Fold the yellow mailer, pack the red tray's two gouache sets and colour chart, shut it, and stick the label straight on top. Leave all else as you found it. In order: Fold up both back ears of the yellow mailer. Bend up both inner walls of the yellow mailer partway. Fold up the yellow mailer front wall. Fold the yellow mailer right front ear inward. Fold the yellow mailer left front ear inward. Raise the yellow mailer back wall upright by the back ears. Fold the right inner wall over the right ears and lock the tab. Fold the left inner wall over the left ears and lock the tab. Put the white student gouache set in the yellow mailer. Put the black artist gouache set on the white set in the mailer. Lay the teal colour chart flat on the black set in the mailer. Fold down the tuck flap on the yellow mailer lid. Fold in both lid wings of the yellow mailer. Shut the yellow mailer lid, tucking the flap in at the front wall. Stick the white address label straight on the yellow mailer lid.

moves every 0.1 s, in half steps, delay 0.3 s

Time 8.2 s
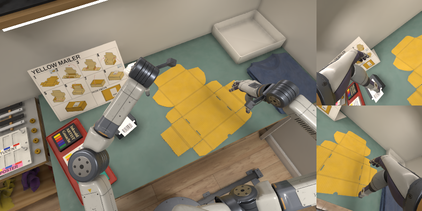C562 R584696356500600500459500591096t515488623i521606624m504606625r487607622l472604602e648664273 L481672365500600500541500409096t515512623i521394624m504394625r487393622l472396602e444660283

hold
R500498500 L500498500
R500492500e500492500 L500492500e500492500
R500482500e500482500 L500482500e500482500
R500474500e500472500 L500472500e500472500
R500466500e500464500 L500466500e500464500
R500458500e500458500 L500458500e500458500
R500450500e500456500 L500452500e502454501
R500444500e499454502 L500444500e504450500
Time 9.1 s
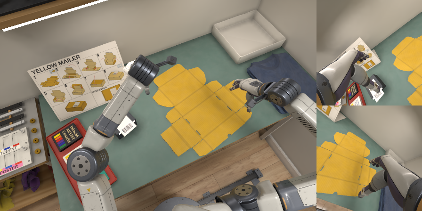C562 R584693356500600500459500591096t515488623i521606624m504606625r487607622l472604602e648661273 L481669365500600500541500409096t515512623i521394624m504394625r487393622l472396602e445656283

R500446500e499452502 L500446500e504450500
R500454500e500454500 L500452500e500454500
R500456500e500454500 L500456500e500456500
R500454500e500454500 L500454500e500454500
R500454500e500454500 L500454500e500454500
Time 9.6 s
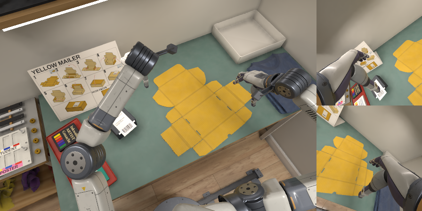C562 R585680356500600500459500591096t515488623i521606624m504606625r487607622l472604602e648649273 L481656365500600500541500409096t515512623i521394624m504394625r487393622l472396602e445644282

R500454500e500454500 L500454500e500454500
R500458500e500456500 L500458500e500456500
R500460500e500458500 L500460500e498458499
R500456500e500458500 L500456500e500456500
R500456500e500456500 L500456500e500456500
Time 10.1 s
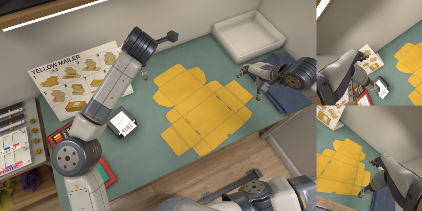C562 R585668356500600500459500591096t515488623i521606624m504606625r487607622l472604602e648638273 L481644365500600500541500409096t515512623i521394624m504394625r487393622l472396602e445632282

R500458500e500456500 L500458500e500458500
R500460500e500458500 L500460500e497460501
R500458500e500456500 L500458500e500458500
R500458500e500456500 L500458500e500456500
R500456500e500456500 L500456500e500456500
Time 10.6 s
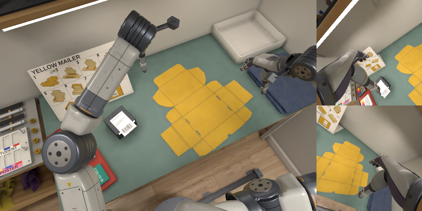C562 R585657356500600500459500591096t515488623i521606624m504606625r487607622l472604602e648626273 L481633365500600500541500409096t515512623i521394624m504394625r487393622l472396602e445621282

R500454500e500456500 L500454500e500456500
R500454500e500456500 L500454500e500456500
R500456500e500456500 L500456500e500456500
R500458500e500458500 L500460500e500458500
R500460500e500460500 L500460500e500460500
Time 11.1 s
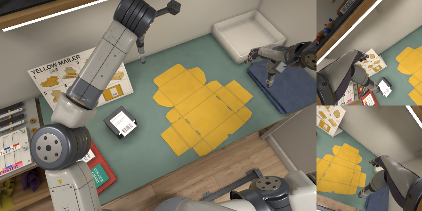C562 R585646356500600500459500591096t515488623i521606624m504606625r487607622l472604602e648615273 L481622365500600500541500409096t515512623i521394624m504394625r487393622l472396602e445610282

R500460500e500460500 L500458500e500458500
R500458500e500458500 L500458500e500458500
R500460500e500458500 L500460500e500460500
R500458500e500458500 L500460500e500458500
R500460500e500458500 L500460500e500458500
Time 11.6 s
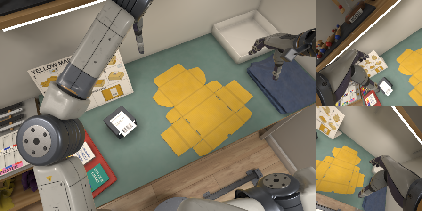C562 R585635356500600500459500591096t515488623i521606624m504606625r487607622l472604602e648604273 L481611365500600500541500409096t515512623i521394624m504394625r487393622l472396602e445599282

R500464500e501460498 L500464500e496462500
R500472500e503464499 L500472500e493468501
R500482500e503474499 L500482500e495478502
R500492500 Le498488499
hold
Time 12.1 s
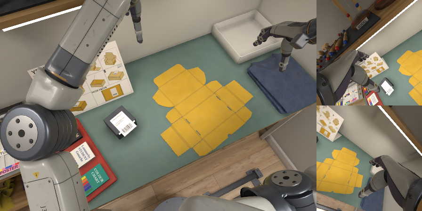C562 R585625356500600500459500591096t515488623i521606624m504606625r487607622l472604602e648594273 L481601365500600500541500409096t515512623i521394624m504394625r487393622l472396602e445589282

hold
R500498500
hold
L500498500
R492508499500496500500 L500498500
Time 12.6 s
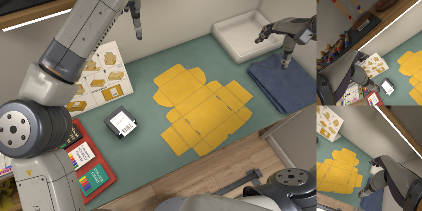C562 R585623356500600500459500591096t515488623i521606624m504606625r487607622l472604602e648591273 L481599365500600500541500409096t515512623i521394624m504394625r487393622l472396602e444586282

R470536500500482500500
R450562501501468503500
R441576502501460503500
R439574501501460503500
R438576498501460503500
R438574498501460503500
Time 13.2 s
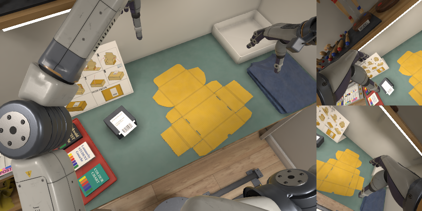C562 R579629355500600500449500586096t515488623i521606624m504606625r487607622l472604602e649595277 L481598364500600500541500409096t515512623i521394624m504394625r487393622l472396602e444586282

R438574498501460503500
R439574501501460503500
R441574502501462503500
R439576501501462503500
R438576498501462503500
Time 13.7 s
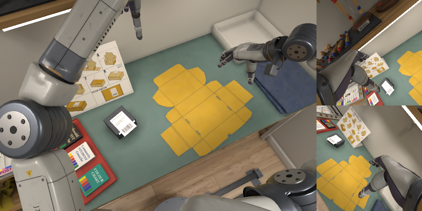C562 R563648355497600500422498562096t515488623i521606624m504606625r487607622l472604602e647614291 L481598365500600500541500409096t515512623i521394624m504394625r487393622l472396602e444586282

R438574498501460503500
R438574498501460503500
R440574499501462503500
R440574499501460503500
R440574499501460503500
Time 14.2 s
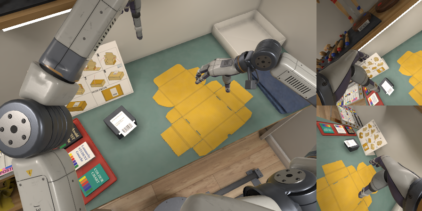C562 R547668355495600500405495532096t515488623i521606624m504606625r487607622l472604602e637642303 L481598365500600500541500409096t515512623i521394624m504394625r487393622l472396602e445586282

R439574501501462503500
R438574498502462501500
R438574498501460503500
R440574499501460503500
R439576501501462503500
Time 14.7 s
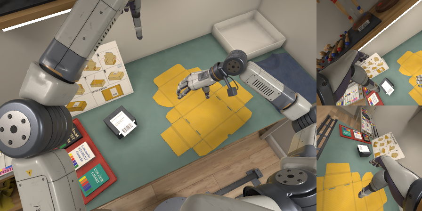C562 R532687355493600498400493497096t515488623i521606624m504606625r487607622l472604602e621659311 L481598365500600500541500409096t515512623i521394624m504394625r487393622l472396602e445586282

R446566500501466503500
R468538500502480501500
hold
hold
R503498499
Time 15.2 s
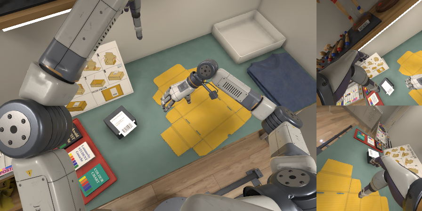C562 R516706355492600496407491464096t515488623i521606624m504606625r487607622l472604602e602670316 L481598365500600500541500409096t515512623i521394624m504394625r487393622l472396602e445586282

hold
L497502501
L495510502498502499500
L490522504498506499500
L484536507497512497500
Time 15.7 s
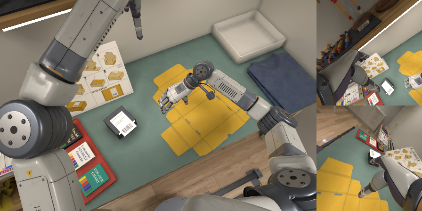C562 R515708354492600497408492461096t515488623i521606624m504606625r487607622l472604602e601670317 L481598365500600500541500409096t515512623i521394624m504394625r487393622l472396602e444586282

L477552508495516496500
L473568508494520493500e456558506
L467582506494524493500e447568502
L464592503494526493500e443578496
L460604497495528491500e437586489
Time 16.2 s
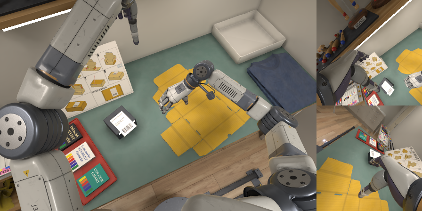C562 R515707354492600497408492461096t515488623i521606624m504606625r487607622l472604602e601670317 L478605366502600498534497406096t515512623i521394624m504394625r487393622l472396602e440591283

L459614490497530490500e437600485
L457620483499530491500e434606471
L457628474501530492500e436610461
L457628463501530492500e438612446
L460628451503530493500e442612435
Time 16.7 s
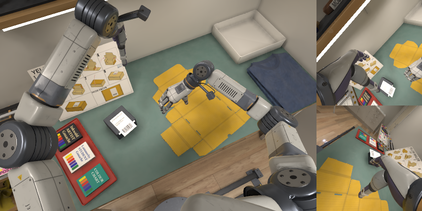C562 R515707355492600497408491461096t515488623i521606624m504606625r487607622l472604602e601670317 L469630366507599492510492401096t515512623i521394624m504394625r487393622l472396602e425612281

L460630440505530493500e447612424
L463626431509528495500e451604413
L467618424508526497500e457594405
L474610416509526499500e465582401
L478600411508524501500e469572396
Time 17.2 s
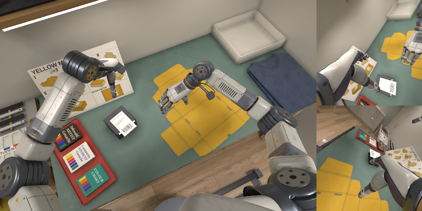C562 R515708355492600497408491461096t515488623i521606624m504606625r487607622l472604602e601670317 L459663355511599492483494402096t515512623i521394624m504394625r487393622l472396602e409640267

L483590409510524502500e474558394
L487578410510522502500e480546397
L491566412509520504500e484534403
L494558413507520505500e487524410
L500546422507518505500e490514420
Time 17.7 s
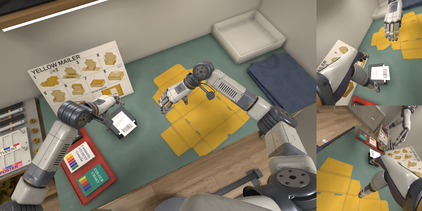C562 R515708355492600497408491461096t515488623i521606624m504606625r487607622l472604602e601670317 L452690334510599498461503408096t515512623i521394624m504394625r487393622l472396602e400661241

L502536432507516505500e491508432
L502528442505514504500e494504441
L503522451503512503500e496500453
L504514463504508502500e497498464
L504510476502506501500
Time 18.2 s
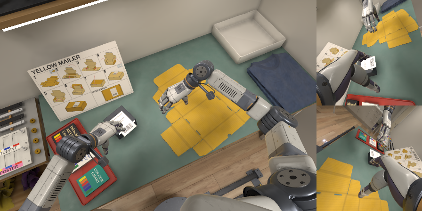C562 R515708354492600497408491461096t515488623i521606624m504606625r487607622l472604602e601670317 L451704313507600505446508416096t515512623i521394624m504394625r487393622l472396602e397666218

L501504487
hold
hold
hold
B500496500
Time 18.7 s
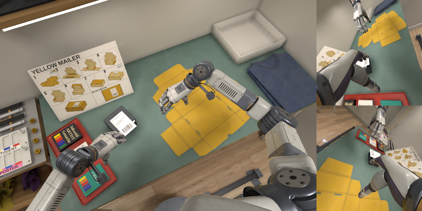C562 R515708354492600497408492461096t515488623i521606624m504606625r487607622l472604602e601670317 L451708304505600507440509420096t515512623i521394624m504394625r487393622l472396602e396666210

B500487500
B500475499
R507502503499498502500 B500463499
R509502504 B500454499
B500445498
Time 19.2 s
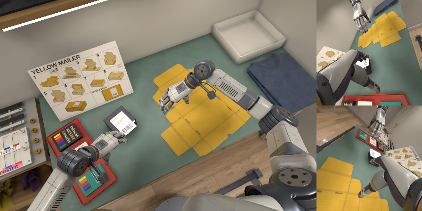C562 R517707355493600497408492461096t515488623i521606624m504606625r487607622l472604602e603670317 L453708305506600507440509420096t515512623i521394624m504394625r487393622l472396602e398666211

B500438498
B500434498
B501432498
B501431498
B500432498
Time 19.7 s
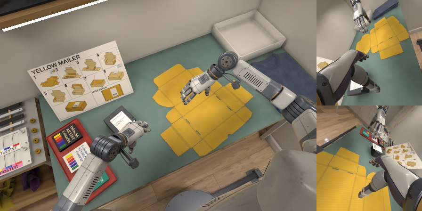C562 R543707367492600497408491461096t515488623i521606624m504606625r487607622l472604602e626670327 L479708317506600507440509421096t515512623i521394624m504394625r487393622l472396602e421666222

B500435498
B501441498
B501448499
B501457499
B500466499
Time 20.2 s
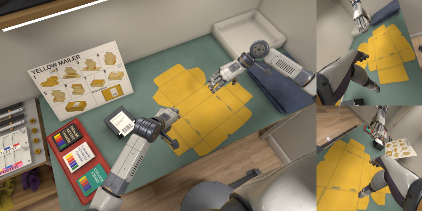C562 R577708381492600497408491462096t515488623i521606624m504606625r487607622l472604602e659670341 L512708332505600506439508421096t515512623i521394624m504394625r487393622l472396602e453666237

B500477499
B500489500
hold
L494502498
hold
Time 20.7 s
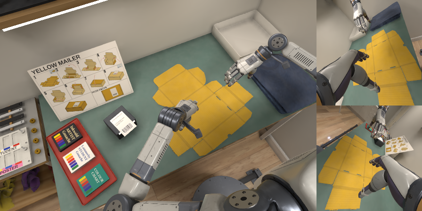C562 R595708389491600496408491462096t515488623i521606624m504606625r487607622l472604602e679670349 L530707340505600506439508421096t515512623i521394624m504394625r487393622l472396602e472666246

hold
hold
hold
hold
hold
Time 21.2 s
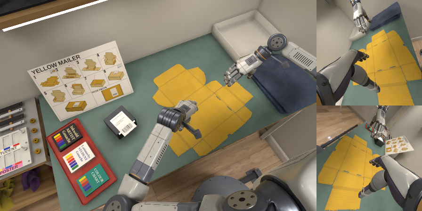C562 R594708389492600497408491462096t515488623i521606624m504606625r487607622l472604602e679670350 L529708340506600506439509421096t515512623i521394624m504394625r487393622l472396602e473666246

R494528493501500498500t500508501i500493501m500492500r500492500l500494503 L504528502499500502500t500492501i500507501m500508500r500508500l500506503
R490558487502500496500t500512501i500488501m500488500r500488500l500491505 L509556504497500503500t500489501i500512501m500512500r500512500l500509505
R489574485502500494500t500508501i500493501m500489500r500489500 L514572503495500502500t500493501i500507501m500511500r500511500
R486572488502500494500t500505500i500496500m500495500r500495500l500499501 L513572505497500503500t500495500i500504500m500505500r500505500l500501501
R486570488502500494500t500504500i500498500m500499500r500498500l501498501 L511572505497500503500t500496500m500501500r500502500l501502501
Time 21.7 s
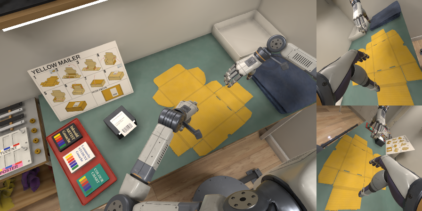C562 R593711388493600497408492462094t515492624i521601625m504602625r488602622l472601604e679671349 L530711340505600506439508421094t515508624i521399625m504398625r488398622l472399604e473667247

R488570487502500494500t500510501i500494500m500499500 L512570503497500503500t500488501i500506500m500501500
R492566488t500503500i500499500m500498500 L508566501497500503500t500496500i500501500m500502500
R493564491t500498500m500499500 L508564501498500504500t500502500m500501500
R494562493501500498500 L506560502
R497556497 L504556502
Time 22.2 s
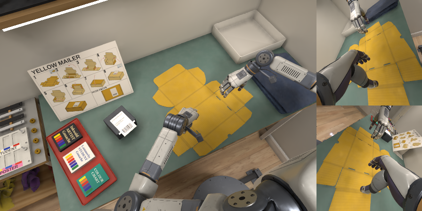C562 R591729385498600499408497462073t515504625i521592626m504594625r488594622l473595607e675677346 L533729341503600502439503421073t515495625i521408626m504406625r488406622l473405607e479674249

R498540499 L500540500
R500526500 L500526500
R500516500 L500518500
R500516500 L500516500
R500512500 L498512499
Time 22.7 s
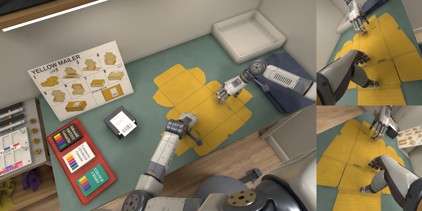C562 R590743384499600499408498462077t515501625i521593626m504593625r488594622l473595607e671681343 L534743341501600501439502421077t515499625i521407626m504407625r488406622l473405607e483679250

hold
R502510501500500500500 L498512499
hold
R504510502 Lt500499500
R500510494498506499500 L488512502501506498500m500499500
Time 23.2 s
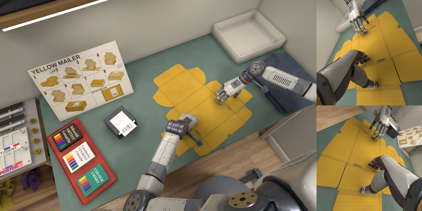C562 R589744383499600500408499462078t515499624i521593626m504593625r488594622l473595607e669682343 L534744341501600501439502421078t515500624i521407626m504407625r488406622l473405607e484680250

R496510479498516499500 L471512508501516498500
R490510461497526501500t501502500m500501501 L451512514500526500500
R486510449498532499500 L440512519500532500500t495499500
R483510446498534499500m500502501 L437512522501534498500
R484510450498532499500t503503501 L441512521501532498500t495499500
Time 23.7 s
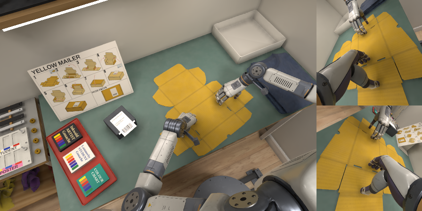C562 R589744381499600500405499469079t513499624i521593626m504592625r488594622l473595607e671682342 L531744343501600501434501425078t519500624i521407626m504407625r488406622l473405607e483679252

R487502464498524499500 L456502519501524498500t494500500
R493488486m501501500 L472488515
R498472516499502502500t502501500 L482472517t494501500m500501501
R499458539500496504500t500499500 L482458523503498497500t500501500
R499456556500494506500m500499500 L477454534504496495500t502500500
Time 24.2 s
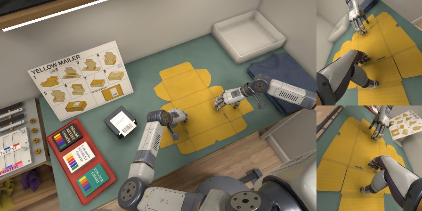C562 R585744370499600500400499493077t515501625i521593626m503595626r488594622l473595607e678686333 L519744347501600501417501444077t515498625i521407626m504406625r488406622l473405607e481674259

R497456570500494506500t499498500 L472456542504494495500t503500500
R495456580500494506500 L467458549505492493500
R496458585500492506500 L466458551505492493500
R498468564498494506500 L474468537502494494500
R500482532 L488482519
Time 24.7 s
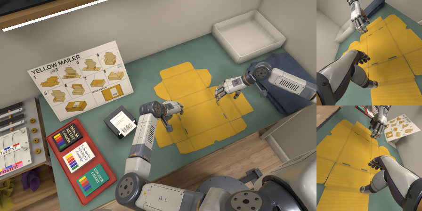C562 R584734383495600500401495490078t516500625i521593626m504594626r488594622l473595607e676683339 L513734355504600504419506441077t514499625i521407626m504407626r488406622l473405607e479672263

L498496504
hold
hold
hold
hold
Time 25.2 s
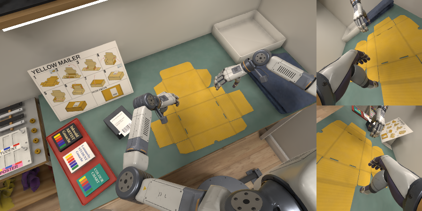C562 R584728393492600498401491486078t515500625i521593626m504594626r488594622l473595607e670679346 L509728362508600505422509439077t514499625i521407626m504407626r488406622l473405607e479670267

R500502500
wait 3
Lt501501500i500499500m500501499
Lt500503500i498496500m500515496r500508500l500501501
Lt500508500i496492500m500536482r500533491l502520503
Lt500511499i495490499m501543464r502550467l506547492
Lt500509498i496493498m502533459r503542452l506553466
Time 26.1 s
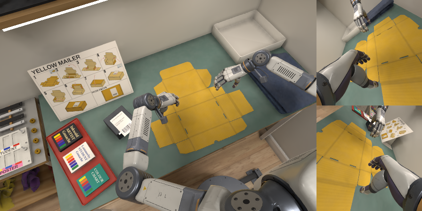C562 R584729393492600499401492487078t515500625i521593626m504594626r488594622l473595607e670679345 L509728362507600505422509439077t515499625i521407626m504407626r488406622l473405607e479670267

Lm502514471r502520457l504532451
Li499498499r501504477l501509465
Lm500501494l500498487
Lm500500495r500499497l501500498
Lr500500498l501500498
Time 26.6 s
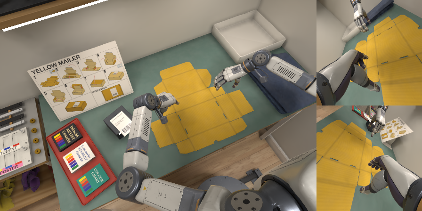C562 R584728393492600499401492487078t515500625i521593626m504594626r488594622l473595607e670679345 L509728362507600505422509439069t515511623i515397625m506456582r490460575l479463577e479670267

Lr500500499
Ll500500498
Ri500501500m500497499
Rt500496500i498505500m500482494r500489499l500497501
Rt500492499i496509499m500463480r500466489l502475503 Ll500499499
Rt500490498i495510498m502456459r502451465l506450487
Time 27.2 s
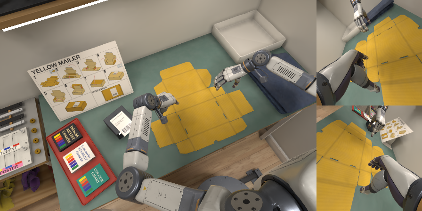C562 R584728393492600499401492487078t515500625i521593626m504594626r488594622l473595607e670679345 L509728362507600505422509439070t515512623i515398625m506456574r490460566l479462561e479670267

Rt500492498i496507498m502472460r503460453l507449460
Rm502488474r502482459l504472454
Rl500496468
Rm500499494l500502490
Rr500500498l501500498
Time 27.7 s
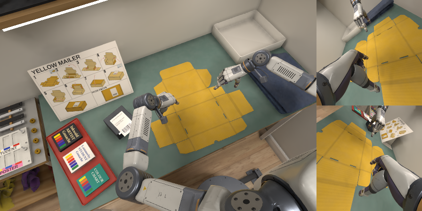C562 R584728393492600499401492487070t515490623i516604624m506546587r489544589l478544594e670679345 L509728362507600505422509439070t515512623i515398625m506456574r490460566l479461560e479670267

Rr500500498l501500498
Rl500501497
hold
Rl500500499
hold
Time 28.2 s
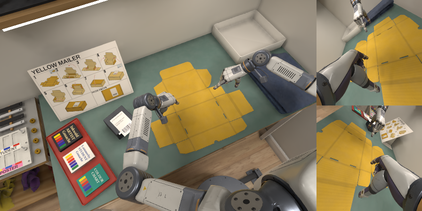C562 R584729393492600499401492487071t515488623i515605624m506544574r490540566l479539561e670679345 L509728362507600505422509439070t515512623i515397625m506456574r490460566l479461560e479670267

R499502502t500508502i500492502 L497502501t501492502i500504501
R497516514t500516500i500482497 L488516514t501484501i500512501
R495532528500502500500t500517497 L476532531500502500500t500484498i500511500
R491542537500504500500t500513493i500487489 L470542542500504500500t500488494i500507498
R492542540t501512485i501488485 L470542542500504500500t500489487i500508489
R496528526t501511486i501490488 L480528527t501490485i501512482
Rt500505496i500499500l500500499 Lt501492489i501510484
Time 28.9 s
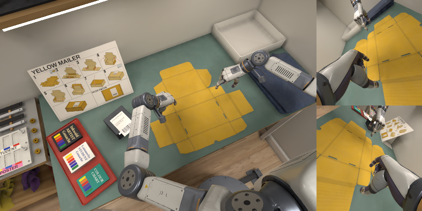C562 R583732396492600499401492487048t515503623i515588622m506544574r490540566l479539560e668679346 L507731364507600505421509439050t515498624i515409626m506456574r490460566l479461560e482671270

R500500500502502501500t499508498i500494499m500500498r500500498l500500498 Lt500495494i500502492
Rt500501499i500502500m500499500r500500501l501500500 Lt499498499i499499500
Rt500505498i501494496m500500499r500500499l501500499 Lt500495499i501506499r500500499l500500499
R500500500t500498497i500501498m500500501r500500501l500500501 Lt500499500i500503500r500499500l501500500
R499508502t500498503i501495497l500500499 L497508501t500496499i500503499r500500499l500500499
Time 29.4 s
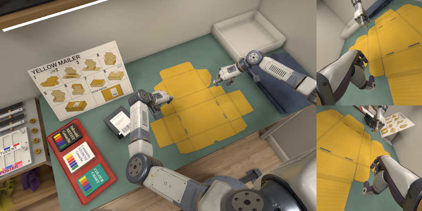C562 R582737401491600499401491489029t516517610i516577611m506544574r490540565l478539559e662680347 L503737370508600505420509441029t516483607i516423608m506456574r490460566l479461560e486672278

R499522502t500506498i501491496m500500498r500501498l500500498 L497524503t500501500i500499500r500500501l501500500
R498536504t501500498i500502500m500500501r500500501l501500500 L498538504l500500501
R498542506t500499497m500500501r500500501l500500501 L500542506l500500501
R498540506 L498538506
R498530504 L498530504
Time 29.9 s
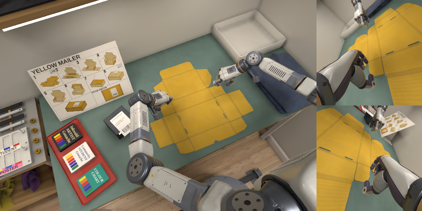C562 R582739402491600499401491489023t516519609i517570606m506544573r490540565l479539558e661680347 L502739370508600505420509441023t516480606i516425608m506456574r490460566l479461559e487672279

R500524500 L500524500
R498518499 L501520498l500500499
R498516499 L502516501
Rt501500500 L502512501
R500512500
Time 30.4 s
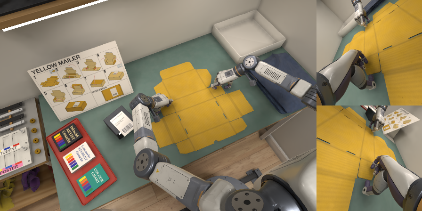C562 R582748403491600499401491489026t516518606i516575607m506544574r490540566l478539559e656682347 L502748371508600505420509441025t516481607i516425608m506456574r490460567l479461560e492675283

hold
Rt502500500
R498512499t502500501
R489508495498500499500 L509508504498502499500t501501501
R481504492499500497500 L519504508497502501500e498496504
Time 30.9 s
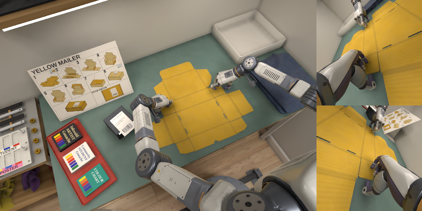C562 R582749403492600500401492489026t516519606i516575607m506544574r490540566l478539559e655682347 L502749371507600505420509440025t516481606i516425608m506456574r490460567l478461559e493675283

R483504493t501500501 L519502508500500500500e497498501
R491502496498500504500 L511502505502500496500
R493500495498500516500 L508498501508500486500
R495496496495500528500t500502499 L506494500516500476500t501498499
R497492497494500534500t500503499 L504492500520500472500t501497499
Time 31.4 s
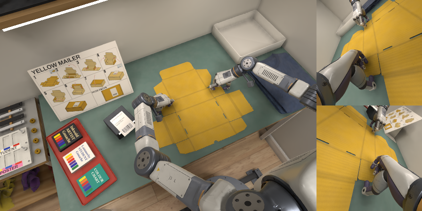C562 R580749402494600500401494489027t517517607i516575607m506544574r490540566l478539559e655682347 L504749372506600505420507440027t516483607i516425608m506456574r490460567l478461559e492674284

R498490499496500535500 L504490500520500472500
R494486498498500527500 L506486502515500478500t502496498
R493484497498500516500t501504498 L509482504510500487500
R489476495499500508500t501505498 L513474505
R484468491500500506500e513498501 L517468505504500495500t501495498
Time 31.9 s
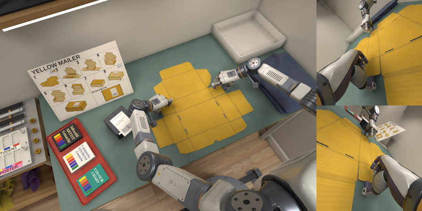C562 R580747402470595497405470489028t516516607i516575607m506544574r490540566l478539559e656684344 L504747372524595518423530443028t516484608i516425608m506456574r490460567l478461559e494677281

R475460488499500508500t501505498e513500499 L527462509505500493500
R467458484497500512500 L536458513506500490500
R456460482496500516500t502505498 L547460517508500486500
R446468478497500518500 L554468520509502482500
R443484476497500518500 L556484523509502482500
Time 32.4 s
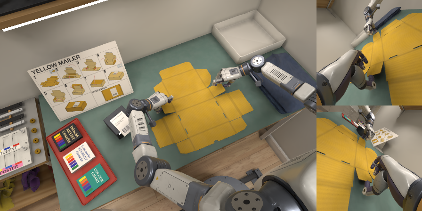C562 R578739401464593497407464489027t515518606i516575607m506544574r490540566l478539559e659684343 L506738373529593522425536445026t516482606i516425608m506456574r490460567l478461559e492677278

R446496478495500517500t502499501 L556496523509500484500
R452510480496500516500t501497502 L551510519508500486500t501502501
R456520482498500514500t500494503 L545520516509500489500t500505502
R460520486498500514500t500496502 L539520516509500489500t500504502
R467524486499500513500t499497502 L536524513508500490500t499503501e527508518
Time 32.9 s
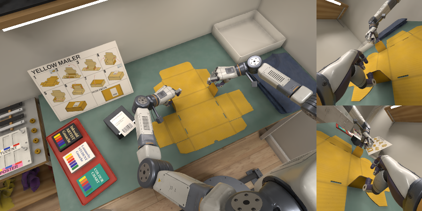C562 R566731396451587494413451490021t518524604i516575607m506544574r490540566l478539559e657686341 L518730377540587529430549448020t517476605i516425608m506456574r490460567l478461559e494680277

R467530484t499498501 L535532510t499503501e528506520
R467536486 L531536513t499502501
R470542490 L530540512
R475542492 L523542512
R485528494t499499500 L514528508t499500500
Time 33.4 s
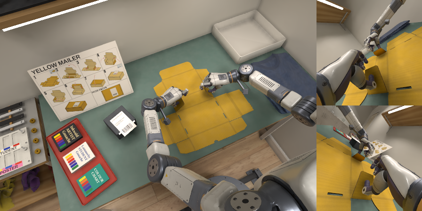C562 R556737392443582493419443491026t517518607i516575607m506544574r490540566l478539559e648690338 L528737381546582534434557452026t517482606i516425608m506456574r490460567l478461559e502683282

R495516496t499500500 L506516502
R503492503499500493500 L496492500494500504500t500499499
R513462510501500483500 L484462498488500513500t501498499
R524430514502500475500t502500500 L474428494485500520500
R537412511504500469500e570466540 L468412483482500527500e417454470
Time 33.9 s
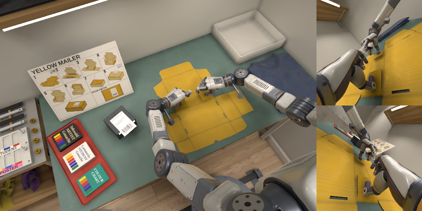C562 R553742391445583494418444490027t515518607i516575607m506544574r490540566l478539559e641689338 L531742382545583534433556451027t515483607i516425608m506456574r490460567l478461559e507683287

R562426502504494469500t501501499 L455426458483506525500
R588456495502488473500 L438456436485512522500
R606484489501486477500 L429484421486512518500
R610496485502490479500 L431496415487510516500
R609510478503494482500 L436510409488506514500
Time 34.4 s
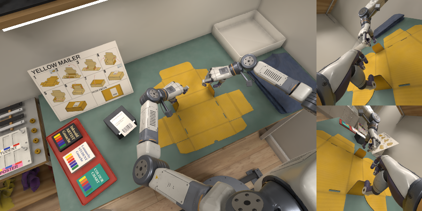C562 R564726393466594496407466487026t517518607i516575607m506544574r490540566l478539559e657684344 L522726376528594520423534446025t516481606i516425608m506456574r490460567l478461559e491676278

R608518475502498484500 L438518410490504513500
R601534475502498486500 L441534413493502512500e467482432
R595546479502500486500 L445546419493500512500
R586562479503500488500 L451562426492500510500
R579568481502500490500 L456568432494500508500
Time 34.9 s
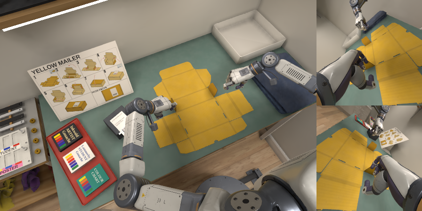C562 R592728388483599497403483481026t517519606i516575607m506544574r490540566l478539559e678679341 L504727354515598509416518449025t516481606i516425608m506456574r490460567l478461559e478670262

R551550486 L471550454496500505500
R522520494
R502502501501500498500
hold
hold
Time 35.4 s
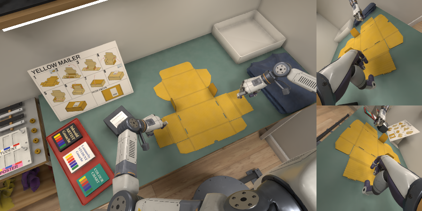C562 R611741384491600498402491480026t517519606i516575607m506544574r490540566l478539559e690679334 L494741337508600505415509448025t516481606i516425608m506456574r490460567l478461559e475669250

R497520501500498500500 L502520501
R497538503 L502538501
R497544503 L504544502
R497534503 L501534503
R489520495501500498500 L511520505499498502500
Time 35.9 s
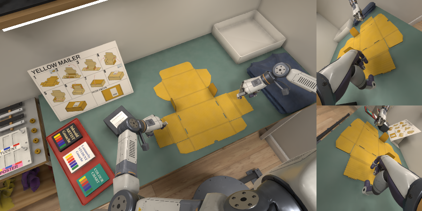C562 R611743384492600498402492480026t517519606i516575607m506544574r490540566l478539559e690679334 L494743338508600504415509448025t516481606i516425608m506456574r490460567l478461559e475670250

R482508491 L519508506498498504500
R484504491 L517502505499500502500
R489502495498500504500t501501500 L511502505502502496500
R493498497496500516500 L507498503509502484500
R494494498493500527500 L507494503514500476500
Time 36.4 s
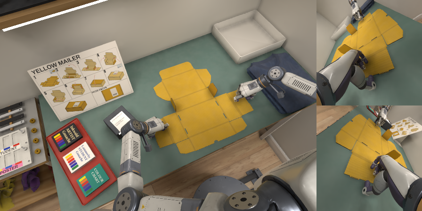C562 R609749384493600499402493480027t516517607i516575607m506544574r490540566l478539559e686682333 L495749338506600504415507447027t515483607i516425608m506456574r490460567l478461559e478673252

R495492496492500529500t500503499 L506492500515500474500t501497499
R494492498495500524500t500504499 L508490501513500479500t501496499
R491488496497500514500 L509488504507500488500
R489484495t500505498e506496500 L511484505t502495498
R487476495498500506500e508492501 L513476505502500494500
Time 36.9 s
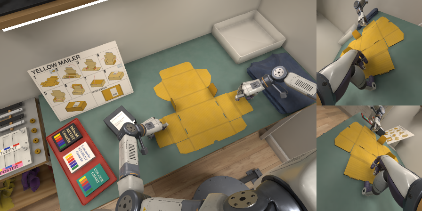C562 R609747384478597495405477480028t516516607i516575607m506544574r490540566l478539559e686683331 L496747338520597512417523449028t516484607i516425608m506456574r490460567l478461559e480675251

R483468493499500508500t501506497 L517468507503500493500t502494497
R477460488497500514500t501507497 L525460508507500488500t501493497e493492491
R467456484495500517500 L534456512509500484500t501493497
R456456480494500526500t502506497 L545456516514500477500
R447464476493500527500t502506498 L554464520515500474500t501495498
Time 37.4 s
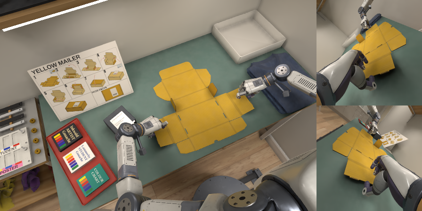C562 R608742384472596495406471480028t516516607i516575607m506544574r490540566l478539559e688682331 L496742339525596515419529450028t517484607i516425608m506456574r490460567l478461559e479675249

R444482477493500523500 L556482521511500479500
R450494479494500515500t503500500 L550494521506502485500
R456502482496500509500t502497502 L544502518504502491500t501503502
R465506486498500506500t501495503 L537504515t500505503
R493512497500500496500t501493503 L506510502497500503500t499507503
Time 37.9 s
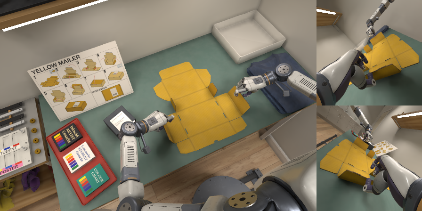C562 R598731380455589491413454482019t516525603i516575607m506544574r490540566l478539559e687684329 L506731343539589525425546453019t517475603i516425608m506456574r490460567l478461559e480675247

R525510512504500484500t500495502 L474514489490500513500t499506503
R546518519505500476500 L453520483487500521500t499504502
R549530518506500474500t499498501 L454530481486500523500
R544540518504500474500 L456538482486500523500e485480505
R537538515504500474500t499500500 L460536486486498523500
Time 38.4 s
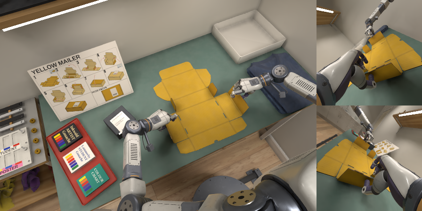C562 R597733379459591492411458482026t518519606i516575607m506544574r490540566l478539559e686685328 L508733343536591522423542452026t517481607i516425608m506456574r490460567l478461559e481677248

R520500510504504480500t499501500 L477500493488496519500t500499499
R500456500503508486500 L502458501493492512500
R478434485503514488500e529472510 L525434508494488510500
R465440470502518490500e523476507 L544436514494486508500t500499500
R457458458501526492500 L553448519495488507500
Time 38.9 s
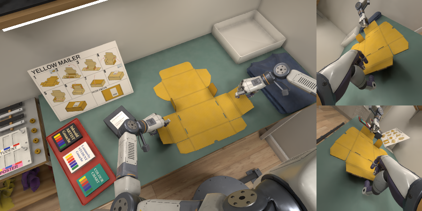C562 R606738383478597496404478482027t516518607i516575607m506544574r490540566l478539559e689681332 L498737340519598512418522447027t516483607i516425608m506456574r490460567l478461559e477672248

R458474450500532494500 L554462522496488505500
R462488439499536497500 L551472523497490503500
R468494435498538499500 L549478522497492503500
R472500432498540499500 L547480522497492503500
R471500434499540497500 L547482522498492504500
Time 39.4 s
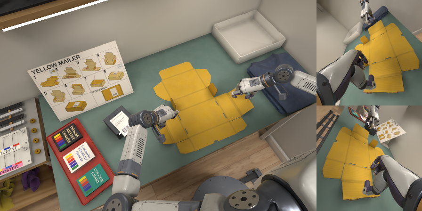C562 R597726374486599501401486503026t516518607i516575607m506544574r490540566l478539559e695676331 L509724344511599509423514437026t516482607i516425608m506456574r490460567l478461559e473665247

R471504434499540497500 L548486524498494504500
R468506437499540497500e461566415 L547492528497496503500
R466516441499540497500e448568405 L551500534496498505500
R464524444499540497500e439562401 L553510539496500505500
R464530446501540498500e433554399 L555518544497502503500
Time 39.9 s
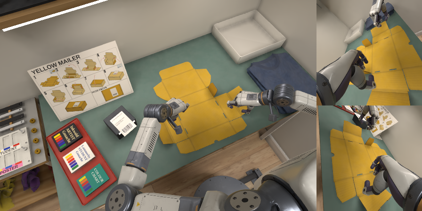C562 R590726357488599504408487536026t516518607i516575607m506544574r490540566l478539559e695685318 L521720350507599507427510433026t516482607i516425608m506456574r490460567l478461559e474667254

R462532445499542497500e426546392 L557524550497504503500
R461532447500540496500 L556524549498506504500
R461534447500540496500 L556524549498506504500
R461536447499540497500e435514421 L556524549498504506500
R464532451501536498500e450508453 L555522546497504503500
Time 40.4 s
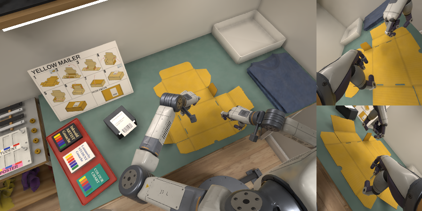C562 R580733342491599506426490567026t516518607i516575607m506544574r490540566l478539559e679700293 L535723361504600503426505433026t516482607i516425608m506456574r490460567l478461559e481672268

R477520471501522498500e472504480 L535514532
R491508490e488500493 L514506512
R498502499500502500500e499500502
hold
hold
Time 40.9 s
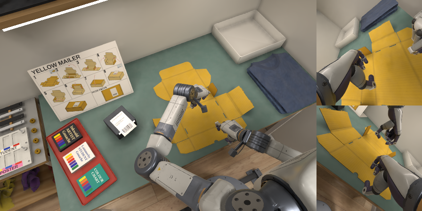C562 R572740332495600507447492585026t516518607i517575607m506544574r490540566l478539559e664703275 L547728371502600501423502436026t516482607i516425608m506456574r490460567l478461559e492675283

L500500500499500502500
hold
L500500500
hold
hold
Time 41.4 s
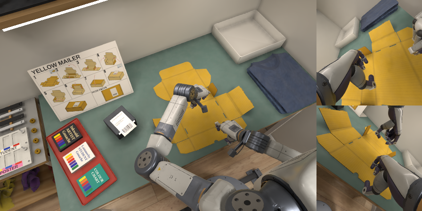C562 R572740331495600507448491585026t516518607i517575607m506544574r490540566l478539559e664703276 L547728371501600501423502436026t516482607i516425608m506456574r490460567l478461559e492675283

R500498500
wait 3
Lt500500501i500499502m500500501
Lt501504508i500493510m499499512r500501504l501500501
Lt502514515i501481516m498489532r499499525l501502514
Lt498524515i503476514m498461547r496473550l499490538
Lt498525508i504482507m499441537r497442549l494458547
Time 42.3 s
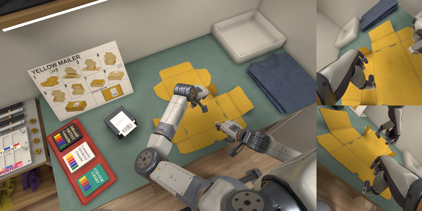C562 R572740331495600507448491585026t516518607i517575607m506544574r490540566l478539559e664703276 L547728371501600501423502436026t516482607i516425608m506456574r490460567l478461559e492675283

Lt500517501i504493501m500449517r499442528l492438529
Lt500507499i502496499m500476502r500459505l495449505
Lm500491499r501482498
Lt499501500l500491496
Lr500497499
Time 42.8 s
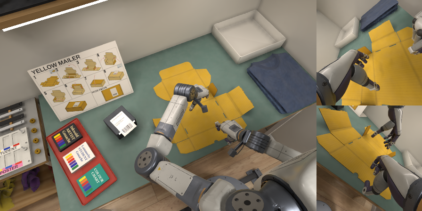C562 R572740331495600507448491585026t516518607i517575607m506544574r490540566l478539559e664703276 L547728371501600501423501436094t516510624i520398625m504403626r487412624l474424610e492675283

Ll500496498
R500506500e505500509 L499514502
R500518500498500499500e511500526 L499540502
R501528503e511500531 L500562500
R500532504499500497500e507502520 L500568500
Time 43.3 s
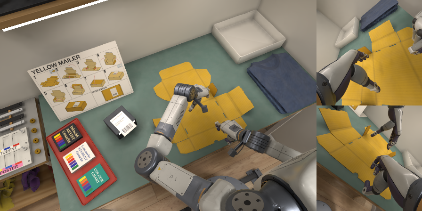C562 R572740331495600507448491585026t516518607i517575607m506544574r490540566l478539559e664703276 L547728371501600501423502436096t515512623i521394624m504394625r488394621l472397603e492675283

R499528502 L500560500
R500524500498498499500 L500542500
R500518500 L500530500
R501518503500500500500 L498526499
R496512509e498500514 L501524498
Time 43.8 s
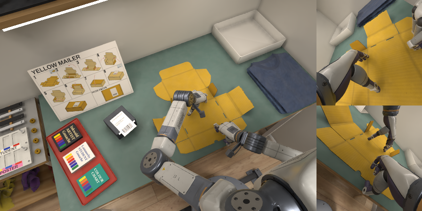C562 R572746332497600506448493585026t516518607i517575607m506544574r490540566l478539559e666704280 L547743371501600500423501436096t515512623i521394624m504394625r488393621l472396602e497679283

R490508524e494504530 L500522494
R490504529500500500500e492504529 L501522492497500501500
R494504519502500501500 L502522490t500498501m500498501
R497502514510500506500t500503499 L500522489
R498498510521500513500 Lt503498501
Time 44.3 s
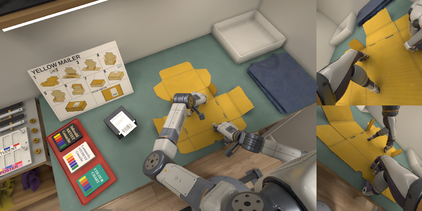C562 R571749334496600506447493585027t516517607i517575607m506544574r490540566l478539559e665704284 L547745371502600503423503436096t514513623i521394624m503395624r488393621l472396602e498680282

R499494508527500518500t499504499 Lm503499502
R497492507531500519500t499505498 L500522494t505499501
R496488509529500518500t499506498 Lt506499501
R496484509525500517500t499506498 Lt507499501m503500501
R497478512521500513500 Lm504501501
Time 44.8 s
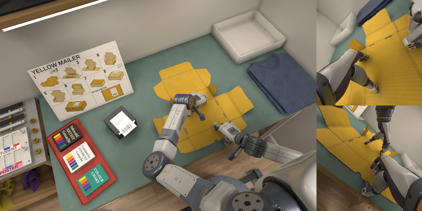C562 R571747334488597519448477583029t517516607i517575607m506544574r490540566l478539559e669703281 L547745371502600503424503436096t512512623i521394624m502393625r488393621l472396602e498681281

R496472516512500507500t499506497 Lt509499501
R491462522507500505500t499507497 Lm504502500
R487452531e495504524 Lt510499501m505502500
R483450541504500502500t499506497e489508532 Lm504503500
R480454548507502503500e484508534 Lt511498501
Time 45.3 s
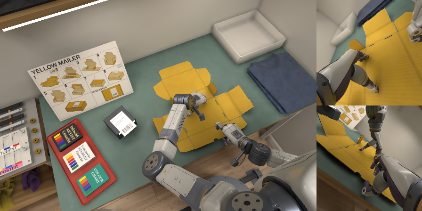C562 R571743335478591534451460577028t517517607i517575607m506544574r490540566l478539559e672701274 L547745371502600504424504435096t512512623i521394624m502392626r488393621l472396602e498681281

R480464554508502506500e483508532 Lt510497501m502504501
R483474562512500507500 L501522492m502505502
R483486567512500507500t499501500
R481494568514500508500t499500501 L501522492t509496502m501506502
R479508567512500507500t498498501 Lm501507502
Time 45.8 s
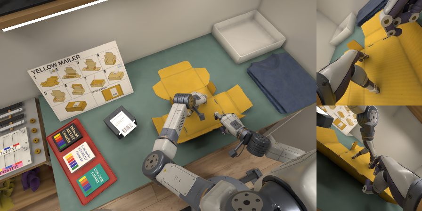C562 R567732345476589539453454576022t517522605i517575607m506544574r490540566l478539559e670702281 L547745371501600503423503436096t514514622i521394624m505391624r488393621l472396602e498681282

R479522563508500506500t498498501e478506537 Lt508495502
R482530553t498498501e483504543 Lt507495502m500507502
R487532542t498498501e484502533 Lm500507502
R490526529t498498501 L499522491t506494502m500508502
R496516516t499498501 Lm499508502
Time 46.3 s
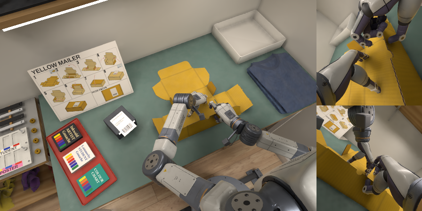C562 R562733360470583547456445571023t516521605i517575607m506544574r490540566l478539559e665704288 L547745371502600503423504436096t517514623i521394624m506392625r488393621l472396602e498681282

Rt499497502 Lt505494502
Lt506494502m500509501
hold
Lm500510501
R504504502t500497502 L497522497t506493502
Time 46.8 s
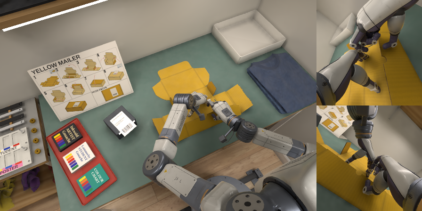C562 R560735363470583547456444571025t515520606i517575607m506544574r490540566l478539559e663704293 L547745371502600503423503436096t516513623i521394624m504392625r488393621l472396602e498681282

R508488486497500497500 L496522498
R516474467490500494500e517498479 L496522500
R521468450485500489500t500497501e520496478 Lt504492503m499509502
R529468449481500488500 L495518496t503491503
R543468459479500487500t500499500 L495510496t503490503
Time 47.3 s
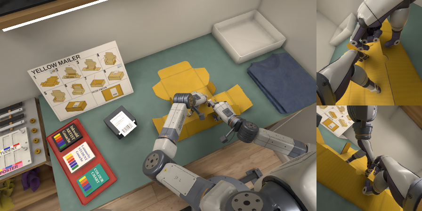C562 R562733361472584545455446572026t516518607i517575607m506544574r490540566l478539559e664704292 L547745371502600503423504436096t517515622i521394624m505394625r488393621l472396602e498681282

R551468471481500488500 L496502498t502490503m498509503
R556468473481500488500t500501499 L497496497m498508502
R560476475477500486500t501502499 L496490477503498503500t500494502e476494479
R571488475471500482500 L494486441510498508500t499497501m499502501
R579498476467500480500 L492486415515498511500t497504499m500495499
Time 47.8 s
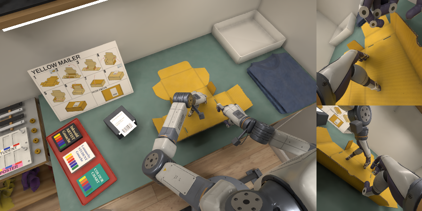C562 R572725350481593531451463579029t516516608i517575607m506544574r490540566l478539559e671702289 L547744371502600502423503436096t519509624i521394624m504397626r488393621l472396602e498680282

R582502475465500479500t500501500e547480528 L493488406515500511500t497507498m501493498
R581504477466500477500e542480528 L500492416514500508500m501494498
R581504481464500477500 L507498425508500506500
R564504485471500482500 L509502445505500504500
R533502492 L506502474t499501500m500499500
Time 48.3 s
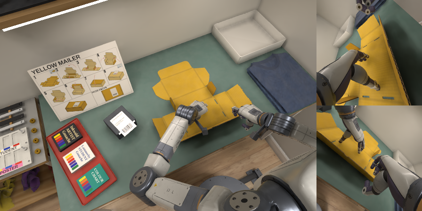C562 R592723342496600506448493585026t517518607i517575607m506544574r490540566l478539559e682698293 L545741355495599512423503436096t516510624i521394624m504396626r488393621l472396602e489680268

R510502497495500496500
hold
hold
L500500500
hold
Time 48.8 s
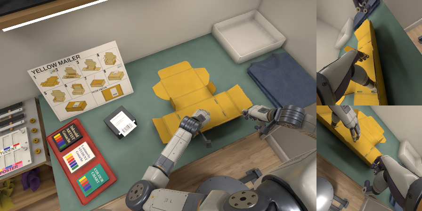C562 R603724339506599489448512584026t516518607i516575607m506544574r490540566l478539559e688695296 L546741346492598516423504436096t515512623i521394624m504394625r488393621l472396602e486681257

hold
R499502502
hold
hold
hold
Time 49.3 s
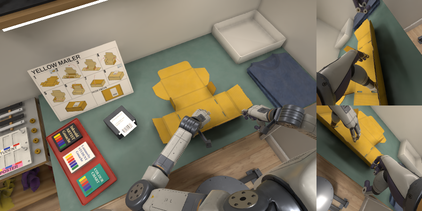C562 R603724339507599489448512584026t516518607i517575607m506544574r490540566l478539559e688695297 L546741346492599515423504436096t515512623i521394624m504394625r488393621l472396602e486681257

Ri500500501
Rt500499504i499503506m500500504r500500501
Rt501491513i500512515m499503521r500498512l501498505
Rt501481516i502523516m498524542r498512541l501501526
Rt497474511i503525509m498548543r496539553l497524546
Rt498479504i505515502m499557528r497564540l492560538
Rt500489500r500548516l492562516
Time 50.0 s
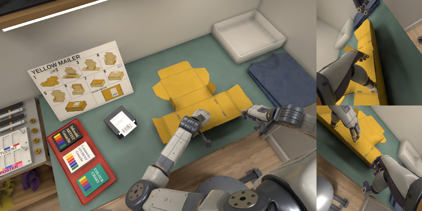C562 R603724339507599489448512584036t517513616i516585619m505544588r490538574l479537563e688695297 L546741346492599515423504436096t515512623i521394624m504394625r488393621l472396602e486681257

Rt500495499i502501500m500520501r501525500l497537498
Rr501512498l500512495
Rl500506497
Rr500506499
R505502498t500511501i500495501m500494499r500495499l500495502 L499502502
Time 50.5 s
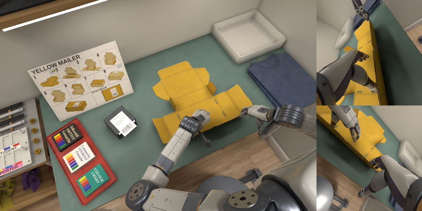C562 R603724339507599489448512584096t516488623i521605624m504605626r488599623l472600605e688695297 L546741346492599515423504436096t515512623i521394624m504394625r488393621l472396602e486681257

R528508490504504502500t500517501i500488501m500488499r500489500l501490505 L498512506500498500500
R547516485507506505500t500514501i500486501m500488500r500488500l501490505 L497522512500496500500
R539530490508504506500t500506500i500490500m500489500r500495500 L501524509
R514540502508502506500t500502500i500496500m500494500r500495500 L501520503
R494536515508500506500t500503500i500501500m500500501r500496500 L500516500
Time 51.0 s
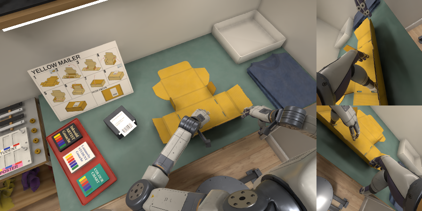C562 R606725338506599491449511585081t515501624i521596626m504598625r488598622l473594608e690694295 L546743347492599515424504435096t515512623i521394624m504394625r488393621l472396602e486681257

R485524526508500506500t500501500i500499500m500499500 L496514498
R479514541507502503500i500499500 Lt502498501
R474508554506504502500 Lt502497501
R467504560502510501500 Lt503497501
R460506559500514500500 Lt503496501
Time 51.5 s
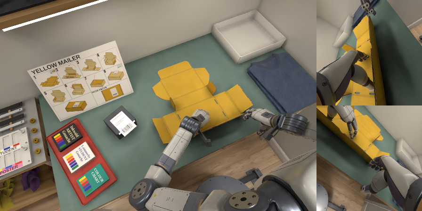C562 R608733341501600498450502586070t515505624i521590626m504591625r488591622l473590609e697690289 L547745348491598515425503434096t514514622i521394624m504394625r488393621l472396602e488682259

R452508547498516499500 Li501500500
R446506536498518499500 Lt503495502
R444502520500524500500e420530506
R445502508500528500500i501502499 Lt503494502
R448502496500528500500 Lt503494502m501501500
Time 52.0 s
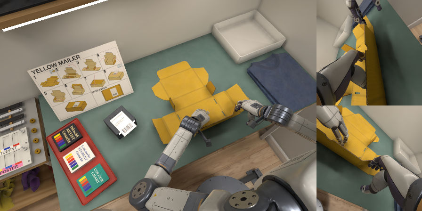C562 R598734354500600500459500591069t515505624i521588626m504590625r488590622l473590609e684697295 L546745348491599515425503434096t514515622i521394624m504393625r488393621l472396602e488682259

R451502487500526500500
R470500488501518498500i501502500 Lt503493502
hold
Lt504493502
Lt504493502i500499499
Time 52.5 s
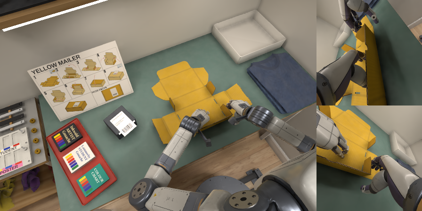C562 R586734354499600500481500598070t515505624i521590625m504590625r488590622l473590609e664704293 L546745348491598515425503434096t515514622i521395624m504393625r488393621l472396602e488682259

R499502502i500499500
Lt504492503m500500501
Lt504491503
R497502501 Lt504490503i500497499
Ri500499501 Lm499500500
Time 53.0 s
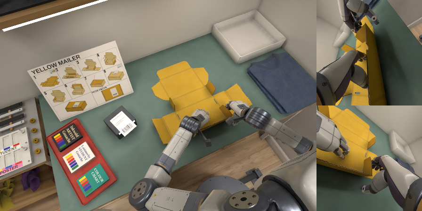C562 R585734354500600500483500598070t515505624i521591625m504590625r488590622l473590609e662704292 L546745348491598515424503434096t515514622i521396625m505394625r488393621l472396602e488682259

Li500496498
hold
Ri500499500 Lt505490502
Ri500499500
Rt500506500i500497499m500495500r500495500l499496500
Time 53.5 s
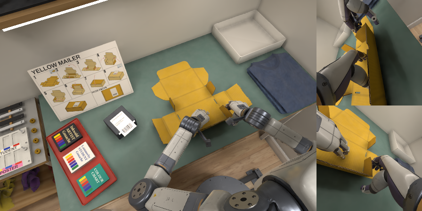C562 R585734354500600500483500598070t515505624i521590626m504590625r488590622l473590609e662704292 L546745347491598515424503435096t515513623i521395624m504393625r488393621l472396602e488682259

R497502501500502500500i500497499l499496500e504500512 Lt505491502m500501500
R495502502i500496500m500495500r500495500l499497500e504500517 L500514500t504493502i501496498
R496502505500502500500t500505500i500494500m500495500r500495500l499501499e501500513 Lt504494501
R495502507i500494500m500495500r500495500l499503498 Lt504496500
R497502507t499504500i501495500m500495500r500495500l499507498 Lt504495501
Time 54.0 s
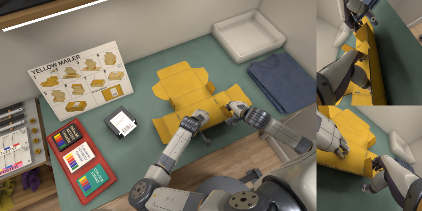C562 R585734354500600500484500599062t515509624i521587625m504585625r488586622l473583611e662704292 L546745347490598514424502435096t515512623i521395624m504393625r488393621l472396602e488682259

R496502509t499504500i501495500m500495500r500495500l499508498
R496502509498498499500t500504500i500495500m500495500r500495500 Li500495498
R494502508500496500500t500504500i500495500m500495500r500495500
R493500506500494500500t500504500i500495500m500495500r500495500 Lt504493502
R491500505500492500500t500504500i500496500m500495500r500495500
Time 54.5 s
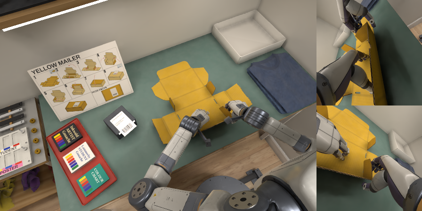C562 R584735355500600500484500599048t515515624i521579625m504578625r488579622l472587610e662704295 L546745348491598515424502435096t515514622i521395625m504394625r488393621l472396602e488682259

R489500506500488500500i500501500m500495500r500495500 Lt504494502i500499500
R487502505500486500500t500499500m500496500r500495500 Li500501500
R486502503500486500500m500496500r500495500 Lt504494501
R486502498500486500500m500496500r500495500
R484500496500484500500m500496500r500495500 Lm500499500
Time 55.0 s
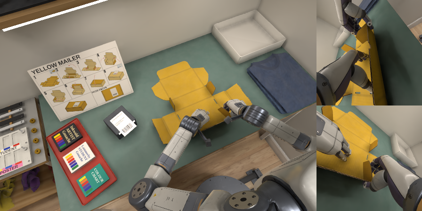C562 R583735356500600500477500597038t514519624i520575625m504570625r488571622l472590609e662704297 L546745348491598515424502435096t515514622i521393624m504394625r488393621l472396602e488682259

R485500494497484501500m500496500r500495500 Lm500499501
R488502493497482501500m500496500r500495500 Lt504494502
R490502492500482500500m500495500r500495500 L501514498
R492502493500484500500m500495500r500495500
R494500493500486500500m500495500r500495500 Lm500499500
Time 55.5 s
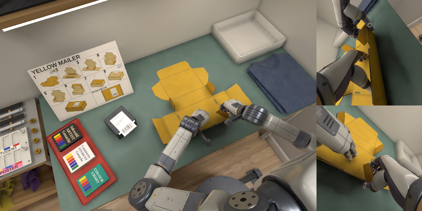C562 R579735355500600500464500593038t515518624i520577625m504564625r488563622l472590609e663704300 L546745348490598514424502435096t515513622i521394624m504393625r488393621l472396602e488682259

R494500493500484500500m500495500r500495500
R494502493500484500500t501504500i500499500m500500499r500506500 Lt503494501
R495508491500486500500t501509499i500496500m500500499 Lm500498499
R496510494500490500500t501510499m500500499
R497508497498494499500i500496500m500497500r500501500
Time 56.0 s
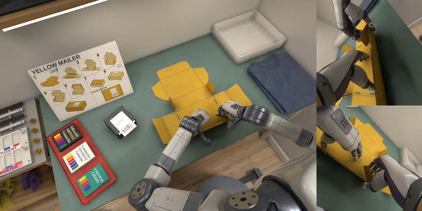C562 R578735353500600500451500587034t515518624i521577625m504558626r488556622l472590609e666703302 L546745348491598515424503435096t515514622i521394624m504394626r488393621l472396602e488682259

Rt500505499i500496500m500495499r500498500
Rm500494499r500497500 Li500501501
Rt500505499i500497499r500497500 Lt504495501
Rm500496499
Rt500505500i500498500r500498500 Lm500500501
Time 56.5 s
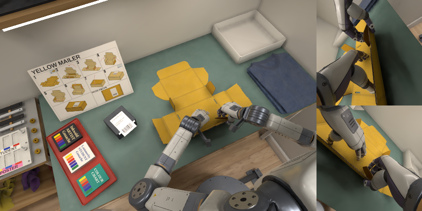C562 R577736351500600500445500584023t515526624i521571625m504556625r488562622l472590609e667702303 L546745347490598514424502434096t515513622i521394624m504393625r488393621l472396602e488682259

hold
R500500504t500505499m501497499 Lm500501500
Rt500506499i500498500m501496499r499498500
Rm501495499
Ri500498500r500498500 Lt504495501
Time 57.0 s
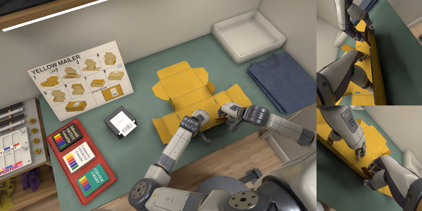C562 R577736351500600500445500584018t515528624i520568625m504554625r488559622l472590609e667702303 L546745347490598515424502435096t515513622i521395624m504393626r488393621l472396602e488682259

Rt499505499i500498500m500496499r500498500
Rm500496499 Li500499500
Rt499505499i500498500r500498500
Rt500505499
Rt500505499m500497499r500498500 Lm501501501
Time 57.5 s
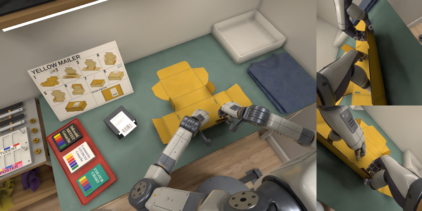C562 R577736352500600500445500584013t515530624i520565625m505551625r487556622l472590609e667702303 L546745347490598514424502435096t515513622i521394624m504393625r488393621l472396602e488682259

Rt500505499i500499500m500496499
Rt500505499
Rt500506499i500499499m500496498r500499500
Ri500499500m500496498 Lm500501500
Rr500499500
hold
Ri500499500m500495498r500499500
Rt500506499 Li500498499
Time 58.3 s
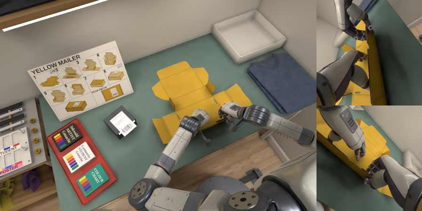C562 R577736352500600500445500584009t515532624i520562625m504549625r488553622l472590609e667702303 L546745347490598515424502435096t515513622i521395624m504393625r488393621l472396602e488682259

hold
Rt500507499i500499500m501495498r500499500
Rt500509497i500498499m501494497l501500500
Rt500511497i500497499 Li500497499m500502500
Rt500512496i500497499m501493496
Rt499506498i500501500m501494497 Li500497499
Rt500508498i500501500
Ri501500500 Li500501500
R501500507500496500500t500503499i500499500m500498499 Lm500501501
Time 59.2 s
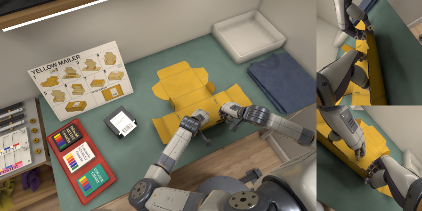C562 R577736352500600500445500584006t515533624i520558624m504549626r488551622l472590609e667702303 L546745348490598514424502435096t515513622i521393624m504394625r488393621l472396602e488682259

R503496514500492500500t500499500m500501500r500501500l500501500
R506494518500490500500t500497500i499503500m500503500r500503500l500503499
R508496518500488500500t499496500i500505500m500505500r500504500l500504499
R508498516499488502500t499485500i500517502m500528501r499519500l500508496
R510498517499488502500t498478499i501525501m500530500r499524501l499512494
R509500519500486500500t499478498i501523500m500521499l500510495
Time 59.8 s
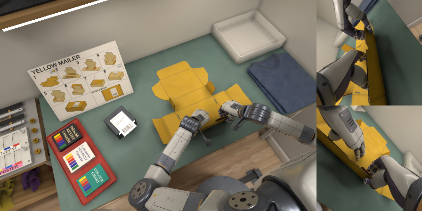C562 R578735353501600500442500581011t516529624i520559624m504551626r488552622l472591609e669701305 L546745348490598515424502435096t515513622i521394624m504394626r488393621l472396602e488682259

R513500521500484500500t500491500i500511500m500508499r500509500l500506497
R518500520500484500500t500503500i500502500m500502499r501505499l501500500
R522500520500484500500t500500501i500495501r501505499l500496502
R525496519i500494500l500490504 Lm500501500
R525492517498496499500t500502500i500499500l500488504
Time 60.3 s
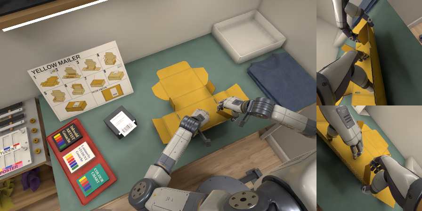C562 R580734358500600500432500573064t515505623i521587625m504580626r487576623l472600605e674698311 L546745348491598515424502435096t515513622i521394624m504394626r488393621l472396602e488682259

R528484511t500512500i500498500m500498500l500488502
R529474508t500503500m500500501l500499500 L501510498
R525452502t500502500m500499500l500498499 L501478498502498496500
R518434499500498500500t500499500m500501500l500500499e523478522 L498440499500496496500m501501500
R494446500500486500500 L496416500500492496500t500500501m501500500
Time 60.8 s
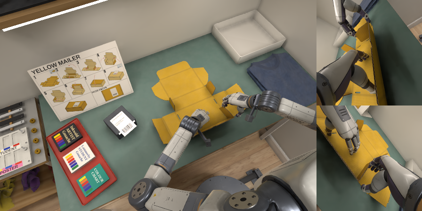C562 R587732361500600500427500568057t515510624i521583625m504581625r488581622l473585610e681694315 L546745348490598514424502435096t515513622i521394624m504394625r488393621l472396602e488682259

R467470502500474500500 L491418496498486495500t497503501m500499500
R449490503499466502500 L489438495496480494500t497503500
R445494503501464503500 L481452499494474493500
R445494501501464503500 L480462496495468491500t499500500
R449496498502464501500 L481466494493464491500
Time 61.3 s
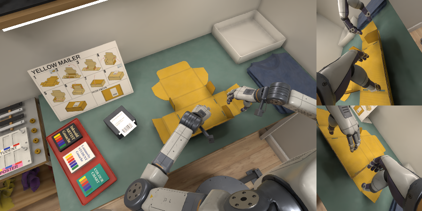C562 R588721362500600500421500561054t515512624i521581626m504581625r488581622l473584609e684690322 L545731347492599513428504430096t517511623i521394624m505394625r488393621l472396602e484679258

R455502494504464502500 L481470492492464493500
R459510490506464500500 L480472492492464493500
R466520484511466500500 L479478483492464493500
R470528479513466501500 L481486473492464494500
R475534477513466501500 L483496456493466497500
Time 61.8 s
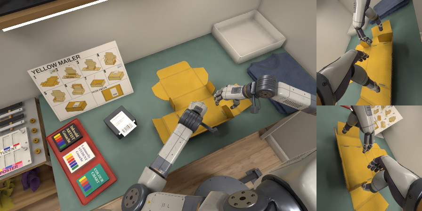C562 R574719362499600502406498533054t515512624i521581626m504581625r488581622l473584609e675688331 L541720345497600506451504413096t515512623i521394624m504394626r488393621l472396602e483679254

R478536476513468501500 L486506445492464499500
R481544477513474501500 L486514434491464501500
R484550481511478500500 L486518429491464501500
R489558489506486500500 L487520427491466501500
R496564494502492501500 L485520427489464500500
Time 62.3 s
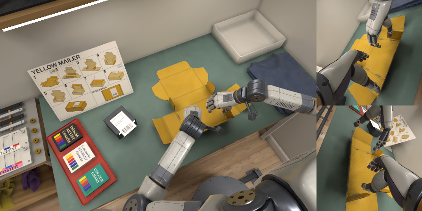C562 R567726357497599511400497503054t515512624i521581626m504581625r488581622l473584609e671688334 L536718337501600499480499402096t515512623i521394624m504394626r488393621l472396602e484680246

R499546497 L487520427489464500500
L485518431491466501500
L491512453493478501500
R500500500
hold
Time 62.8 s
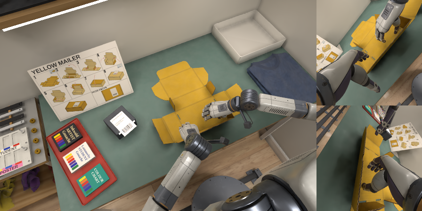C562 R564740354495599516400497491054t515512624i521581626m504581625r488581622l473584609e670690332 L532722318502600491513491401096t515512623i521394624m504394626r488393621l472396602e486680230

hold
hold
hold
hold
R501498498
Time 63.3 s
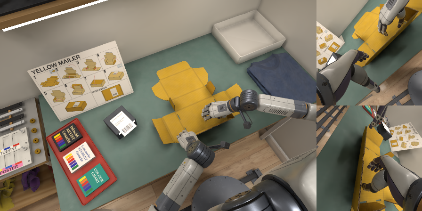C562 R564740354495599516400496491054t515512624i521581626m504581625r488581622l473584609e669690332 L531724312503599488523488403096t515512623i521394624m504394626r488393621l472396602e486680226

hold
R501500498
hold
hold
hold
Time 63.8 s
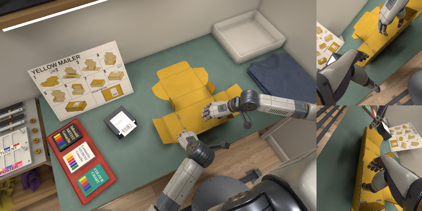C562 R564740354495599516400496491054t515512624i521581626m504581625r488581622l473584609e670690331 L531724312503599488522488403096t515512623i521394624m504394626r488393621l472396602e486680226

R499512502500498500500 L497508466504492502500t500490502i500516502m500511500r500511500l500508504
R498522504500496500500 L495518438508486501500t500488502i500517502m500512500r500512500l500509505e492468434
R499524502 L495532448510488502500t500488501m500511500r500512500
R498520499 L495540485510496502500t500492500r500505500l500506503
R499516502 L492538514509498504500t500498500m500505500r500505500l500502501
R501516503 L490526529507500503500t500498500r500503500l500503501
Rt501502500 L484514543507498503500i500501500m500500499
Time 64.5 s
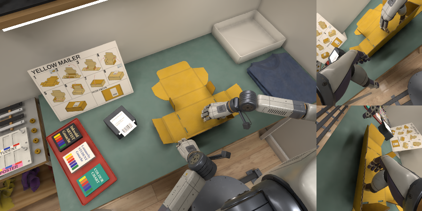C562 R564743354495599516401496489054t515512624i521581626m504581625r488581622l473584609e669691332 L531727304503600493529493405078t515501625i521410626m504405626r488405621l472404607e486676217

Rt501503500 L476508557506496502500t500491500i500504500m500500499
L476504568504492502500t499500500i500500499m500501500
Rt501504500 L484504571500488500500t500493500i500504500m500504501
L498508568498484499500t500503499i500497500m500500501l500501501
L509506562498480499500e538546559
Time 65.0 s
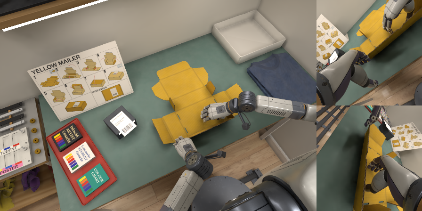C562 R564744354495599516401497489055t514511624i521581626m504581625r488581622l473584609e668691331 L527733311500600500531500405069t515495625i521412626m504410625r488410621l472408608e488679218

Rt502504501 L523504555500476500500i500494500l501500500e547546558
Rt502505501 L531502545500474500500t500502500l500499500
L539502536500472500500i501497499
L540502525500472500500
Rt502505500 L529502514500482500500
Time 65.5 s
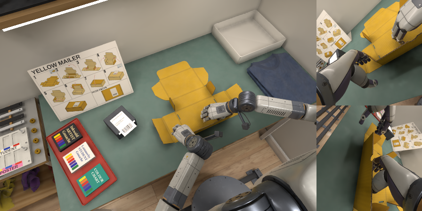C562 R564744354496599516401497489055t514511624i521581626m504581625r488581622l473584609e668691332 L527734327500600500545500411069t515495624i521411626m504411626r488410621l472410609e497690232

hold
Rt502505500
Li500501501
Rt502506500
Li500502501
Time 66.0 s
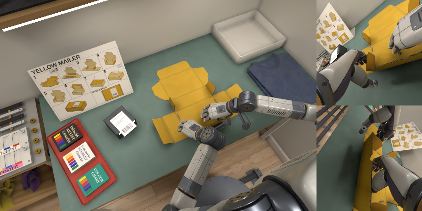C562 R564744354496599516401498489054t515512625i521581626m504581625r488581622l473584609e668691332 L535734332500600501561501420071t515496624i521409625m504410626r488410622l472408608e509698240

hold
L498502504
Rt502506500 Li500501500
Rt502507500
L500502504i500501500
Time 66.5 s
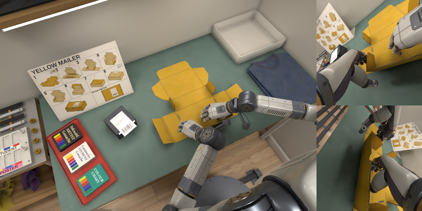C562 R564744354496599516401498489054t515512624i521581626m504581625r488581622l473584609e668691332 L535734332500600501560501420071t515496624i521410626m504410626r488410622l472408608e509698240

hold
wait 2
L499502502498498499500t500495500i500503500m500505500r500505500l500507501
L501504503498496499500
Rt502508500 L500504504t500495500i500503500m500505500r500505500l500506500
L500502506t500496500i501503500m500505500r500505500l500504500
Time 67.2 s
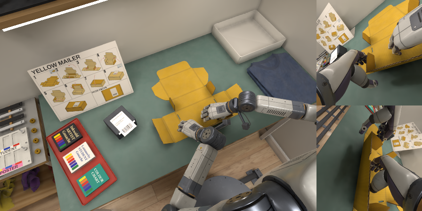C562 R564744354496599516401498489054t515512624i521581626m504581625r488581622l473584609e668691332 L535734333500600501560501420070t515496624i521411626m504411626r488410622l472409608e509698240

L497502507500500500500t500496500i501504500m500505500r500505500l500505500
L496502509t500496500m500505500r500505500l500505500
L496502509500502500500t500496500i500504500m500505500r500505500l500505500
L498500510500504500500t500496500i500505500m500506500r500505500l500505500
L498500510500504500500t500496500m500506500r500505500l500505500
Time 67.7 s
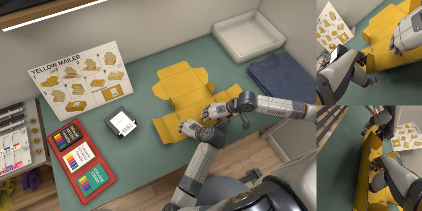C562 R564744354496599516401498489054t515512624i521581626m504581625r488581622l473584609e668691332 L535735333500600500562500421056t515489624i521416626m504419626r488419622l472419609e510698241

L497500512500506500500t500496500i500505500m500506500r500505500l500505500
Rt502508500 L499502513500510500500t500496500i500505500m500506500r500505500l500505500
L504502512500512500500t500496500i500506500m500506500r500505500l500505500
L508502512500514500500t500501500i500506500m500506500r500505500l500505500
L510502513500514500500t500501500i500501500m500506500r500505500l501505500
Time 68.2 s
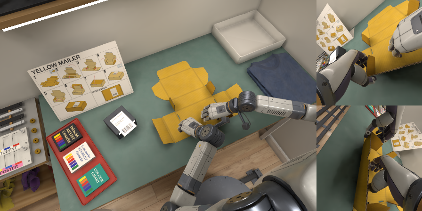C562 R564744354496599516401498489054t515512624i521581626m504581625r488581622l473584609e668691332 L534735335500600500559500419042t515483624i521423626m504428626r488426622l472427609e509698242

L511502511500516500500m500506500r500505500l501505500
L514500508501516498500t501499500m500506500r500505500l500505500
Rt502509500 L513500505500516500500m500506500r500505500l500505500
L512502503498518499500m500506500r500505500l500505500
L510502502498518499500m500506500r500505500l500505500
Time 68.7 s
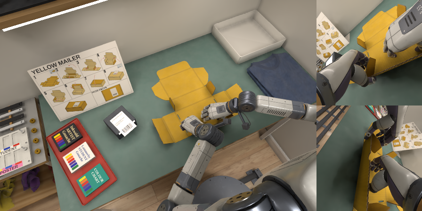C562 R564744354496599516401498489053t515512624i521581626m504581625r488581622l473584609e668691332 L537735338500600500548501412038t514485625i520426626m504437626r488434622l473435609e507697244

L511502500500516500500m500506500r500505500l500505500
Rt502508499 L509502499500514500500t500496500i501502500m500501500r500502500l500502500
L507502499500514500500t501490499i500505499m500501498l500497500
L507506499501514498500t501487498i500506499m500501498
L509508499501514498500t501490498m500503498
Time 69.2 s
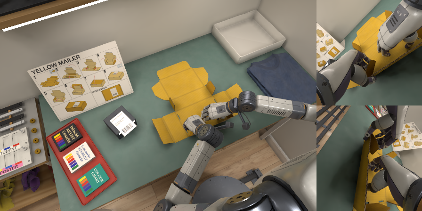C562 R564744354496599516401498489053t515513625i521581626m504581625r488581622l473584609e668691332 L540735338499600500535501406033t515484625i521426626m504446626r488442622l472443609e504696244

Rt502509500 L506508500498510499500t500492499i500505500m500506499r500502500l500502500
hold
Li500503500m501505499r500503500l500503500
Lt500494499i500503499m501505499r500503500l500503500
Li500503499r500503500l500503500
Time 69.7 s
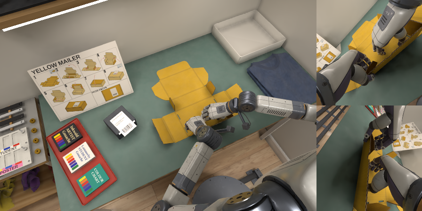C562 R564744354496599516401498489053t515513624i521581626m504581625r488581622l473584609e668691332 L542736337500600500524500403018t515474623i521433625m504448625r488443622l472441609e502694243

Lt501493499m500504499r500503500
Li500502500l501502500
L496502505t501494499i500502500m500504499r500502500
Lt501494499i500502500m500504499r500502500l500502500e494496504
Li500502500m500505499l500502500
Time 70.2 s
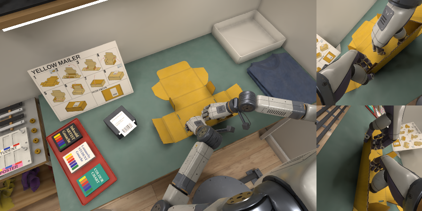C562 R564744355496599516401498489053t515513624i521581626m504581625r488581622l473584609e668691332 L542736337500600500524500403011t515471624i521438624m504452625r488447622l472445609e502694243

Lt500493499r500502500l500502500
Li500502500l500502500
Lt500492499
L495502502500502500500t500496499m500502499
Rt503508500 L489498506500506500500t500501500i500499500m500501500r500499500l500499500
L484496508500510500500t500503500i500496500m500498500r500497500l500496500
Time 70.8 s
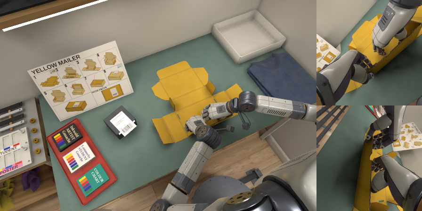C562 R564744355496599516401498489053t515513624i521581626m504581625r488581622l473584609e668691332 L542736337500600500524500403008t515470624i521441624m504453626r488450622l472448609e501694244

L482496508500512500500t500504500i500494500m500495500r500495500l500495500
Rt503506500 L482498506500512500500t499509499i500488501m500482501r500482501l500484500
L482498506500512500500t499520499i500478501m501464497r500473501l499476501
Rt503505500 L479500504500512500500t498521499i500478501m501473499r500479500
L477502504499514497500t499515499l500487500
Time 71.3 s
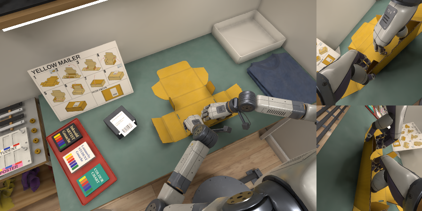C562 R564744355496599516401498489051t515514624i521581626m504581625r488581622l473584609e668691332 L539735338500600500517500402018t516476625i521436624m504449626r488446622l472444609e498692244

L473500502499516497500t500501500i500496500m500498500r500494499l501492499
Rt503504500 L471498501500516500500t500494501i500502500m500501500
L469498496500514500500t500485501i500507500m500503500r500501500l501501499
L469496492t501480499i500510499m500505499r500499500l501500500
L470488490t501479497i500512499m500505499l500499500
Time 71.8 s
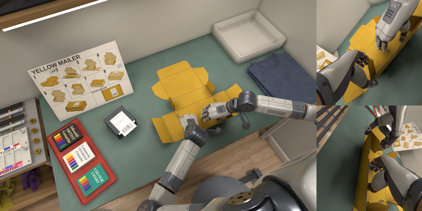C562 R564744355496599516401498489052t515514624i521581626m504581625r488581622l473584609e668691332 L534734338500600500505500400064t515495624i521414625m504419625r488421622l472418610e491687243

Rt503504501 L474478485500500500500t500505500i500499500m500497500
R498494510t503503501 L479462483
R493456527497498501500 L485440483
R487424553493494501500t501500500 L489438500500508500500
R487416573487490499500t498497499 L490458524500522500500t500501500
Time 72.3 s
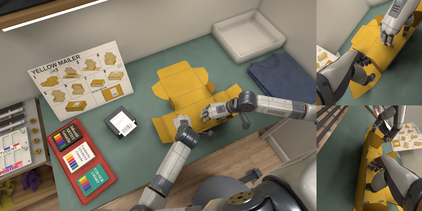C562 R564744355496599516401498489052t515514625i521581626m504581625r488581622l473584609e668691332 L526731335500600500500500400041t516479624i521423625m504422625r488419622l472417610e485681239

R492430588483486495500 L489480543500532500500
R494440599477482493500t498497500 L490488552498536499500
R499454601473480491500 L490488552498538499500
R507466598473478491500t499499500 L490488550500538500500
R519482590475478492500 L490488546500536500500
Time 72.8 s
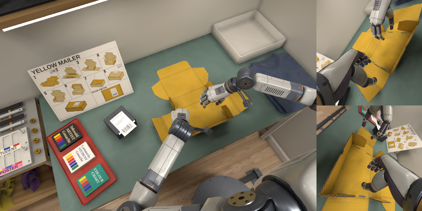C562 R562727370497600506402498481052t516514624i521581626m504581625r488581622l473584609e663683344 L524720339500600500484500401053t515487624i521419625m504419625r488419622l472417610e478674242

R529498581478476491500 L491490544501532498500
R533508568480478490500 L491494542499530497500
R521506539488488493500 L491500542497532497500
R507504514 L488504540495534496500
R504504502 L489508539494536493500
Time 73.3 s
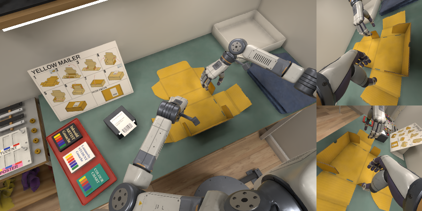C562 R566721393506599484407500462053t515513624i521581626m504581625r488581622l473584609e645669357 L521717351501600500454500411053t515487624i521419625m504419625r488419622l472417610e476669255

L489510539492536493500
R502502501500500500500 L489512539490534492500
L488514540490534492500
L488514540492534493500
L489514539492536493500
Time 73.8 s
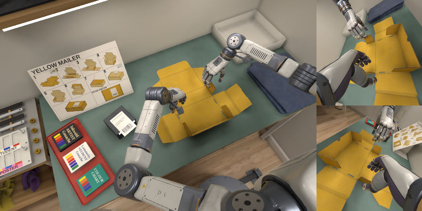C562 R568722396509598481409500459053t515513624i521581626m504581625r488581622l473584609e639665360 L518719362505600493430498429053t515487624i521419625m504419625r488419622l472417610e479668269

R501500498 L489512539492536493500
L490512535492532494500
L493508521494518498500
L497504507498506499500
hold
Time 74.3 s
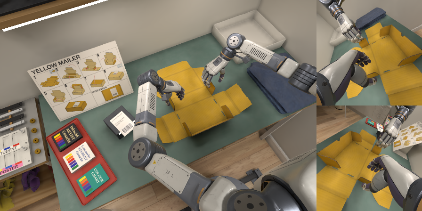C562 R568722396509598481409500459053t515513624i521581626m504581625r488581622l473584609e639665360 L516722371509598483411500454053t515487624i521419625m504419625r488419622l472417610e489665289

hold
hold
hold
hold
R501502503 L503500497
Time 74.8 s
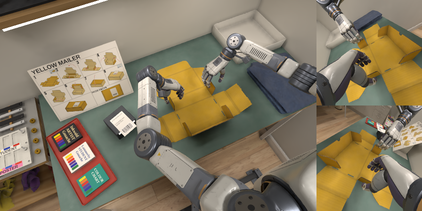C562 R568722396509598481409500459053t515513624i521581626m504581625r488581622l473584609e639665360 L515722373509598481409500459053t515487624i521419625m504419625r488419622l472417610e493663296

hold
hold
hold
R500504500t500501500i500499500m500499500r500499500l500498500 L499502502t500498500i500501500m500501500r500501500
R502516501t500505500i500495500m500495500r500495500l500494500 L495514502500502500500t500495500i500505500m500505500r500505500l500504500
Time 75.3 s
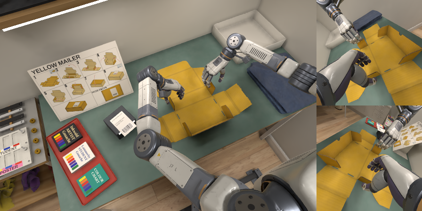C562 R568722396509598481409500459053t515513624i521581626m504581625r488581622l473584609e638665360 L515722373509598481409500459053t515487624i521419625m504419625r488419622l472417610e493664295

R504530502500502500500 L490528503t500495500
R501536503t500505500i500495500m500495500r500495500l500494500 L491536501500502500500t500495500i500505500m500505500r500505500
R501534503t500504500i500495500m500495500r500495500l500494500 L496536500t500496500i500505500m500505500r500505500l500503500
R500528500t500504500i500494500m500495500r500495500l500494500 L500530500t500496500i500505500r500505500l500504500
R501522498t500504500i500494500m500495500r500495500l500495500 L500522500t500496500i500505500m500504500r500506500
R501514498t500504500i500494500m500495500r500495500l500495500 L502512501t500496500i500505500m500504500r500506500l500504500
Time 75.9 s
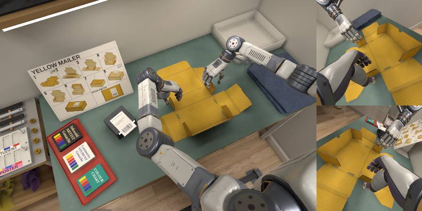C562 R568727397508598481408500460044t515517624i521576626m504576625r488577622l473578609e637666359 L514727373509598481408500460043t515482624i521424625m504424625r488424622l472421610e495664297

R500508500t500504500i500494500m500495500r500495500l500495500 L500508500t500496500i500505500m500504500r500506500l500504500
Rt500505500i500494500m500495500r500495500l500495500 Lt500496500i500505500m500504500r500506500l500504500
Rt500505500i500494500m500495500r500495500l500495500 L500502500t500496500i500505500m500504500r500506500l500505500
Rt500505500i500494500m500495500r500495500l500495500 Lt499496500i500505500m500504500r500506500l500505500
Rt500505500i500494500m500495500r500495500l500495500 Lt499496500i500505500m500504500r500506500l501506500
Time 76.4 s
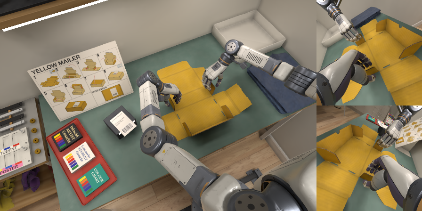C562 R568732396508598481408500460029t515523625i521567626m504568625r488569622l472569609e635667358 L514732373508598481408500460030t515476624i521432625m504431625r488433622l472427610e498665299

Rt500505500i500494500m500495500r500495500l500495500 Lt500495500i500505500m500504500r500506500l501506500
Rt500505500i500494500m500495500r500495500l500495500 Lt500495500i500505500m500504500r500506500l500506500
Rt500505500i500493500m500495500r500495500l500495500 Lt500495500i500505500m500504500r500506500l500506500
Rt500505500m500495500r500495500l500495500 Lt500495500i500505500m500505500r500505500l500506500
Rt500506500i500496499m500495500r500495500l500495500 Lt500495500i500506500m500505500l500506500
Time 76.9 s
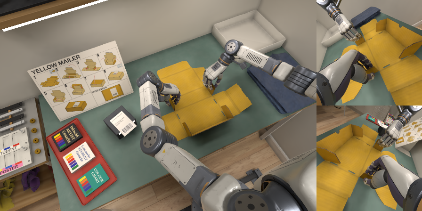C562 R568732397508598481408500460013t515530625i521558626m504560625r488561622l472561609e634667358 L514732373508598481408500460017t515470624i521440625m504437625r488442622l473435610e498665299

Rt499506500m500495500r500495500 Lt500495500i500506500m500505500l500506500
Rt500507498i500494498m500499499r500492500l501494500 Lt500499500m500505500r500501499
R501502498502500501500t502518492i499487495m500497497 L501500498502500501500m500505500
R504500491513500505500t504529485i498481491m501493495r500495497 L504498491513500505500t500496499i500503499m499500500r500502499l500504499e467510460
R508498481524500510500t504533483i498481491r501493496 L508496481528500511500t501483495i500509497m500501499l500505500
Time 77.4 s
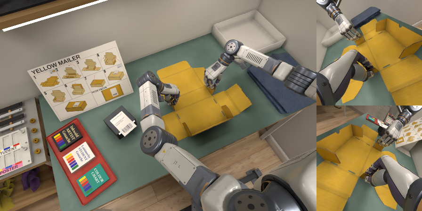C562 R568732397508598481408500460001t515537625i521552626m504553626r488553622l472553609e634667358 L514732373508598481408500460003t515464625i521447626m504444625r487448622l472444610e498665299

R512496475531500513500i497481491 L513496473535500514500t503471488i499514494m500504497r501503499
R512496470533500514500r501494497 L517496470537500515500t505465483i498519491m501507496r501505498
R511500472534500516500r502493497 L514498471537500515500i497520490r501506497
R511502474534500516500 L512502475537500515500i497521490m500507496
R511506474533500516500 L512504475537500515500
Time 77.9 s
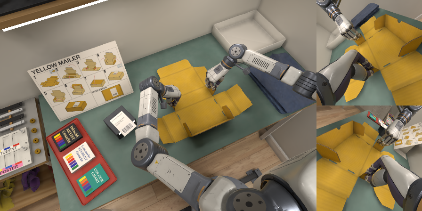C562 R569732394503600495408501460000t515538624i521550626m505551624r487551622l473549609e647672355 L515732371502600497408500460000t515462625i522449626m504447625r487448622l472450610e489669286

R511508474533500514500 L513506473538500518500
R511512474533500514500 L513512473538500518500
R511516474535500514500 L512514475537500515500
R511520474535500514500 L512518477537500515500
R512524477533500514500 L511522479536500517500
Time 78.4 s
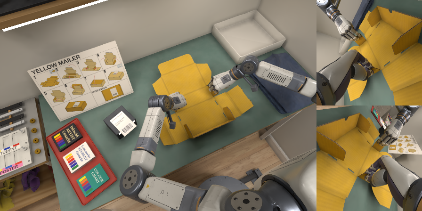C562 R571731389490596525408500460000t515538624i522550626m505551624r488550622l473549609e666679347 L518732365487595529408500460000t515461624i522449626m504448624r487448622l472451610e482673266

R511528479533500514500 L509526478536500517500
R509530482531500513500 L507528479534500516500
R506526490520500508500 L503524488523500512500
R504522500
hold
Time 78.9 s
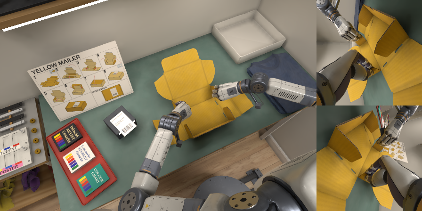C562 R573733383477582553408500460000t515538624i522550625m505551624r488550622l473549609e679683336 L521733360475577559408500460000t515461624i521449626m504448624r487449622l472451610e482677250

hold
Rt505532484i496480490m500496498r501493496 L496514505
R503520503t504527488i497483492m500497499r501494497 L500516500498500499500t505472487i498518492m501504498r501504498
R505526493496502498500t504523490i497485493m500498500 L506524492503498499500t504475489i498516493m501503499
R509532484496502500500t504521491i498487494m500499500r501495498 L509530482504498500500t504478491i498515494r501503499
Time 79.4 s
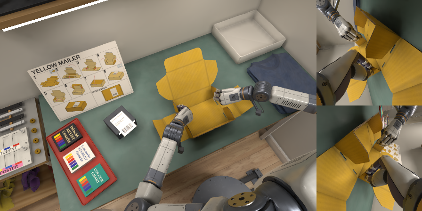C562 R574734381473575560409500460000t515538624i522550625m505551623r488550622l473549609e682685332 L522734358471569567408500460000t515461624i521449626m504448624r487449622l472451610e484680245

R510534480t504519493i499488495r501496498 L514532477504498500500t504480492i499514494m500502499
R510540480494500500500t505518494i499489496 L513536479506500500500t505481493i501513495m500502499
R508548481493500501500t505517494i500490496m499500500l501498499 L514544482508500501500t506482493r500503499l503501499
R506546485r500497498 L510544487508498501500i503511496m500501500r500502499l504503498
R503532493t505517494i499492497m500501501r500498499 L505532493t505482493
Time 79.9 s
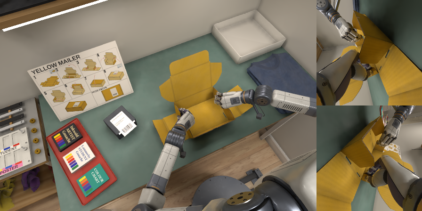C562 R575737377473575560408499460000t514537624i521550625m504551624r488550622l472550610e683686329 L524737354471565570408502460000t512462624i517449625m504448624r488448622l470450610e486682240

Rt506517494m501499499r500499499 Li500510496m500500501l500502499
Lt502482494m500501499l499501500
Rt507516495l500499500
Rm500499500
Rr500499500 Lt501485495i498509497l500502499
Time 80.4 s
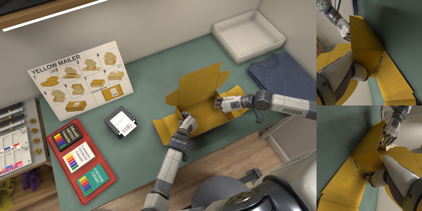C562 R576742374471576559409497460000t514536624i521549625m504551624r488550621l473549609e684687327 L527741353471563572408503460000t515463625i522450626m504448625r488449621l473450609e490685237

Ri499492497 L495520502503500503500t501488496i498507497m500499500r500501500
L493522508501500507500t501490497i499506498m500499501
L490522513502500512500t501491498i499504499l500501500
L487520516502500512500t501492498m500499501
L486520518502500512500
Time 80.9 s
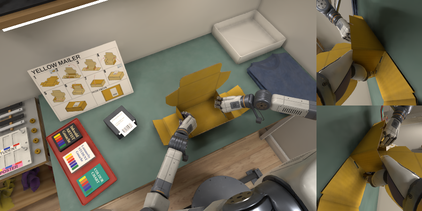C562 R576742374472576559409497460000t515536624i521549625m504551624r488550621l473550610e684687327 L527741353470564571408502460000t515464625i521451625m504448624r488450621l473450609e490685237

L487518521502500512500t499493498i500504499
L488518519501500513500i500503499
L488516519499500513500t498494498m500499500
L492514514501500509500
Lt498496499
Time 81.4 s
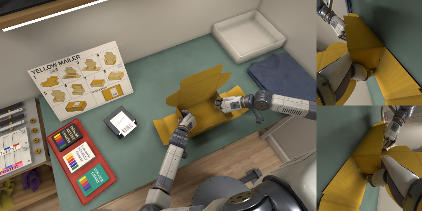C562 R576742374472576559409497460000t515537624i521549625m504551624r488550621l473550610e684687327 L525742356466563570408494460000t516464625i521449626m504447625r488450621l473451609e492687240

hold
hold
hold
R501508503t503509498i500496499r500499500 L496510500t499493498i500505498
R501504503t500501500i500499500m500499500r500499500l500499500 Lt499489496i499508497m500502499
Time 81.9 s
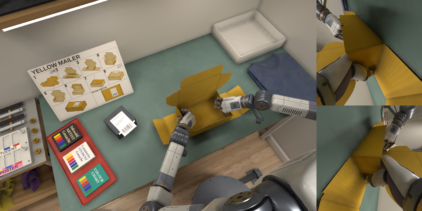C562 R576743374472576559409497460000t515537624i521550625m504551624r488550621l473549610e684687327 L524743358463562569409490460001t515464625i521449626m504446625r488450621l473451609e493688242

R502492501t500498500i500502500m500502500r500502500l499502500 Lt500484495i499510496m500503499r500501500
R503478497t500497499i500507501m500505500r500504500l500504500 L498512499t500483494i499511496
R510456491493502501500t501492499i500513500m500510500r500511500l500512500 Lt501484495i499511496
R519440486486502503500t500483499i500518499m500515500r500521500l500523500 Lr500501499
R522434483477500504500t500488500i500515500m500513501l500518500
R519436484470498500500t500494500i500511500m500512501l501510500
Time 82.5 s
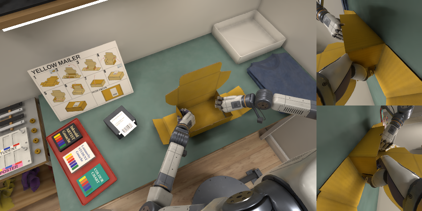C562 R577739373472577558408497460005t515534624i521554626m504554624r488553621l472552610e685686327 L524743358463562570409490460000t514462625i522449626m504449624r487451621l473451609e493688242

R520442489466496499500l500505499
R524448495463496500500
R536458508464494504500
R547472522463494506500
R561486536464492509500
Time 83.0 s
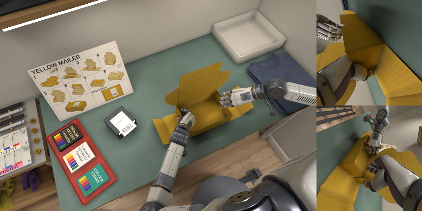C562 R582724368471588538409487461036t515521624i521572626m504572625r488573621l473573609e692678332 L524743358463562570409490460000t514463625i522450626m504449624r487451621l473451609e493688242

R571496544463492511500
R577508549464492513500
R575520548464490513500
R572534545467490512500
R567546543472490510500
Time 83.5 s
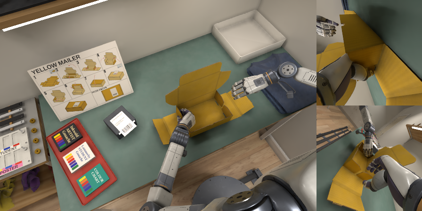C562 R597719375463593507413468462037t515521624i521573626m504573625r488573621l472575609e698670336 L524743358463562570409490460000t514463625i522450626m504449624r487451621l473451609e493688242

R549556529480494507500
R531558519487496505500
R514540508
Lt502483494
hold
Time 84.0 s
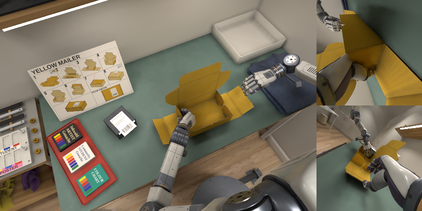C562 R613729383454587482420451466037t515521624i521573625m504573625r488573621l472575609e692674337 L524743358463562570409490460000t514463625i522450626m504449624r487451621l473451609e493688242

hold
R493516495t500505500i500495500m500495500r500495500l500494500
R487530488
R482530486498502499500i500494500m500495500l500494500
R480518492t500504500i500494500m500495500r500495500l500495500
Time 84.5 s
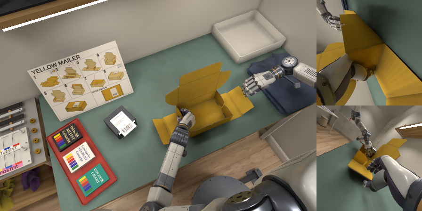C562 R614732384454587481420450466036t515521624i521573626m504572625r488573621l472575609e689676338 L524743358463562570409490460000t514463625i522450626m504449624r487451621l473451609e493688242

R479508493i500494500m500495500l500495500
R483504495t500503500i500494500m500495500r500496500l500495500
R487498495t500503500i500494500m500495500r500495500l500495500
R491496496t499504500i500494500m500495500l500495500
R493494497i500494500m500495500r500495500l500495500
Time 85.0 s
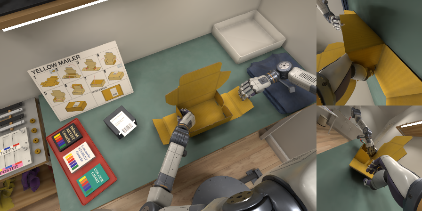C562 R609737381454587481420450467021t515528624i521563626m504564625r488565621l472565609e686678337 L524743358463562570409490460000t515463625i522450626m504449624r487451621l473451609e493688242

R492494499t500504500i500494500m500495500r500495500l500495500
R490494498t500499500i500494500m500495500r500495500l500495500
R490494498t500499500m500495500r500495500l500495500
R493496497t500501500m500497500r500494500l500495500
R494496498t501507498i500496498m500500499r500493500l500495500
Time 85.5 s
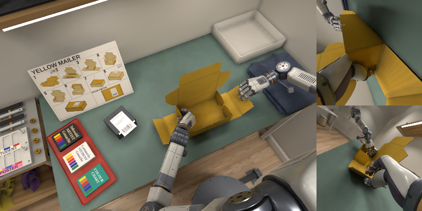C562 R607736380454587481420450467008t515532624i521554626m504556625r488557622l472558609e686679337 L524743358463562570409490460000t515463625i522450626m504449624r487451621l473451609e493688242

R491486496502500494500t501513497i500494498m500500499l500496500
R486474497505500487500t502518494i499492496m500498498
R477462493509500478500r500498499
R468454489511500472500i499490496m500497499r501496498l500499500e521462524
R457448484513500469500t501514496 Lt503483494
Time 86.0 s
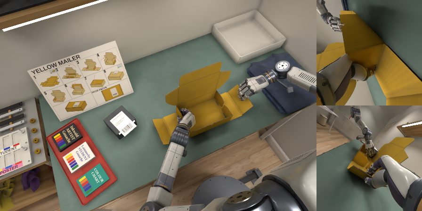C562 R605733379456588482419453467001t515535624i521549625m504553625r487549622l472550609e687678336 L524743358463562570409490460000t515463625i522450626m504449624r487451621l473451609e493688242

R447450481514500467500
R440456478514500467500l501498499
R436460476514500465500i499492497
R433470475514500467500r500497499
R429478473513502469500
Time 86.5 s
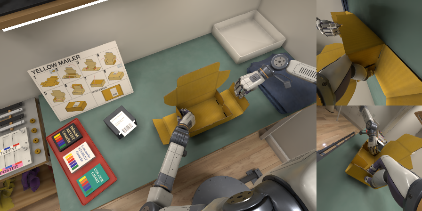C562 R596722376481598492410479462000t515535624i521548625m504550624r488549622l472551610e690670342 L524743358463561570409490460000t515463625i522450626m504449624r487451621l473451609e493688242

R429488473513502469500
R434494475512502470500
R440500478511500474500
R449506481508500480500r501497498
R470506490505500487500
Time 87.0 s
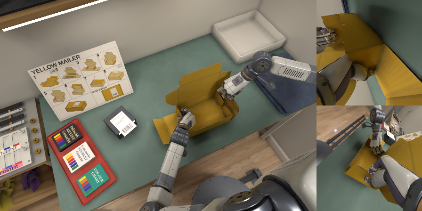C562 R581716369510599504408511462000t515535624i520548625m504550623r487549622l472551609e676667353 L524743358463562570409490460000t515463625i522450626m504449624r487451621l473451609e493688242

R488506497
hold
hold
hold
R514488508495502511500t501512496i500495498r500498499l501498499
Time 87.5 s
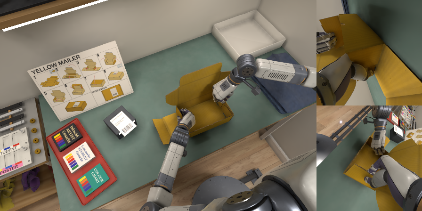C562 R573716366524597510411526463000t515534624i520548625m504550623r488549622l472551610e662667357 L524743358463562570409490460000t515463625i522450626m504449624r487451621l473451609e493688242

R533474514491502522500t500504499i500498499r500499500l500499500
R552466521490502530500t500499500i500501500m500501500r500501500l500501500
R565468527486500535500t500497500i500504501m500504500r500503500l499503500
R578476532485500537500t500496499i500507501m500506500r500506500l500505500
R590484539485500537500t500485499i500526499m500518501r500518500l500523500
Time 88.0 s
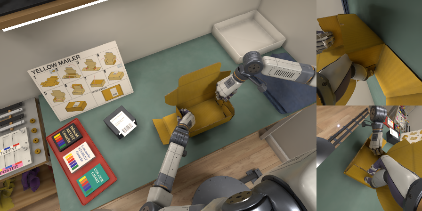C562 R577713367515599506409516463000t515534624i520548625m504550623r487549622l472550610e667667356 L524743358463562570409490460000t515463625i522450626m504449624r487451621l473451609e493688242

R599498543485500537500t500481500i500530500m500522502r500522500l500522500
R599510543485500537500t500489500i501521499l499518500
R598526540484500534500i501510500m500509501r500510500l501509499
R589538536484500534500i501502500r500506500
R561558525486500535500m500502500
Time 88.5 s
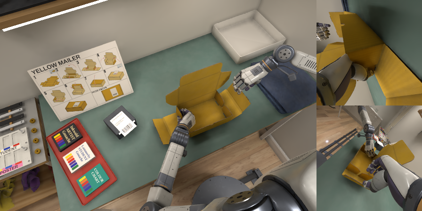C562 R598709376482598493409481463039t515517624i520572625m504570625r487569622l472572610e691664347 L524743358463562570409490460000t515463625i522450626m504449624r487451621l473451609e493688242

R525570512487500531500t500501501e476542484
R481570494489498528500e458550491
R447554481491498522500e453548494
R437534474494500515500 L496512498
R443514476497500507500
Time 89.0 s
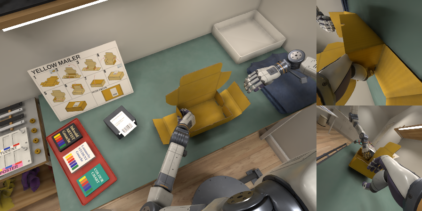C562 R612721382454587481420450468045t515517624i521576625m504576625r487577622l472579609e696670338 L524743358463562570409490460000t515463625i522450626m504449624r487451621l473451609e493688242

R444500477
R438496477
R438494477
R440496478
R443500476501500498500e481508503
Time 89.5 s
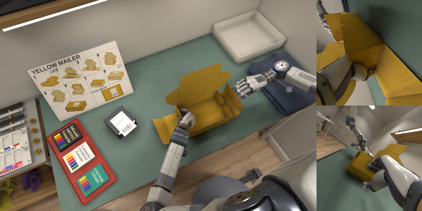C562 R597726376446581477425441469044t515517625i521576625m504576625r487577622l472579609e687679336 L524743358463562570409490460000t515463625i522450626m504449624r487451621l473451609e493688242

R446504478502500494500e482504506
R450506479503500493500e482502508
R455508484505500487500
R468516489508500481500
R479524493510500476500
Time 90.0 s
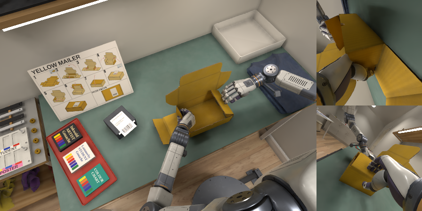C562 R583726370448582478424443469044t515517625i521576625m504576625r487577622l472579609e682681337 L524743358463561570409490460000t515463625i522450626m504449624r487451621l473451609e493688242

R485528494512500470500m499501501
R489528495514500467500m499501501
R494520498509500478500
R497510501
Rt501501499
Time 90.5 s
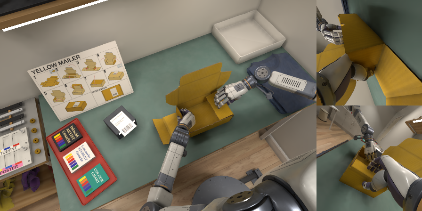C562 R577731367465592485415462465045t515517625i521576625m504577625r487577622l472579609e679679341 L524743358463561570409490460000t515463625i522450626m504449624r487451621l473451609e493688242

hold
hold
Rm501499500
R499504502505502498500t500505500i500501500r500495500l500494500
R501508503510502496500
R502510505515504495500t500505500i500497500m500497499r500495500l500496500
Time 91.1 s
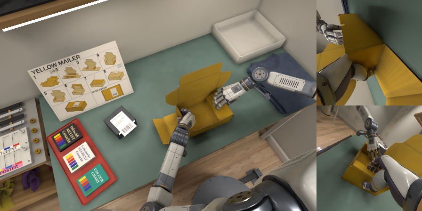C562 R577732367471595488412469464045t515517624i521577625m503578626r487577622l472579609e678678343 L524743358463561570409490460000t515463625i522450626m504449624r487451621l473451609e493688242

R502512505518504494500t500504500i500495500
R504514506518504494500t500504500i500494500m500496499r500498500l500499500 L498510499
R504512506517504496500t500504500r500498500 L498502499
R502514505517504496500t499505499i500495499m500497500r500497500l500498500 L498498499
R502514505518502494500m500497500r500497500l500497500
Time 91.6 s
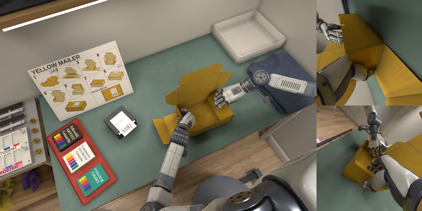C562 R577734368474597499410476463039t516521624i521575625m504575625r487572622l472573609e679677343 L524743358463561570409490460000t515463625i522450626m504449624r487451621l473451609e493688242

R504512506519502495500t500504499i499495499
R501510507520504499500t500503500i499497500m500498500r500498500l500498500
R502512505519504501500
R501510507519502501500t500503500i500497500m500498500r500498500l500498500
R501510509519502501500t500504499i500495500m500498500l500498500e507498499
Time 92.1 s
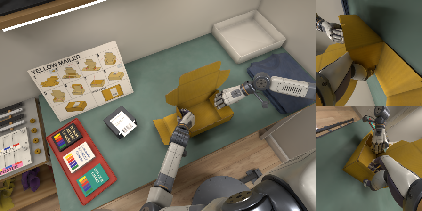C562 R578737370478596515409485462030t515526623i521571624m504571625r487568622l473570609e682677342 L524742357463562569409490460000t516463625i522450626m504449624r487451621l473451609e493688241

R501512509519502501500t500505499m500497500l500498500
R501512509519502501500t501507498i500494499r500498499l500498500
R503514508520502499500t501508499i500493499m500496500
R503512508515502500500t501508498i500492498m500496499l500498500
R501510507t501508498
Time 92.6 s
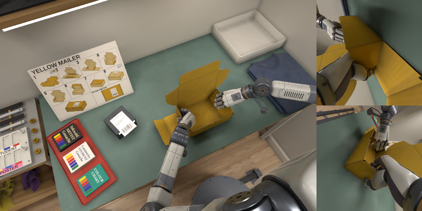C562 R578739372477592532408490462025t515529623i521570625m504569625r487566622l473568609e684677341 L524742357462562569409490460000t516463625i522450626m504449624r487451621l473451609e493688242

Rt501509498i500491499m500496499l500498500
Rt501510498i500491499m500496499r500499500
Rt502511497m500496499r500498500
Rt502513496i499490497m500495498r500499500l500499500
Rt502514496i499489497m500494499r500499500l500499500
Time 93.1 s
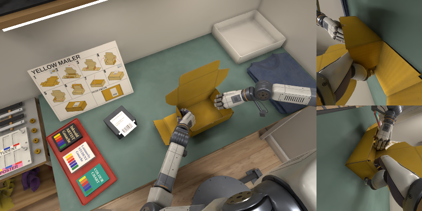C562 R578740373477589540408493462020t515532623i521567625m504567625r487565621l473565609e685678339 L524742357462562569409490460000t516463625i522450626m504449624r487451621l473451609e493688242

Rt502515495r500498500 Lt501483494i498511496
hold
Rt503517495i500488497m500494498r501497499l500499500
Rt504518494m500493498
Rt504519493i499487496m500493497l500499500
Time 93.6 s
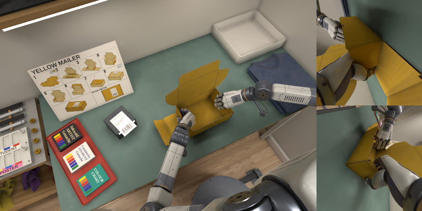C562 R578740374477589540408493462016t514534623i521565625m504565625r487564621l473564609e685678339 L524742357462562569409490460000t516463625i522450626m504449624r487451621l473451609e493688242

Rt504520493i499486496m500492498l500498500
Rt504521492m500492497 L500500500502502501500
Rt505522492i499486495r500497499
Rt505523491i499485495m500492497
hold
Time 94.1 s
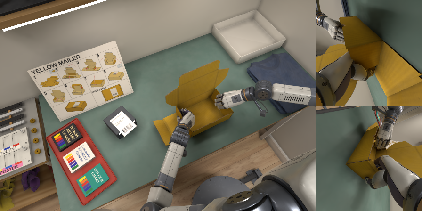C562 R578740374477589540408493462013t514535623i521563625m504564625r488563621l473562609e685678339 L524742357462562569409490460000t515463625i522450626m504449624r487451621l473451609e493688242

Rt506524490m500491497l500499500
Rt506525489i500484494m501491496r500497499
hold
hold
Rm500491496l500498499
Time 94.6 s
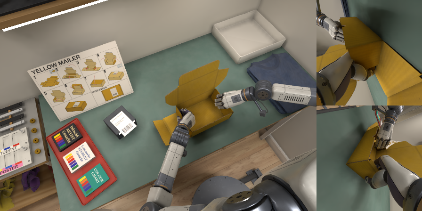C562 R578740374477589540408493462012t514536622i521563625m504563625r488563621l473561609e685678339 L524742357463562569409490460000t515463625i522449626m504449624r487451621l473451609e493688242

hold
R498504504503498503500
R496506509507496509500
R497508514511494515500 Lt500483494
R498510514514496519500 L500502500
R500514511517498522500t506522491i498484494r500496499l501498500
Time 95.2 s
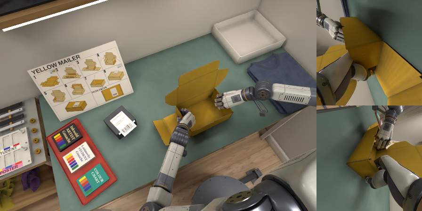C562 R578740374476588540408493461010t515537622i522562625m504563625r488563621l473561609e685678339 L524742357463562569409490460000t516463625i522449626m504449624r487451621l473451609e493688242

R501516507520500525500
R502516505517504522500
R501518507510504513500i499487495r501495499l502495499
R500518506 L500502500502502501500
R500520506t504523490i500489496m500494498r500496499l500496499
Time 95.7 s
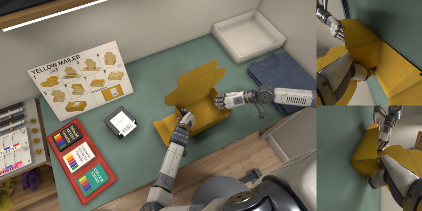C562 R577741376461577550412484456008t514538622i521560624m504562625r487563621l472564609e688677337 L524742357462562569409490460000t515463625i522449626m504449624r487451621l473451609e493688242

R500522504
Rr500496499
Rt505522490l501496499
hold
R500522504
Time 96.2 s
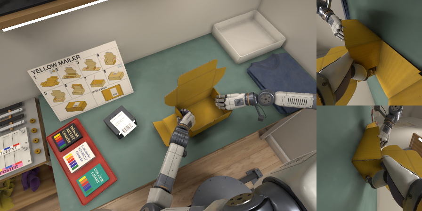C562 R577742376459574553412481457004t513540621i520557623m504560624r487563621l472566610e688678337 L524742357462561569409490460000t515463625i522449626m504449624r487451621l473451609e493688242

Rr500496499
hold
Rt502518492i499491497m500496498 L500506506
R499528502490510509500t501514495i500493498m500497499l499498500
R499532502489510506500t501510496i500495498m500498498r500497499l499499500
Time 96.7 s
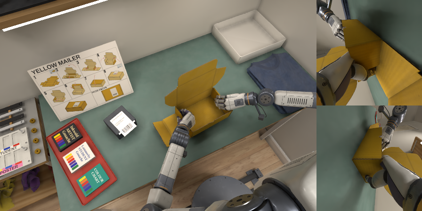C562 R577741377459572556413487453004t516540621i521558624m504560624r488562621l473564609e688676339 L524742357462562569409490460000t515463625i522449626m504449624r487451621l473451609e493688242

R500536500t500507498i500496499m500499499
R497538497490508509500t501505498i499497498r500497499l500498500
R498538495t502504499i500497499r501498499 Lt499484494
R500540496t502504499i500498499m500499500
Rm500498500
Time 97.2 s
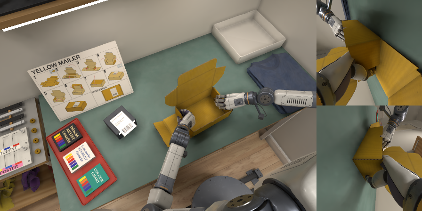C562 R578742378460573556412488454005t515540621i521559624m504561624r487563622l473565609e687677338 L524742357462562569409490460000t515463625i522449626m504449624r487451621l473451609e493688242

R500540496r500499500
Rt501504499i500498500
hold
hold
R500528496486506507500t500502500i500499500m500499500
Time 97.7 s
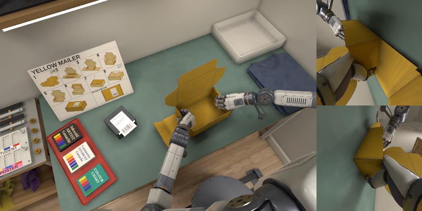C562 R577742378460572556413488452006t515539622i521559624m504561624r488562621l473564610e687676339 L524742356462562569409490460000t515463625i522449626m504449624r487451621l473451609e493688242

R500514496484504502500t500500499i500500499m500499500r501500500l500501500
R500500496484502502500t500498500i500502500m500502500r500502500l500502500
R497482492486498503500t501496500i500504500m500504500r500505500l500504500
R495456491496492498500t501496500i500505500m500505499r500505500l500504500
R493440491494498493500t500497500i500502500m500504500
R494440489489506489500m500502500l500502500
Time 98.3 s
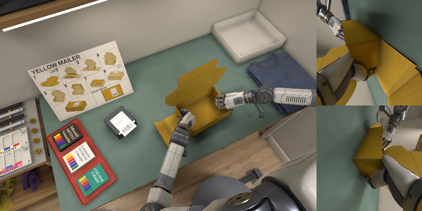C562 R578743378463578551412487455008t515537622i521560624m504562625r488563622l473565610e687676340 L524742357463562569409490460000t515463625i522449626m504449624r487451621l473451609e493689242

R495446491486514488500
R494450493482522486500
R492454493482526486500
R489456489482530486500
R491462490481528488500t500498500i500502500m500501500r500501500l500503500
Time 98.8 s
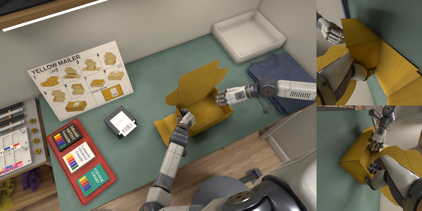C562 R578730375469584544410490457018t515532622i521564624m504566624r488568622l473569610e689672342 L524742357463562569409490460000t515463625i522449626m504449624r487451621l473451609e493688242

R495476496488518493500t500495502i500503501m500502501r499501500
Rt500494502i500504501l499502500
R500500500
R498502499500500500500t500497500i500502500
Rt500498500
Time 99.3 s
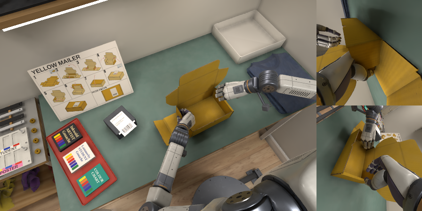C562 R577720373487593536402495479021t515531623i521565624m504567625r488569622l473571610e685674343 L524742357463562569409490461000t515463625i522449626m504449624r487451621l473451609e493688242

R500502500
hold
R501500498500502500500 L500502500502500501500t499488496i499509497
R498500488496514500500 L500500500t500496499i500503499
R494498478489526500500 L500496500t500501500i500499500m500499500r500499500l500499500
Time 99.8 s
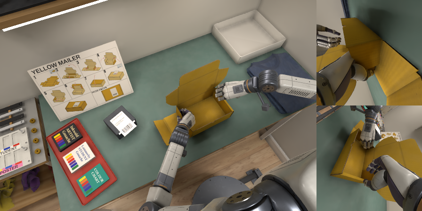C562 R577720373488593536402495480028t515525624i521568625m504568625r487569622l473572610e684675343 L524742357463562569409490461000t515463625i522449626m504449624r487451621l473451609e493688242

R494498474487534501500 L501486498502500501500t500503500i500493502m500496500r500496500l500496500
R494496474487536501500 L502474494501500498500t500504499i500493501m500494500r500494500l499495500
R496496472487536499500 L506468485495496487500t500515499i501476500m500485501r500485500l499479501
R495496474487536499500 L510468476486494475500i499481498r500481501l500478500
R495496474488536502500 L510468470481494468500t500510500i499486499m500486501
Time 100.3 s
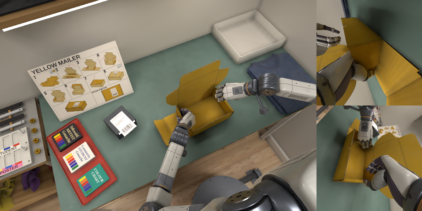C562 R576720369493595532400494495028t515525624i521568625m504568625r487569622l473572610e683678339 L524741357463562569409490460002t515466625i522449626m504448624r487450621l473450609e492688241

R494498474488534502500 L510464470481494468500t500503500i499497499r500491501
R494498474487536499500 L508458471478496469500r500496500l500497500e467468495
R495498474487536499500 L506450474476500469500
R495500474488536502500e473524476 L499446476475502470500
R495502476488534502500e474524474 L490448477475504470500
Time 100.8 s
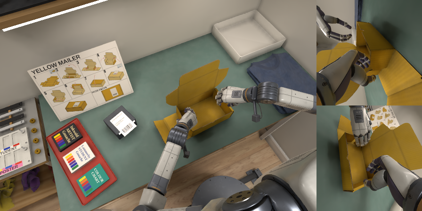C562 R575719362500598522404494528028t515525624i521568625m504568625r487569622l473572610e678687332 L527733351474576560410503457036t515480624i521427626m504429625r487429622l473426609e486682239

R491504479490534503500e470526468 L475456477478506469500
R490508483492536503500e468528463 L456468475479506467500
R490510483494536504500e470526462 L437482474481506466500
R490512483496536505500e470526462 L424492473485508463500
R489512485495536507500 L414506471487508462500
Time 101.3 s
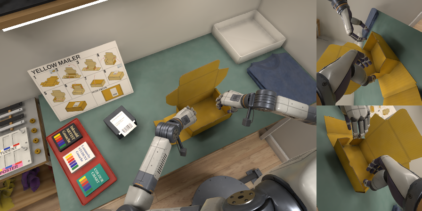C562 R574719356504599510417498556028t515525624i521568625m504568625r487569622l473572610e671694325 L526721344497590543412518457037t515480624i521428625m504428625r487427621l473425610e476671239

R489512485495536507500 L412518472487510462500
R490518487496534505500 L416532472488510467500
R492526488496530505500 L426542474491510470500
R493544491497522503500 L446554480493508480500
R496562494497514501500 L466556488495504487500
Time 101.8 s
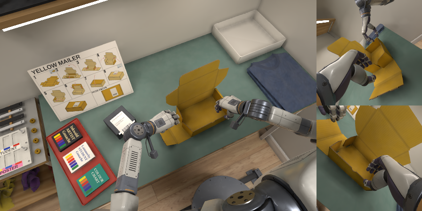C562 R571722351501600504440497580028t515525624i521568625m504568625r487569622l473572610e663700315 L508720336528591530417539459037t515480624i521428625m504428625r487427621l473425610e474667236

R499578497 L485540494496502494500
R502578501
R502552501
R500520500
R500502500
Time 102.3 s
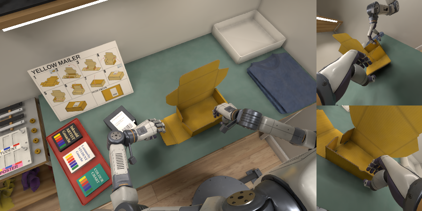C562 R569734349500600501455499589028t515525624i521568625m504568625r487569622l473572610e660703306 L496731331545586523423551461037t515480624i521428625m504428625r487427621l473425610e478674243

hold
R500500500
hold
hold
R498498499
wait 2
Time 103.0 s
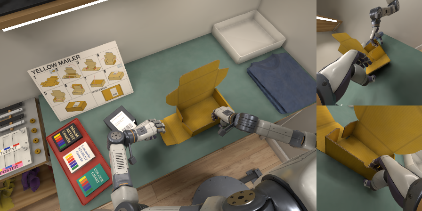C562 R570741349499600501455499589028t515525624i521568625m504568625r487569622l473572610e661703304 L496732331545587523423550461037t515480624i521428625m504428625r487427621l473425610e478674243

hold
Rt500504500i500496500m500495500r500495500l500495500 L507518505t500494500i500504500m500505500r500505500l500504500
L514532508
R502500501m500495500r500495500l500495500 L521530511i500504500m500505500r500505500
Rt500503501i500496501m500495500r500494500l500494500 L521518511t500495500i500504500m500505500r500505500l500504500
Rt500503501m500495500r500495500l500494500 L519510508i500504500m500505500r500505500l500505500
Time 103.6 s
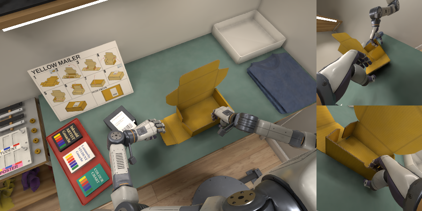C562 R569741349499600501455499589026t515526624i521568625m504567625r487568622l472571610e661703304 L496733331545587523423550461035t515478624i521429625m504429625r487428621l473426610e478674244

Rt500504500i500495500m500495500r500494500l500494500 L515504506t500496500i500504500m500505500r500505500
Rt500506500i500493500m500494500r500494500l500494500 L511498505t500496500i500505500m500505500r500505500l500505500
Rt500506500i500493500m500494500r500494500l500494500 L508494506t500496500i500505500m500505500r500505500l499505500
Rt500505500i500493500m500494500r500494500l500494499 L507492503t500496500i500505500m500505500r500505500l499505500
Rt500506499i500493499m500495499l500495499 L507492503t500495500i500505500m500505500r500505500l500506500
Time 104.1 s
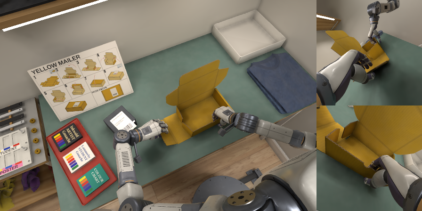C562 R570741349499600501455499589014t515531625i521561626m504559626r487559622l473561610e661703304 L501737334545587523423550461019t515471624i521435625m504437625r487436621l473433610e481677246

Rt500506499 L507494503t499495500i500505500m500505500r500505500l500506500
Rt501507498m500498499r500494499l500495500 L507496505t500501500i500505500m500505500r500505500l500506500
R500504500t501513495i499494497m500497498r501495499 L507496505i500505500m500505500r500505500l500506500
R500506500t502519493i499491496m500496498r501496498 L507494503i500505500
R500508500m500496498r501496498l501499500 L509486504498500506500t500492498i500501499m500500499r500504500l500505500
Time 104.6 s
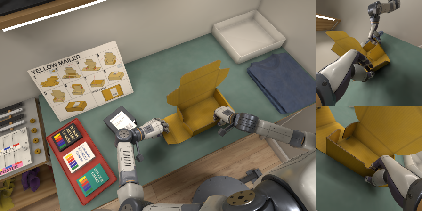C562 R570741349500600501455499589000t515537625i522552626m504552626r487552622l472553609e661703304 L503736335545587523423550461006t515465625i521443625m504445625r487444622l472441610e481677245

Rt502518493r501497499 L513474505493500512500t501485496i499503497m500500498e479474493
L521460511489502521500t502480494i499505497m500502498
L528452516487500527500t502482494r501504498
Rr500497498 L538448522485500531500i500505498r501506497l501501499
L548446526483498532500t502484494m501504498
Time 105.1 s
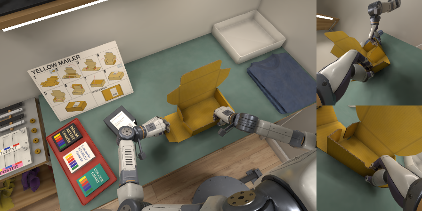C562 R570741349499600502455498589000t515538624i522551625m504551625r487550622l472550609e661703304 L505733336541589521421546460001t515464624i521449624m504448625r487449622l472449610e479675245

L555452529483498532500r501505498
R500508500 L561460531483498532500
L566470534483500532500m500503499
L566478534483498532500
L564486535485498531500i500503499m500502499
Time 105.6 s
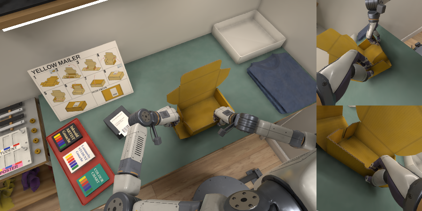C562 R570741349499600502455498589000t515538624i522551625m504551625r487550622l473550609e661703304 L514721340516598508412517456000t515463624i521450624m504449624r487449622l472448610e473666250

L562494534487498527500
L555502529488498523500
L546506525490498520500
L526506515495498511500r501506497l500505498
hold
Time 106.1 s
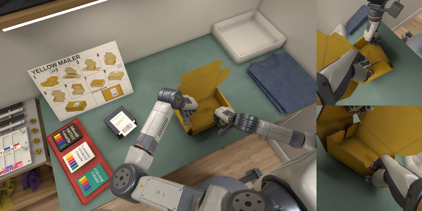C562 R570741349499600502455498589000t515538624i522551625m504551625r487550622l473550609e661703304 L529716348488599494411486456000t515464624i521450624m504449625r487449623l472446610e477665270

hold
L497504503t502482494
hold
L490498503502498494500t501491497i500501499m500501499r501503499l500502499
L477482499506502485500t499500500i500501500m500501500r500500501l499500500
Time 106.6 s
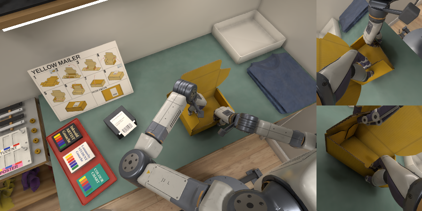C562 R570741349499600502455498589000t515538624i522551625m504551625r487550622l473550609e661703304 L535716351478597489413475457000t515464624i521450624m504449624r486449622l472446610e482665279

L459472490512504477500t500502500i500498500m500498500r500498500l500498500
L444468479516502467500t500504500i500496500m500496500r500497499l500497500
L431474467516500466500t501509500i500488501m500489500r500486498l500488500
L416480461517500464500t501520499i500478501m500478500r500478500l499480500
L407492458515500463500t500516500m500481501r501483500l500483500
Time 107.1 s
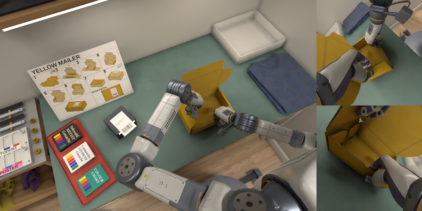C562 R569741350499600502455498589000t515539624i522552625m504551625r487550622l473550609e661703304 L532713350486599493410484458002t514466625i521449624m504449625r486448623l472446610e478664274

L402504455515500463500t500508500i500487501m500486501r501490500
L402518455515500463500r501494499l501493499
L409530458516500466500i500497500e500506446
L428548466516500466500e511520468
L455566479516500467500r500499500
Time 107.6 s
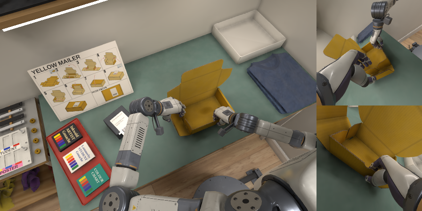C562 R569741349499600502455498589000t515539624i522552625m504551625r487550622l473550609e661703304 L512709341517598508411519459043t515484624i521427625m504426625r487427622l472425610e471662250

L496572498512500470500
L535564519511500474500
L556544527508500481500
L557522525505500489500
L553504524
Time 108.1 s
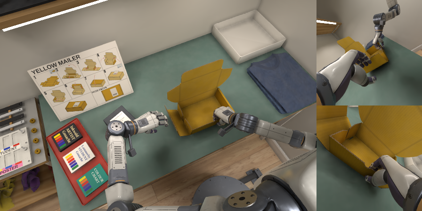C562 R569741349499600502455498589000t515539624i522552625m504551625r487550622l473550609e661703304 L498721335545587521422550463044t515483625i521424625m504424626r488423621l473421609e475669244

L557496525
L560494529e507508514
L560496529m499500500e508508516
Rt501516494m501498499 L556500527e510508517
L555502525499500502500
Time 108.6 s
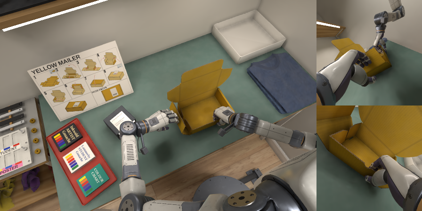C562 R569741349499600502455498589000t515539624i522552625m504551625r487550622l473550609e661703304 L513726341553581525427559466044t515483625i521424625m504424626r488423621l473421609e482678249

L553504524498500506500i499500501
L545506521496500509500i499499501
L538512518494500515500m501499500
L525518512491500522500
L516524509488500530500
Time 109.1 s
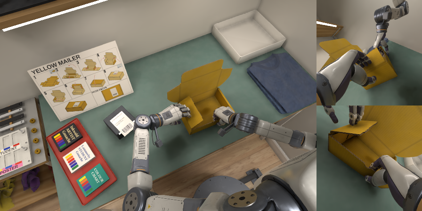C562 R569741349499600502455498589000t515539624i522552625m505552625r487550622l473550609e661703304 L527726348552582524426557465044t515483625i521424625m504424625r488423621l473421609e484680254

L510530506484500533500
L507524503487500527500m500499501
L504514502
Li501501500
Li501501499
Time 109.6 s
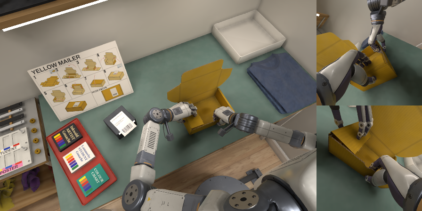C562 R569741349499600502455498589000t515539624i522552625m505552625r487550622l473550609e661703304 L533731351534593516416538461045t515483625i520423626m504423625r488423621l473421609e483677259

Lm499501500
Lm499502500
L497502501499500502500t500494500m500501500r500505500l500505500
L497506503503500508500
L494508504505500513500t500493499i500502500m500503499l500505500
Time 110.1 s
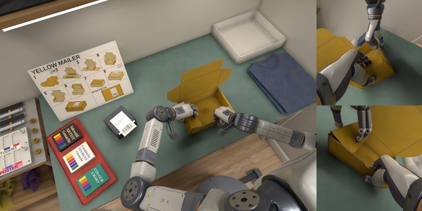C562 R569741349499600502455498589000t515539624i522552625m505552625r487550622l473550609e661703304 L533733351529595513414531460045t515483625i521424625m504422626r488423621l473421609e483677260

L493510506509498515500i499504500m500504499r500502500
L494512508509498515500t500495499i499506500m500505499r500501500l500503500
L495514507508500516500t499496499e494492500
L495512507508500516500t499496500i500505500m500503500l500502500e493490501
L493512506508500516500t499496500l500502500
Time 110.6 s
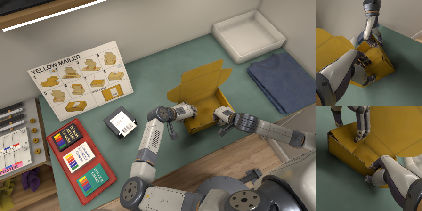C562 R569741349499600502455498589000t515539624i522552625m505552625r487550622l473550609e661703304 L532734351521596517412526461039t516478624i521425625m504424625r488428621l473426609e482676260

L493512506508500516500t500496499i500504499m500502500
L493512506511498515500t500496499i500505499m500502500l500503500
Ri498490496r501496498 L493512506514498512500t501496499i500504499m500502500
L492512503514498512500m500502500
L493510506514498512500t500496500i500504500r500501500
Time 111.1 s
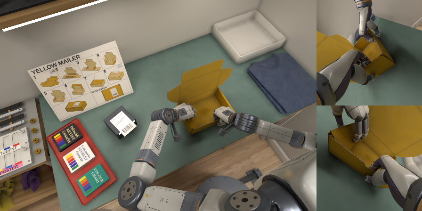C562 R569741349499600502455498589000t515539624i522552625m505552625r487550622l473550609e661703304 L530737353508597524409517462030t515474624i521428625m504428625r488428621l473429609e481674260

L493510506514498512500t500496500m500502500l500501500
L491512505514498512500t500495499i500506499m500503499
L491514505514496514500t500494498i499508498m500504499r500501500l500502500
L491514505514496514500t500493498i499509498m500505499
L492510503510498508500t500493498i499510498r500501500
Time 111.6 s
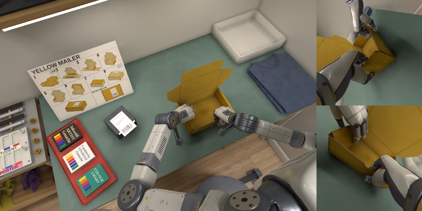C562 R569741349499600502455498589000t515539624i520552625m505552625r487550621l473550609e661703304 L529739355497593536408511463024t516469623i521429625m504430625r488429621l473432609e481675257

Lt500493498r500501500
L492506503t501492498m500504499r500502500
L492506503499500502500t501491497i500510498m500505499l499501500
Lt501490497i500511498r500502500
Lt501490497m500506499r500502500
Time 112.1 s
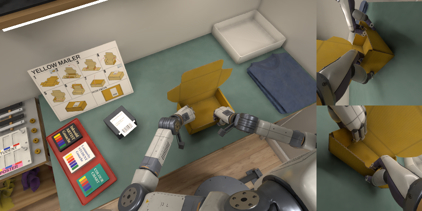C562 R569741349499600502455498589000t515539624i520552626m505552625r487550621l473550609e661703304 L528740355489589545408508462019t516466622i521431625m504432625r488430621l473433609e481676254

Lt501489496i499512497l500501500
Lt501487496i499512497m500506498r500502500
Lt501486496i499513497m500506498r500502500l500502500
R503506499 Lt502486496m500507498r500502500
Lt502484494i499514496m500508497r500502499
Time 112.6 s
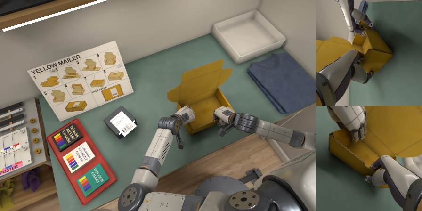C562 R569741349499600502455498589000t515539624i520552626m505552625r487550621l473550609e661703304 L527740355489589545408507462016t516464622i521433625m504433625r488433621l472434609e481676254

Lt502483493i499515495m500509497r500503499l500501500
hold
Lt503482493i500516495l500501500
L498502504t503481492i500516495m500509497
hold
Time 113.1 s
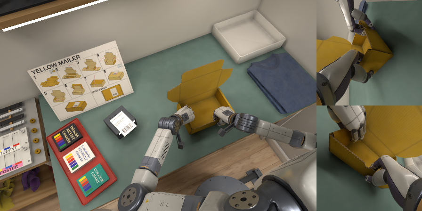C562 R569741349499600502455498589000t515539624i520552626m505552625r487550621l473550609e661703304 L527740355489589544408507462013t515462622i521434625m504434625r488435621l472436609e481676254

Lt504479491i499517495m500510497l500501500
Lt504478490i499518494r500503500
hold
Lt504477490i499518494m501510496l500502500
Lr500504499
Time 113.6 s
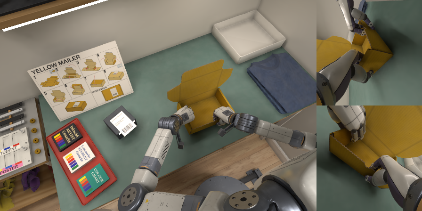C562 R569741349499600502455498589000t515539624i520552626m505552625r487550621l473550609e661703304 L527740355489589544408507462011t515462622i522435625m504436625r488436621l472437609e481676254

hold
hold
L499506502516498498500l500502499
L500512500532498496500
L500516496540498497500
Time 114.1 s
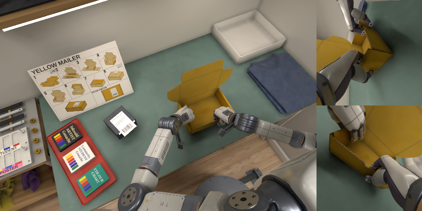C562 R569741349499600502455498589000t515539624i520552626m505552625r487550621l473550609e661703304 L527740356488589544408507462009t515461622i522437625m504437625r487437621l472438609e481676254

Rt500515495r501497499 L499518497538496498500
L498520499524496499500
L497520501t506477490i498514494r501505498l503504499
L497522501503498499500t505476489i498514495m500508497l502504499
L497524501
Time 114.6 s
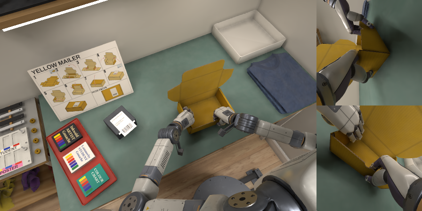C562 R569741349499600502455498589000t515539624i520553626m505552625r487550621l473550609e661703304 L527741356489576564408517464008t514461622i522439625m504437625r487436622l471436609e482678248

Lr500504499l501503500
hold
hold
L500524500
Lr500503499l500503499
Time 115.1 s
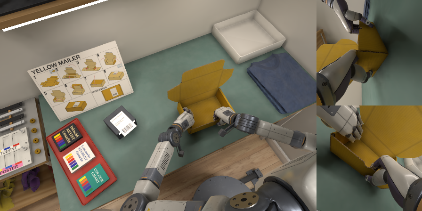C562 R569741349498600502455498589000t515540624i520553626m505552625r488550622l473550609e661703304 L527741356488573567409518464004t513460621i521442624m504439624r488437621l471435609e482677248

hold
hold
Rt498513495i500491496m499498500 L503530499497492486500t502483493i499508497m500503498e522528483
Rt498511496 L503534499496492488500t502488496i500506498m500502499r500502500e523528486
Ri500491497 L503538499t501491497i500504498l500501500e527534483
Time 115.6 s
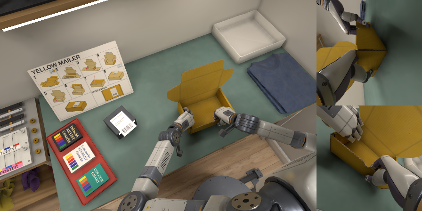C562 R570740349498600502455497589000t516540624i520553626m505552625r488550622l473550609e661703304 L527741356486572568406514467003t516460621i521442624m504440624r487438621l472437609e480675249

Rt498509497e507498505 L503542497t501493498i500504499m500501500e533540479
L503542497t501494499i499503499e531538478
L503540497t502495499e533538477
Rt497509497r500497499 L504542495t501494498i500504499m500502499e537544474
Lt501494498e537544472
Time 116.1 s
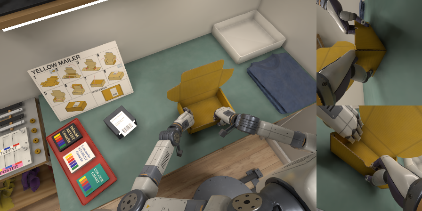C562 R570740348498600502455497589000t516540624i522554626m503553626r488550622l473550609e661703305 L526742356486572568406512467005t515460622i521441624m504439624r487438622l473437609e480675250

Rt497508497
R491506507498500499500 L493508508499500497500m500502500e500500500
Le500502500
R494510508499500497500
Lt500496499
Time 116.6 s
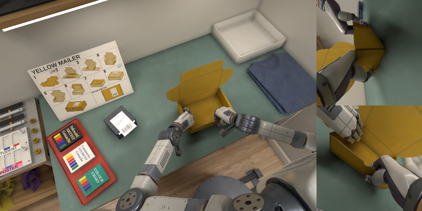C562 R570740348498600502455497589000t516540624i522554626m503553626r487550622l473550609e661703305 L526742357485570570406511469006t516461622i521440624m504439624r487439622l473438609e479674252

hold
R502500501t499505498i499495498m500499499r500499499 L512502496503504499500t501497499i500502499m500501499r500501500
Rt500501500i500499500m500499500r500499500 L510494497494504493500t500499500i500499500m500499500r500499500l500500499
R499496502t500498500i500502500m500502500r500502500l500502500 L512474492489504491500t500501499i500497500m500497500r500498500l500498500
Rt500496500i500505500m500505500r500504500l500504500 L516444483483504493500t500503499i500495500m500495500r500495500l500496500e483476493
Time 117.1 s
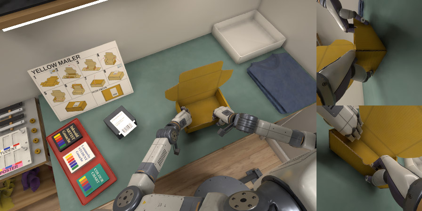C562 R569740349498600502454497589000t515539624i522553626m503552626r487549622l473550609e661703305 L524742358485572567406511468006t515461622i521441624m504439625r487438622l472437609e478673252

R498486499500506500500t500492500i500511500m500511500r500516501l500512500 L514426476477504497500t500509500i500490501m500491500r500490500l500490500
R493470497500518500500t500486500i500515500m500512500r500520501l499517501 L509424473472502499500t500525501i500479501m500486500r500480500l500479500
R492448499500522500500t500491500m500512500r500515500l500513500e462504502 L501430477467500497500t500534502i500469501m500473501r500473500l499473498
R497430503501516498500i500505499l501507500e471500518 L494438478464496494500t501534501i500469500m500466500r501473501l498472494
R513422512l500505499e490494529 L483452478467490491500t501523500m500474500r501480500l500481493
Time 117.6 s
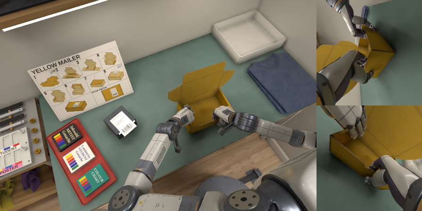C562 R569739350499600502456498590009t515534625i521558626m503557626r487554622l473554609e661703305 L527733354491581558406512469016t515466622i521435625m504434625r487433622l472433609e475669251

R533420520502496501500 L471466475471482490500t501515499i500491499m500485499r500489499
R553426528502490501500m501500500 L460478471474476489500i500495499r500492499
R569434537504484502500 L450486469477470488500t500504499l500498499
R577442545504482502500 L444492468477468488500
R583448551506480502500 L444496468477468488500
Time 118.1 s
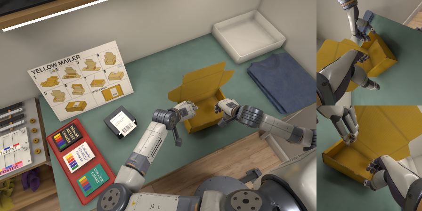C562 R571722351499600503465497594029t515525625i522568625m503569626r487569622l473570609e657702309 L524719347493594533408507461096t515509624i521398625m504396625r488398622l472398603e470660252

R581454555506480502500e598456536 L445494471480468490500
R581462561506482502500e598446534 L442496468482466491500
R579466567505482504500 L440498467486464492500
R577470571505482504500 L438500466491462496500
R578472573505482504500 L437502463496462498500
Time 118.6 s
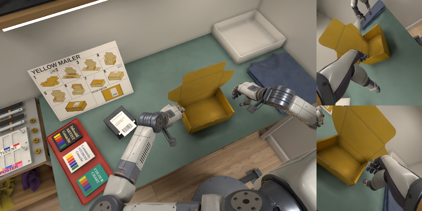C562 R590707363497600506451493587029t515525625i522568625m504569626r487569622l472571609e677695318 L511716338497599512423506436096t515512623i521396625m504394625r488393622l472396602e466653244

R580472574506482502500 L436504461500460500500
R566476560504486502500 L433504462500460500500
R535486532 L435504463500460500500
L435504463500460500500
L433504462500460500500
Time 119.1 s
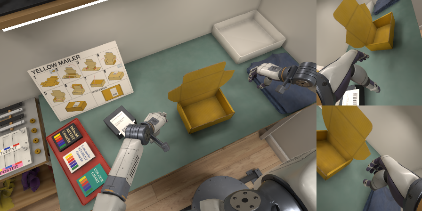C562 R610699381492599510437487577029t515525625i522568625m504569626r487569622l472571609e700677323 L495716329499600505449503414096t515513623i521396625m504394625r488393622l472396602e464644231

L432504461500460500500
R500502500 L435504463500460500500
L437504463499460502500
L437504463499460502500
L433504464500458500500
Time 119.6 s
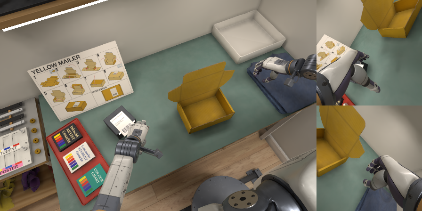C562 R614697385492599511435487575029t515525625i522568625m504569626r487569622l472571609e704673324 L478717319498600504483504402096t515513623i521396625m504394625r488393622l472396602e464634220

L433504464500458500500
L433504462500458500500
L435504463500460500500
L435504463500458500500
L435504463500458500500
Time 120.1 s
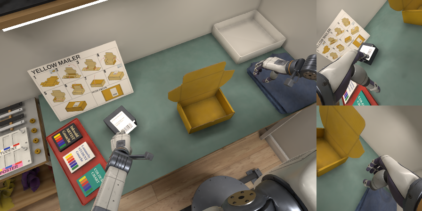C562 R614697385492599510435487575029t515525625i522568625m504569626r487569622l472571609e704673324 L461718309496600503519503402096t515513623i521396625m504394625r488393622l472396602e465626215

L435504463500460500500
L433502462500458500500
L433502462500458500500
L435504463500458500500
L448504470500468500500
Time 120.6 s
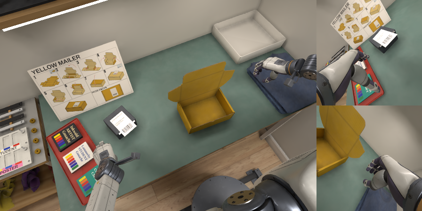C562 R614697385492599510435487575029t515525625i522568625m504569626r487569622l472571609e704673324 L444719300495600501552503415096t515513623i521396625m504394625r488393622l472396602e465621213

L472502484500482500500
hold
hold
hold
hold
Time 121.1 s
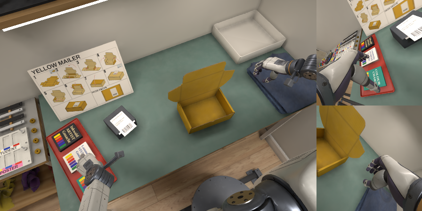C562 R614697385492599510435487575029t515525625i522568625m504569626r487569622l472571609e704673324 L431720292496600500575503434096t515513623i521396625m504394625r488393622l472396602e465620212

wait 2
R502500501 B500502499
R503500503 B500503498
R503500503500498500500 B500505497
R502500505 B500506496
R504500506500498500500 B500508495
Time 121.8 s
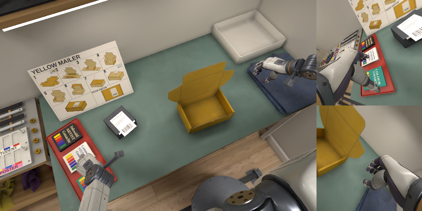C562 R614697385492599510435487575029t515525625i522568625m504569626r487569622l472571609e704673323 L431719292495600500575503434096t515513623i521396625m504394625r488393622l472396602e465620212

R505500509500498500500 B500509494
R504500510500496500500 B500510493
R506500511 B500511493
R506500511500496500500 B499512492
R507500514 B499513492
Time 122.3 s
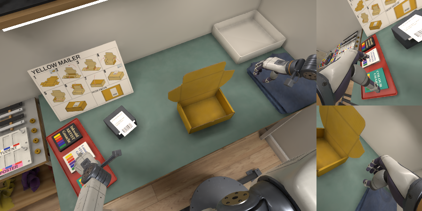C562 R614697385492599510435487575029t515525625i522568625m504569626r487569622l472571609e703672321 L428719293495600500574503433096t515513623i521396625m504394625r488393622l472396602e461620213

R507498514502496501500 B500514491
R509500515500496500500 B500515491
R508500516500496500500 B499516490
R508500518500496500500 B498516489
R510500517500496500500 B498517489
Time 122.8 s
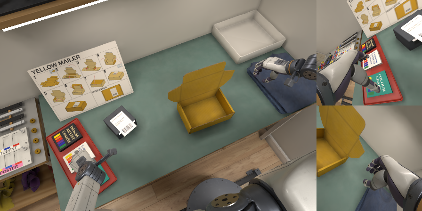C562 R614697385491599511435486575029t515525625i522568625m504569626r487569622l472571609e700670316 L424719295495600500572504431096t515513623i521396625m504394625r488393622l472396602e455620215

R510500517500496500500 B499517489
R509500519500496500500 B499518489
R506500522500494500500 B498517489
R509500521 B498517489
R508500518500496500500 B498517489
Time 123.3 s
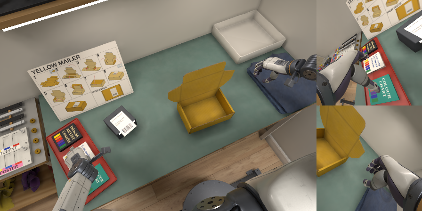C562 R614697385491599511435486575029t515525625i522568625m504569626r487569622l472571609e696668310 L418719298495600500570504428096t515513623i521396625m504394625r488393622l472396602e446620217

R509502519500496500500 B498517489
R508500518500494500500 B498517489
R507498520 B498516489
R507500520500496500500 B497516490
R508500518 B497515490
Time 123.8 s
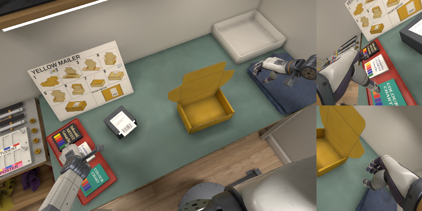C562 R614697385491599510435487575029t515525625i522568625m504569626r487569622l472571609e690667304 L412719302495600501567503425096t515513623i521396625m504394625r488393622l472396602e436620219

R508500516500496500500 B498514491
R505500515500496500500 B498513491
R506502518500496500500 B498512492
R505502513 B498511493
R505500513500498500500 B498510494
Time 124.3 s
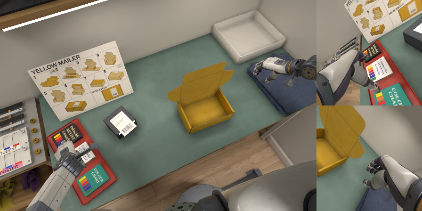C562 R614697385491599510435487575029t515525625i522568625m504569626r487569622l472571609e684666299 L407719304495600501564503423096t515513623i521396625m504394625r488393622l472396602e428620221

R504498510 B498509494
R503498510500498500500 B499508495
R503502508500498500500 B499506496
R503502508 L499500502 B499504497
R502500505 B499503498
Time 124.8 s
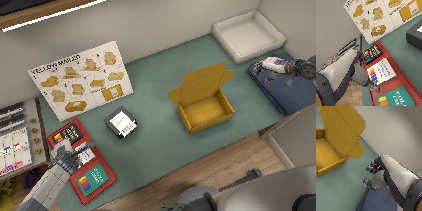C562 R614697385491599510435487575029t515525625i522568625m504569626r487569622l472571609e679666296 L403719306496600501562503421096t515513623i521396625m504394625r488393622l472396602e423620222

B499502498
R502500501
hold
hold
hold
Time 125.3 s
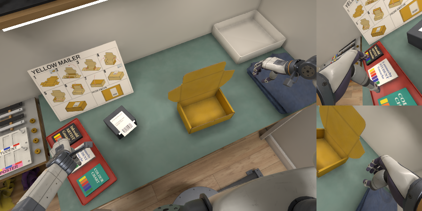C562 R614697385491599510435487575029t515525625i522568625m504569626r487569622l472571609e677666295 L402719307496600501561503421096t515513623i521396625m504394625r488393622l472396602e421620222

hold
L497524501
L497548503501500498500
L496562505500500496500
L493560506
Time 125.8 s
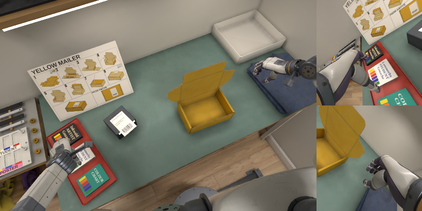C562 R614697385491599510436487575029t515525625i522568625m504569626r487569622l472571609e677666295 L402719307496600501561503421096t515513623i521396625m504394625r488393622l472396602e421620223

L494558504502498496500
L495556502
L497544503501500498500
L499534502
L499530502
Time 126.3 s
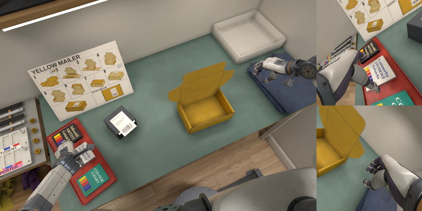C562 R614697385491599510436487575029t515525625i522568625m504569626r487569622l472571609e677666295 L401733308498600501561502421096t515513623i521396625m504394625r488393622l472396602e421631226

L500526500
L500516500
L500506500
hold
hold
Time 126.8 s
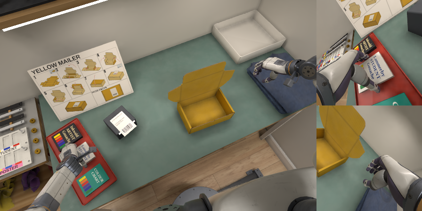C562 R614697385491599510436487575029t515525625i522568625m504569626r487569622l472571609e677666295 L401743309499600501561502421096t515513623i521396625m504394625r488393622l472396602e422638228

hold
hold
hold
L498498499
hold
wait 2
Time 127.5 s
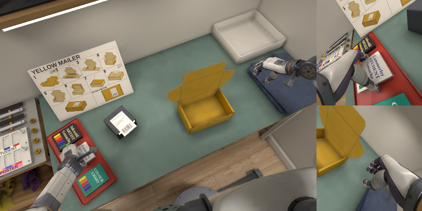C562 R614697385491599510436487575029t515525625i522568625m504569626r487569622l472571609e677666295 L401744309499600501561502421096t515513623i521396625m504394625r488393622l472396602e422639228

Lt500495501i500505500m500505500r500505500l500503502
hold
Li500502500m500505500l500504502
Li500497499m500505500r500504500l500504502
Lm500505500r500504500
Lm500505500r500504500l500501500
Lt500494501m500501500r500504500l500502501
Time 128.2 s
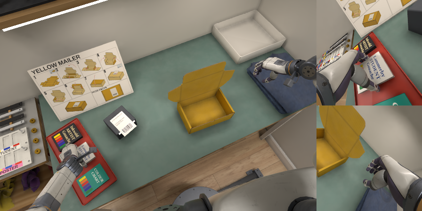C562 R614697385491599510436487575029t515525625i522568625m504569626r487569622l472571609e677666295 L400743309499600502561502421096t515511623i521400626m504399625r488398622l472399604e422639228

Lt500489502i500501500m500501500
Lt500483503i500504501m500503500r500501500
Lt499481503i500506501m500505500r500502500
L500496500
L500492500
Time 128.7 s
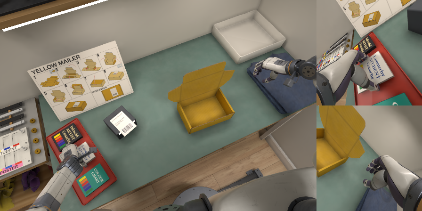C562 R614697385491599510436487575029t515525625i522568625m504569626r487569622l472571609e677666295 L400743309499600502561502421093t516509623i521399626m504402625r488402622l472403606e422639228

L500482500
L500470500
L498456499
L500448500
L500456500
L500476500
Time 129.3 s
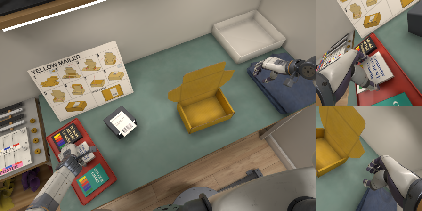C562 R614697385491599510436487575029t515525625i522568625m504569626r487569622l472571609e677666295 L400740309499600501561502421092t515508624i521399626m504402625r488402621l472403606e421636228

hold
hold
L500500500
L506494500
L533468505500502500500
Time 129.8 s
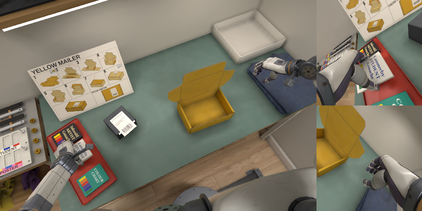C562 R614697385491599510436487575029t515525625i522568625m504569626r487569622l472571609e677666295 L400732309499600501561502421092t515508624i521399626m504402625r488402621l472403606e421630226

L563442511
L585436515500504500500
L593448515500504500500t501483503r500503501
L599466517500506500500
L605482517500506500500
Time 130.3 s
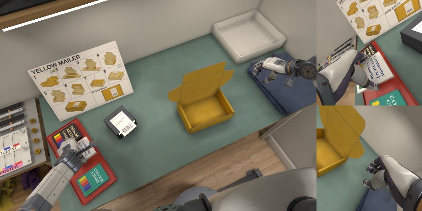C562 R614697385492599510436487575029t515525625i522568625m504569626r487569622l472571609e677666295 L409724310499600502561502420092t515508624i521399626m504402625r488402621l472403606e420626225

L611494520498506499500
L613498520498506499500
L613498520500506500500
L613498520501506498500
L616498524501506498500e514576545
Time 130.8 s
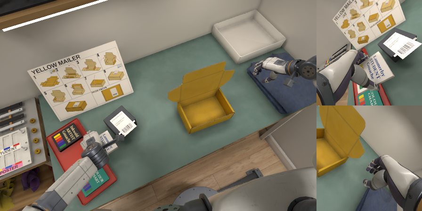C562 R614697385492599510436487575029t515525625i522568625m504569626r487569622l472571609e677666295 L435718314499600501557502418092t516508624i521400626m504402625r488402622l472403606e420628226

L610500528500506500500e519580553
L612500533500506500500
L607500535498506499500
L607498540500508500500
L607498540500508500500
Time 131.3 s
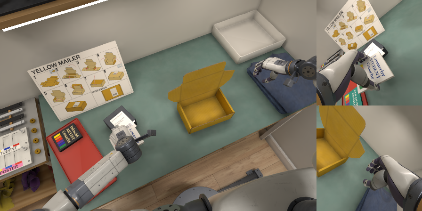C562 R614697385492599510436487575029t515525625i522568625m504569626r487569622l472571609e677666295 L464718321499600502552502415092t516508624i521400626m504402625r488402622l472403606e423647236

L606498541500506500500e561572579
L606500541500506500500t499483503m500505501r500502500e568562582
L608500542500506500500e572556582
L608500542500508500500e578550578
L608498542500508500500e582542575
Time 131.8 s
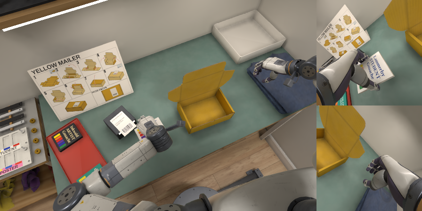C562 R614697385492599510436487575029t515525625i522568625m504569626r487569622l472571609e677666295 L491718331499600502547502412092t516508624i521400626m504402625r488402622l472403606e436668254

L609498540500506500500e585534572
L606498541501506498500e586524570
L601498544501506498500e586518564
L598500547500506500500e586510559
L592500549500506500500e583504556
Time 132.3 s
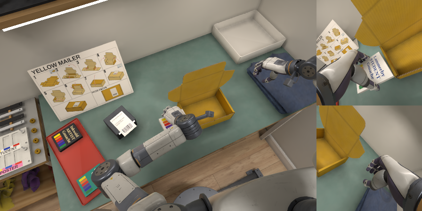C562 R614697385492599510436487575029t515525625i522568625m504569626r487569622l472571609e677666295 L519718341499600501542502409092t515508624i521400626m504402626r488402622l472403606e456680274

L586502553500506500500e578498552
L581504555501506498500e576494546
L576504557503506499500e574488541
L569504554e571486538
L544500535500502500500
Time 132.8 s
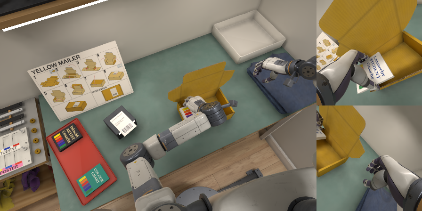C562 R614697385492599510436487575029t515525625i522568625m504569626r487569622l472571609e677666295 L543718354499600501537501407092t515508624i521400626m504402626r488402622l472403606e478683289

hold
hold
hold
hold
hold
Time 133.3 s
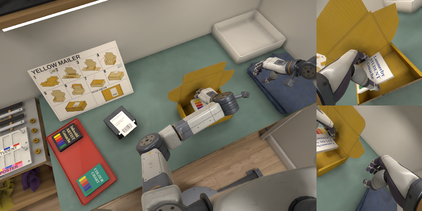C562 R614697385491599510436487575029t515525625i522568625m504569626r487569622l472571609e677666295 L555719363499600501535501406092t515508624i521400626m504402626r488402622l472403606e492680297

L503526503
L507554505
L505570504
L503570503
L500570500
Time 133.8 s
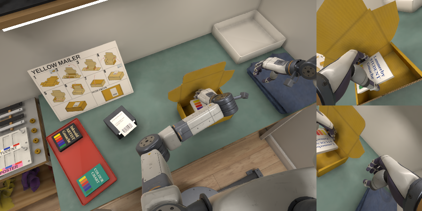C562 R614697385491599510436487575029t515525625i522568625m504569626r487569622l472571609e678666295 L555722364499600501535501406092t515508624i521400626m504402626r488402622l472403606e492681296

L501566498e509510489
L501548498
L500526500
L500516500
L500512500
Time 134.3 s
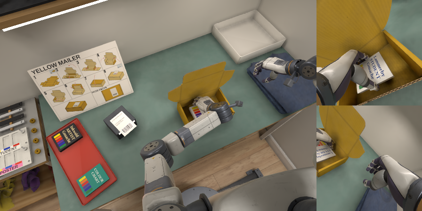C562 R614697385491599510436487575029t515525625i522568625m504569626r487569622l472571609e678666295 L555740364499600501535501406092t515508624i521400626m504402626r488402622l472403606e495685292

L500508500
hold
hold
Lt499492502i500502501m500502500r500502500
L500498500t499500500i500499500m500501500r500500501
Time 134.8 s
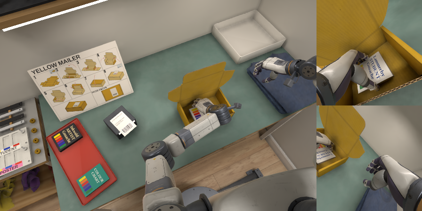C562 R614697385491599510436487575029t515525625i522568625m504569626r487569622l472571609e677666295 L555743364499600502535502406092t515509624i521400626m504402626r487402622l472403606e496685292

L500486500t500502499i500498499m500498500r500498500l500498499
L500466500t500503499m500496500r500496500l500497498
L499438502t500503499m500495500r500495500l500496498
L498416499i500496499m500494500r500493500l500495498e482482518
L490408492i500494498e475480518
L479416483t501500500i500494498l500498499e468484510
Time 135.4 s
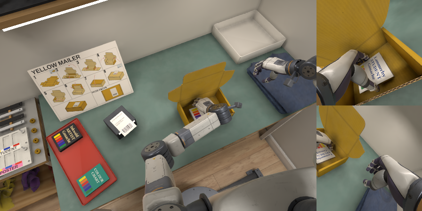C562 R614697385491599510436487575029t515525625i522568625m504569626r487569622l472571609e677666295 L555740364500600501535501406095t515511623i521401626m504400626r487400622l472402605e496685292

L457440467500498500500t500499500i500496498l500498499e451494493
L435462452500496500500
L417484438500494500500
L408492434500494500500i500495498
L402498438497494501500e409500443
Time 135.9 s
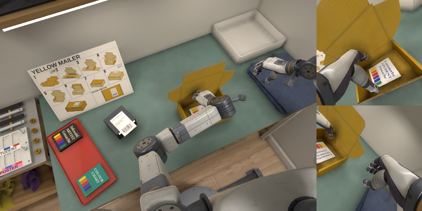C562 R614697385491599510436486575029t515525625i522568625m504569626r487569622l472571609e677666295 L551720361500600502535502406096t515513623i521399626m504394626r487393622l472397603e488681294

L399500446497494501500e409490443
L394500452500492500500e408484439
L391502455500492500500e409480432
L392500458500494500500e414472430
L392502458497494501500e417464427
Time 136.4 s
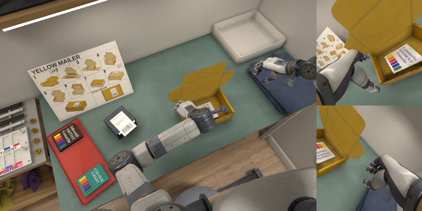C562 R614697385491599510436486575029t515525625i522568625m504569626r487569622l472571609e677666295 L528717346499600502540502408096t515512623i521399626m504394626r487393622l472396602e466682281

L392502458497494501500e419454423
L391500460500492500500e424446421
L390500457500492500500e426438418
L390500457500494500500e434430419
L391502460500494500500e441422422
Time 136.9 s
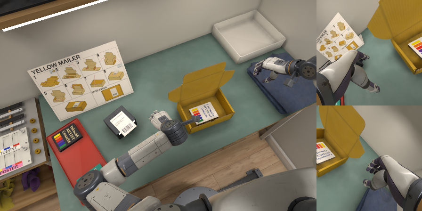C562 R614697385491599510436486575029t515525625i522568625m504569626r487569622l472571609e677666295 L500718334499600501545502411096t515512623i521398625m504394626r487393622l472396602e444674262

L392502464500494500500
L391500470500494500500
L389500480500494500500
L386500494500494500500
L387502506500494500500
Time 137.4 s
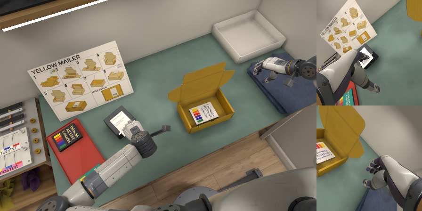C562 R614697385491599510436486575029t515525625i522568625m504569626r487569622l472571609e677666295 L472718324499600502551502414096t515512623i521398625m504394626r487393622l472396602e427656242

L385502516
L386502520500496500500
L383500521499496502500
L386500520499494502500
L386500520
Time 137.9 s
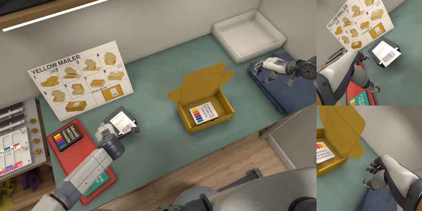C562 R614697385491599510436486575029t515525625i522568625m504569626r487569622l472571609e677666295 L443718322500600501554501416096t515512623i521398625m504394626r487393622l472396602e422639232

L386500520502496501500
L386504520502496501500
L388510521502494501500
L395522519
L400536517500496500500e506530537
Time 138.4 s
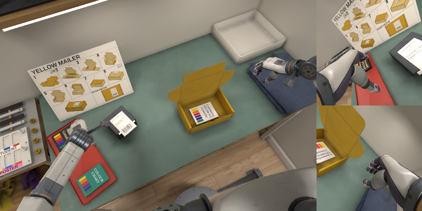C562 R614697385491599510436486575029t515525625i522568625m504569626r487569622l472571609e677666295 L414718328499600501558501418096t515512623i521398625m504394626r487393622l472396602e421636231

L409554517e512544550
L418560516499496502500e517550554
L449546507
L480520502
hold
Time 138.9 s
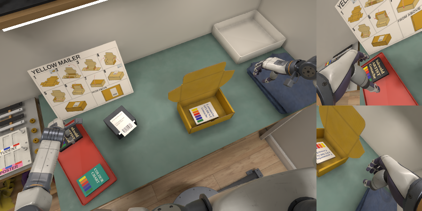C562 R614697385491599510436487575029t515525625i522568625m504569626r487569622l472571609e677666295 L387725333500600502560501420096t515512623i521398625m504394626r487393622l472396602e422643240

hold
hold
hold
hold
L500502500
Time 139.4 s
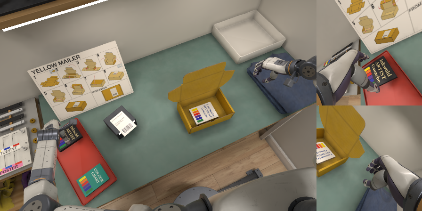C562 R614697385491599510436486575029t515525625i522568625m504569626r487569622l472571609e677666295 L380731334499600501561502421096t515512623i521398625m504394626r487393622l472396602e424648245

hold
hold
hold
hold
hold
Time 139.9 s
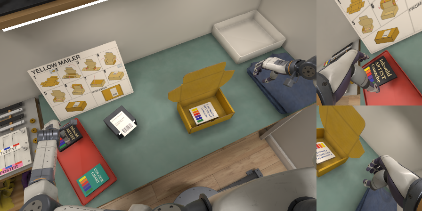C562 R614697385491599510436487575029t515525625i522568625m504569626r487569622l472571609e677666295 L380731334499600501561502421096t515512623i521398625m504394626r487393622l472396602e424648245

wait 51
L499524502
L500546504
L503552503
L499536502
L498528499
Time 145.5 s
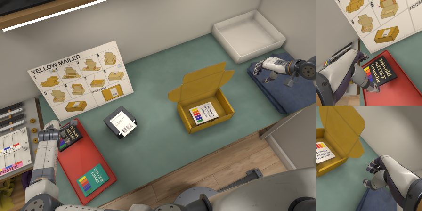C562 R614697385491599510436486575029t515525625i522568625m504569626r487569622l472571609e677666295 L380734334499600501561501421096t515512623i521397625m504394626r487393622l472396602e425649245

L500526500
L501518498
hold
hold
hold
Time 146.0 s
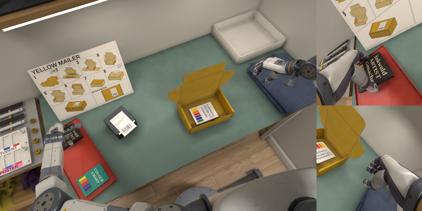C562 R614697385491599510436487575029t515525625i522568625m504569626r487569622l472571609e677666295 L380743334499600501561501421096t515512623i521396625m504394626r487393622l472396602e428655249

hold
hold
hold
L499498502
hold
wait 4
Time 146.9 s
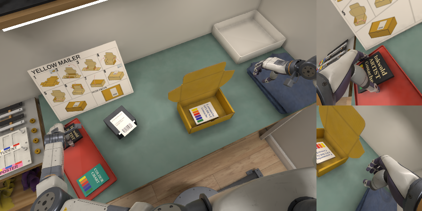C562 R614697385491599510436487575029t515525625i522568625m504569626r487569622l472571609e677666295 L380743334499600501561502421096t515512623i521396625m504394626r487393622l472396602e428656250

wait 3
Lt500496502i500502501m500502500r500503500l500502501
Lt500488502i500505501m500504500r500505500l500504502
Lt500490502l500503501
Lt500498500i500501500m500504499r500504500l500501500
Lt500501500i500500501m500504499r500504500l500499500
Lt500497501i500502501m500499500r500505500l500503502
Lt500489502i500506501
Lt500482503i500508502m500501501r500499500
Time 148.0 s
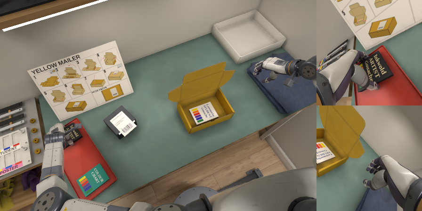C562 R614697385491599510436487575029t515525625i522568625m504569626r487569622l472571609e677666295 L380743334499600501561501421093t515507624i521398625m504398626r487398622l472400604e428656250

Lt500479502i500508501m500504500r501500500
L501498498r500501500
L501492498t501482502i500508502r500501500
L500480500i500509502
L500466500
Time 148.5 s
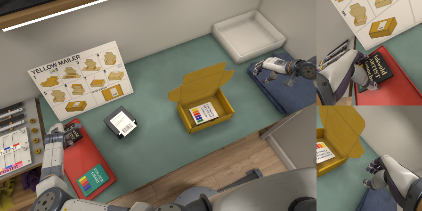C562 R614697385491599510436486575029t515525625i522568625m504569626r487569622l472571609e677666295 L380743334499600501561502421093t515507624i521398625m504400626r488400622l472403606e428656250

L500454500
L500448500
L500460500
L500480500
L500496500
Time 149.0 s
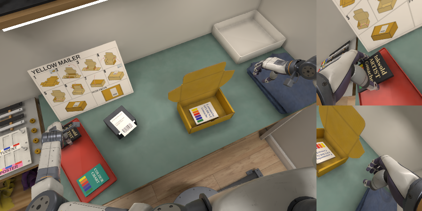C562 R614697385491599510436487575029t515525625i522568625m504569626r487569622l472571609e677666295 L381737334499600501561502421092t515506624i521399625m504400625r488400622l472403606e426652247

hold
hold
L533470494500502500500
L564442487
L585432483500502500500
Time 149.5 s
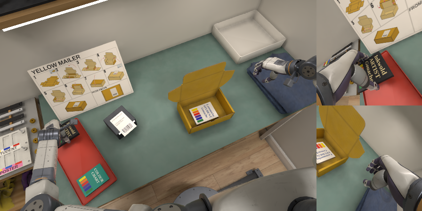C562 R614697385491599510436487575029t515525625i522568625m504569626r487569622l472571609e677666295 L380732334499600501561502421092t515506624i521399626m504400625r488400622l472403606e425649245

L592446482500504500500
L599464480
L605480481501504498500
L610494480501504498500
L612498479498504499500
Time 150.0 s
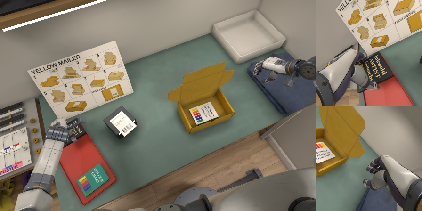C562 R614697385491599510436486575029t515525625i522568625m504569626r487569622l472571609e677666295 L395721331498600501560502420092t515506624i521399626m504400625r488400622l472403606e422640236

L612498481498504499500
L612498481501504498500i499507501r500502500
L612500481501506498500
L610500480e503516510
L609498482498504499500
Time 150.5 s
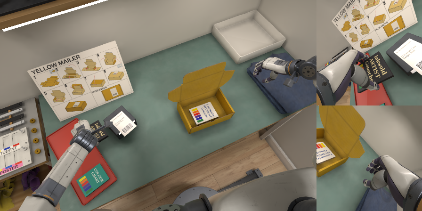C562 R614697385491599510436487575029t515525625i522568625m504569626r487569622l472571609e677666295 L423718326499600501557502418092t515506624i521399626m504400625r488400622l472403606e421636231

L610498485498504499500
L611500492498506499500
L610500502500506500500
L608500516500506500500
L606500526500506500500
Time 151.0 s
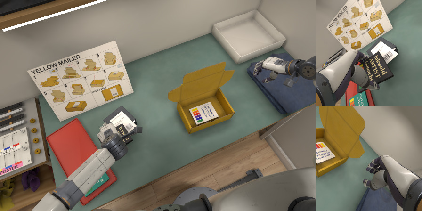C562 R614697385491599510436487575029t515525625i522568625m504569626r487569622l472571609e677666295 L451718322499600502554502416092t515506624i521399625m504400625r488400621l472403606e422642233

L606498537500506500500e546578573
L604498541500506500500
L606498541498508499500
L607500540498508499500
L604500541500506500500
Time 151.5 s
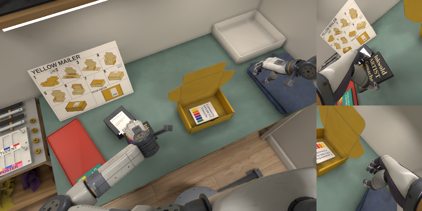C562 R614697385492599510436487575029t515525625i522568625m504569626r487569622l472571609e677666295 L479718326499600502550502413092t515506624i520399625m503400625r488400621l472403606e431662247

L604500541500506500500e577544577
L606498541500508500500e578534578
L604498541502508501500e581528572
L603500540501506498500e583524566
L602498542501506498500e586518564
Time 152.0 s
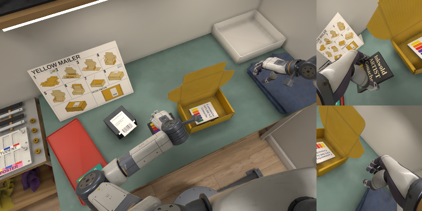C562 R614697385492599510436487575029t515525625i522568625m504569626r487569622l472571609e677666295 L506718337499600501545501411092t515506624i520399625m503400625r488400621l472403606e449678267

L596500546500506500500e584510558
L590500550500506500500e584502554
L582502553500506500500e577496549
L579502556e574492546
L575504555503504499500t499482502i500506501m501502500r500503501e573490543
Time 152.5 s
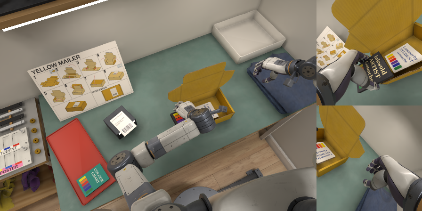C562 R614697385492599510436487575029t515525625i522568625m504569626r487569622l472571609e677666295 L532718348499600501539502408092t515506624i520399625m503400625r488400621l472403606e470683284

L569502552503504499500
L543502533501504498500
L516500513
Lt501482502m500502501r500502500
hold
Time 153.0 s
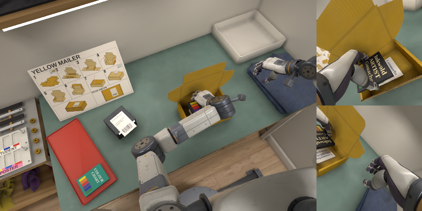C562 R614697385492599510436487575029t515525625i522568625m504569626r487569622l472571609e677666295 L552719362499600502535502407092t514506624i521399625m504400625r487400622l472403606e490681295

hold
hold
L504520502
L505540504
L506554502
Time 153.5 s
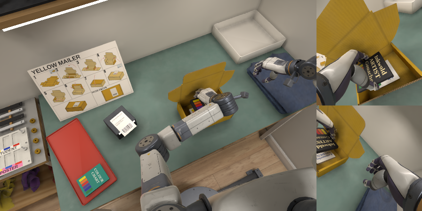C562 R614697385491599510436487575029t515525625i522568625m504569626r487569622l472571609e677666295 L554719363500600502535501406092t514506624i521399626m504400626r487400622l472403606e492680296

L504556502
L502556501
L500554500e507508492
L500540500
L500524500
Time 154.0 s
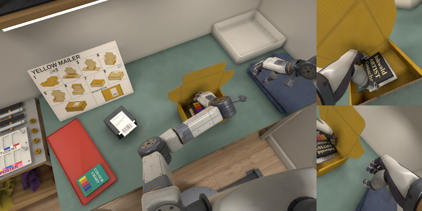C562 R614697385491599510436487575029t515525625i522568625m504569626r487569622l472571609e678666295 L555728364500600501535501406092t514506624i521399626m504400626r487400622l472403606e494683294

L500514500
L500512500
L500508500
L501504498
L500504500499500502500
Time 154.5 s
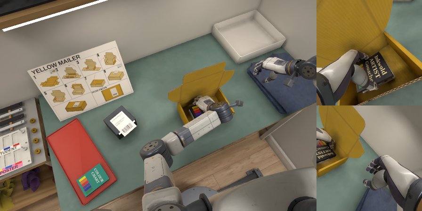C562 R614697385491599510436487575029t515525625i522568625m504569626r487569622l472571609e677666295 L555738364500600502535502406092t514506624i521399626m504400626r487400622l472403606e495685292

hold
hold
Lt501491502i500503501m500501500r500502500
L500500500t501500500i500499500m500500501r501500500
L500486500t500502500i500498499m500498500r500498500l500498499
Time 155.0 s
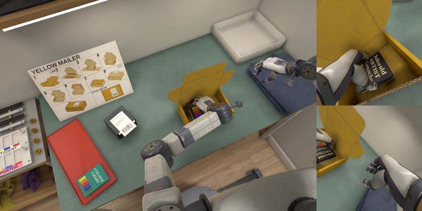C562 R614697385491599510436486575029t515525625i522568625m504569626r487569622l472571609e677666295 L555738364499600502535502406092t514506624i520399625m504400626r487400622l472403606e495685292

L498468499t500504500m500497500r500497500l500497498
L496442498r500495500l500496498
L492424493t500504499i500496499m500497500r500495500l500496498e479484515
L479422483500498500500m500498499l500496498e468484510
L462438471500496500500i501495498m500498499
L444458458498496499500
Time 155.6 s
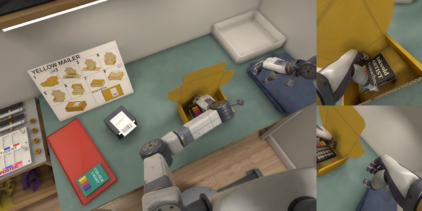C562 R614697385491599510436487575029t515525625i522568625m504569626r487569622l472571609e677666295 L555732364499600502535502406096t515511624i520400626m504397626r488396621l472400604e494684293

L430476445498496499500
L417488440500494500500t500499500i500496499e419506456
L410496439500494500500e415502450
L405498446499494502500e412496445
L401500451497494501500e414490441
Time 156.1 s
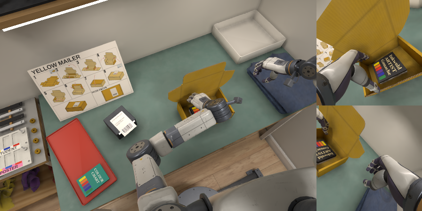C562 R614697385491599510436486575029t515525625i522568625m504569626r487569622l472571609e677666295 L544718355500600502537502407096t515513623i521399626m504394625r488393621l472396602e482683290

L397500456497494501500e413482438
L396502457500494500500e414476435
L397502460500494500500
L395500461500494500500
L396500459500494500500
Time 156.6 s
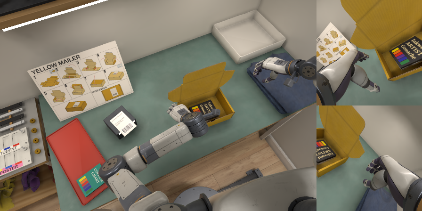C562 R614697385491599510436486575029t515525625i522568625m504569626r487569622l472571609e677666295 L520717342499600501542502409096t515512623i521395625m504394625r488393621l472396602e459681276

L397500460500494500500
L397502460500494500500e434436430
L396502459499494502500
L396502457498494499500
L396500457500492500500
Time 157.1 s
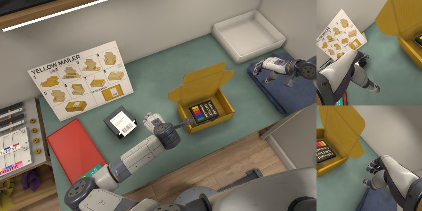C562 R614697385491599510436486575029t515525625i522568625m504569626r487569622l472571609e677666295 L494718331500600502547502412096t515512623i521395625m504394625r488393621l472396602e439672257

L399500456500492500500
L403500452500494500500
L407502442500494500500
L412502436500494500500
L412502429499494502500
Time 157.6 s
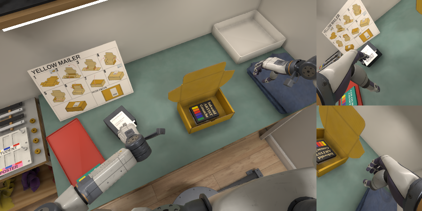C562 R614697385491599510436486575029t515525625i522568625m504569626r487569622l472571609e677666295 L467718320499600502552502415096t515512623i521395625m504394625r488393621l472396602e425652238

L416502426500494500500
L419504428500494500500
L419510428500494500500
L426522433500494500500
L429538436498494499500
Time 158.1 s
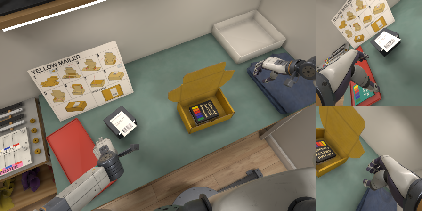C562 R614697385491599510436486575029t515525625i522568625m504569626r487569622l472571609e677666295 L444718304499600502556502417096t515512623i521395625m504394625r488393621l472396602e420625224

L433554442500494500500
L440562447
L466544467500498500500
L486518486
hold
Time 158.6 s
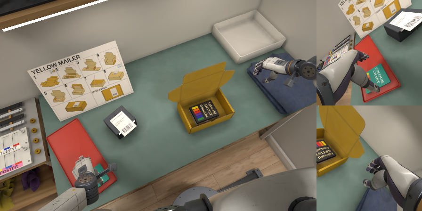C562 R614697385491599510436486575029t515525625i522568625m504569626r487569622l472571609e677666295 L425726287499600502561502420096t515512623i521395625m504394625r488393621l472396602e421611221

hold
hold
hold
hold
hold
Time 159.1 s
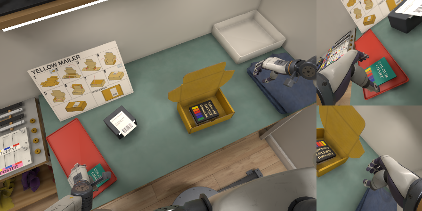C562 R614697385491599510436487575029t515525625i522568625m504569626r487569622l472571609e677666295 L421731282499600502561502421096t515512623i521395625m504394625r488393621l472396602e421613221

hold
hold
hold
hold
hold
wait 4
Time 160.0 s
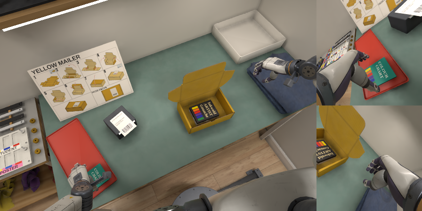C562 R614697385491599510436487575029t515525625i522568625m504569626r487569622l472571609e677666295 L421731282499600502561502421096t515512623i521395625m504394625r488393621l472396602e421614221

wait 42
L499524502
L498548504
L499552502
L500542500
L500536500
L502532501
L500520500
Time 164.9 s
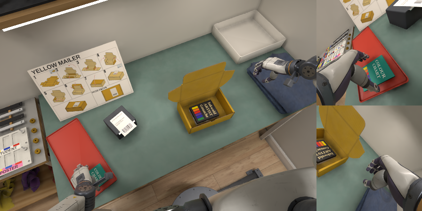C562 R614697385491599510436487575029t515525625i522568625m504569626r487569622l472571609e677666295 L420739283499600502561502421096t515512623i521395625m504394625r488393621l472396602e421620222

hold
hold
hold
Lt501501500m500499500
hold
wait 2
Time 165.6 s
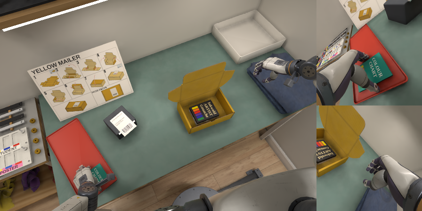C562 R614697385491599510436486575029t515525625i522568625m504569626r487569622l472571609e677666295 L421744283499600502561502421096t515512623i521395625m504394625r488393621l472396602e421626222

hold
Lt500490502i500505501m500505500r500505500l500503502
hold
Lm500506500r500505500l500503502
Lt500493501i500497499m500506501r500505500l500503502
Lt500498500i500494498m500506500r500505500l500504502
Lm500506500r500505500l500504502
Lm500506500r500505500
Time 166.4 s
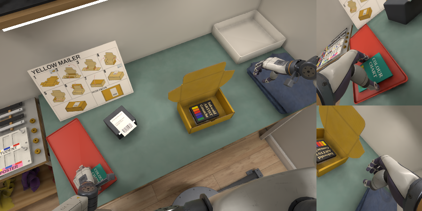C562 R614697385491599510436486575029t515525625i522568625m504569626r487569622l472571609e677666295 L421744283499600502561502421092t515507624i521402627m504398625r488398621l472399604e421626222

Lm500506501r500505500l500503501
Lm500506501r500501500l500504502
hold
Lt500496501m500501500l500506502
Lt500490502i500498500m500502500r500501500l500498499
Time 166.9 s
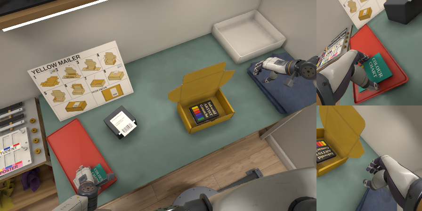C562 R614697385491599510436486575029t515525625i522568625m504569626r487569622l472571609e677666295 L420744283499600502561502421090t515507624i521401626m504403625r488405621l473404607e421626222

Lt500484502i500501500m500503500r500502500
Lt500481502i500504501m500506500r500503500
L498502499
L498498499i500504501m500507500r500504501
L498490499
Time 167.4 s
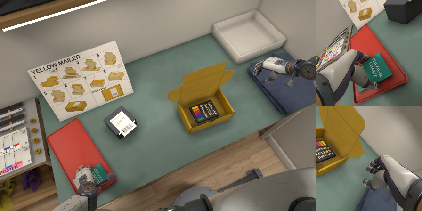C562 R614697385491599510436486575029t515525625i522568625m504569626r487569622l472571609e677666295 L421744283499600502561502421088t515505624i521400626m504404625r488405621l473406607e421626222

L498478499m500508500
L499464502i500503501
L502452501
L500448500
L500466500
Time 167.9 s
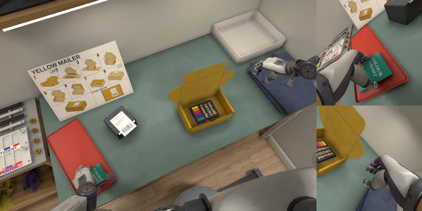C562 R614697385492599510436487575029t515525625i522568625m504569626r487569622l472571609e677666295 L420742283499600502561502421086t516503624i521402626m504403625r487405622l473405607e421624222

hold
hold
Lt498485501r501503500
hold
L513482512
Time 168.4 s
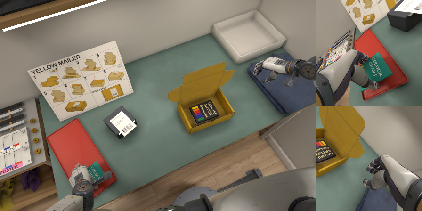C562 R614697385491599510436486575029t515525625i522568625m504569626r487569622l472571609e677666295 L421733283499600502561502421086t516503624i521402627m504403625r487405622l473405607e421616221

L534450529500502500500
L551432545499504502500
L560436553500504500500
L566454560500506500500
L573472565500506500500
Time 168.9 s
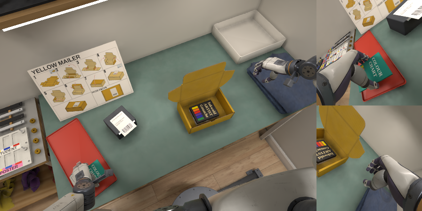C562 R614697385492599510436487575029t515525625i522568625m504569626r487569622l472571609e677666295 L423729285499600502561502421086t515503624i521402627m504403625r488405621l473405607e421614221

L580486569500506500500
L581494572500506500500
L583498573500506500500
L587498572501506498500e511608548
L586498565500506500500e516598556
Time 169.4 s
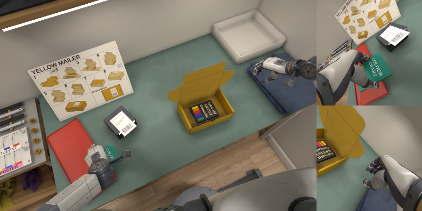C562 R614697385492599510436487575029t515525625i522568625m504569626r487569622l472571609e677666295 L441718301499600502557502418086t515503624i521402627m504403625r488405621l473405607e421621223

L590498559500508500500
L595500552500506500500
L600500545500506500500
L602500542500506500500
L600498541500506500500e552574573
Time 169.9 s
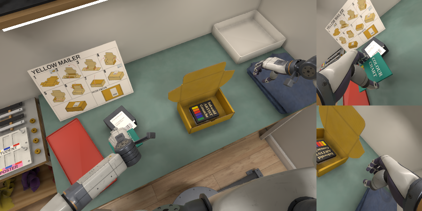C562 R614697385492599510436487575029t515525625i522568625m504569626r487569622l472571609e677666295 L463718318499600501553502415086t515503624i521402627m504403625r488405621l473405607e424647235

L603498540500506500500e557568577
L603500540502506501500e564562576
L604500541501506498500e571558575
L604498541500506500500e575548574
L603500540500506500500e578540573
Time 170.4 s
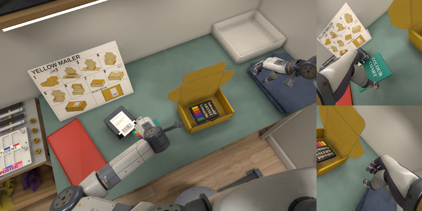C562 R614697385492599510436487575029t515525625i522568625m504569626r487569622l472571609e677666295 L489717330499600501548501412086t515503624i521402627m504403625r488405621l473405607e436669254

L603498540502506501500m501508500r499504500e580532569
L601500539500506500500e581526566
L602498542500508500500e584520563
L598500545501506498500e583512560
L591502546501506498500i500504501m501509500r501500500
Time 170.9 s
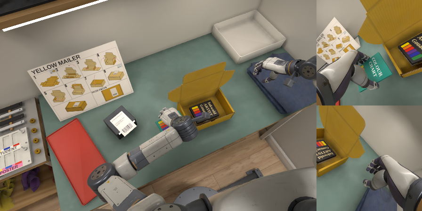C562 R614697385492599510436487575029t515525625i522568625m504569626r487569622l472571609e677666295 L515718340499600502543502410086t515503624i521402627m504403625r488405621l473405607e456681273

L583502551500506500500
L578502553500506500500
L575502555
L572504556500504500500t501489500i500503500m499503500r500503500l500502501e571484542
L555504544502504501500t502492499i500504499m499502500l500504502
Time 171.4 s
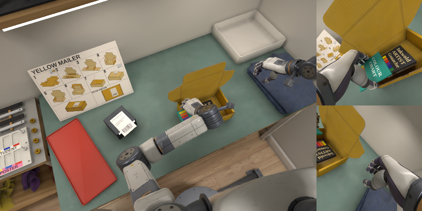C562 R614697385492599510436487575029t515525625i522568625m504569626r487569622l472571609e677666295 L539718352499600501538501408085t514503624i521402627m505403625r488408621l473405607e477683287

L528502522t501502499i500496498m499505500r500506500l500511502
Lt500500499i500496498r500505500l500508502
L498498499501500498500t500498500i500500499m500505500r500505500l500506500
L498500499t500497500m500505500r500505500l500505500
Lt500497500i500504500m500505500r500505500
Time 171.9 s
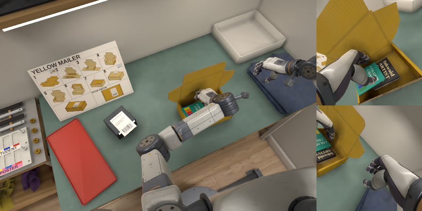C562 R614697385491599510436487575029t515525625i522568625m504569626r487569622l472571609e677666295 L555719363499600501535502406059t515485625i521408627m504413625r488411621l473410609e492681296

L502500501t500497500i500504500m500505500r500505500l500505500
Li500504500m500505500r500505500l500505500
Lt500497500i500504500m500505500r500505500l500505500
L498500499t500497500i501504500m500505500r500505500l500505500
Lt500497500i501504500m500505500r500505500l500505500
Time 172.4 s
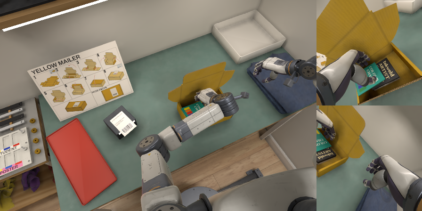C562 R614697385491599510436487575029t515525625i522568625m504569626r487569622l472571609e677666295 L555719363499600502535502406053t515483624i521409626m504421625r488419621l473420609e492681296

Lt500497500i500504500m500505500r500505500l500505500
Lt500496500i500504500m500505500r500505500l500505500
Lt500496500i500505500m500505500r500504500l500505500
Lt500496500i500505500m500505500r500504500l500505500
Lt500496500i500505500m500505500r500504500l500505500
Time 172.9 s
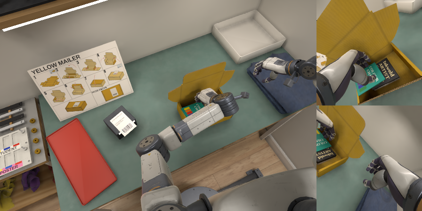C562 R614697385491599510436487575029t515525625i522568625m504569626r487569622l472571609e677666295 L554718363499600502535502406041t515479625i521415626m504429625r488427621l473428609e492681296

Lt500495500i500505500m500505500r500504500l500505500
Lt500495500i500505500m500505500r500504500l500505500
Lt500495500i500505500m500505500r500504500l500505500
Lt500496500i500506500m500505500r500504500l500505500
Lt500495500i500506500m500505500r500504500l500505500
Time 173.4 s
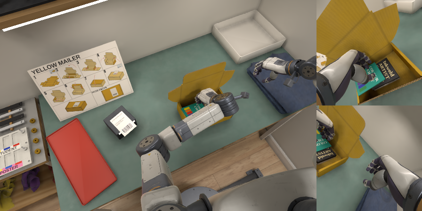C562 R614697385491599510436487575029t515525625i522568625m504569626r487569622l472571609e677666295 L554718363499600502535502406028t515473625i521423626m504437625r488433621l473436609e492681296

Lt500495500i500506500m500505500r500504500l500505500
Lt500495500i500506500m500505500r500504500l500505500
Lt500495500i500506500m500505500r500504500
Lt499495500i500506500r500504500
Lt499503500i500503500m500492500r500495500l499494500
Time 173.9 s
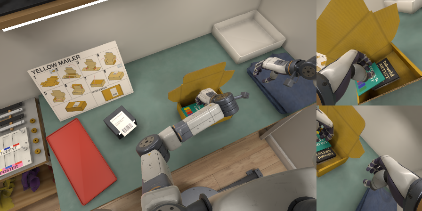C562 R614697385491599510436487575029t515525625i522568625m504569626r487569622l472571609e677666295 L554718363499600502535502406012t515465625i521432626m504445625r488440621l473443609e492681296

L496504500498498504500t500519500i500489500m500474502r500488500l499478500
L492508499498496506500t500529500i500480500m500470501r500473500l499473501
L490510498497496507500t500538500i500467500m500465500r500467501l500465497
L490510498497496507500t500532499i500472500m500474499r500472501l500474495
L488510497496496509500m500480499r500482499l501485495
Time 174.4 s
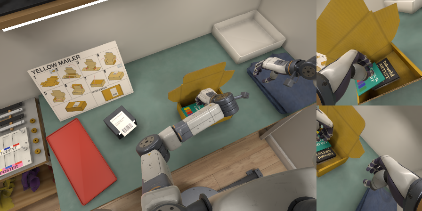C562 R614697385491599510436487575029t515525625i522568625m504569626r487569622l472571609e677666295 L554719363499600501536502407013t515466625i521436626m504439626r488438621l472439610e492681296

L488510497497496507500t500510498i500492499m500489499r500488499l501491496
L490510498497496507500i500496499
L490510498495494507500
L492510499495494507500
L492510499497496507500l499498499
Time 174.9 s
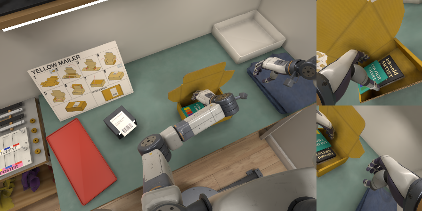C562 R614697385491599510436487575029t515525625i522568625m504569626r487569622l472571609e677666295 L551721363492600498539502408094t515508624i521399626m504398626r488400622l473404606e493681296

L492508499497498507500
L490508498498496506500
L492508499498496506500
L492508499498496506500
L494506500498498506500
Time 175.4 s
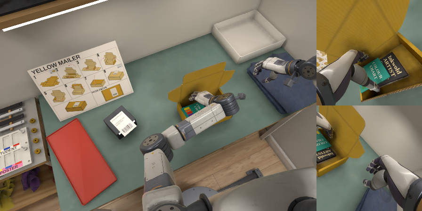C562 R614697385491599510436487575029t515525625i522568625m504569626r487569622l472571609e677666295 L548724362486599495542501409096t515510624i521397625m504397626r488396622l472398604e495680297

L494506500498498504500
L494506500498498504500
L494504500498498504500
L496504498498498504500
L496504498
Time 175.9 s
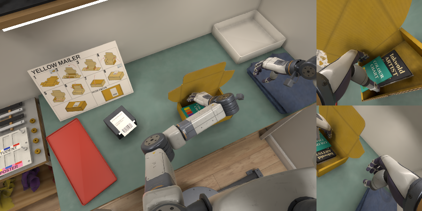C562 R614697385491599510436487575029t515525625i522568625m504569626r487569622l472571609e677666295 L546726362482598492545501411096t515510624i521397625m504397626r488396622l472398604e496680297

L498504499499498502500
L497502501499498502500
hold
L498500499
hold
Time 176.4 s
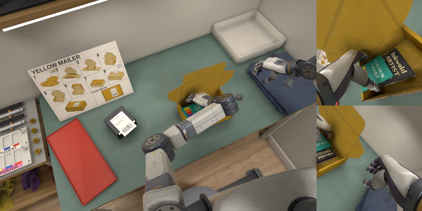C562 R614697385491599510436487575029t515525625i522568625m504569626r487569622l472571609e677666295 L545727361479597491546502411096t515510624i521397625m504397626r488396622l472398604e497681297

hold
hold
L496512498
L494524498
L493526497
L494520498
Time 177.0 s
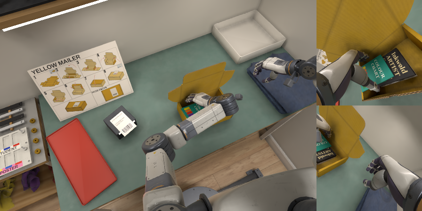C562 R614697385491599510436487575029t515525625i522568625m504569626r487569622l472571609e677666295 L545727361479597491547502412096t515510624i521397625m504397626r488396622l472398604e497680297

L496512498
hold
hold
hold
Lt500493501i500506501m500504500r500504500l500504502
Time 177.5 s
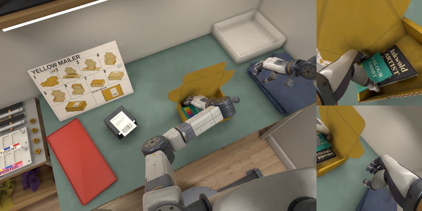C562 R614697385491599510436487575029t515525625i522568625m504569626r487569622l472571609e677666295 L543732361479597491547502412096t515510624i521397625m504397626r488396622l472398604e496682295

hold
Li500505500m500504500r500504500l500504502
Lt500501500i500498500m500504500r500504500l500505502
Li500498500m500504500r500504500l500505502
Lm500504500r500504500l500505502
Lt500492501i500504500m500500499r500503500l499496499
Lt500484502i499507501m500501500
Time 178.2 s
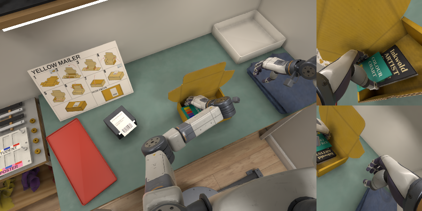C562 R614697385491599510436487575029t515525625i522568625m504569626r487569622l472571609e677666295 L543732361479597491547502412089t515506624i521401626m504401626r488401622l473405607e496682295

Lt500479502i499509501m500502500
Lt499482502m500505501r500503500
L500498500t499483501i500510501m500506500r500504501l500499499
L502494501
L502490501
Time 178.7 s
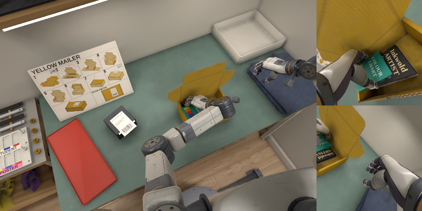C562 R614697385491599510436487575029t515525625i522568625m504569626r487569622l472571609e677666295 L543732361479597491547502412086t516503625i521402626m504402625r488403621l472407608e496682295

L504484502i500508501r500503500
L504486502
hold
hold
L500498500
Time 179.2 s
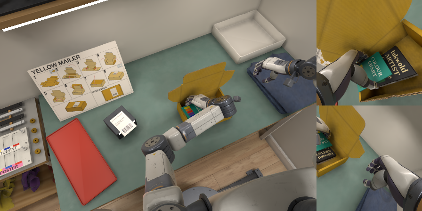C562 R614697385491599510436487575029t515525625i522568625m504569626r487569622l472571609e677666295 L544730361479597491547502412085t516503625i521403625m504403625r487403622l473409608e496682296

hold
L502500501
L514504503503504493500e496498500
L527506507507508483500t498483501r501504500
L531508508507510477500
L531510508508512475500
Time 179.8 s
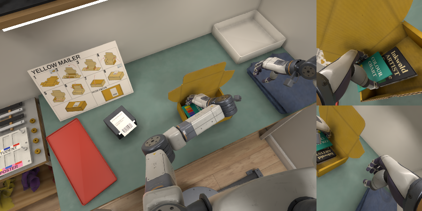C562 R614697385491599510436487575029t515525625i522568625m504569626r487569622l472571609e677666295 L544729361479597491547502412085t516503625i521403625m504403625r487403622l473409608e497681296

L529512510510510476500
L527516509508510480500
L519516506504508484500
L514516503503506488500
L507516503503502493500
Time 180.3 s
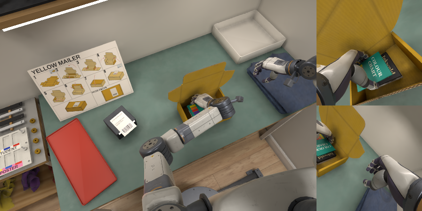C562 R614697385491599510436487575029t515525625i522568625m504569626r487569622l472571609e677666295 L552731364496600498539500408085t515503624i521403625m504403625r488403621l473409608e494683294

L504516502
L502508501501500498500
hold
hold
Lt500487501i500506501m500504500r500504501l499498499
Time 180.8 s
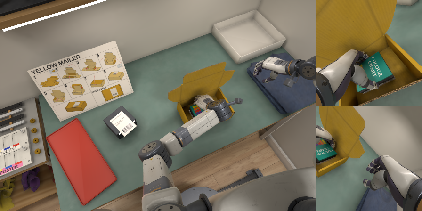C562 R614697385491599510436487575029t515525625i522568625m504569626r487569622l472571609e677666295 L556736365505600501535499406085t515503624i521403625m504403625r488403621l473409608e494685292

L500498500t500496500i500502500m500501500r500501500l500499500
L500486500t500501500i500499500m500499500r500499500
L500468500499500502500t500503500i500497500m500497500r500497500l500496499
L495444496500500506500t500503500i500495500m500495500r500496500l500496498e491484518
L487428488500498511500t500503500i500497500r500496500e487480521
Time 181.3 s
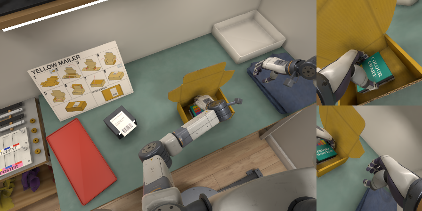C562 R614697385491599510436487575029t515525625i522568625m504569626r487569622l472571609e677666295 L556736365506600501535499406087t514504624i521403625m504402625r488403621l473409608e494685291

L470434477501494509500r500496500l499492496e475486509
L454450464500492506500t501501500r500498500l499493497
L435470452500490504500
R496494500 L424480443501488503500l499494497
R476464505502500501500 L416488442504490502500l499496498
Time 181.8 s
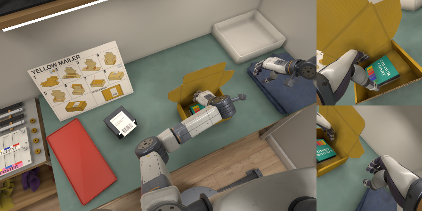C562 R614697385491599510436486575029t515525625i522568625m504569626r487569622l472571609e677666295 L552721361500600502538501407096t514509624i521398625m504397625r488397621l474405607e491682294

R453432509503500503500 L413486449506496502500e413498454
R439418512505502504500 L407480458509506504500e402486453
R431420511503502503500 L402474464513512505500e394474448
R425428508503506503500 L403472473515516506500
R417434507503508503500 L405470483517518507500
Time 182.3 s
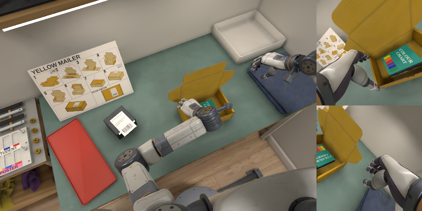C562 R608688387490599512436484575029t515525625i522568625m504569626r487569622l472571609e676666298 L532716348498600505543506410096t515509624i521398625m504397625r488397621l473399604e473684285

R410446504504510502500 L413470501517518507500
R406454502504510502500 L421472524517516507500
R403464499502512501500 L430474549519514506500e447452476
R400474496501512503500 L440476568519512506500
R400486491502512501500 L456478581517510505500
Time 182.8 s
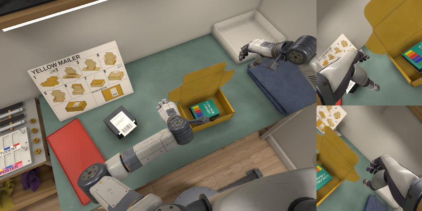C562 R587671388489598516441481579029t515525625i522568625m504569626r487569622l472571609e663667312 L508708345494598520529521407096t515509624i521398625m504397625r488397621l472399604e448675270

R398494486502510501500 L470480589518508503500
R394500485500510500500 L484482597518506503500e514494534
R402502486500510500500 L494486593516506502500e520496541
R435502489500508500500 L498490562510504502500
L501498524
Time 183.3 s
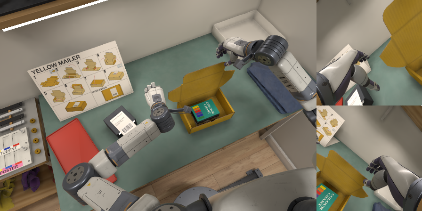C562 R561666386489598518450479584029t515525625i522568625m504569626r487569622l472571609e643669324 L495702364492593536519537409096t515509624i521398625m504397625r488397621l472399604e440667268

R501500498
hold
hold
hold
hold
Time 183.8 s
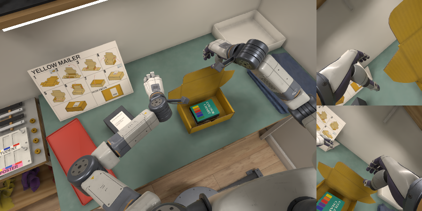C562 R550666384490598518454479586029t515525625i522568625m504569626r487569622l472571609e631669328 L495701375492591542516542411096t515509624i521398625m504397625r488397621l472399604e443666274

R500502500 L500502500
L500502500
hold
R499500502
hold
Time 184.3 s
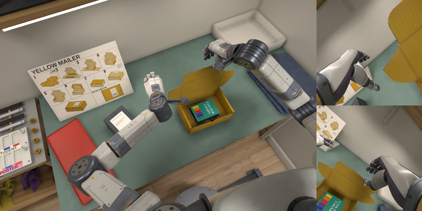C562 R550667385490598518454479586029t515525625i522568625m504569626r487569622l472571609e631670328 L495701375492591542517542411096t515509624i521398625m504397625r488397621l472399604e443666274

hold
R501500498
R499500497 L499498497 B501499501
R499500497 B501497502
R497500497 L496500500500502500500 B501495503
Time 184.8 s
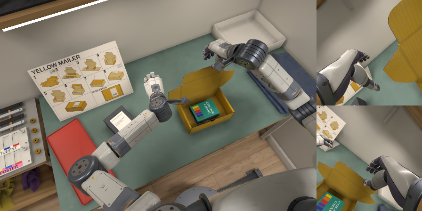C562 R550667385490598518454479586029t515525625i522568625m504569626r487569622l472571609e631670328 L495701375492591542517542411096t515509624i521398625m504397625r488397621l472399604e443666274

R498500495500502500500 L496500498 B501494503
R496500494 L494500498500502500500 B502493504
R494500493500502500500 L494500498500502500500 B502491505
R492500494500502500500 L492500499500502500500 B502489506
R492500493 L493500497500502500500 B502488507
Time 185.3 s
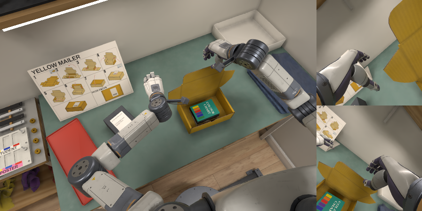C562 R550667385490598518454479586029t515525625i522568625m504569626r487569622l472571609e631670329 L495701375492591542516542411096t515509624i521398625m504397625r488397621l472399604e444666273

R493500491500504500500 L493500497500504500500 B503487508
R491500490 L490500498 B503487508
R489500491500504500500 L487500499500504500500 B503485509
R489500491500504500500 L486500497500504500500 B502485509
R489500489500504500500 L489500495500504500500 B503484509
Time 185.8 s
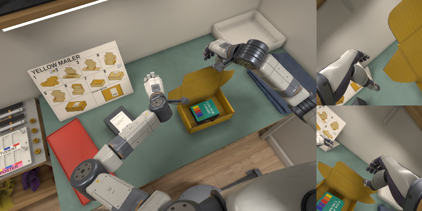C562 R550667385490598518453479586029t515525625i522568625m504569626r487569622l472571609e633670333 L495701375492591542516542411096t515509624i521398625m504397625r488397621l472399604e446665271

R492500488500504500500 L491500496500504500500 B503484509
R489500491500504500500 L487500499500504500500 B502483510
R489500491500504500500 L486500498500504500500 B502483510
R487500488500504500500 L486498498500504500500 B503483510
R489500491500504500500 L486500498500504500500 B503483510
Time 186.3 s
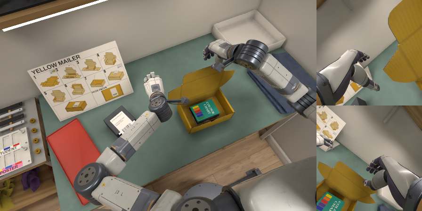C562 R550667385490598518454479586029t515525625i522568625m504569626r487569622l472571609e634671338 L495701375492591542516542411096t515509624i521398625m504397625r488397621l472399604e450663268

R488502493500504500500 L487500501500504500500 B502483510
R488500493500504500500 L487500499500504500500 B502483509
R489500489500504500500 L488500497500504500500 B502484509
R490498492 L488500497 B502485509
R490500494500502500500 L487500499500502500500 B501487508
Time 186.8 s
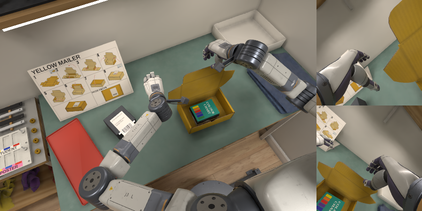C562 R550667385490598518453479586029t515525625i522568625m504569626r487569622l472571609e635671344 L495701375492591542516542411096t515509624i521398625m504397625r488397621l472399604e455661264

R489500495500504500500 L488500502500504500500 B501487507
R490500494 L489500500 B501488507
R492500494500502500500 L491500501500502500500 B501489507
R495500496500502500500 L494500500500502500500 B501491506
R495500496 L494500500500502500500 B501492504
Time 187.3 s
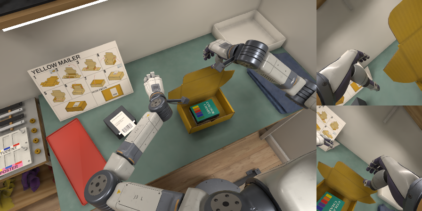C562 R550667385490598518454479586029t515525625i522568625m504569626r487569622l472571609e635671348 L495701375492591542516542411096t515509624i521398625m504397625r488397621l472399604e460659262

R493500497500502500500 L494502500500502500500 B500494503
L496502500 B500495503
R499498497
L498500499
R498500499
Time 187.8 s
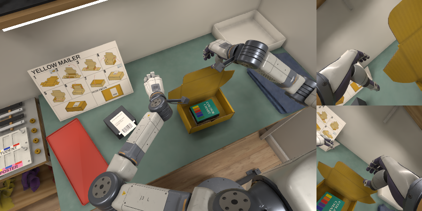C562 R550667385490598518453479586029t515525625i522568625m504569626r487569622l472571609e636671350 L495701375492591542516542411096t515509624i521398625m504397625r488397621l472399604e464658260

hold
hold
hold
R502524501498500499500t500503500i499498500m500497500r500497500l500498500
R502546501496500498500t500506500i499496500m500494500r500495500l500495500
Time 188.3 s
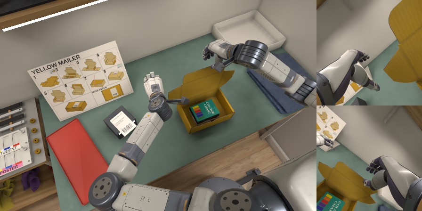C562 R550667384490598518453479586029t515525625i522568625m504569626r487569622l472571609e635671351 L495701375492591542517542411096t515509624i521398625m504397625r488397621l472399604e464658260

R500554500497500497500i500496500r500495500
R500544500497500497500t500505500i500496500m500494500r500494500l500495500
R500530500t500505500i500496500m500494500r500494500l500495500
R500518500t500505500i500496500m500494499r500494500l500495500
R500508500t500505500i500495500m500494499r500494500l500495500
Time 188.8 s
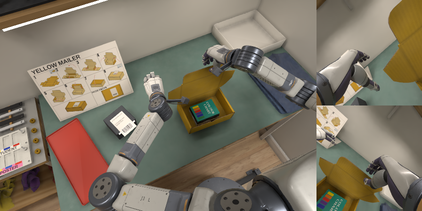C562 R550675384492598516453482586019t515530625i521565625m504563626r487564622l472566609e637674349 L495701375492591542516542411096t515509624i521398625m504397625r488397621l472399604e464658260

Rt500505500i500495500m500494500r500494500l500495500
Rt500505500i500495500r500494500l500495500
Rt500505500i500495500m500496500r501495500l500495500
Ri500495500l500495500
R501500498501500503500t500500499i500495500m500499500
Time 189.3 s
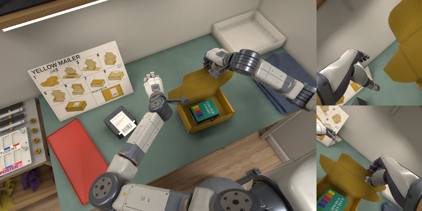C562 R550678384492598516453482586004t515537625i521558625m504554626r487555622l472558609e638676347 L495701375492591542516542411096t515509624i521398625m504397625r488397621l472399604e464658260

R502502494512500507500t500507498i500498499m500498499r500496500l500495500
R505504489525500512500t501514495i500496497m500497498
R507506483530500517500t502518494i499494497m500496498
R509506484532500517500m500496498r500496498l501499500
R506506485532500517500l502498499
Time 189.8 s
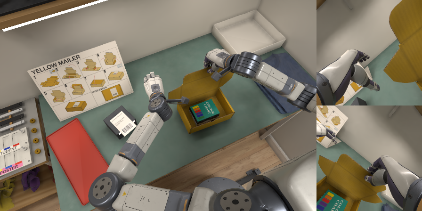C562 R551678384489597521454476585000t515538625i521554626m504552626r488550622l472551609e640677346 L495701375492591542516542411096t515509624i521398625m504397625r488397621l472399604e464658260

R506508485534502518500i500493497r501496498e543524470
R506510485533502520500
R507512483533500520500
R508516481532500517500
R508520480532502517500
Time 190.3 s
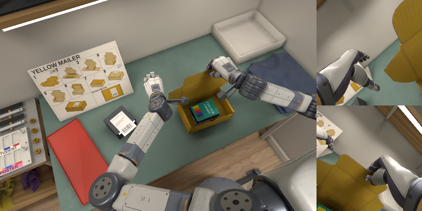C562 R552679381475585547459447574000t515539625i521554625m504552626r487550623l472552610e650684340 L495701375492591542516542411096t515509624i521398625m504397625r488397621l472399604e464658260

R508524480533502520500
R508530480533502520500e531526452
R508540481533502520500
R507548483531502519500t501515495r501494497
R507556483529502518500
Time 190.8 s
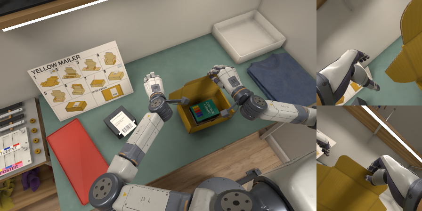C562 R554680376463563568470422555000t515540625i521555625m504552626r487551623l472554610e659690329 L495701375492591542516542411096t515509624i521398625m504397625r488397621l472399604e464658260

R506558485530500517500
R504542491519500512500
Ri499494498r502493496l499499500
hold
R498508504
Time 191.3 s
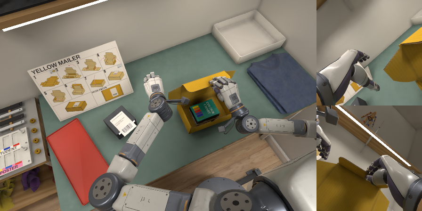C562 R555689371456535582482406531000t514540625i521554625m504553626r487551623l473550609e665695319 L495701375492591542516542411096t515509624i521398625m504397625r488397621l472399604e464658260

Rt502515494i500495498r501494497l501500500
R503508503t501508497i500498499m500497499r500497499l501500500
R510510502496500498500t500500501i499500500m500499500r500499500l500499500
R513518499493500497500t500498500i500502500m500502500r500502500l499502500
R512524498489500495500t500496500i500504500m500504500r500504500l499505500
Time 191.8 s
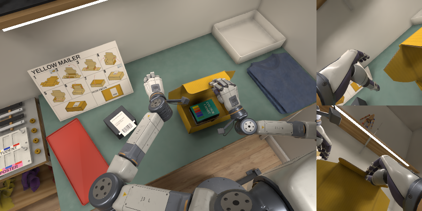C562 R556690371455534583484406530000t514540625i521553625m504553626r487552622l472550609e665695318 L495701375492591542516542411096t515509624i521398625m504397625r488397621l472399604e464658260

R507530499485500494500t500490499i500511500m500507498r500510500l499516501
R504532500486502492500t500482499i500520499m501519498r501518499l499520500
R504534502486502492500t500486500i500521499m501520499r501517498l500515500
R503532503486500492500t500492500i500517499m501514498r502512497l501508500
R502532505486500492500i500510499r501509497l501506500
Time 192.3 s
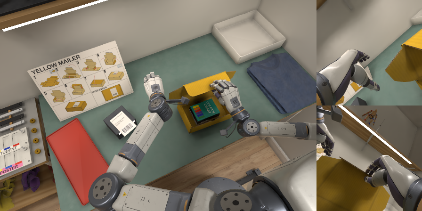C562 R557694370456541580480409536015t515532625i521562625m504562626r487560623l471560610e667695317 L495701375492591542516542411096t515509624i521398625m504397625r488397621l472399604e464658260

R499534508486500492500i500503500
R497536512485500494500i500495501m499497500
R496536516485500494500i500492502m499492501r499496501e494498508
R497532514i500493501m499489501r499493502e494498508
R499522508495502496500i500495500m500487500
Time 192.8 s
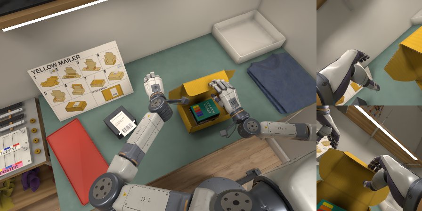C562 R558701370459552575475415546048t515521625i521583624m505584624r489581619l472575610e667696315 L495701375492591542516542411096t515509624i521398625m504397625r488397621l472399604e464658260

R503502497495502496500i500496500m500488500r500496501
R508476486491500496500m500491499
R510456480489500495500m500493500
R508444480486500492500
R506436485484500491500m500498500e494492519
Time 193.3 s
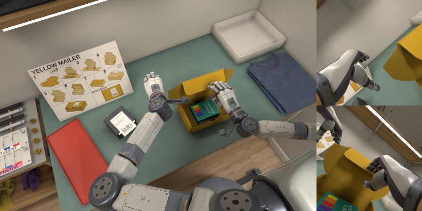C562 R558704370461558572472418551037t515521625i521574625m504573625r488574621l472575610e667696316 L495701375492591542516542411096t515509624i521398625m504397625r488397621l472399604e464658260

R504428491482500491500e485490531
R502442494486500492500m500502500e482492527
R500470496m500504501e488496513
hold
hold
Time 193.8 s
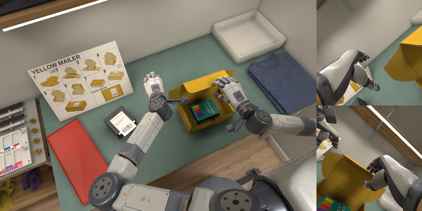C562 R560689366465569563467428561034t515521625i521573626m504568625r488573621l472575610e667694319 L495701375492591542516542411096t515509624i521398625m504397625r488397621l472399604e464658260

Rm500501500
hold
hold
R531478526492492494500t500489500i500511500m500511500r500511500l500511500 L504500502t500487500i500512500m500512500r500512500l500510504
R562456549483482489500t500487500i500513500m500513500r500513500l500513500e577432564 L506498502i500513500
R582446564479478487500e601404576 L509498504t500488500i500510500m500512500r500512500l500511504
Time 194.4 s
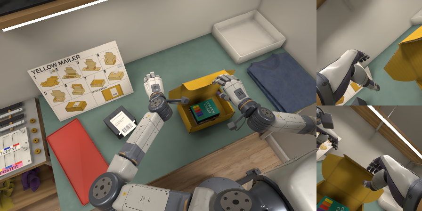C562 R560687366466571562466429562036t515521625i521573626m504572626r488573621l472575610e665694321 L495701375492591542516542411096t515509624i521398625m504397625r488397621l472399604e464658260

R584458565479480487500e603394560 L511498505t500499500i500499500m500501500r500506500l499502501
R583476566481486488500e600398535 L509500504t500492500i500504500m500504500r500505500l499500500
R581496566485490489500e592404514 L508500501t500495500i500501500m500501500
R580514568487494490500 L506500500t500489500i500504500m500503500
R577526571488496493500 L508498501t500501500i500502500m500503500
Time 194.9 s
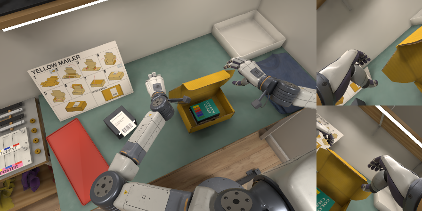C562 R576678378466582547451442565061t515509625i521585626m504585626r488586621l472588609e683677333 L497701376492591541516542411071t515496624i521409626m504409625r488411622l473413610e464659261

R565540572490500494500 Lt500496500i500503500m500502500
R549550570492504494500 Lt500504500i500501500m500502500
R527560572492510494500 L499502502t500503500
R502566568493516495500
R469568559497518497500
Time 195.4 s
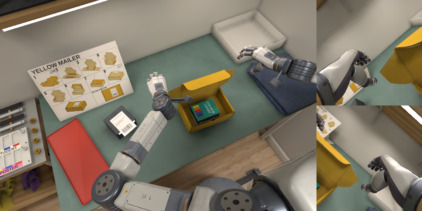C562 R595684396471588536445453569062t515508625i521585626m504585626r488586621l472588609e701658334 L498700376492591542516542411059t515488625i521414626m504413625r488414621l472412610e465659262

R451560547499518497500
R459536526501514498500
R481512509
R498500499 L501498498
hold
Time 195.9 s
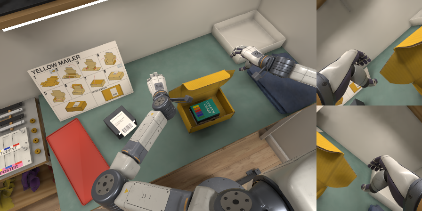C562 R591700411478591535453458578062t515508625i521585626m504585626r488586621l472588609e690667337 L498701377492591541516542411062t515491625i521414626m504414625r488414621l472412610e465659262

hold
hold
R480500496 L521502513
R465500490e474510511 L543500522
R467500491 L544500520
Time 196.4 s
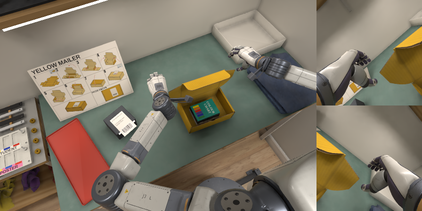C562 R590701411479591537454458578062t515508625i521585626m504585626r488586621l472588609e687670338 L498700376492591542516542411062t515491625i521414626m504414625r488414621l472412610e465659262

R481500494 L525500512
R490500492 L512500503
R492500488 L510498496
R495500485t503500500 L513500490t503500500
R497500481 L513500488t505500500
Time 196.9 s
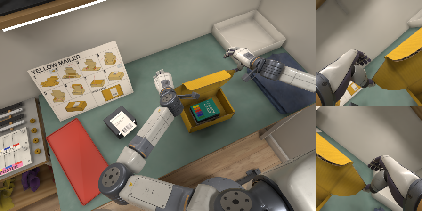C562 R584701410479591537454458578062t514508625i521585626m504585626r488586621l472588609e683672339 L505701380492591541516542411062t513492624i521414626m504414625r488414621l472412610e468662267

R500500478497502501500t506500500 L515500485498500499500
R499500476496500498500t507501500 L517500481496502498500t507499501
R496500472491496496500t508501500 L521502481493504497500t508498501
R491502468488492493500t509501501 L527502481486508497500t509498501
R487500464484488491500t510502501 L535500482482512497500t510498501
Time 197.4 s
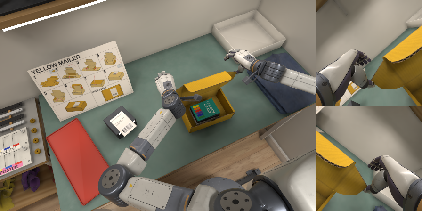C562 R585701406479591536454458579063t510507624i521585626m504585626r488586621l472588609e683672338 L507701377492591541516541410064t510493624i521414626m504414625r488414621l472412610e468663266

R480500459481484488500t511502501 L542500483478516495500t511497501
R477502460480480485500t509503501 L544502483476520496500t510497500
R474506457480478485500t506503500 L547504485475524498500e498472532
R473510446482474486500 L556510475476526501500e500476530
R475514436485474485500t502502500 L561514467478526502500t502499500
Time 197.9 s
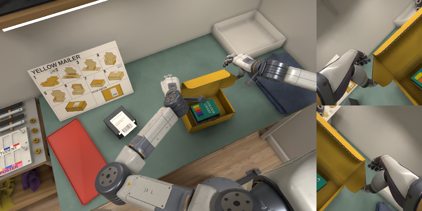C562 R583701397484596523443472577063t517507624i521585626m504585626r488586621l472588609e684669341 L514701372498596528507528404063t516493625i521414626m504414625r488414621l472412610e467660267

R473514439487474484500t501501500 L560514470481526503500t501499500
R472512452491476485500t500500499 L553512483485524505500t500499500
R476512464499482491500t500500499 L542512487495518507500t499500500
R483514467508488497500t500501500 L535516484503512508500
R493522465521494502500t501502501 L529522477516506513500t501499500
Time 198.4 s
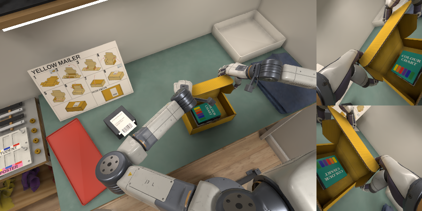C562 R576705383494600507424491564061t518509625i521585626m504585626r488586621l472588609e680666345 L528705365500600510484510402061t519491624i521414626m504414625r488414621l472412610e467655274

R507522468531500508500 L518522473529502514500
R510526465538502513500e532534453 L518526466535500514500t502497501i501501500
R509530467538502513500t502504501e528538447 L517530468537498515500t502496501i501502500
R507532473536502513500t503505501i501498500 L513532473535498514500
R507532477533502509500 L511532479533498514500t503495501e518544456
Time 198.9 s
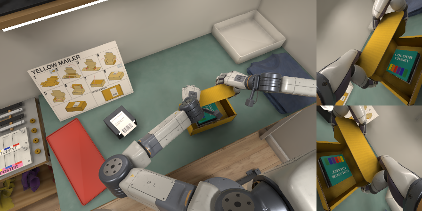C562 R575708375491597522420480556065t515506624i521586625m504585626r488586621l472588609e681669342 L534708360493597523475520405065t515494624i521414626m504414625r488414621l472412610e469659273

R505528483527502507500t502504501i500499500r500496500l500497500 L509528484526498511500t502494500i500502500m500501500r500505500l500505500
R505524489522500505500t501507500i500497500m500498499r500495500l500494500 L505524489520500510500t501490500i500504500m500502500
R503514497513492499500t501511500i500494500m500497499 L500514496508506512500t501487500i500506500m500503500
R504506506507488492500t501513499i500493500 L496506500501512513500t501491500i500505500m500502500r500502500
R503502508504490491500t501508500i500495500 L494502504498510510500t502497500i500503500
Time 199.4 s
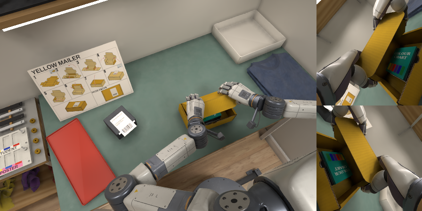C562 R577714370482586548423457547065t514506624i521587625m504585626r488584621l473586610e688677329 L536714355484586549472543414064t514493624i521413625m504415625r488416621l473416610e471670260

Rt501504500i500494500m500497500r500496500l500497500 Lt502501500i500502500m500499500
R502500501r500495500l500496500 Lt501502500i500501500
Rt501501500i500496500 Lt501498500i500504500m500502500r500504500l500504500
Rt501500500 Lt501498500
Ri500497500 Lt502499500i500503500
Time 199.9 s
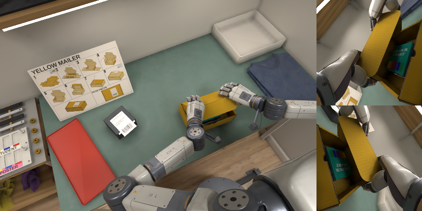C562 R578715370481584551418458539054t514513624i521585625m504581625r488579621l473580610e690676328 L535715354481584551463543417058t514489624i521415625m504416625r488419622l473417610e471669258

Rt501500500
hold
Rt501500500i500498500
hold
R504490502493500497500 L502500496
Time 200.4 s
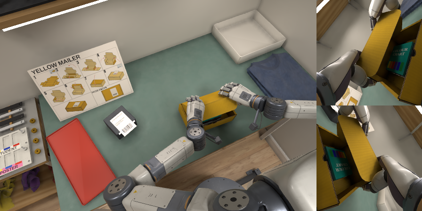C562 R578715370481584551418458539055t514512624i521584625m504580625r488577621l473578609e690676328 L535715354481584551463543417057t514489624i521415625m504419625r488423622l473421610e471669259

R511470500480500492500m500501500 L506498492500502500500t501499500i500502500
R512458496470502490500 L506498490
R512460492466502488500t501497500i500503500m500505501r500510500l501507500 L506500492
R507466488466502488500 L502500494
R505468487466502488500t500497500
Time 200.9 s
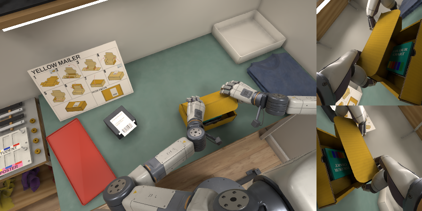C562 R580711370484589543417464543055t515511624i521582625m504580625r488576621l473578610e690673331 L536714354481584551463542417057t514490624i521415625m504419625r488423622l473421610e471669258

R502472486466504488500l499503500
R497472486468506489500l499503500
R489480485471510490500
R479486483476518495500e459504526
R470494483484526496500
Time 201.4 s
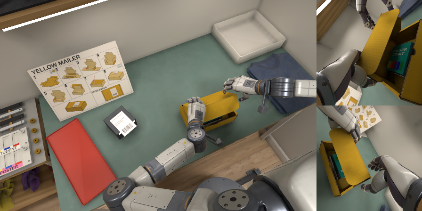C562 R581703366495599516416487553062t515508624i521585625m504585626r488586621l473587610e688664341 L536714353481584551463542417058t514490624i521415625m504419625r488423622l473421610e470669258

R462500482491532496500
R459506483494532498500
R459510483496532498500
R464516483500528500500
R469522481506522502500
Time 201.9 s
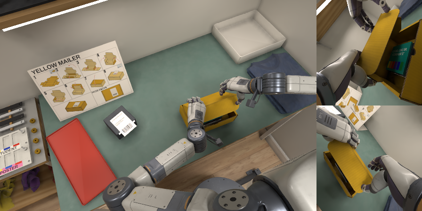C562 R575701361501600500428500570062t515508624i521585625m504585626r488586621l472588609e676666347 L536714353481584551463542417058t514490624i521415625m504419625r488423622l473421610e470669258

R478520485506514502500
R490512492504506502500
hold
hold
Ri501500500
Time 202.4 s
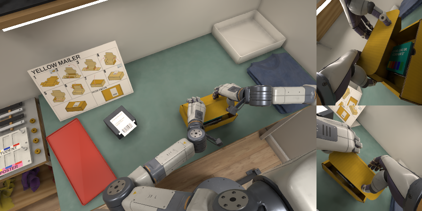C562 R567705357500600501443499582063t514507624i521586625m504585626r488586621l472588609e663675346 L536714353481584552463542418058t514490624i521415625m504419625r488423622l473421610e470669258

Rt501501500
hold
L503498499
Rt501502500
Ri500499500
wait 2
R500502500504498502500m500493499r500493500l500494500
R501504498509496504500t500501500m500488499r500488500l500490500 L500498500
R502510496517496507500m500492500r500492500l500494499 L493492501
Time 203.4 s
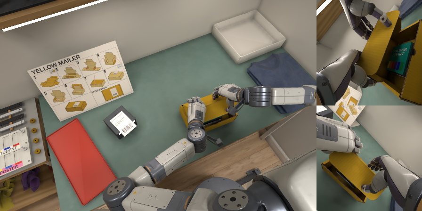C562 R567705357500600502443498582063t515508624i521586625m504585626r488586621l472588609e663675346 L536714352481584552463542417058t514490624i520415625m504419625r488423622l473421610e470670258

R503516493522498509500t500508500i500496500m500502500r500499500 L481484499
R505520489528500511500t500509500m500503500 L454474490t501501500i500498500m500496500r500496500l500498500
R503524488532500511500t500510500i500495500m500500499r499500500l500499500e521518474 L433470479499498497500t500503500r500491500l500491500
R502526486532500511500t501506500i499493500r500498500l500498500 L424470473500494494500t500503500
R502530484532500511500t502505500i499492500m500497500r500497500l500497500 L425474471502490490500
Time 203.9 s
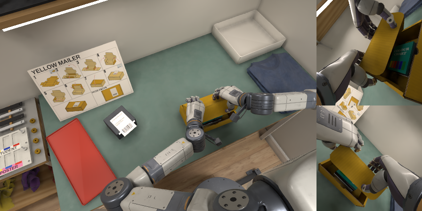C562 R567707357494599514442485580057t515510624i521584625m504580625r488578621l473580609e666677343 L534712352481584552463543418056t515489624i521417625m504418625r488423622l473421610e469668257

R504530484530500512500t502505500r500497500 L435484473504484484500e479460446
R503530486528500511500t502506500l500498500 L446492478504478480500
R503532488526500511500t501507500m500498500r500498500l500498500 L452498480505474478500
R503532488525500508500i501494500r500498500l500498500 L453502483504472476500
R504534491521500507500m500498500 L453504483505472476500
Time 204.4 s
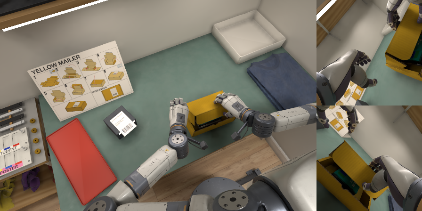C562 R568712354484590541445458572049t514515624i520580625m504578625r487575622l473577609e671682336 L516706345484584552474547416062t515492624i521415625m504415625r488414622l473412609e461656243

R502534490519500508500 L453506483507470477500
R501532492517500507500 L452512480509470482500
R501530492514500503500 L456516482511474489500
R502520496508500501500t500505499 L470512488509482495500
hold
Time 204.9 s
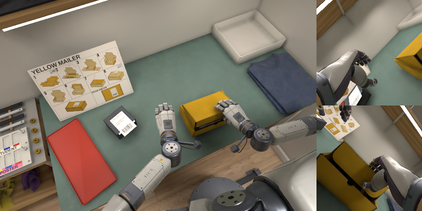C562 R569719351478579557449440562045t515516625i521578626m504576625r487573622l473575609e673687328 L505706341489584553506554416062t515492624i521415625m504415625r488414622l473412609e461653234

hold
hold
hold
R499502502489500495500t500503500i500497500e499492513 L478512491507488503500t500492500i500506500m500506500r500506500l500504500
R499500502478500491500t500501500i500499500 L457524483515476506500t500486500i500512500m500512500r500512500l500511500
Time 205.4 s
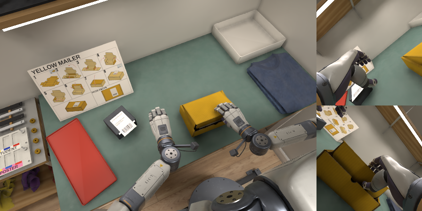C562 R569722351477575562450436559044t515517624i521578626m504576625r487573622l473575609e673688326 L500708338486582555517557420062t515492624i521415625m504415625r488414622l473412609e462654230

R502502501472500489500t500499500i500501500m500501500r500501500l500501500 L446534478520470508500i500512500m500512500r500512500
R503506499472498489500t500497500i500503500m500504500r500504500l500504500 L448534479520470510500t500489500i500512500m500512500r500512500l500509499
R503514497478500491500t500496500i500505500m500505500r500506500l500506500 L449534477521470511500t500499500i500501500m500501500r500506500l500506500e519534497
R504520495485500494500t499492500i500508500m500509500r500512500l500509501 L448534479521470511500t501494499i500503499m500501499r500505500l500506500
R505528493t500494500i500507500m500509500 L446534478521470511500t500497500i500503500m500503500
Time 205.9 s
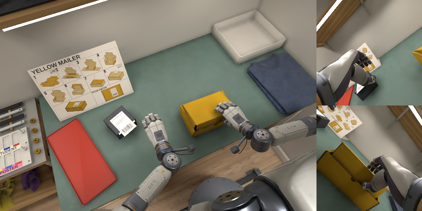C562 R569722350481584550447448567048t516515624i521580626m504577625r487574622l473576609e673687328 L491712335473575561526566430038t515479624i521426625m504426625r488426622l473423610e464657228

R505532493t500496500i500505500m500507500 L446534478520468510500
R505536493t500499500l500503499 L446534478520468510500t500498500i500501500m500501500
R504534495 L452532480520470510500t500501500m500501500
R503532497i501498500e499502497 L469522487512482507500t500496499i500502499m500502499
R501526498i501497500m500498500 L489510495505492504500t500501500i500499500m500499500
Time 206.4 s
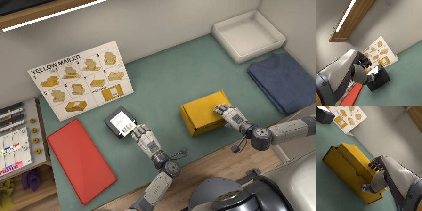C562 R570727348483589543445456571066t515508624i521590625m504589625r487586622l473586610e674686328 L476720329450560563535580452027t515474624i521432625m504432625r488432622l473429609e469667228

Lt500496499i500501500m500501500
R503504499i500496500m501496501 L502500501t501492499i500503500m500501500
R503480503495498496500i500495500m501495501 Lt501488497i500506499m500503499
R504452512492498494500i500494500m501494500 Lm500503499
R505436530488494493500 Lt499508502i500497501m500499501
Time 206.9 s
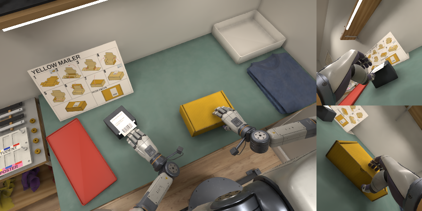C562 R571732347483589543445455571067t515508624i521591625m504590625r487586622l473588609e674687326 L471724327441552561536585462024t515471623i521432625m504432625r488432622l473430609e474673228

R511442541480490490500i500499500m499499500e517448554 Lm500498501
R517448554476486486500m499501500
R516450561473484482500i500501500
R517454563469484481500
R515454563468484483500
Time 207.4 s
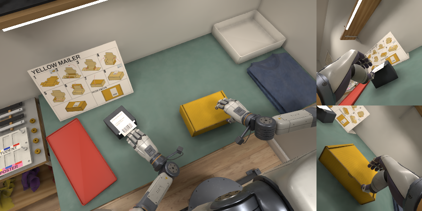C562 R573721353487594532439467572062t515508624i521585625m504585625r487586622l473588609e676681333 L471723327441553561536585462023t515471624i521433625m504433625r488432622l473430609e474673228

R516458561470484483500
R518464555472484484500
R521472548477480486500
R522480537482476491500
R525494523489470495500
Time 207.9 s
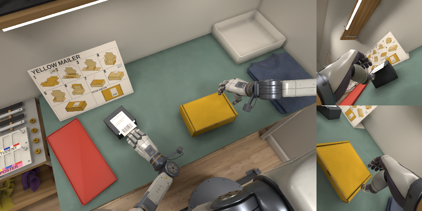C562 R578709368500600507426495567063t515508624i521586625m504586625r487586622l473588609e680662348 L471723327441553561537585462025t515473624i521433625m504433625r488432622l473430609e474673228

R529502514496466498500
R532510507501464503500
R531514504503462503500
R532516502503462503500
R532516502503462503500
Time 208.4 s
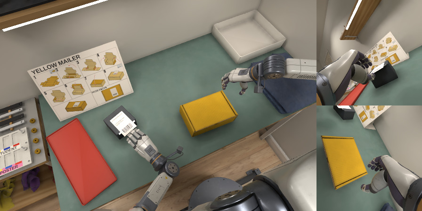C562 R584706375506600497411506546063t515508624i521586625m504586625r487586622l473588609e684652352 L471724327441553561537585462025t515473624i521433625m504433625r488432622l473430609e474673228

R529514503502462505500
R531514504502462505500
R531516504503462503500e515488495
R531516504503462503500
R531514504503462503500
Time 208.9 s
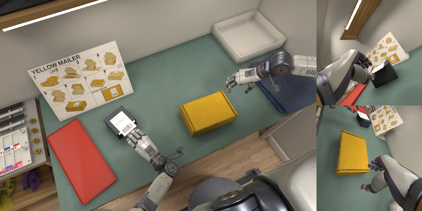C562 R592710376502600501401502514063t515508624i521586625m504586625r487586622l473588609e691648349 L471724327441553561537585462025t515473624i521433625m504433625r488432622l473430609e474673228

R531514504503462503500
R531516504503462503500
R529514503502464505500
R519510501501476503500
R506504500
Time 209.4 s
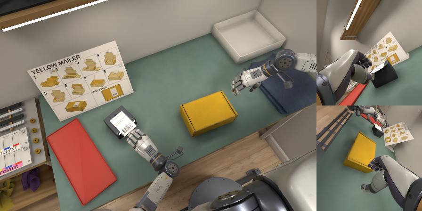C562 R600714377498600504402499481063t515508624i521586625m504586625r487586622l473588609e694647347 L471723327441553561537585462025t515473624i521433625m504433625r488432622l473430609e474673228

hold
R498500499500500500500
R500500500
hold
L494504508
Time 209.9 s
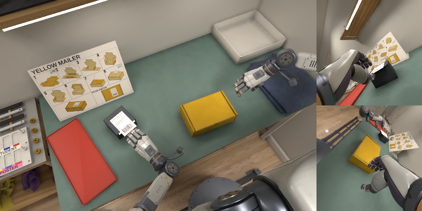C562 R603716378496600504405498468063t515508624i521586625m504586625r487586622l473588609e694648346 L471724327441553561537585462025t515473624i521433625m504433625r488432622l473430609e474673228

L483514521
L473518530
L472518532
L475516529
L476512527e500502522
L481508520
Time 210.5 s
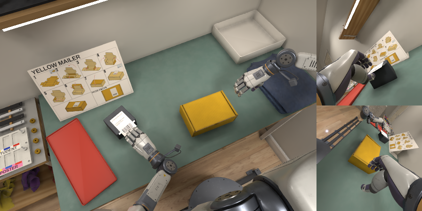C562 R603716378496600504405497467063t515508624i521586625m504586625r487586622l473588609e694648346 L468726330441553561536585462025t515473624i521433625m504433625r488432622l473430609e474675231

hold
hold
hold
Lt500494500i500505500m500505500r500505500l500505500
hold
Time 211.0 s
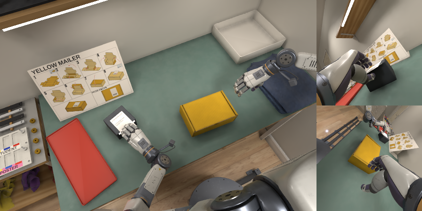C562 R603716378496600504405497467063t515508624i521586625m504586625r487586622l473588609e694648346 L463729336441553561537585462025t515473624i521433625m504433625r488432622l473430609e475676235

Lt500494500i500505500m500505500r500505500l500505500
Lt500495500i500505500m500505500r500505500l500505500
Lt500495500i500505500m500505500r500505500l500505500
Lt500495500i500506500m500505500r500505500l500506500
Lt500495500i500506500m500505500r500505500l500506500
Lt500495500i500506500m500505500r500505500l500506500
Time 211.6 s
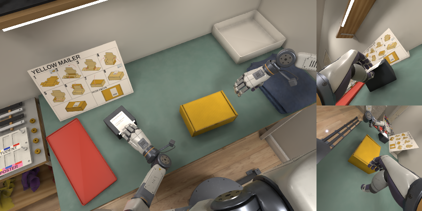C562 R603716378496600504405497467063t515508624i521586625m504586625r487586622l473588609e694648346 L463728336441553561537585462013t515466625i521438626m504439625r488438622l473436609e475676235

Lt500495500i500506500m500505500r500505500l500506500
L502496496t500496499i500503499m500501499r500506500l500506500
L505492493t501491496i500505497m500501498
L508486490t502486494i500507496m500503498r500502499
L514478486t502485494i500508496r500504498
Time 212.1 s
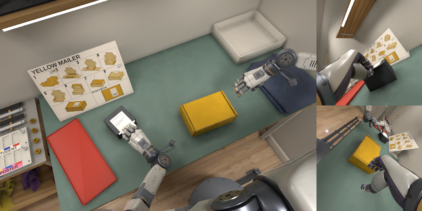C562 R603715378496600504405497467063t515508624i521586625m504586625r487586622l473588609e694648346 L463728336441553561536585462001t515461625i521445627m504445626r488446622l473445610e475676235

L521466481t501487495
L522454477
L525446471t500490496i499509496m501503498
L528440468m501504497
L533434468
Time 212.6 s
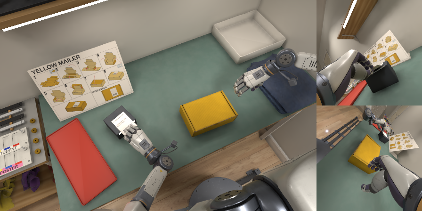C562 R603716378496600504405497467063t515508624i521586625m504586625r487586622l473588609e694648346 L465724333441553561537585462000t516457623i522446626m504446625r487450622l473449610e473674232

L539436468502502501500
L561452484506510502500e494488493
L585478503510520506500
L597492516514526508500
L602496516516528509500
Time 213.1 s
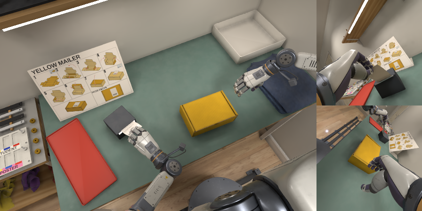C562 R603716378496600504405497467063t515508624i521586625m504586625r487586622l473588609e694648346 L473708326441553561536585462000t516457623i522447625m505445625r487452621l473449610e469666225

L602494516516528509500
L604494515513528510500e524534521
L601494518511526509500
L599496523510524506500
L597498531506518502500
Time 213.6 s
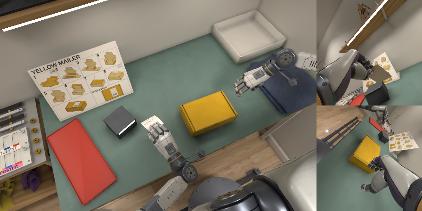C562 R603716378496600504405497467063t515508624i521586625m504586625r487586622l473588609e694648346 L498704328452541578523591466000t516457623i522447625m505445624r487452621l473449610e474673227

L594498539498512499500
L594500545493506497500
L593502551489504495500e557552550
L591502552486502497500e562548554
L593502553486502497500e570546555
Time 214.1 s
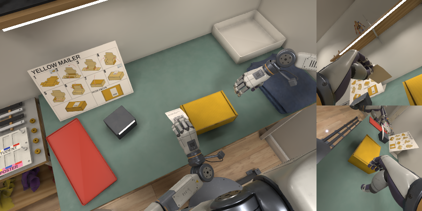C562 R603716378496600504405497467063t515508624i521586625m504586625r487586622l473588609e694648346 L523703336465535587513594468000t516457623i522447625m505445624r487452621l473449610e483684234

L592502551487500495500e578542553
L592502551487500495500e581536555
L591502552487500495500e584530554
L585502550487500495500e581522551
L556502532491502496500
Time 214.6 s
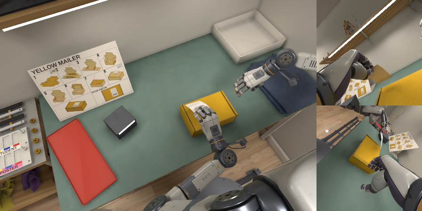C562 R603716378496600504405497467063t515508624i521586625m504586625r487586622l473588609e694648346 L547703349468545583516589458000t516457623i522447625m505445624r487452621l473449610e500696248

hold
hold
hold
hold
R480496496t500506500i500493500m500494500r500494500l500493500 L506512502500494500500t501491497m500505498
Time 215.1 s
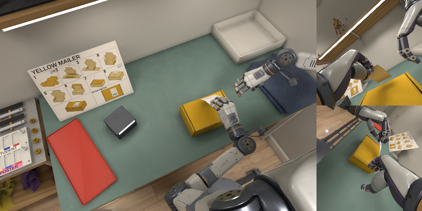C562 R603716378496600504405497467063t515508624i521586625m504586625r487586622l473588609e694648346 L564704358469553579519585450000t516457623i522447625m505445624r487452621l473449610e516701258

R464490494t500512500i500487500m500488500r500488500l500487500 L510520502499488502500
R467492495t500512500i500488500m500488500r500488500l500487500 L507516499
R487496499t500511500i500488500m500488500r500488500l500488500 L501506498
R498500499t500510500i500495500m500495500r500495500l500494500
Rt500503500i500495500m500495500r500495500l500495500
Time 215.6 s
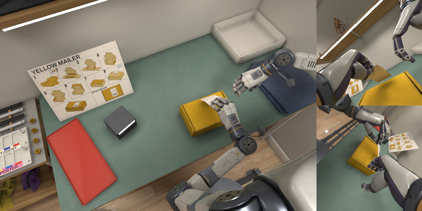C562 R599715377496600504405497467051t515513625i521579625m504580625r487581622l473581609e692648348 L565706358466553578520585451000t516457623i522447625m504446625r487452621l473449610e519702258

Rt500503500i500497500m500496500r500496500
Ri500498500m500498500
Rt500508498i500496499m500498499
R501500498t500503500i500499500m500499500
R503498499t500506498i500497499m500497499
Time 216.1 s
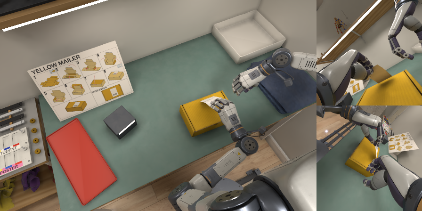C562 R597714377496600504405497467028t515525625i521567625m504568625r487568622l473569609e691649348 L565707358465553577521585451000t516457624i522447625m504446625r487452621l473449610e520702258

Rt500500501i500501500m500499500
Rt500498500
Rt500496501i500502501m500501501
hold
L500504500499500502500
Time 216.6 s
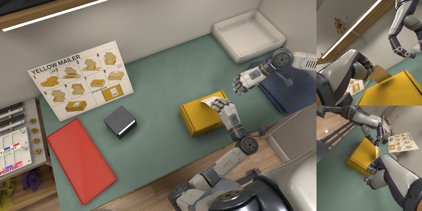C562 R598714377496600504405497467018t515531623i521564624m504565625r487566622l473569609e691649348 L565707358465553577521585451000t516457624i522447625m504446625r487452621l473449610e520702258

L502508501498500504500
R496502498 L505516498497502503500
R490502498 L506526492496502500500
R479506498 L506534485494500498500
R467506497 L504534484493500497500
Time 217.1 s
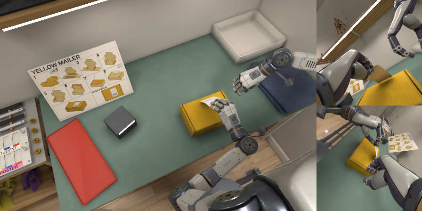C562 R598714377496600504405497467023t515528624i521566625m504566626r487566622l473569609e691649348 L565708358465553577520585451000t516457624i522447625m504446625r487452621l473449610e520702258

R455510494 L506532485489500495500
R447510491e464508520 L505530487489500495500
R444512490 L505526489489500495500
R443510487 L503522493487500495500
R443512485 L502518494485500494500m500506497
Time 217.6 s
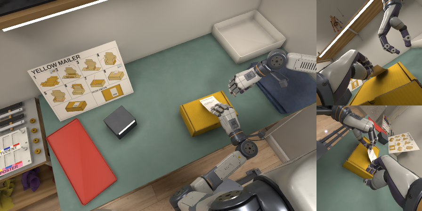C562 R591715376496600504405497468023t515528624i521566625m504566626r487566622l473568609e687651350 L567716355466558574520581446000t516457624i522447625m504446625r487452621l473449610e521703255

R444512484 L502514496485500494500
R447512482 L501514498484500496500e499500502
R449512481 L497510501484500496500
R453516483 L497506503487500495500
R459522485 L497504501m500503498
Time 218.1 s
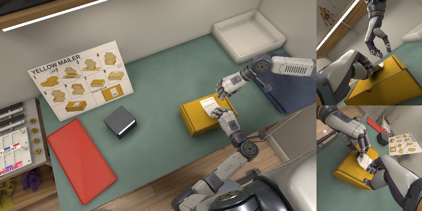C562 R577718372496600504405497467023t515528624i521566625m504566626r487566622l473568609e676654355 L568721353469568567524574437000t516457624i522447625m504446624r487452621l473449610e522704253

R467526486
R476526490
R483524493 Lt499490496r501502499
R490522498
R494516498
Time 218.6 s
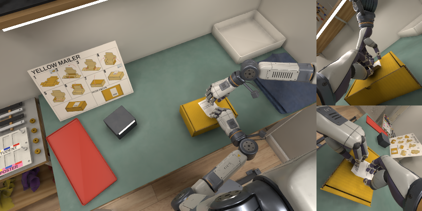C562 R565723368496600504405498467023t515528624i521566625m504566626r487566622l473568609e666658356 L567723352471574561526567431000t516458624i522447625m504448624r487451621l473449610e522704253

hold
hold
Rt499502500
Ri500503501
R502512501t499506500i500497501m500494500r500495500l500495500
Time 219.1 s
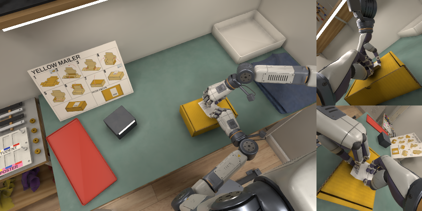C562 R563726367496600504405497468024t516526624i521564625m504566626r487566622l473568609e663660356 L567723352471574561526567431000t516458624i522447625m504448623r488451621l473449610e522703253

R504504502 Lm501502499
R509492504t500507500i500496500r500495500l500495500
R537486511t500504499i500497499m500499499r500494500l500494500e533482498
R564484518t501509498i500494498m500497499r500498500l500498500e554476494
R579496519t501513496i500492498m500496499 Lm500501500r500503498
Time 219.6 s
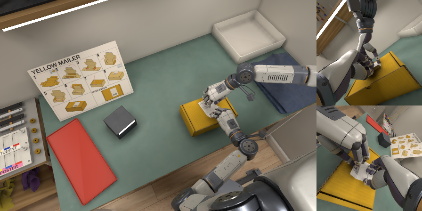C562 R563726367496600504405497468019t515528625i521563626m504562626r487563622l473565609e663660356 L567723352471574561526567431000t516458624i522447625m504448623r488451621l473449610e522704253

R574510515t500499500i500501500m500501500
R547520511t499500500i500501500m501500500r500501500
R519522506t499494502i500504501m500502500 L499500502
R502514501 L499498502
Ri500503501 L499494502504500502500
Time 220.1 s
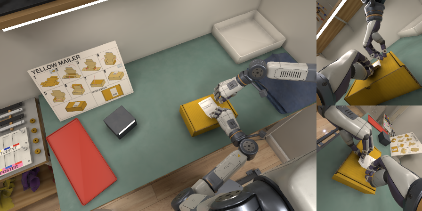C562 R577724371496600504405497468001t516540622i521555624m504558625r487559622l473561609e675657354 L567723352471574561526567431000t516458624i522447625m505447624r487452620l473449610e522703253

Rt501503499i500501500m500499500 L499492502
Rt501505498i499500500m500498500 L499492502504500502500
Rt501505499
Rt500503499m500499500r500495500l500495500 L500498500502500501500t499489496m500502499r500498501
hold
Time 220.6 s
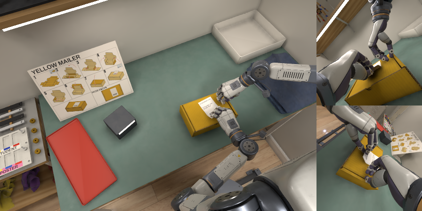C562 R579727371495600504405497467007t515537623i521557624m504559625r487560622l473562609e677657352 L567722353471573562526569432000t516458624i522447625m505447624r488453620l473449610e522703253

R499508502i501500500
hold
L499498502502500501500
L499492502506500502500
L498488504507500503500
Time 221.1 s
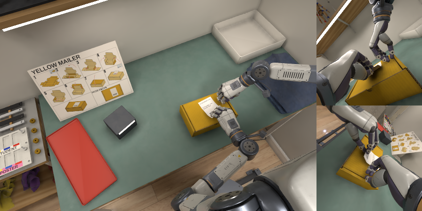C562 R580727371495600504405497467004t515538623i520557624m504558624r487555622l473557609e677657352 L567721353470572563526570433000t516458624i522447625m505447624r488451620l473449610e522703253

L498486506509500504500
L497484507511500505500
L498480510515500506500
L498478510515500506500
L495478511515500506500
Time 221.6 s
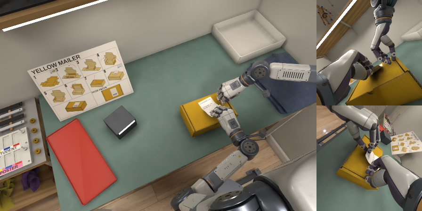C562 R579727372495600504405497468004t516538623i521557624m504557624r487555622l473557609e677657352 L567719353469568566524573436000t515458624i522447625m505447624r488451620l473449610e522703254

L495478511514500503500
L495478511511500505500
L495478511509500504500
L495478511
L496478509504500502500
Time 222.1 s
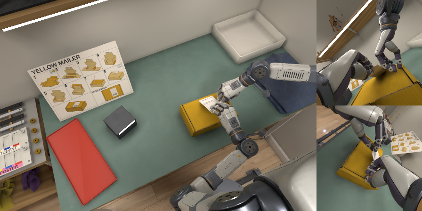C562 R579727372495600504405497468004t516538623i521557624m504557624r487555622l473557609e677657352 L566713356466557574521582446000t515458624i521447625m505446624r488451620l473449610e521703256

L498478506
L498482504
hold
hold
Lt501490496m500504498
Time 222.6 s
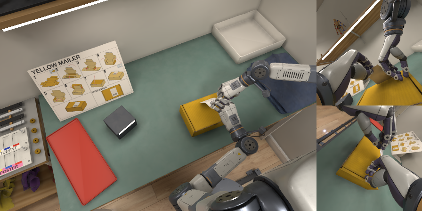C562 R579727372495600504405497468004t516538623i521557624m504557624r487555622l473557609e677657352 L565707358464553577519585451000t515458624i521447625m505446624r488451620l473449610e520702258

hold
hold
hold
hold
L498502504
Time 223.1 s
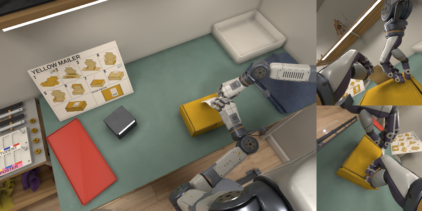C562 R579727372495600504405497468004t516538623i521557624m504557624r487555622l473557609e677657352 L565706358464553577519585451000t515458624i521447625m504446624r488451620l473449610e520702258

hold
hold
hold
R504496502
R512484503t500499500i500502501m500502500r500503500l499503500
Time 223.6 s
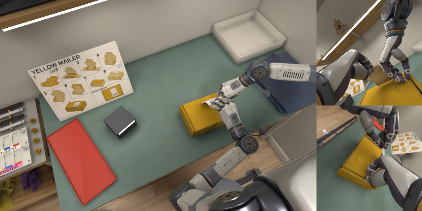C562 R579727372495600504405497468004t516538623i521557624m504557624r487555622l473557609e677657352 L565706359464553577519585451000t515458624i521447625m504446624r488451620l473449610e520702258

R527468507t500493501i500506501m500506500r500508500l499508500
R546460510t500488502i500508501m500508501r500511500l499510500
R554458511l500508500
R548464509l500505500
R527478507
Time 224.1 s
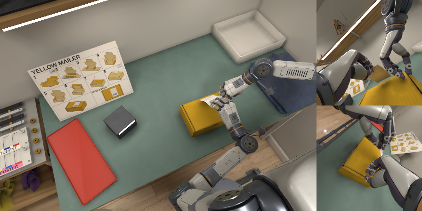C562 R583723373496600504405497467011t515535623i521561625m504561624r487560622l472562609e679656352 L565706359464553577519585450000t515458624i521447625m504446624r488451620l473449610e520702258

Rl500501500
hold
R500502500 L500500500
hold
L503506497500502500500e492498503
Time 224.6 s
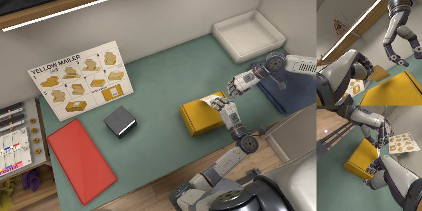C562 R591716374496600504406497467023t515528624i521566625m504566625r487567622l472568609e687651350 L565706359464553577519585450000t515458624i521447625m504446624r488451620l473449610e520702258

R500500500 L503520493500506500500
L502530490500510500500
L503534488496510498500
L505530487494510498500
L505530487493510497500
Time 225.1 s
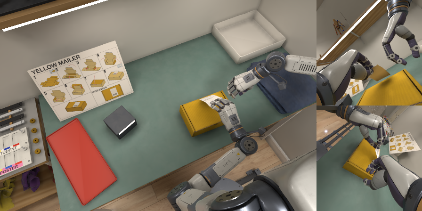C562 R591717374496600504405497467023t515528624i521566625m504566625r487567622l472568609e687651350 L566709358466553578517585450000t515458624i521447625m504446624r488451620l473449610e519702258

R496500500 L503526486491508496500
R484502502 L503526486488506497500
R471504501e477500514 L503526488486504497500
R465506501 L504528491483504495500
R461506499 L502524496478502495500
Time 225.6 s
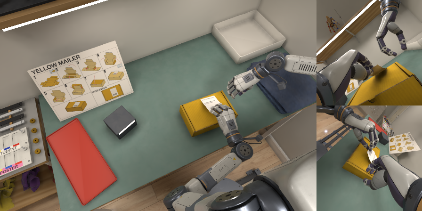C562 R591716374496600504405497467023t515528624i521566625m504566625r487567622l472568609e687651350 L567716355474558577515581444000t515458624i521447625m504446624r488451620l473449610e515702255

R462508497 L500520500474502494500
R470506499 L501512503478500495500
L500508500488500497500
R497502501
L499502502
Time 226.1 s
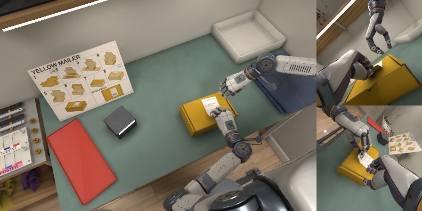C562 R582718374496600504406497467023t515528624i521566625m504566625r487567622l472568609e680653353 L567723353479572566517569430000t515458624i521447625m504447624r487450621l473449610e515702253

R500500500
L499498502502500501500t501490497r501503499
L498488504514500503500e495498507
R500500500 L498476504527498507500e494498508
L500470506530496506500
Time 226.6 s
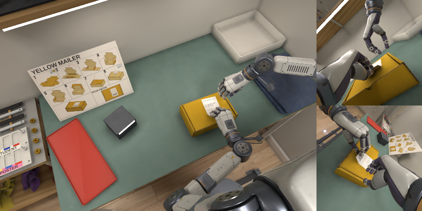C562 R581718374496600504405497467023t515528624i521566625m504566625r487567622l472568609e678653354 L567723352479574564517567428000t515459624i521448625m504447624r487450621l473449610e515702252

L498470510524496505500t501489496r500499500
L497474512516492504500
L498480510512486503500
L501492503504486502500
L504504495498490499500
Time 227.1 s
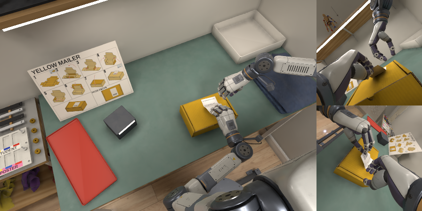C562 R581718374496600504405497467023t515528624i521566625m504566625r487567622l472568609e678653354 L567716355474559576515581443000t516459624i521448625m504447624r488452620l473449610e515702254

L505516489493494497500
L505524487491498496500
L502526490484500496500
L501528492481500494500
L502524496476500490500
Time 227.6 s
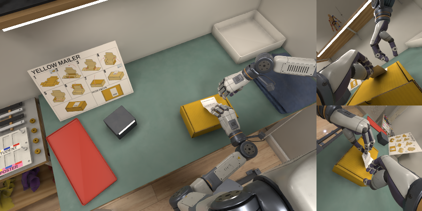C562 R581718374496600504405497467023t515528624i521566625m504566625r487567622l472568609e678653354 L567717354467559574521581444000t515458624i521448625m504446624r488451620l473449610e521703255

L502518501476500490500
L499508502483500493500
hold
L499502502
Lt500489496i499507498r500502499
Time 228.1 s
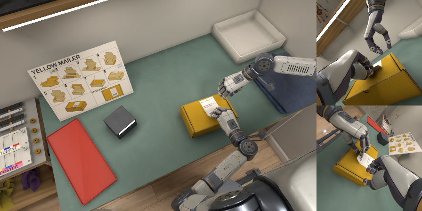C562 R581718374496600504405497467023t515528624i521566625m504566625r487567622l472568609e678653354 L568723353472573562525568431000t516458624i521448625m504447624r488450621l473449610e522704253

hold
R481502492500502500500
R446504480500506500500
R419508471500506500500
R416514474
R438520483
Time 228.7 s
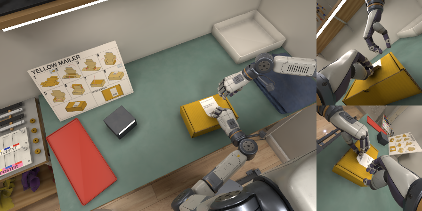C562 R580718374496600504405497468023t515528624i521566625m504566625r487567622l472568609e678653354 L568723353472574561526567430000t515459624i521448625m504447624r488450621l473449610e522704253

R463524489
R486524497 Lm500502499r501503499
R496522498
R500522500e496504498
R502520501
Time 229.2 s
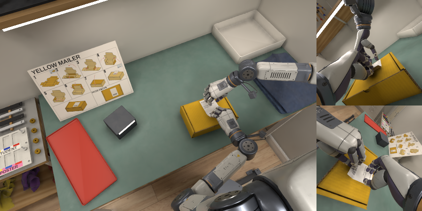C562 R563722368496600504405498470023t515528624i521566625m504566625r487567622l472568609e665658357 L568723353472574561526567430000t516459624i521448625m504447624r488450621l473449610e522704253

R499516502
Rt499500500
hold
R502516501t498501500
Lt500489496i499506497m500501500r500503498
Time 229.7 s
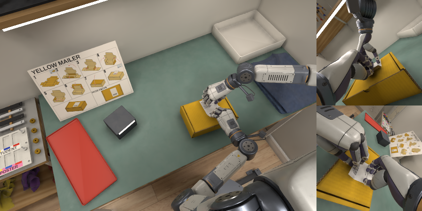C562 R563726368496600505404497471023t516527624i521566625m504566625r487567622l472568609e663659356 L568723353472574561525567430000t516459624i521448625m504447624r488450621l473449610e522703253

Lt500492497i499505498
L499500502504500502500t500497499i500502499r500501500
Ri500501501 L499500502509500504500t500501500i501499500m500499499r500499500l500499500
Rt497501501 L499498502511500505500t500503500i501497500m500497500r500496500l500496500
L500496500511500505500t500505500i500495500m500494500r500496500l500495500
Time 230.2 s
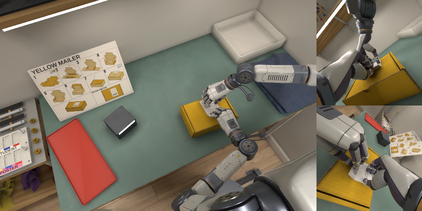C562 R562726368496600505404498471024t516527624i521566625m504566625r487567622l472568609e663659356 L568723353472574561525567430000t515459624i521448625m504447624r488450621l473449610e522703253

L501496498512500503500t500511499i500489500m500491501r501492500l500487500
Rt497501500i500500499 L502496496512500503500t500510499m500492501r500491500l500491500
Rt496501500 L502494496511500505500t499508499r500491501
L502492494511500505500t499505499r499493501l500495500
L503494493511500505500t499502499m500499500
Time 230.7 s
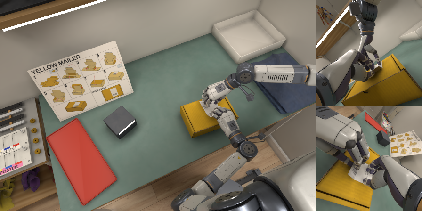C562 R562726368497600505404498471023t516528625i521566626m504566625r487567622l472568609e663659356 L568723353470567568523574437010t516467625i521442625m504441624r488445621l473443610e522703253

Rt496501499 L504498491512500503500t498500499
Rt495501499 L505498489512500503500t498498499
L505498489509500504500t498497500
L505498489507500503500t498496500
L502502494t500497501
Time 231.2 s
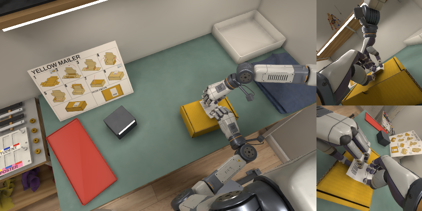C562 R563726368497600504404498471023t516528625i521566625m504566625r487567622l472568609e663659356 L568721352467558574520581445025t516476624i521436625m504436625r487435622l473433610e522703253

L498504499502500501500e496498505
L500502500t501498500
L498502499
Rt497500500 L501502498
L501502498
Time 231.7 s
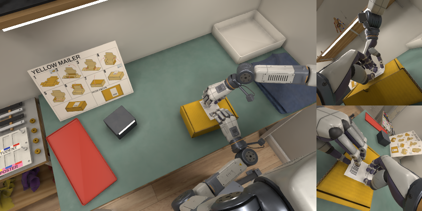C562 R563726368497600505404498471023t515528624i521566625m504566625r487567622l472568609e663659356 L569721350466553578519585450021t514472624i521436625m504436625r487434622l473433610e522703252

L501502498
L501502498
Rt497500501 L501502498
L501502498
hold
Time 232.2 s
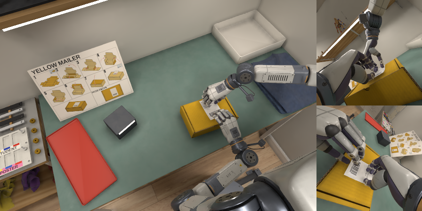C562 R563726368497600505404498471023t515528624i521566625m504566625r487567622l472568609e663659356 L569721349466553578518585451020t515471624i521436625m504436625r487434622l473433610e522703252

hold
L499502502
hold
hold
Rt498500500
hold
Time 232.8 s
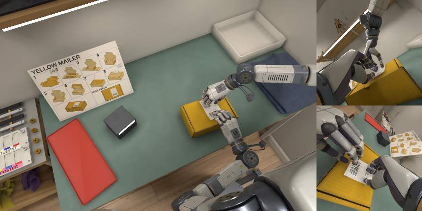C562 R563726368497600505404498471023t515528625i521566625m504566625r487567622l472568609e663659356 L569721348466553578518585451020t515471624i521436625m504436625r487434622l473433610e522703252

hold
L496502505
hold
hold
Rt498500499
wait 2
R503514497 L481482488498500499500
R504512491t499499500 L459464474496502498500
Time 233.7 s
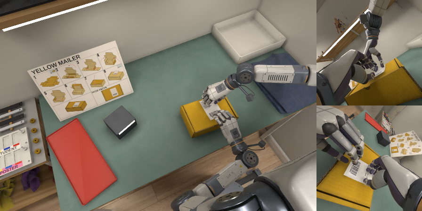C562 R563726368497600505404498471023t515528624i521566625m504566625r487567622l472568609e663659356 L569721348466553578518585451020t515471624i521436625m504436625r487434622l473433610e522703252

R508512475t501503500i500498500m500499500 L432456470492504494500
R515512459t503508499i500496499m500498499 L415460476486504492500e411472464
R519512449t505510498i500495499m500497499 L401462483486504492500
R521512448t504507499 L395464487488506493500
R519510447t502501500i500499500m500499500 L391468492493504495500
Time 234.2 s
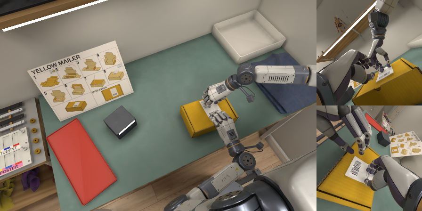C562 R563726366496600505404498471022t511528623i521566625m504566625r487567622l472568609e664659356 L562716344468556577519583448020t515471624i521436625m504436625r487434622l473433610e513702246

R516508450t500497501i500502501m500501500 L390470494499502497500e406436470
R496508462t500495502i500504502m500502501 L389474498506502500500e413432475
R476508479t501494502i500504501 L387476501509500504500e422430474
R468508509m500502501 L389478502513500505500e433430473
R471508538t502499500i500502500m500501500 L395478502513500505500
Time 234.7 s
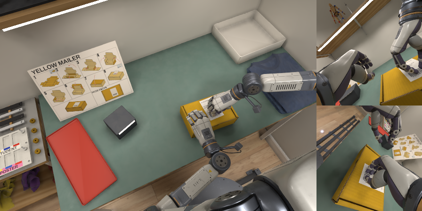C562 R567727354495600505404497470009t515537622i521560624m504563624r487567622l472568609e670661353 L535707340474564573521577440020t515471624i521436625m504436625r487434622l473433610e488689237

R476510557t499500500i500502501m500501500 L432488502
R478508564t496498501m500501500 L471496503
R482506564
R484506560t495497501i500502500
R490506541t494496501
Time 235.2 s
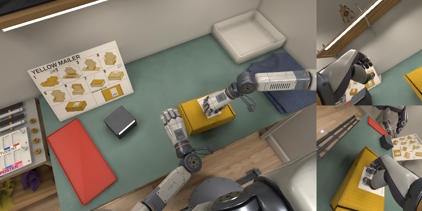C562 R561726358496600504404498471020t518530623i521565625m504565625r487567622l472568609e664661355 L510701340473556578518583447020t515471624i521436625m504436625r487434622l473433610e472672231

Re491496505
R500508506t494496500
Rt496496500 L501500503
hold
R509492504t498486500i500509500m500509500r500509500l500509500
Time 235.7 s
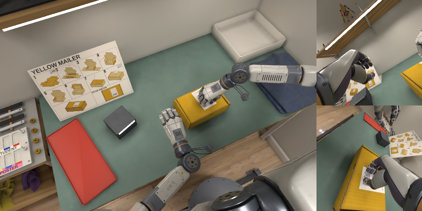C562 R557726369496600504404498471022t515529624i521566625m504566625r487567622l472568609e658660357 L510701341473556578518583447020t515471624i521436625m504436625r487434622l473433610e472672231

R525464508500502500500t498484500
R546442515499504502500t501489500
R569440517497508503500t503499500i500502500
R587448519497512503500t503504500
R597454521495514502500
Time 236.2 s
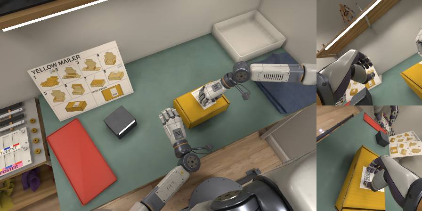C562 R559724369496600504404498471040t512518624i521573625m504573625r487573622l472575609e661659357 L510701341473556578518583447020t515471624i521436625m504436625r487434622l473433610e472672231

R601460522494516504500e595462470
R602460525494516504500
R604458525497516503500
R603458523495514502500
R581466518495512502500
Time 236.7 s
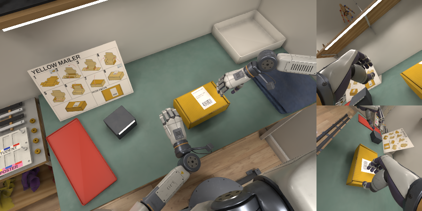C562 R581710374494600502402494481042t515518624i521575625m504575625r487576622l472577609e682650353 L510701341473556578518583447020t515471624i521436625m504436625r487434622l473433610e472672231

R541484510
hold
R497502501
hold
hold
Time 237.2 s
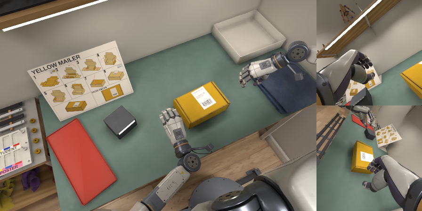C562 R602701379491600499401491493042t515518624i521575625m504575625r487576622l472577609e699642344 L510701341472556578518583447020t515471624i521436625m504436625r487434622l473433610e472672231

hold
hold
hold
hold
hold
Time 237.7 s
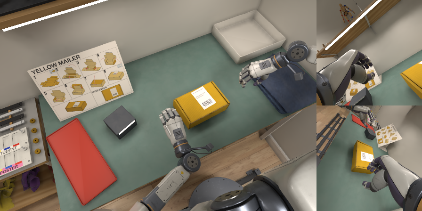C562 R602701379491600499401491492042t515518624i521575625m504575625r487576622l472577609e699642344 L510701341472556578518583447020t515471624i521436625m504436625r487434622l473433610e472672231

hold
hold
hold
hold
hold
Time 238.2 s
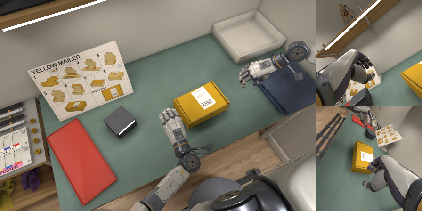C562 R602702379492600499401491492042t515518624i521575625m504575625r487576622l472577609e699643344 L510701341472556578518583447020t515471624i521436625m504436625r487434622l473433610e472672231

hold
hold
hold
hold
hold
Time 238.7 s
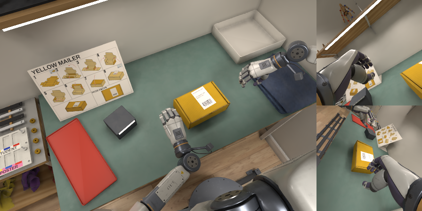C562 R602702379492600499401491492042t515518624i521575625m504575625r487576622l472577609e699643344 L510701341472556578518583447020t515471624i521436625m504436625r487434622l473433610e472672231

done
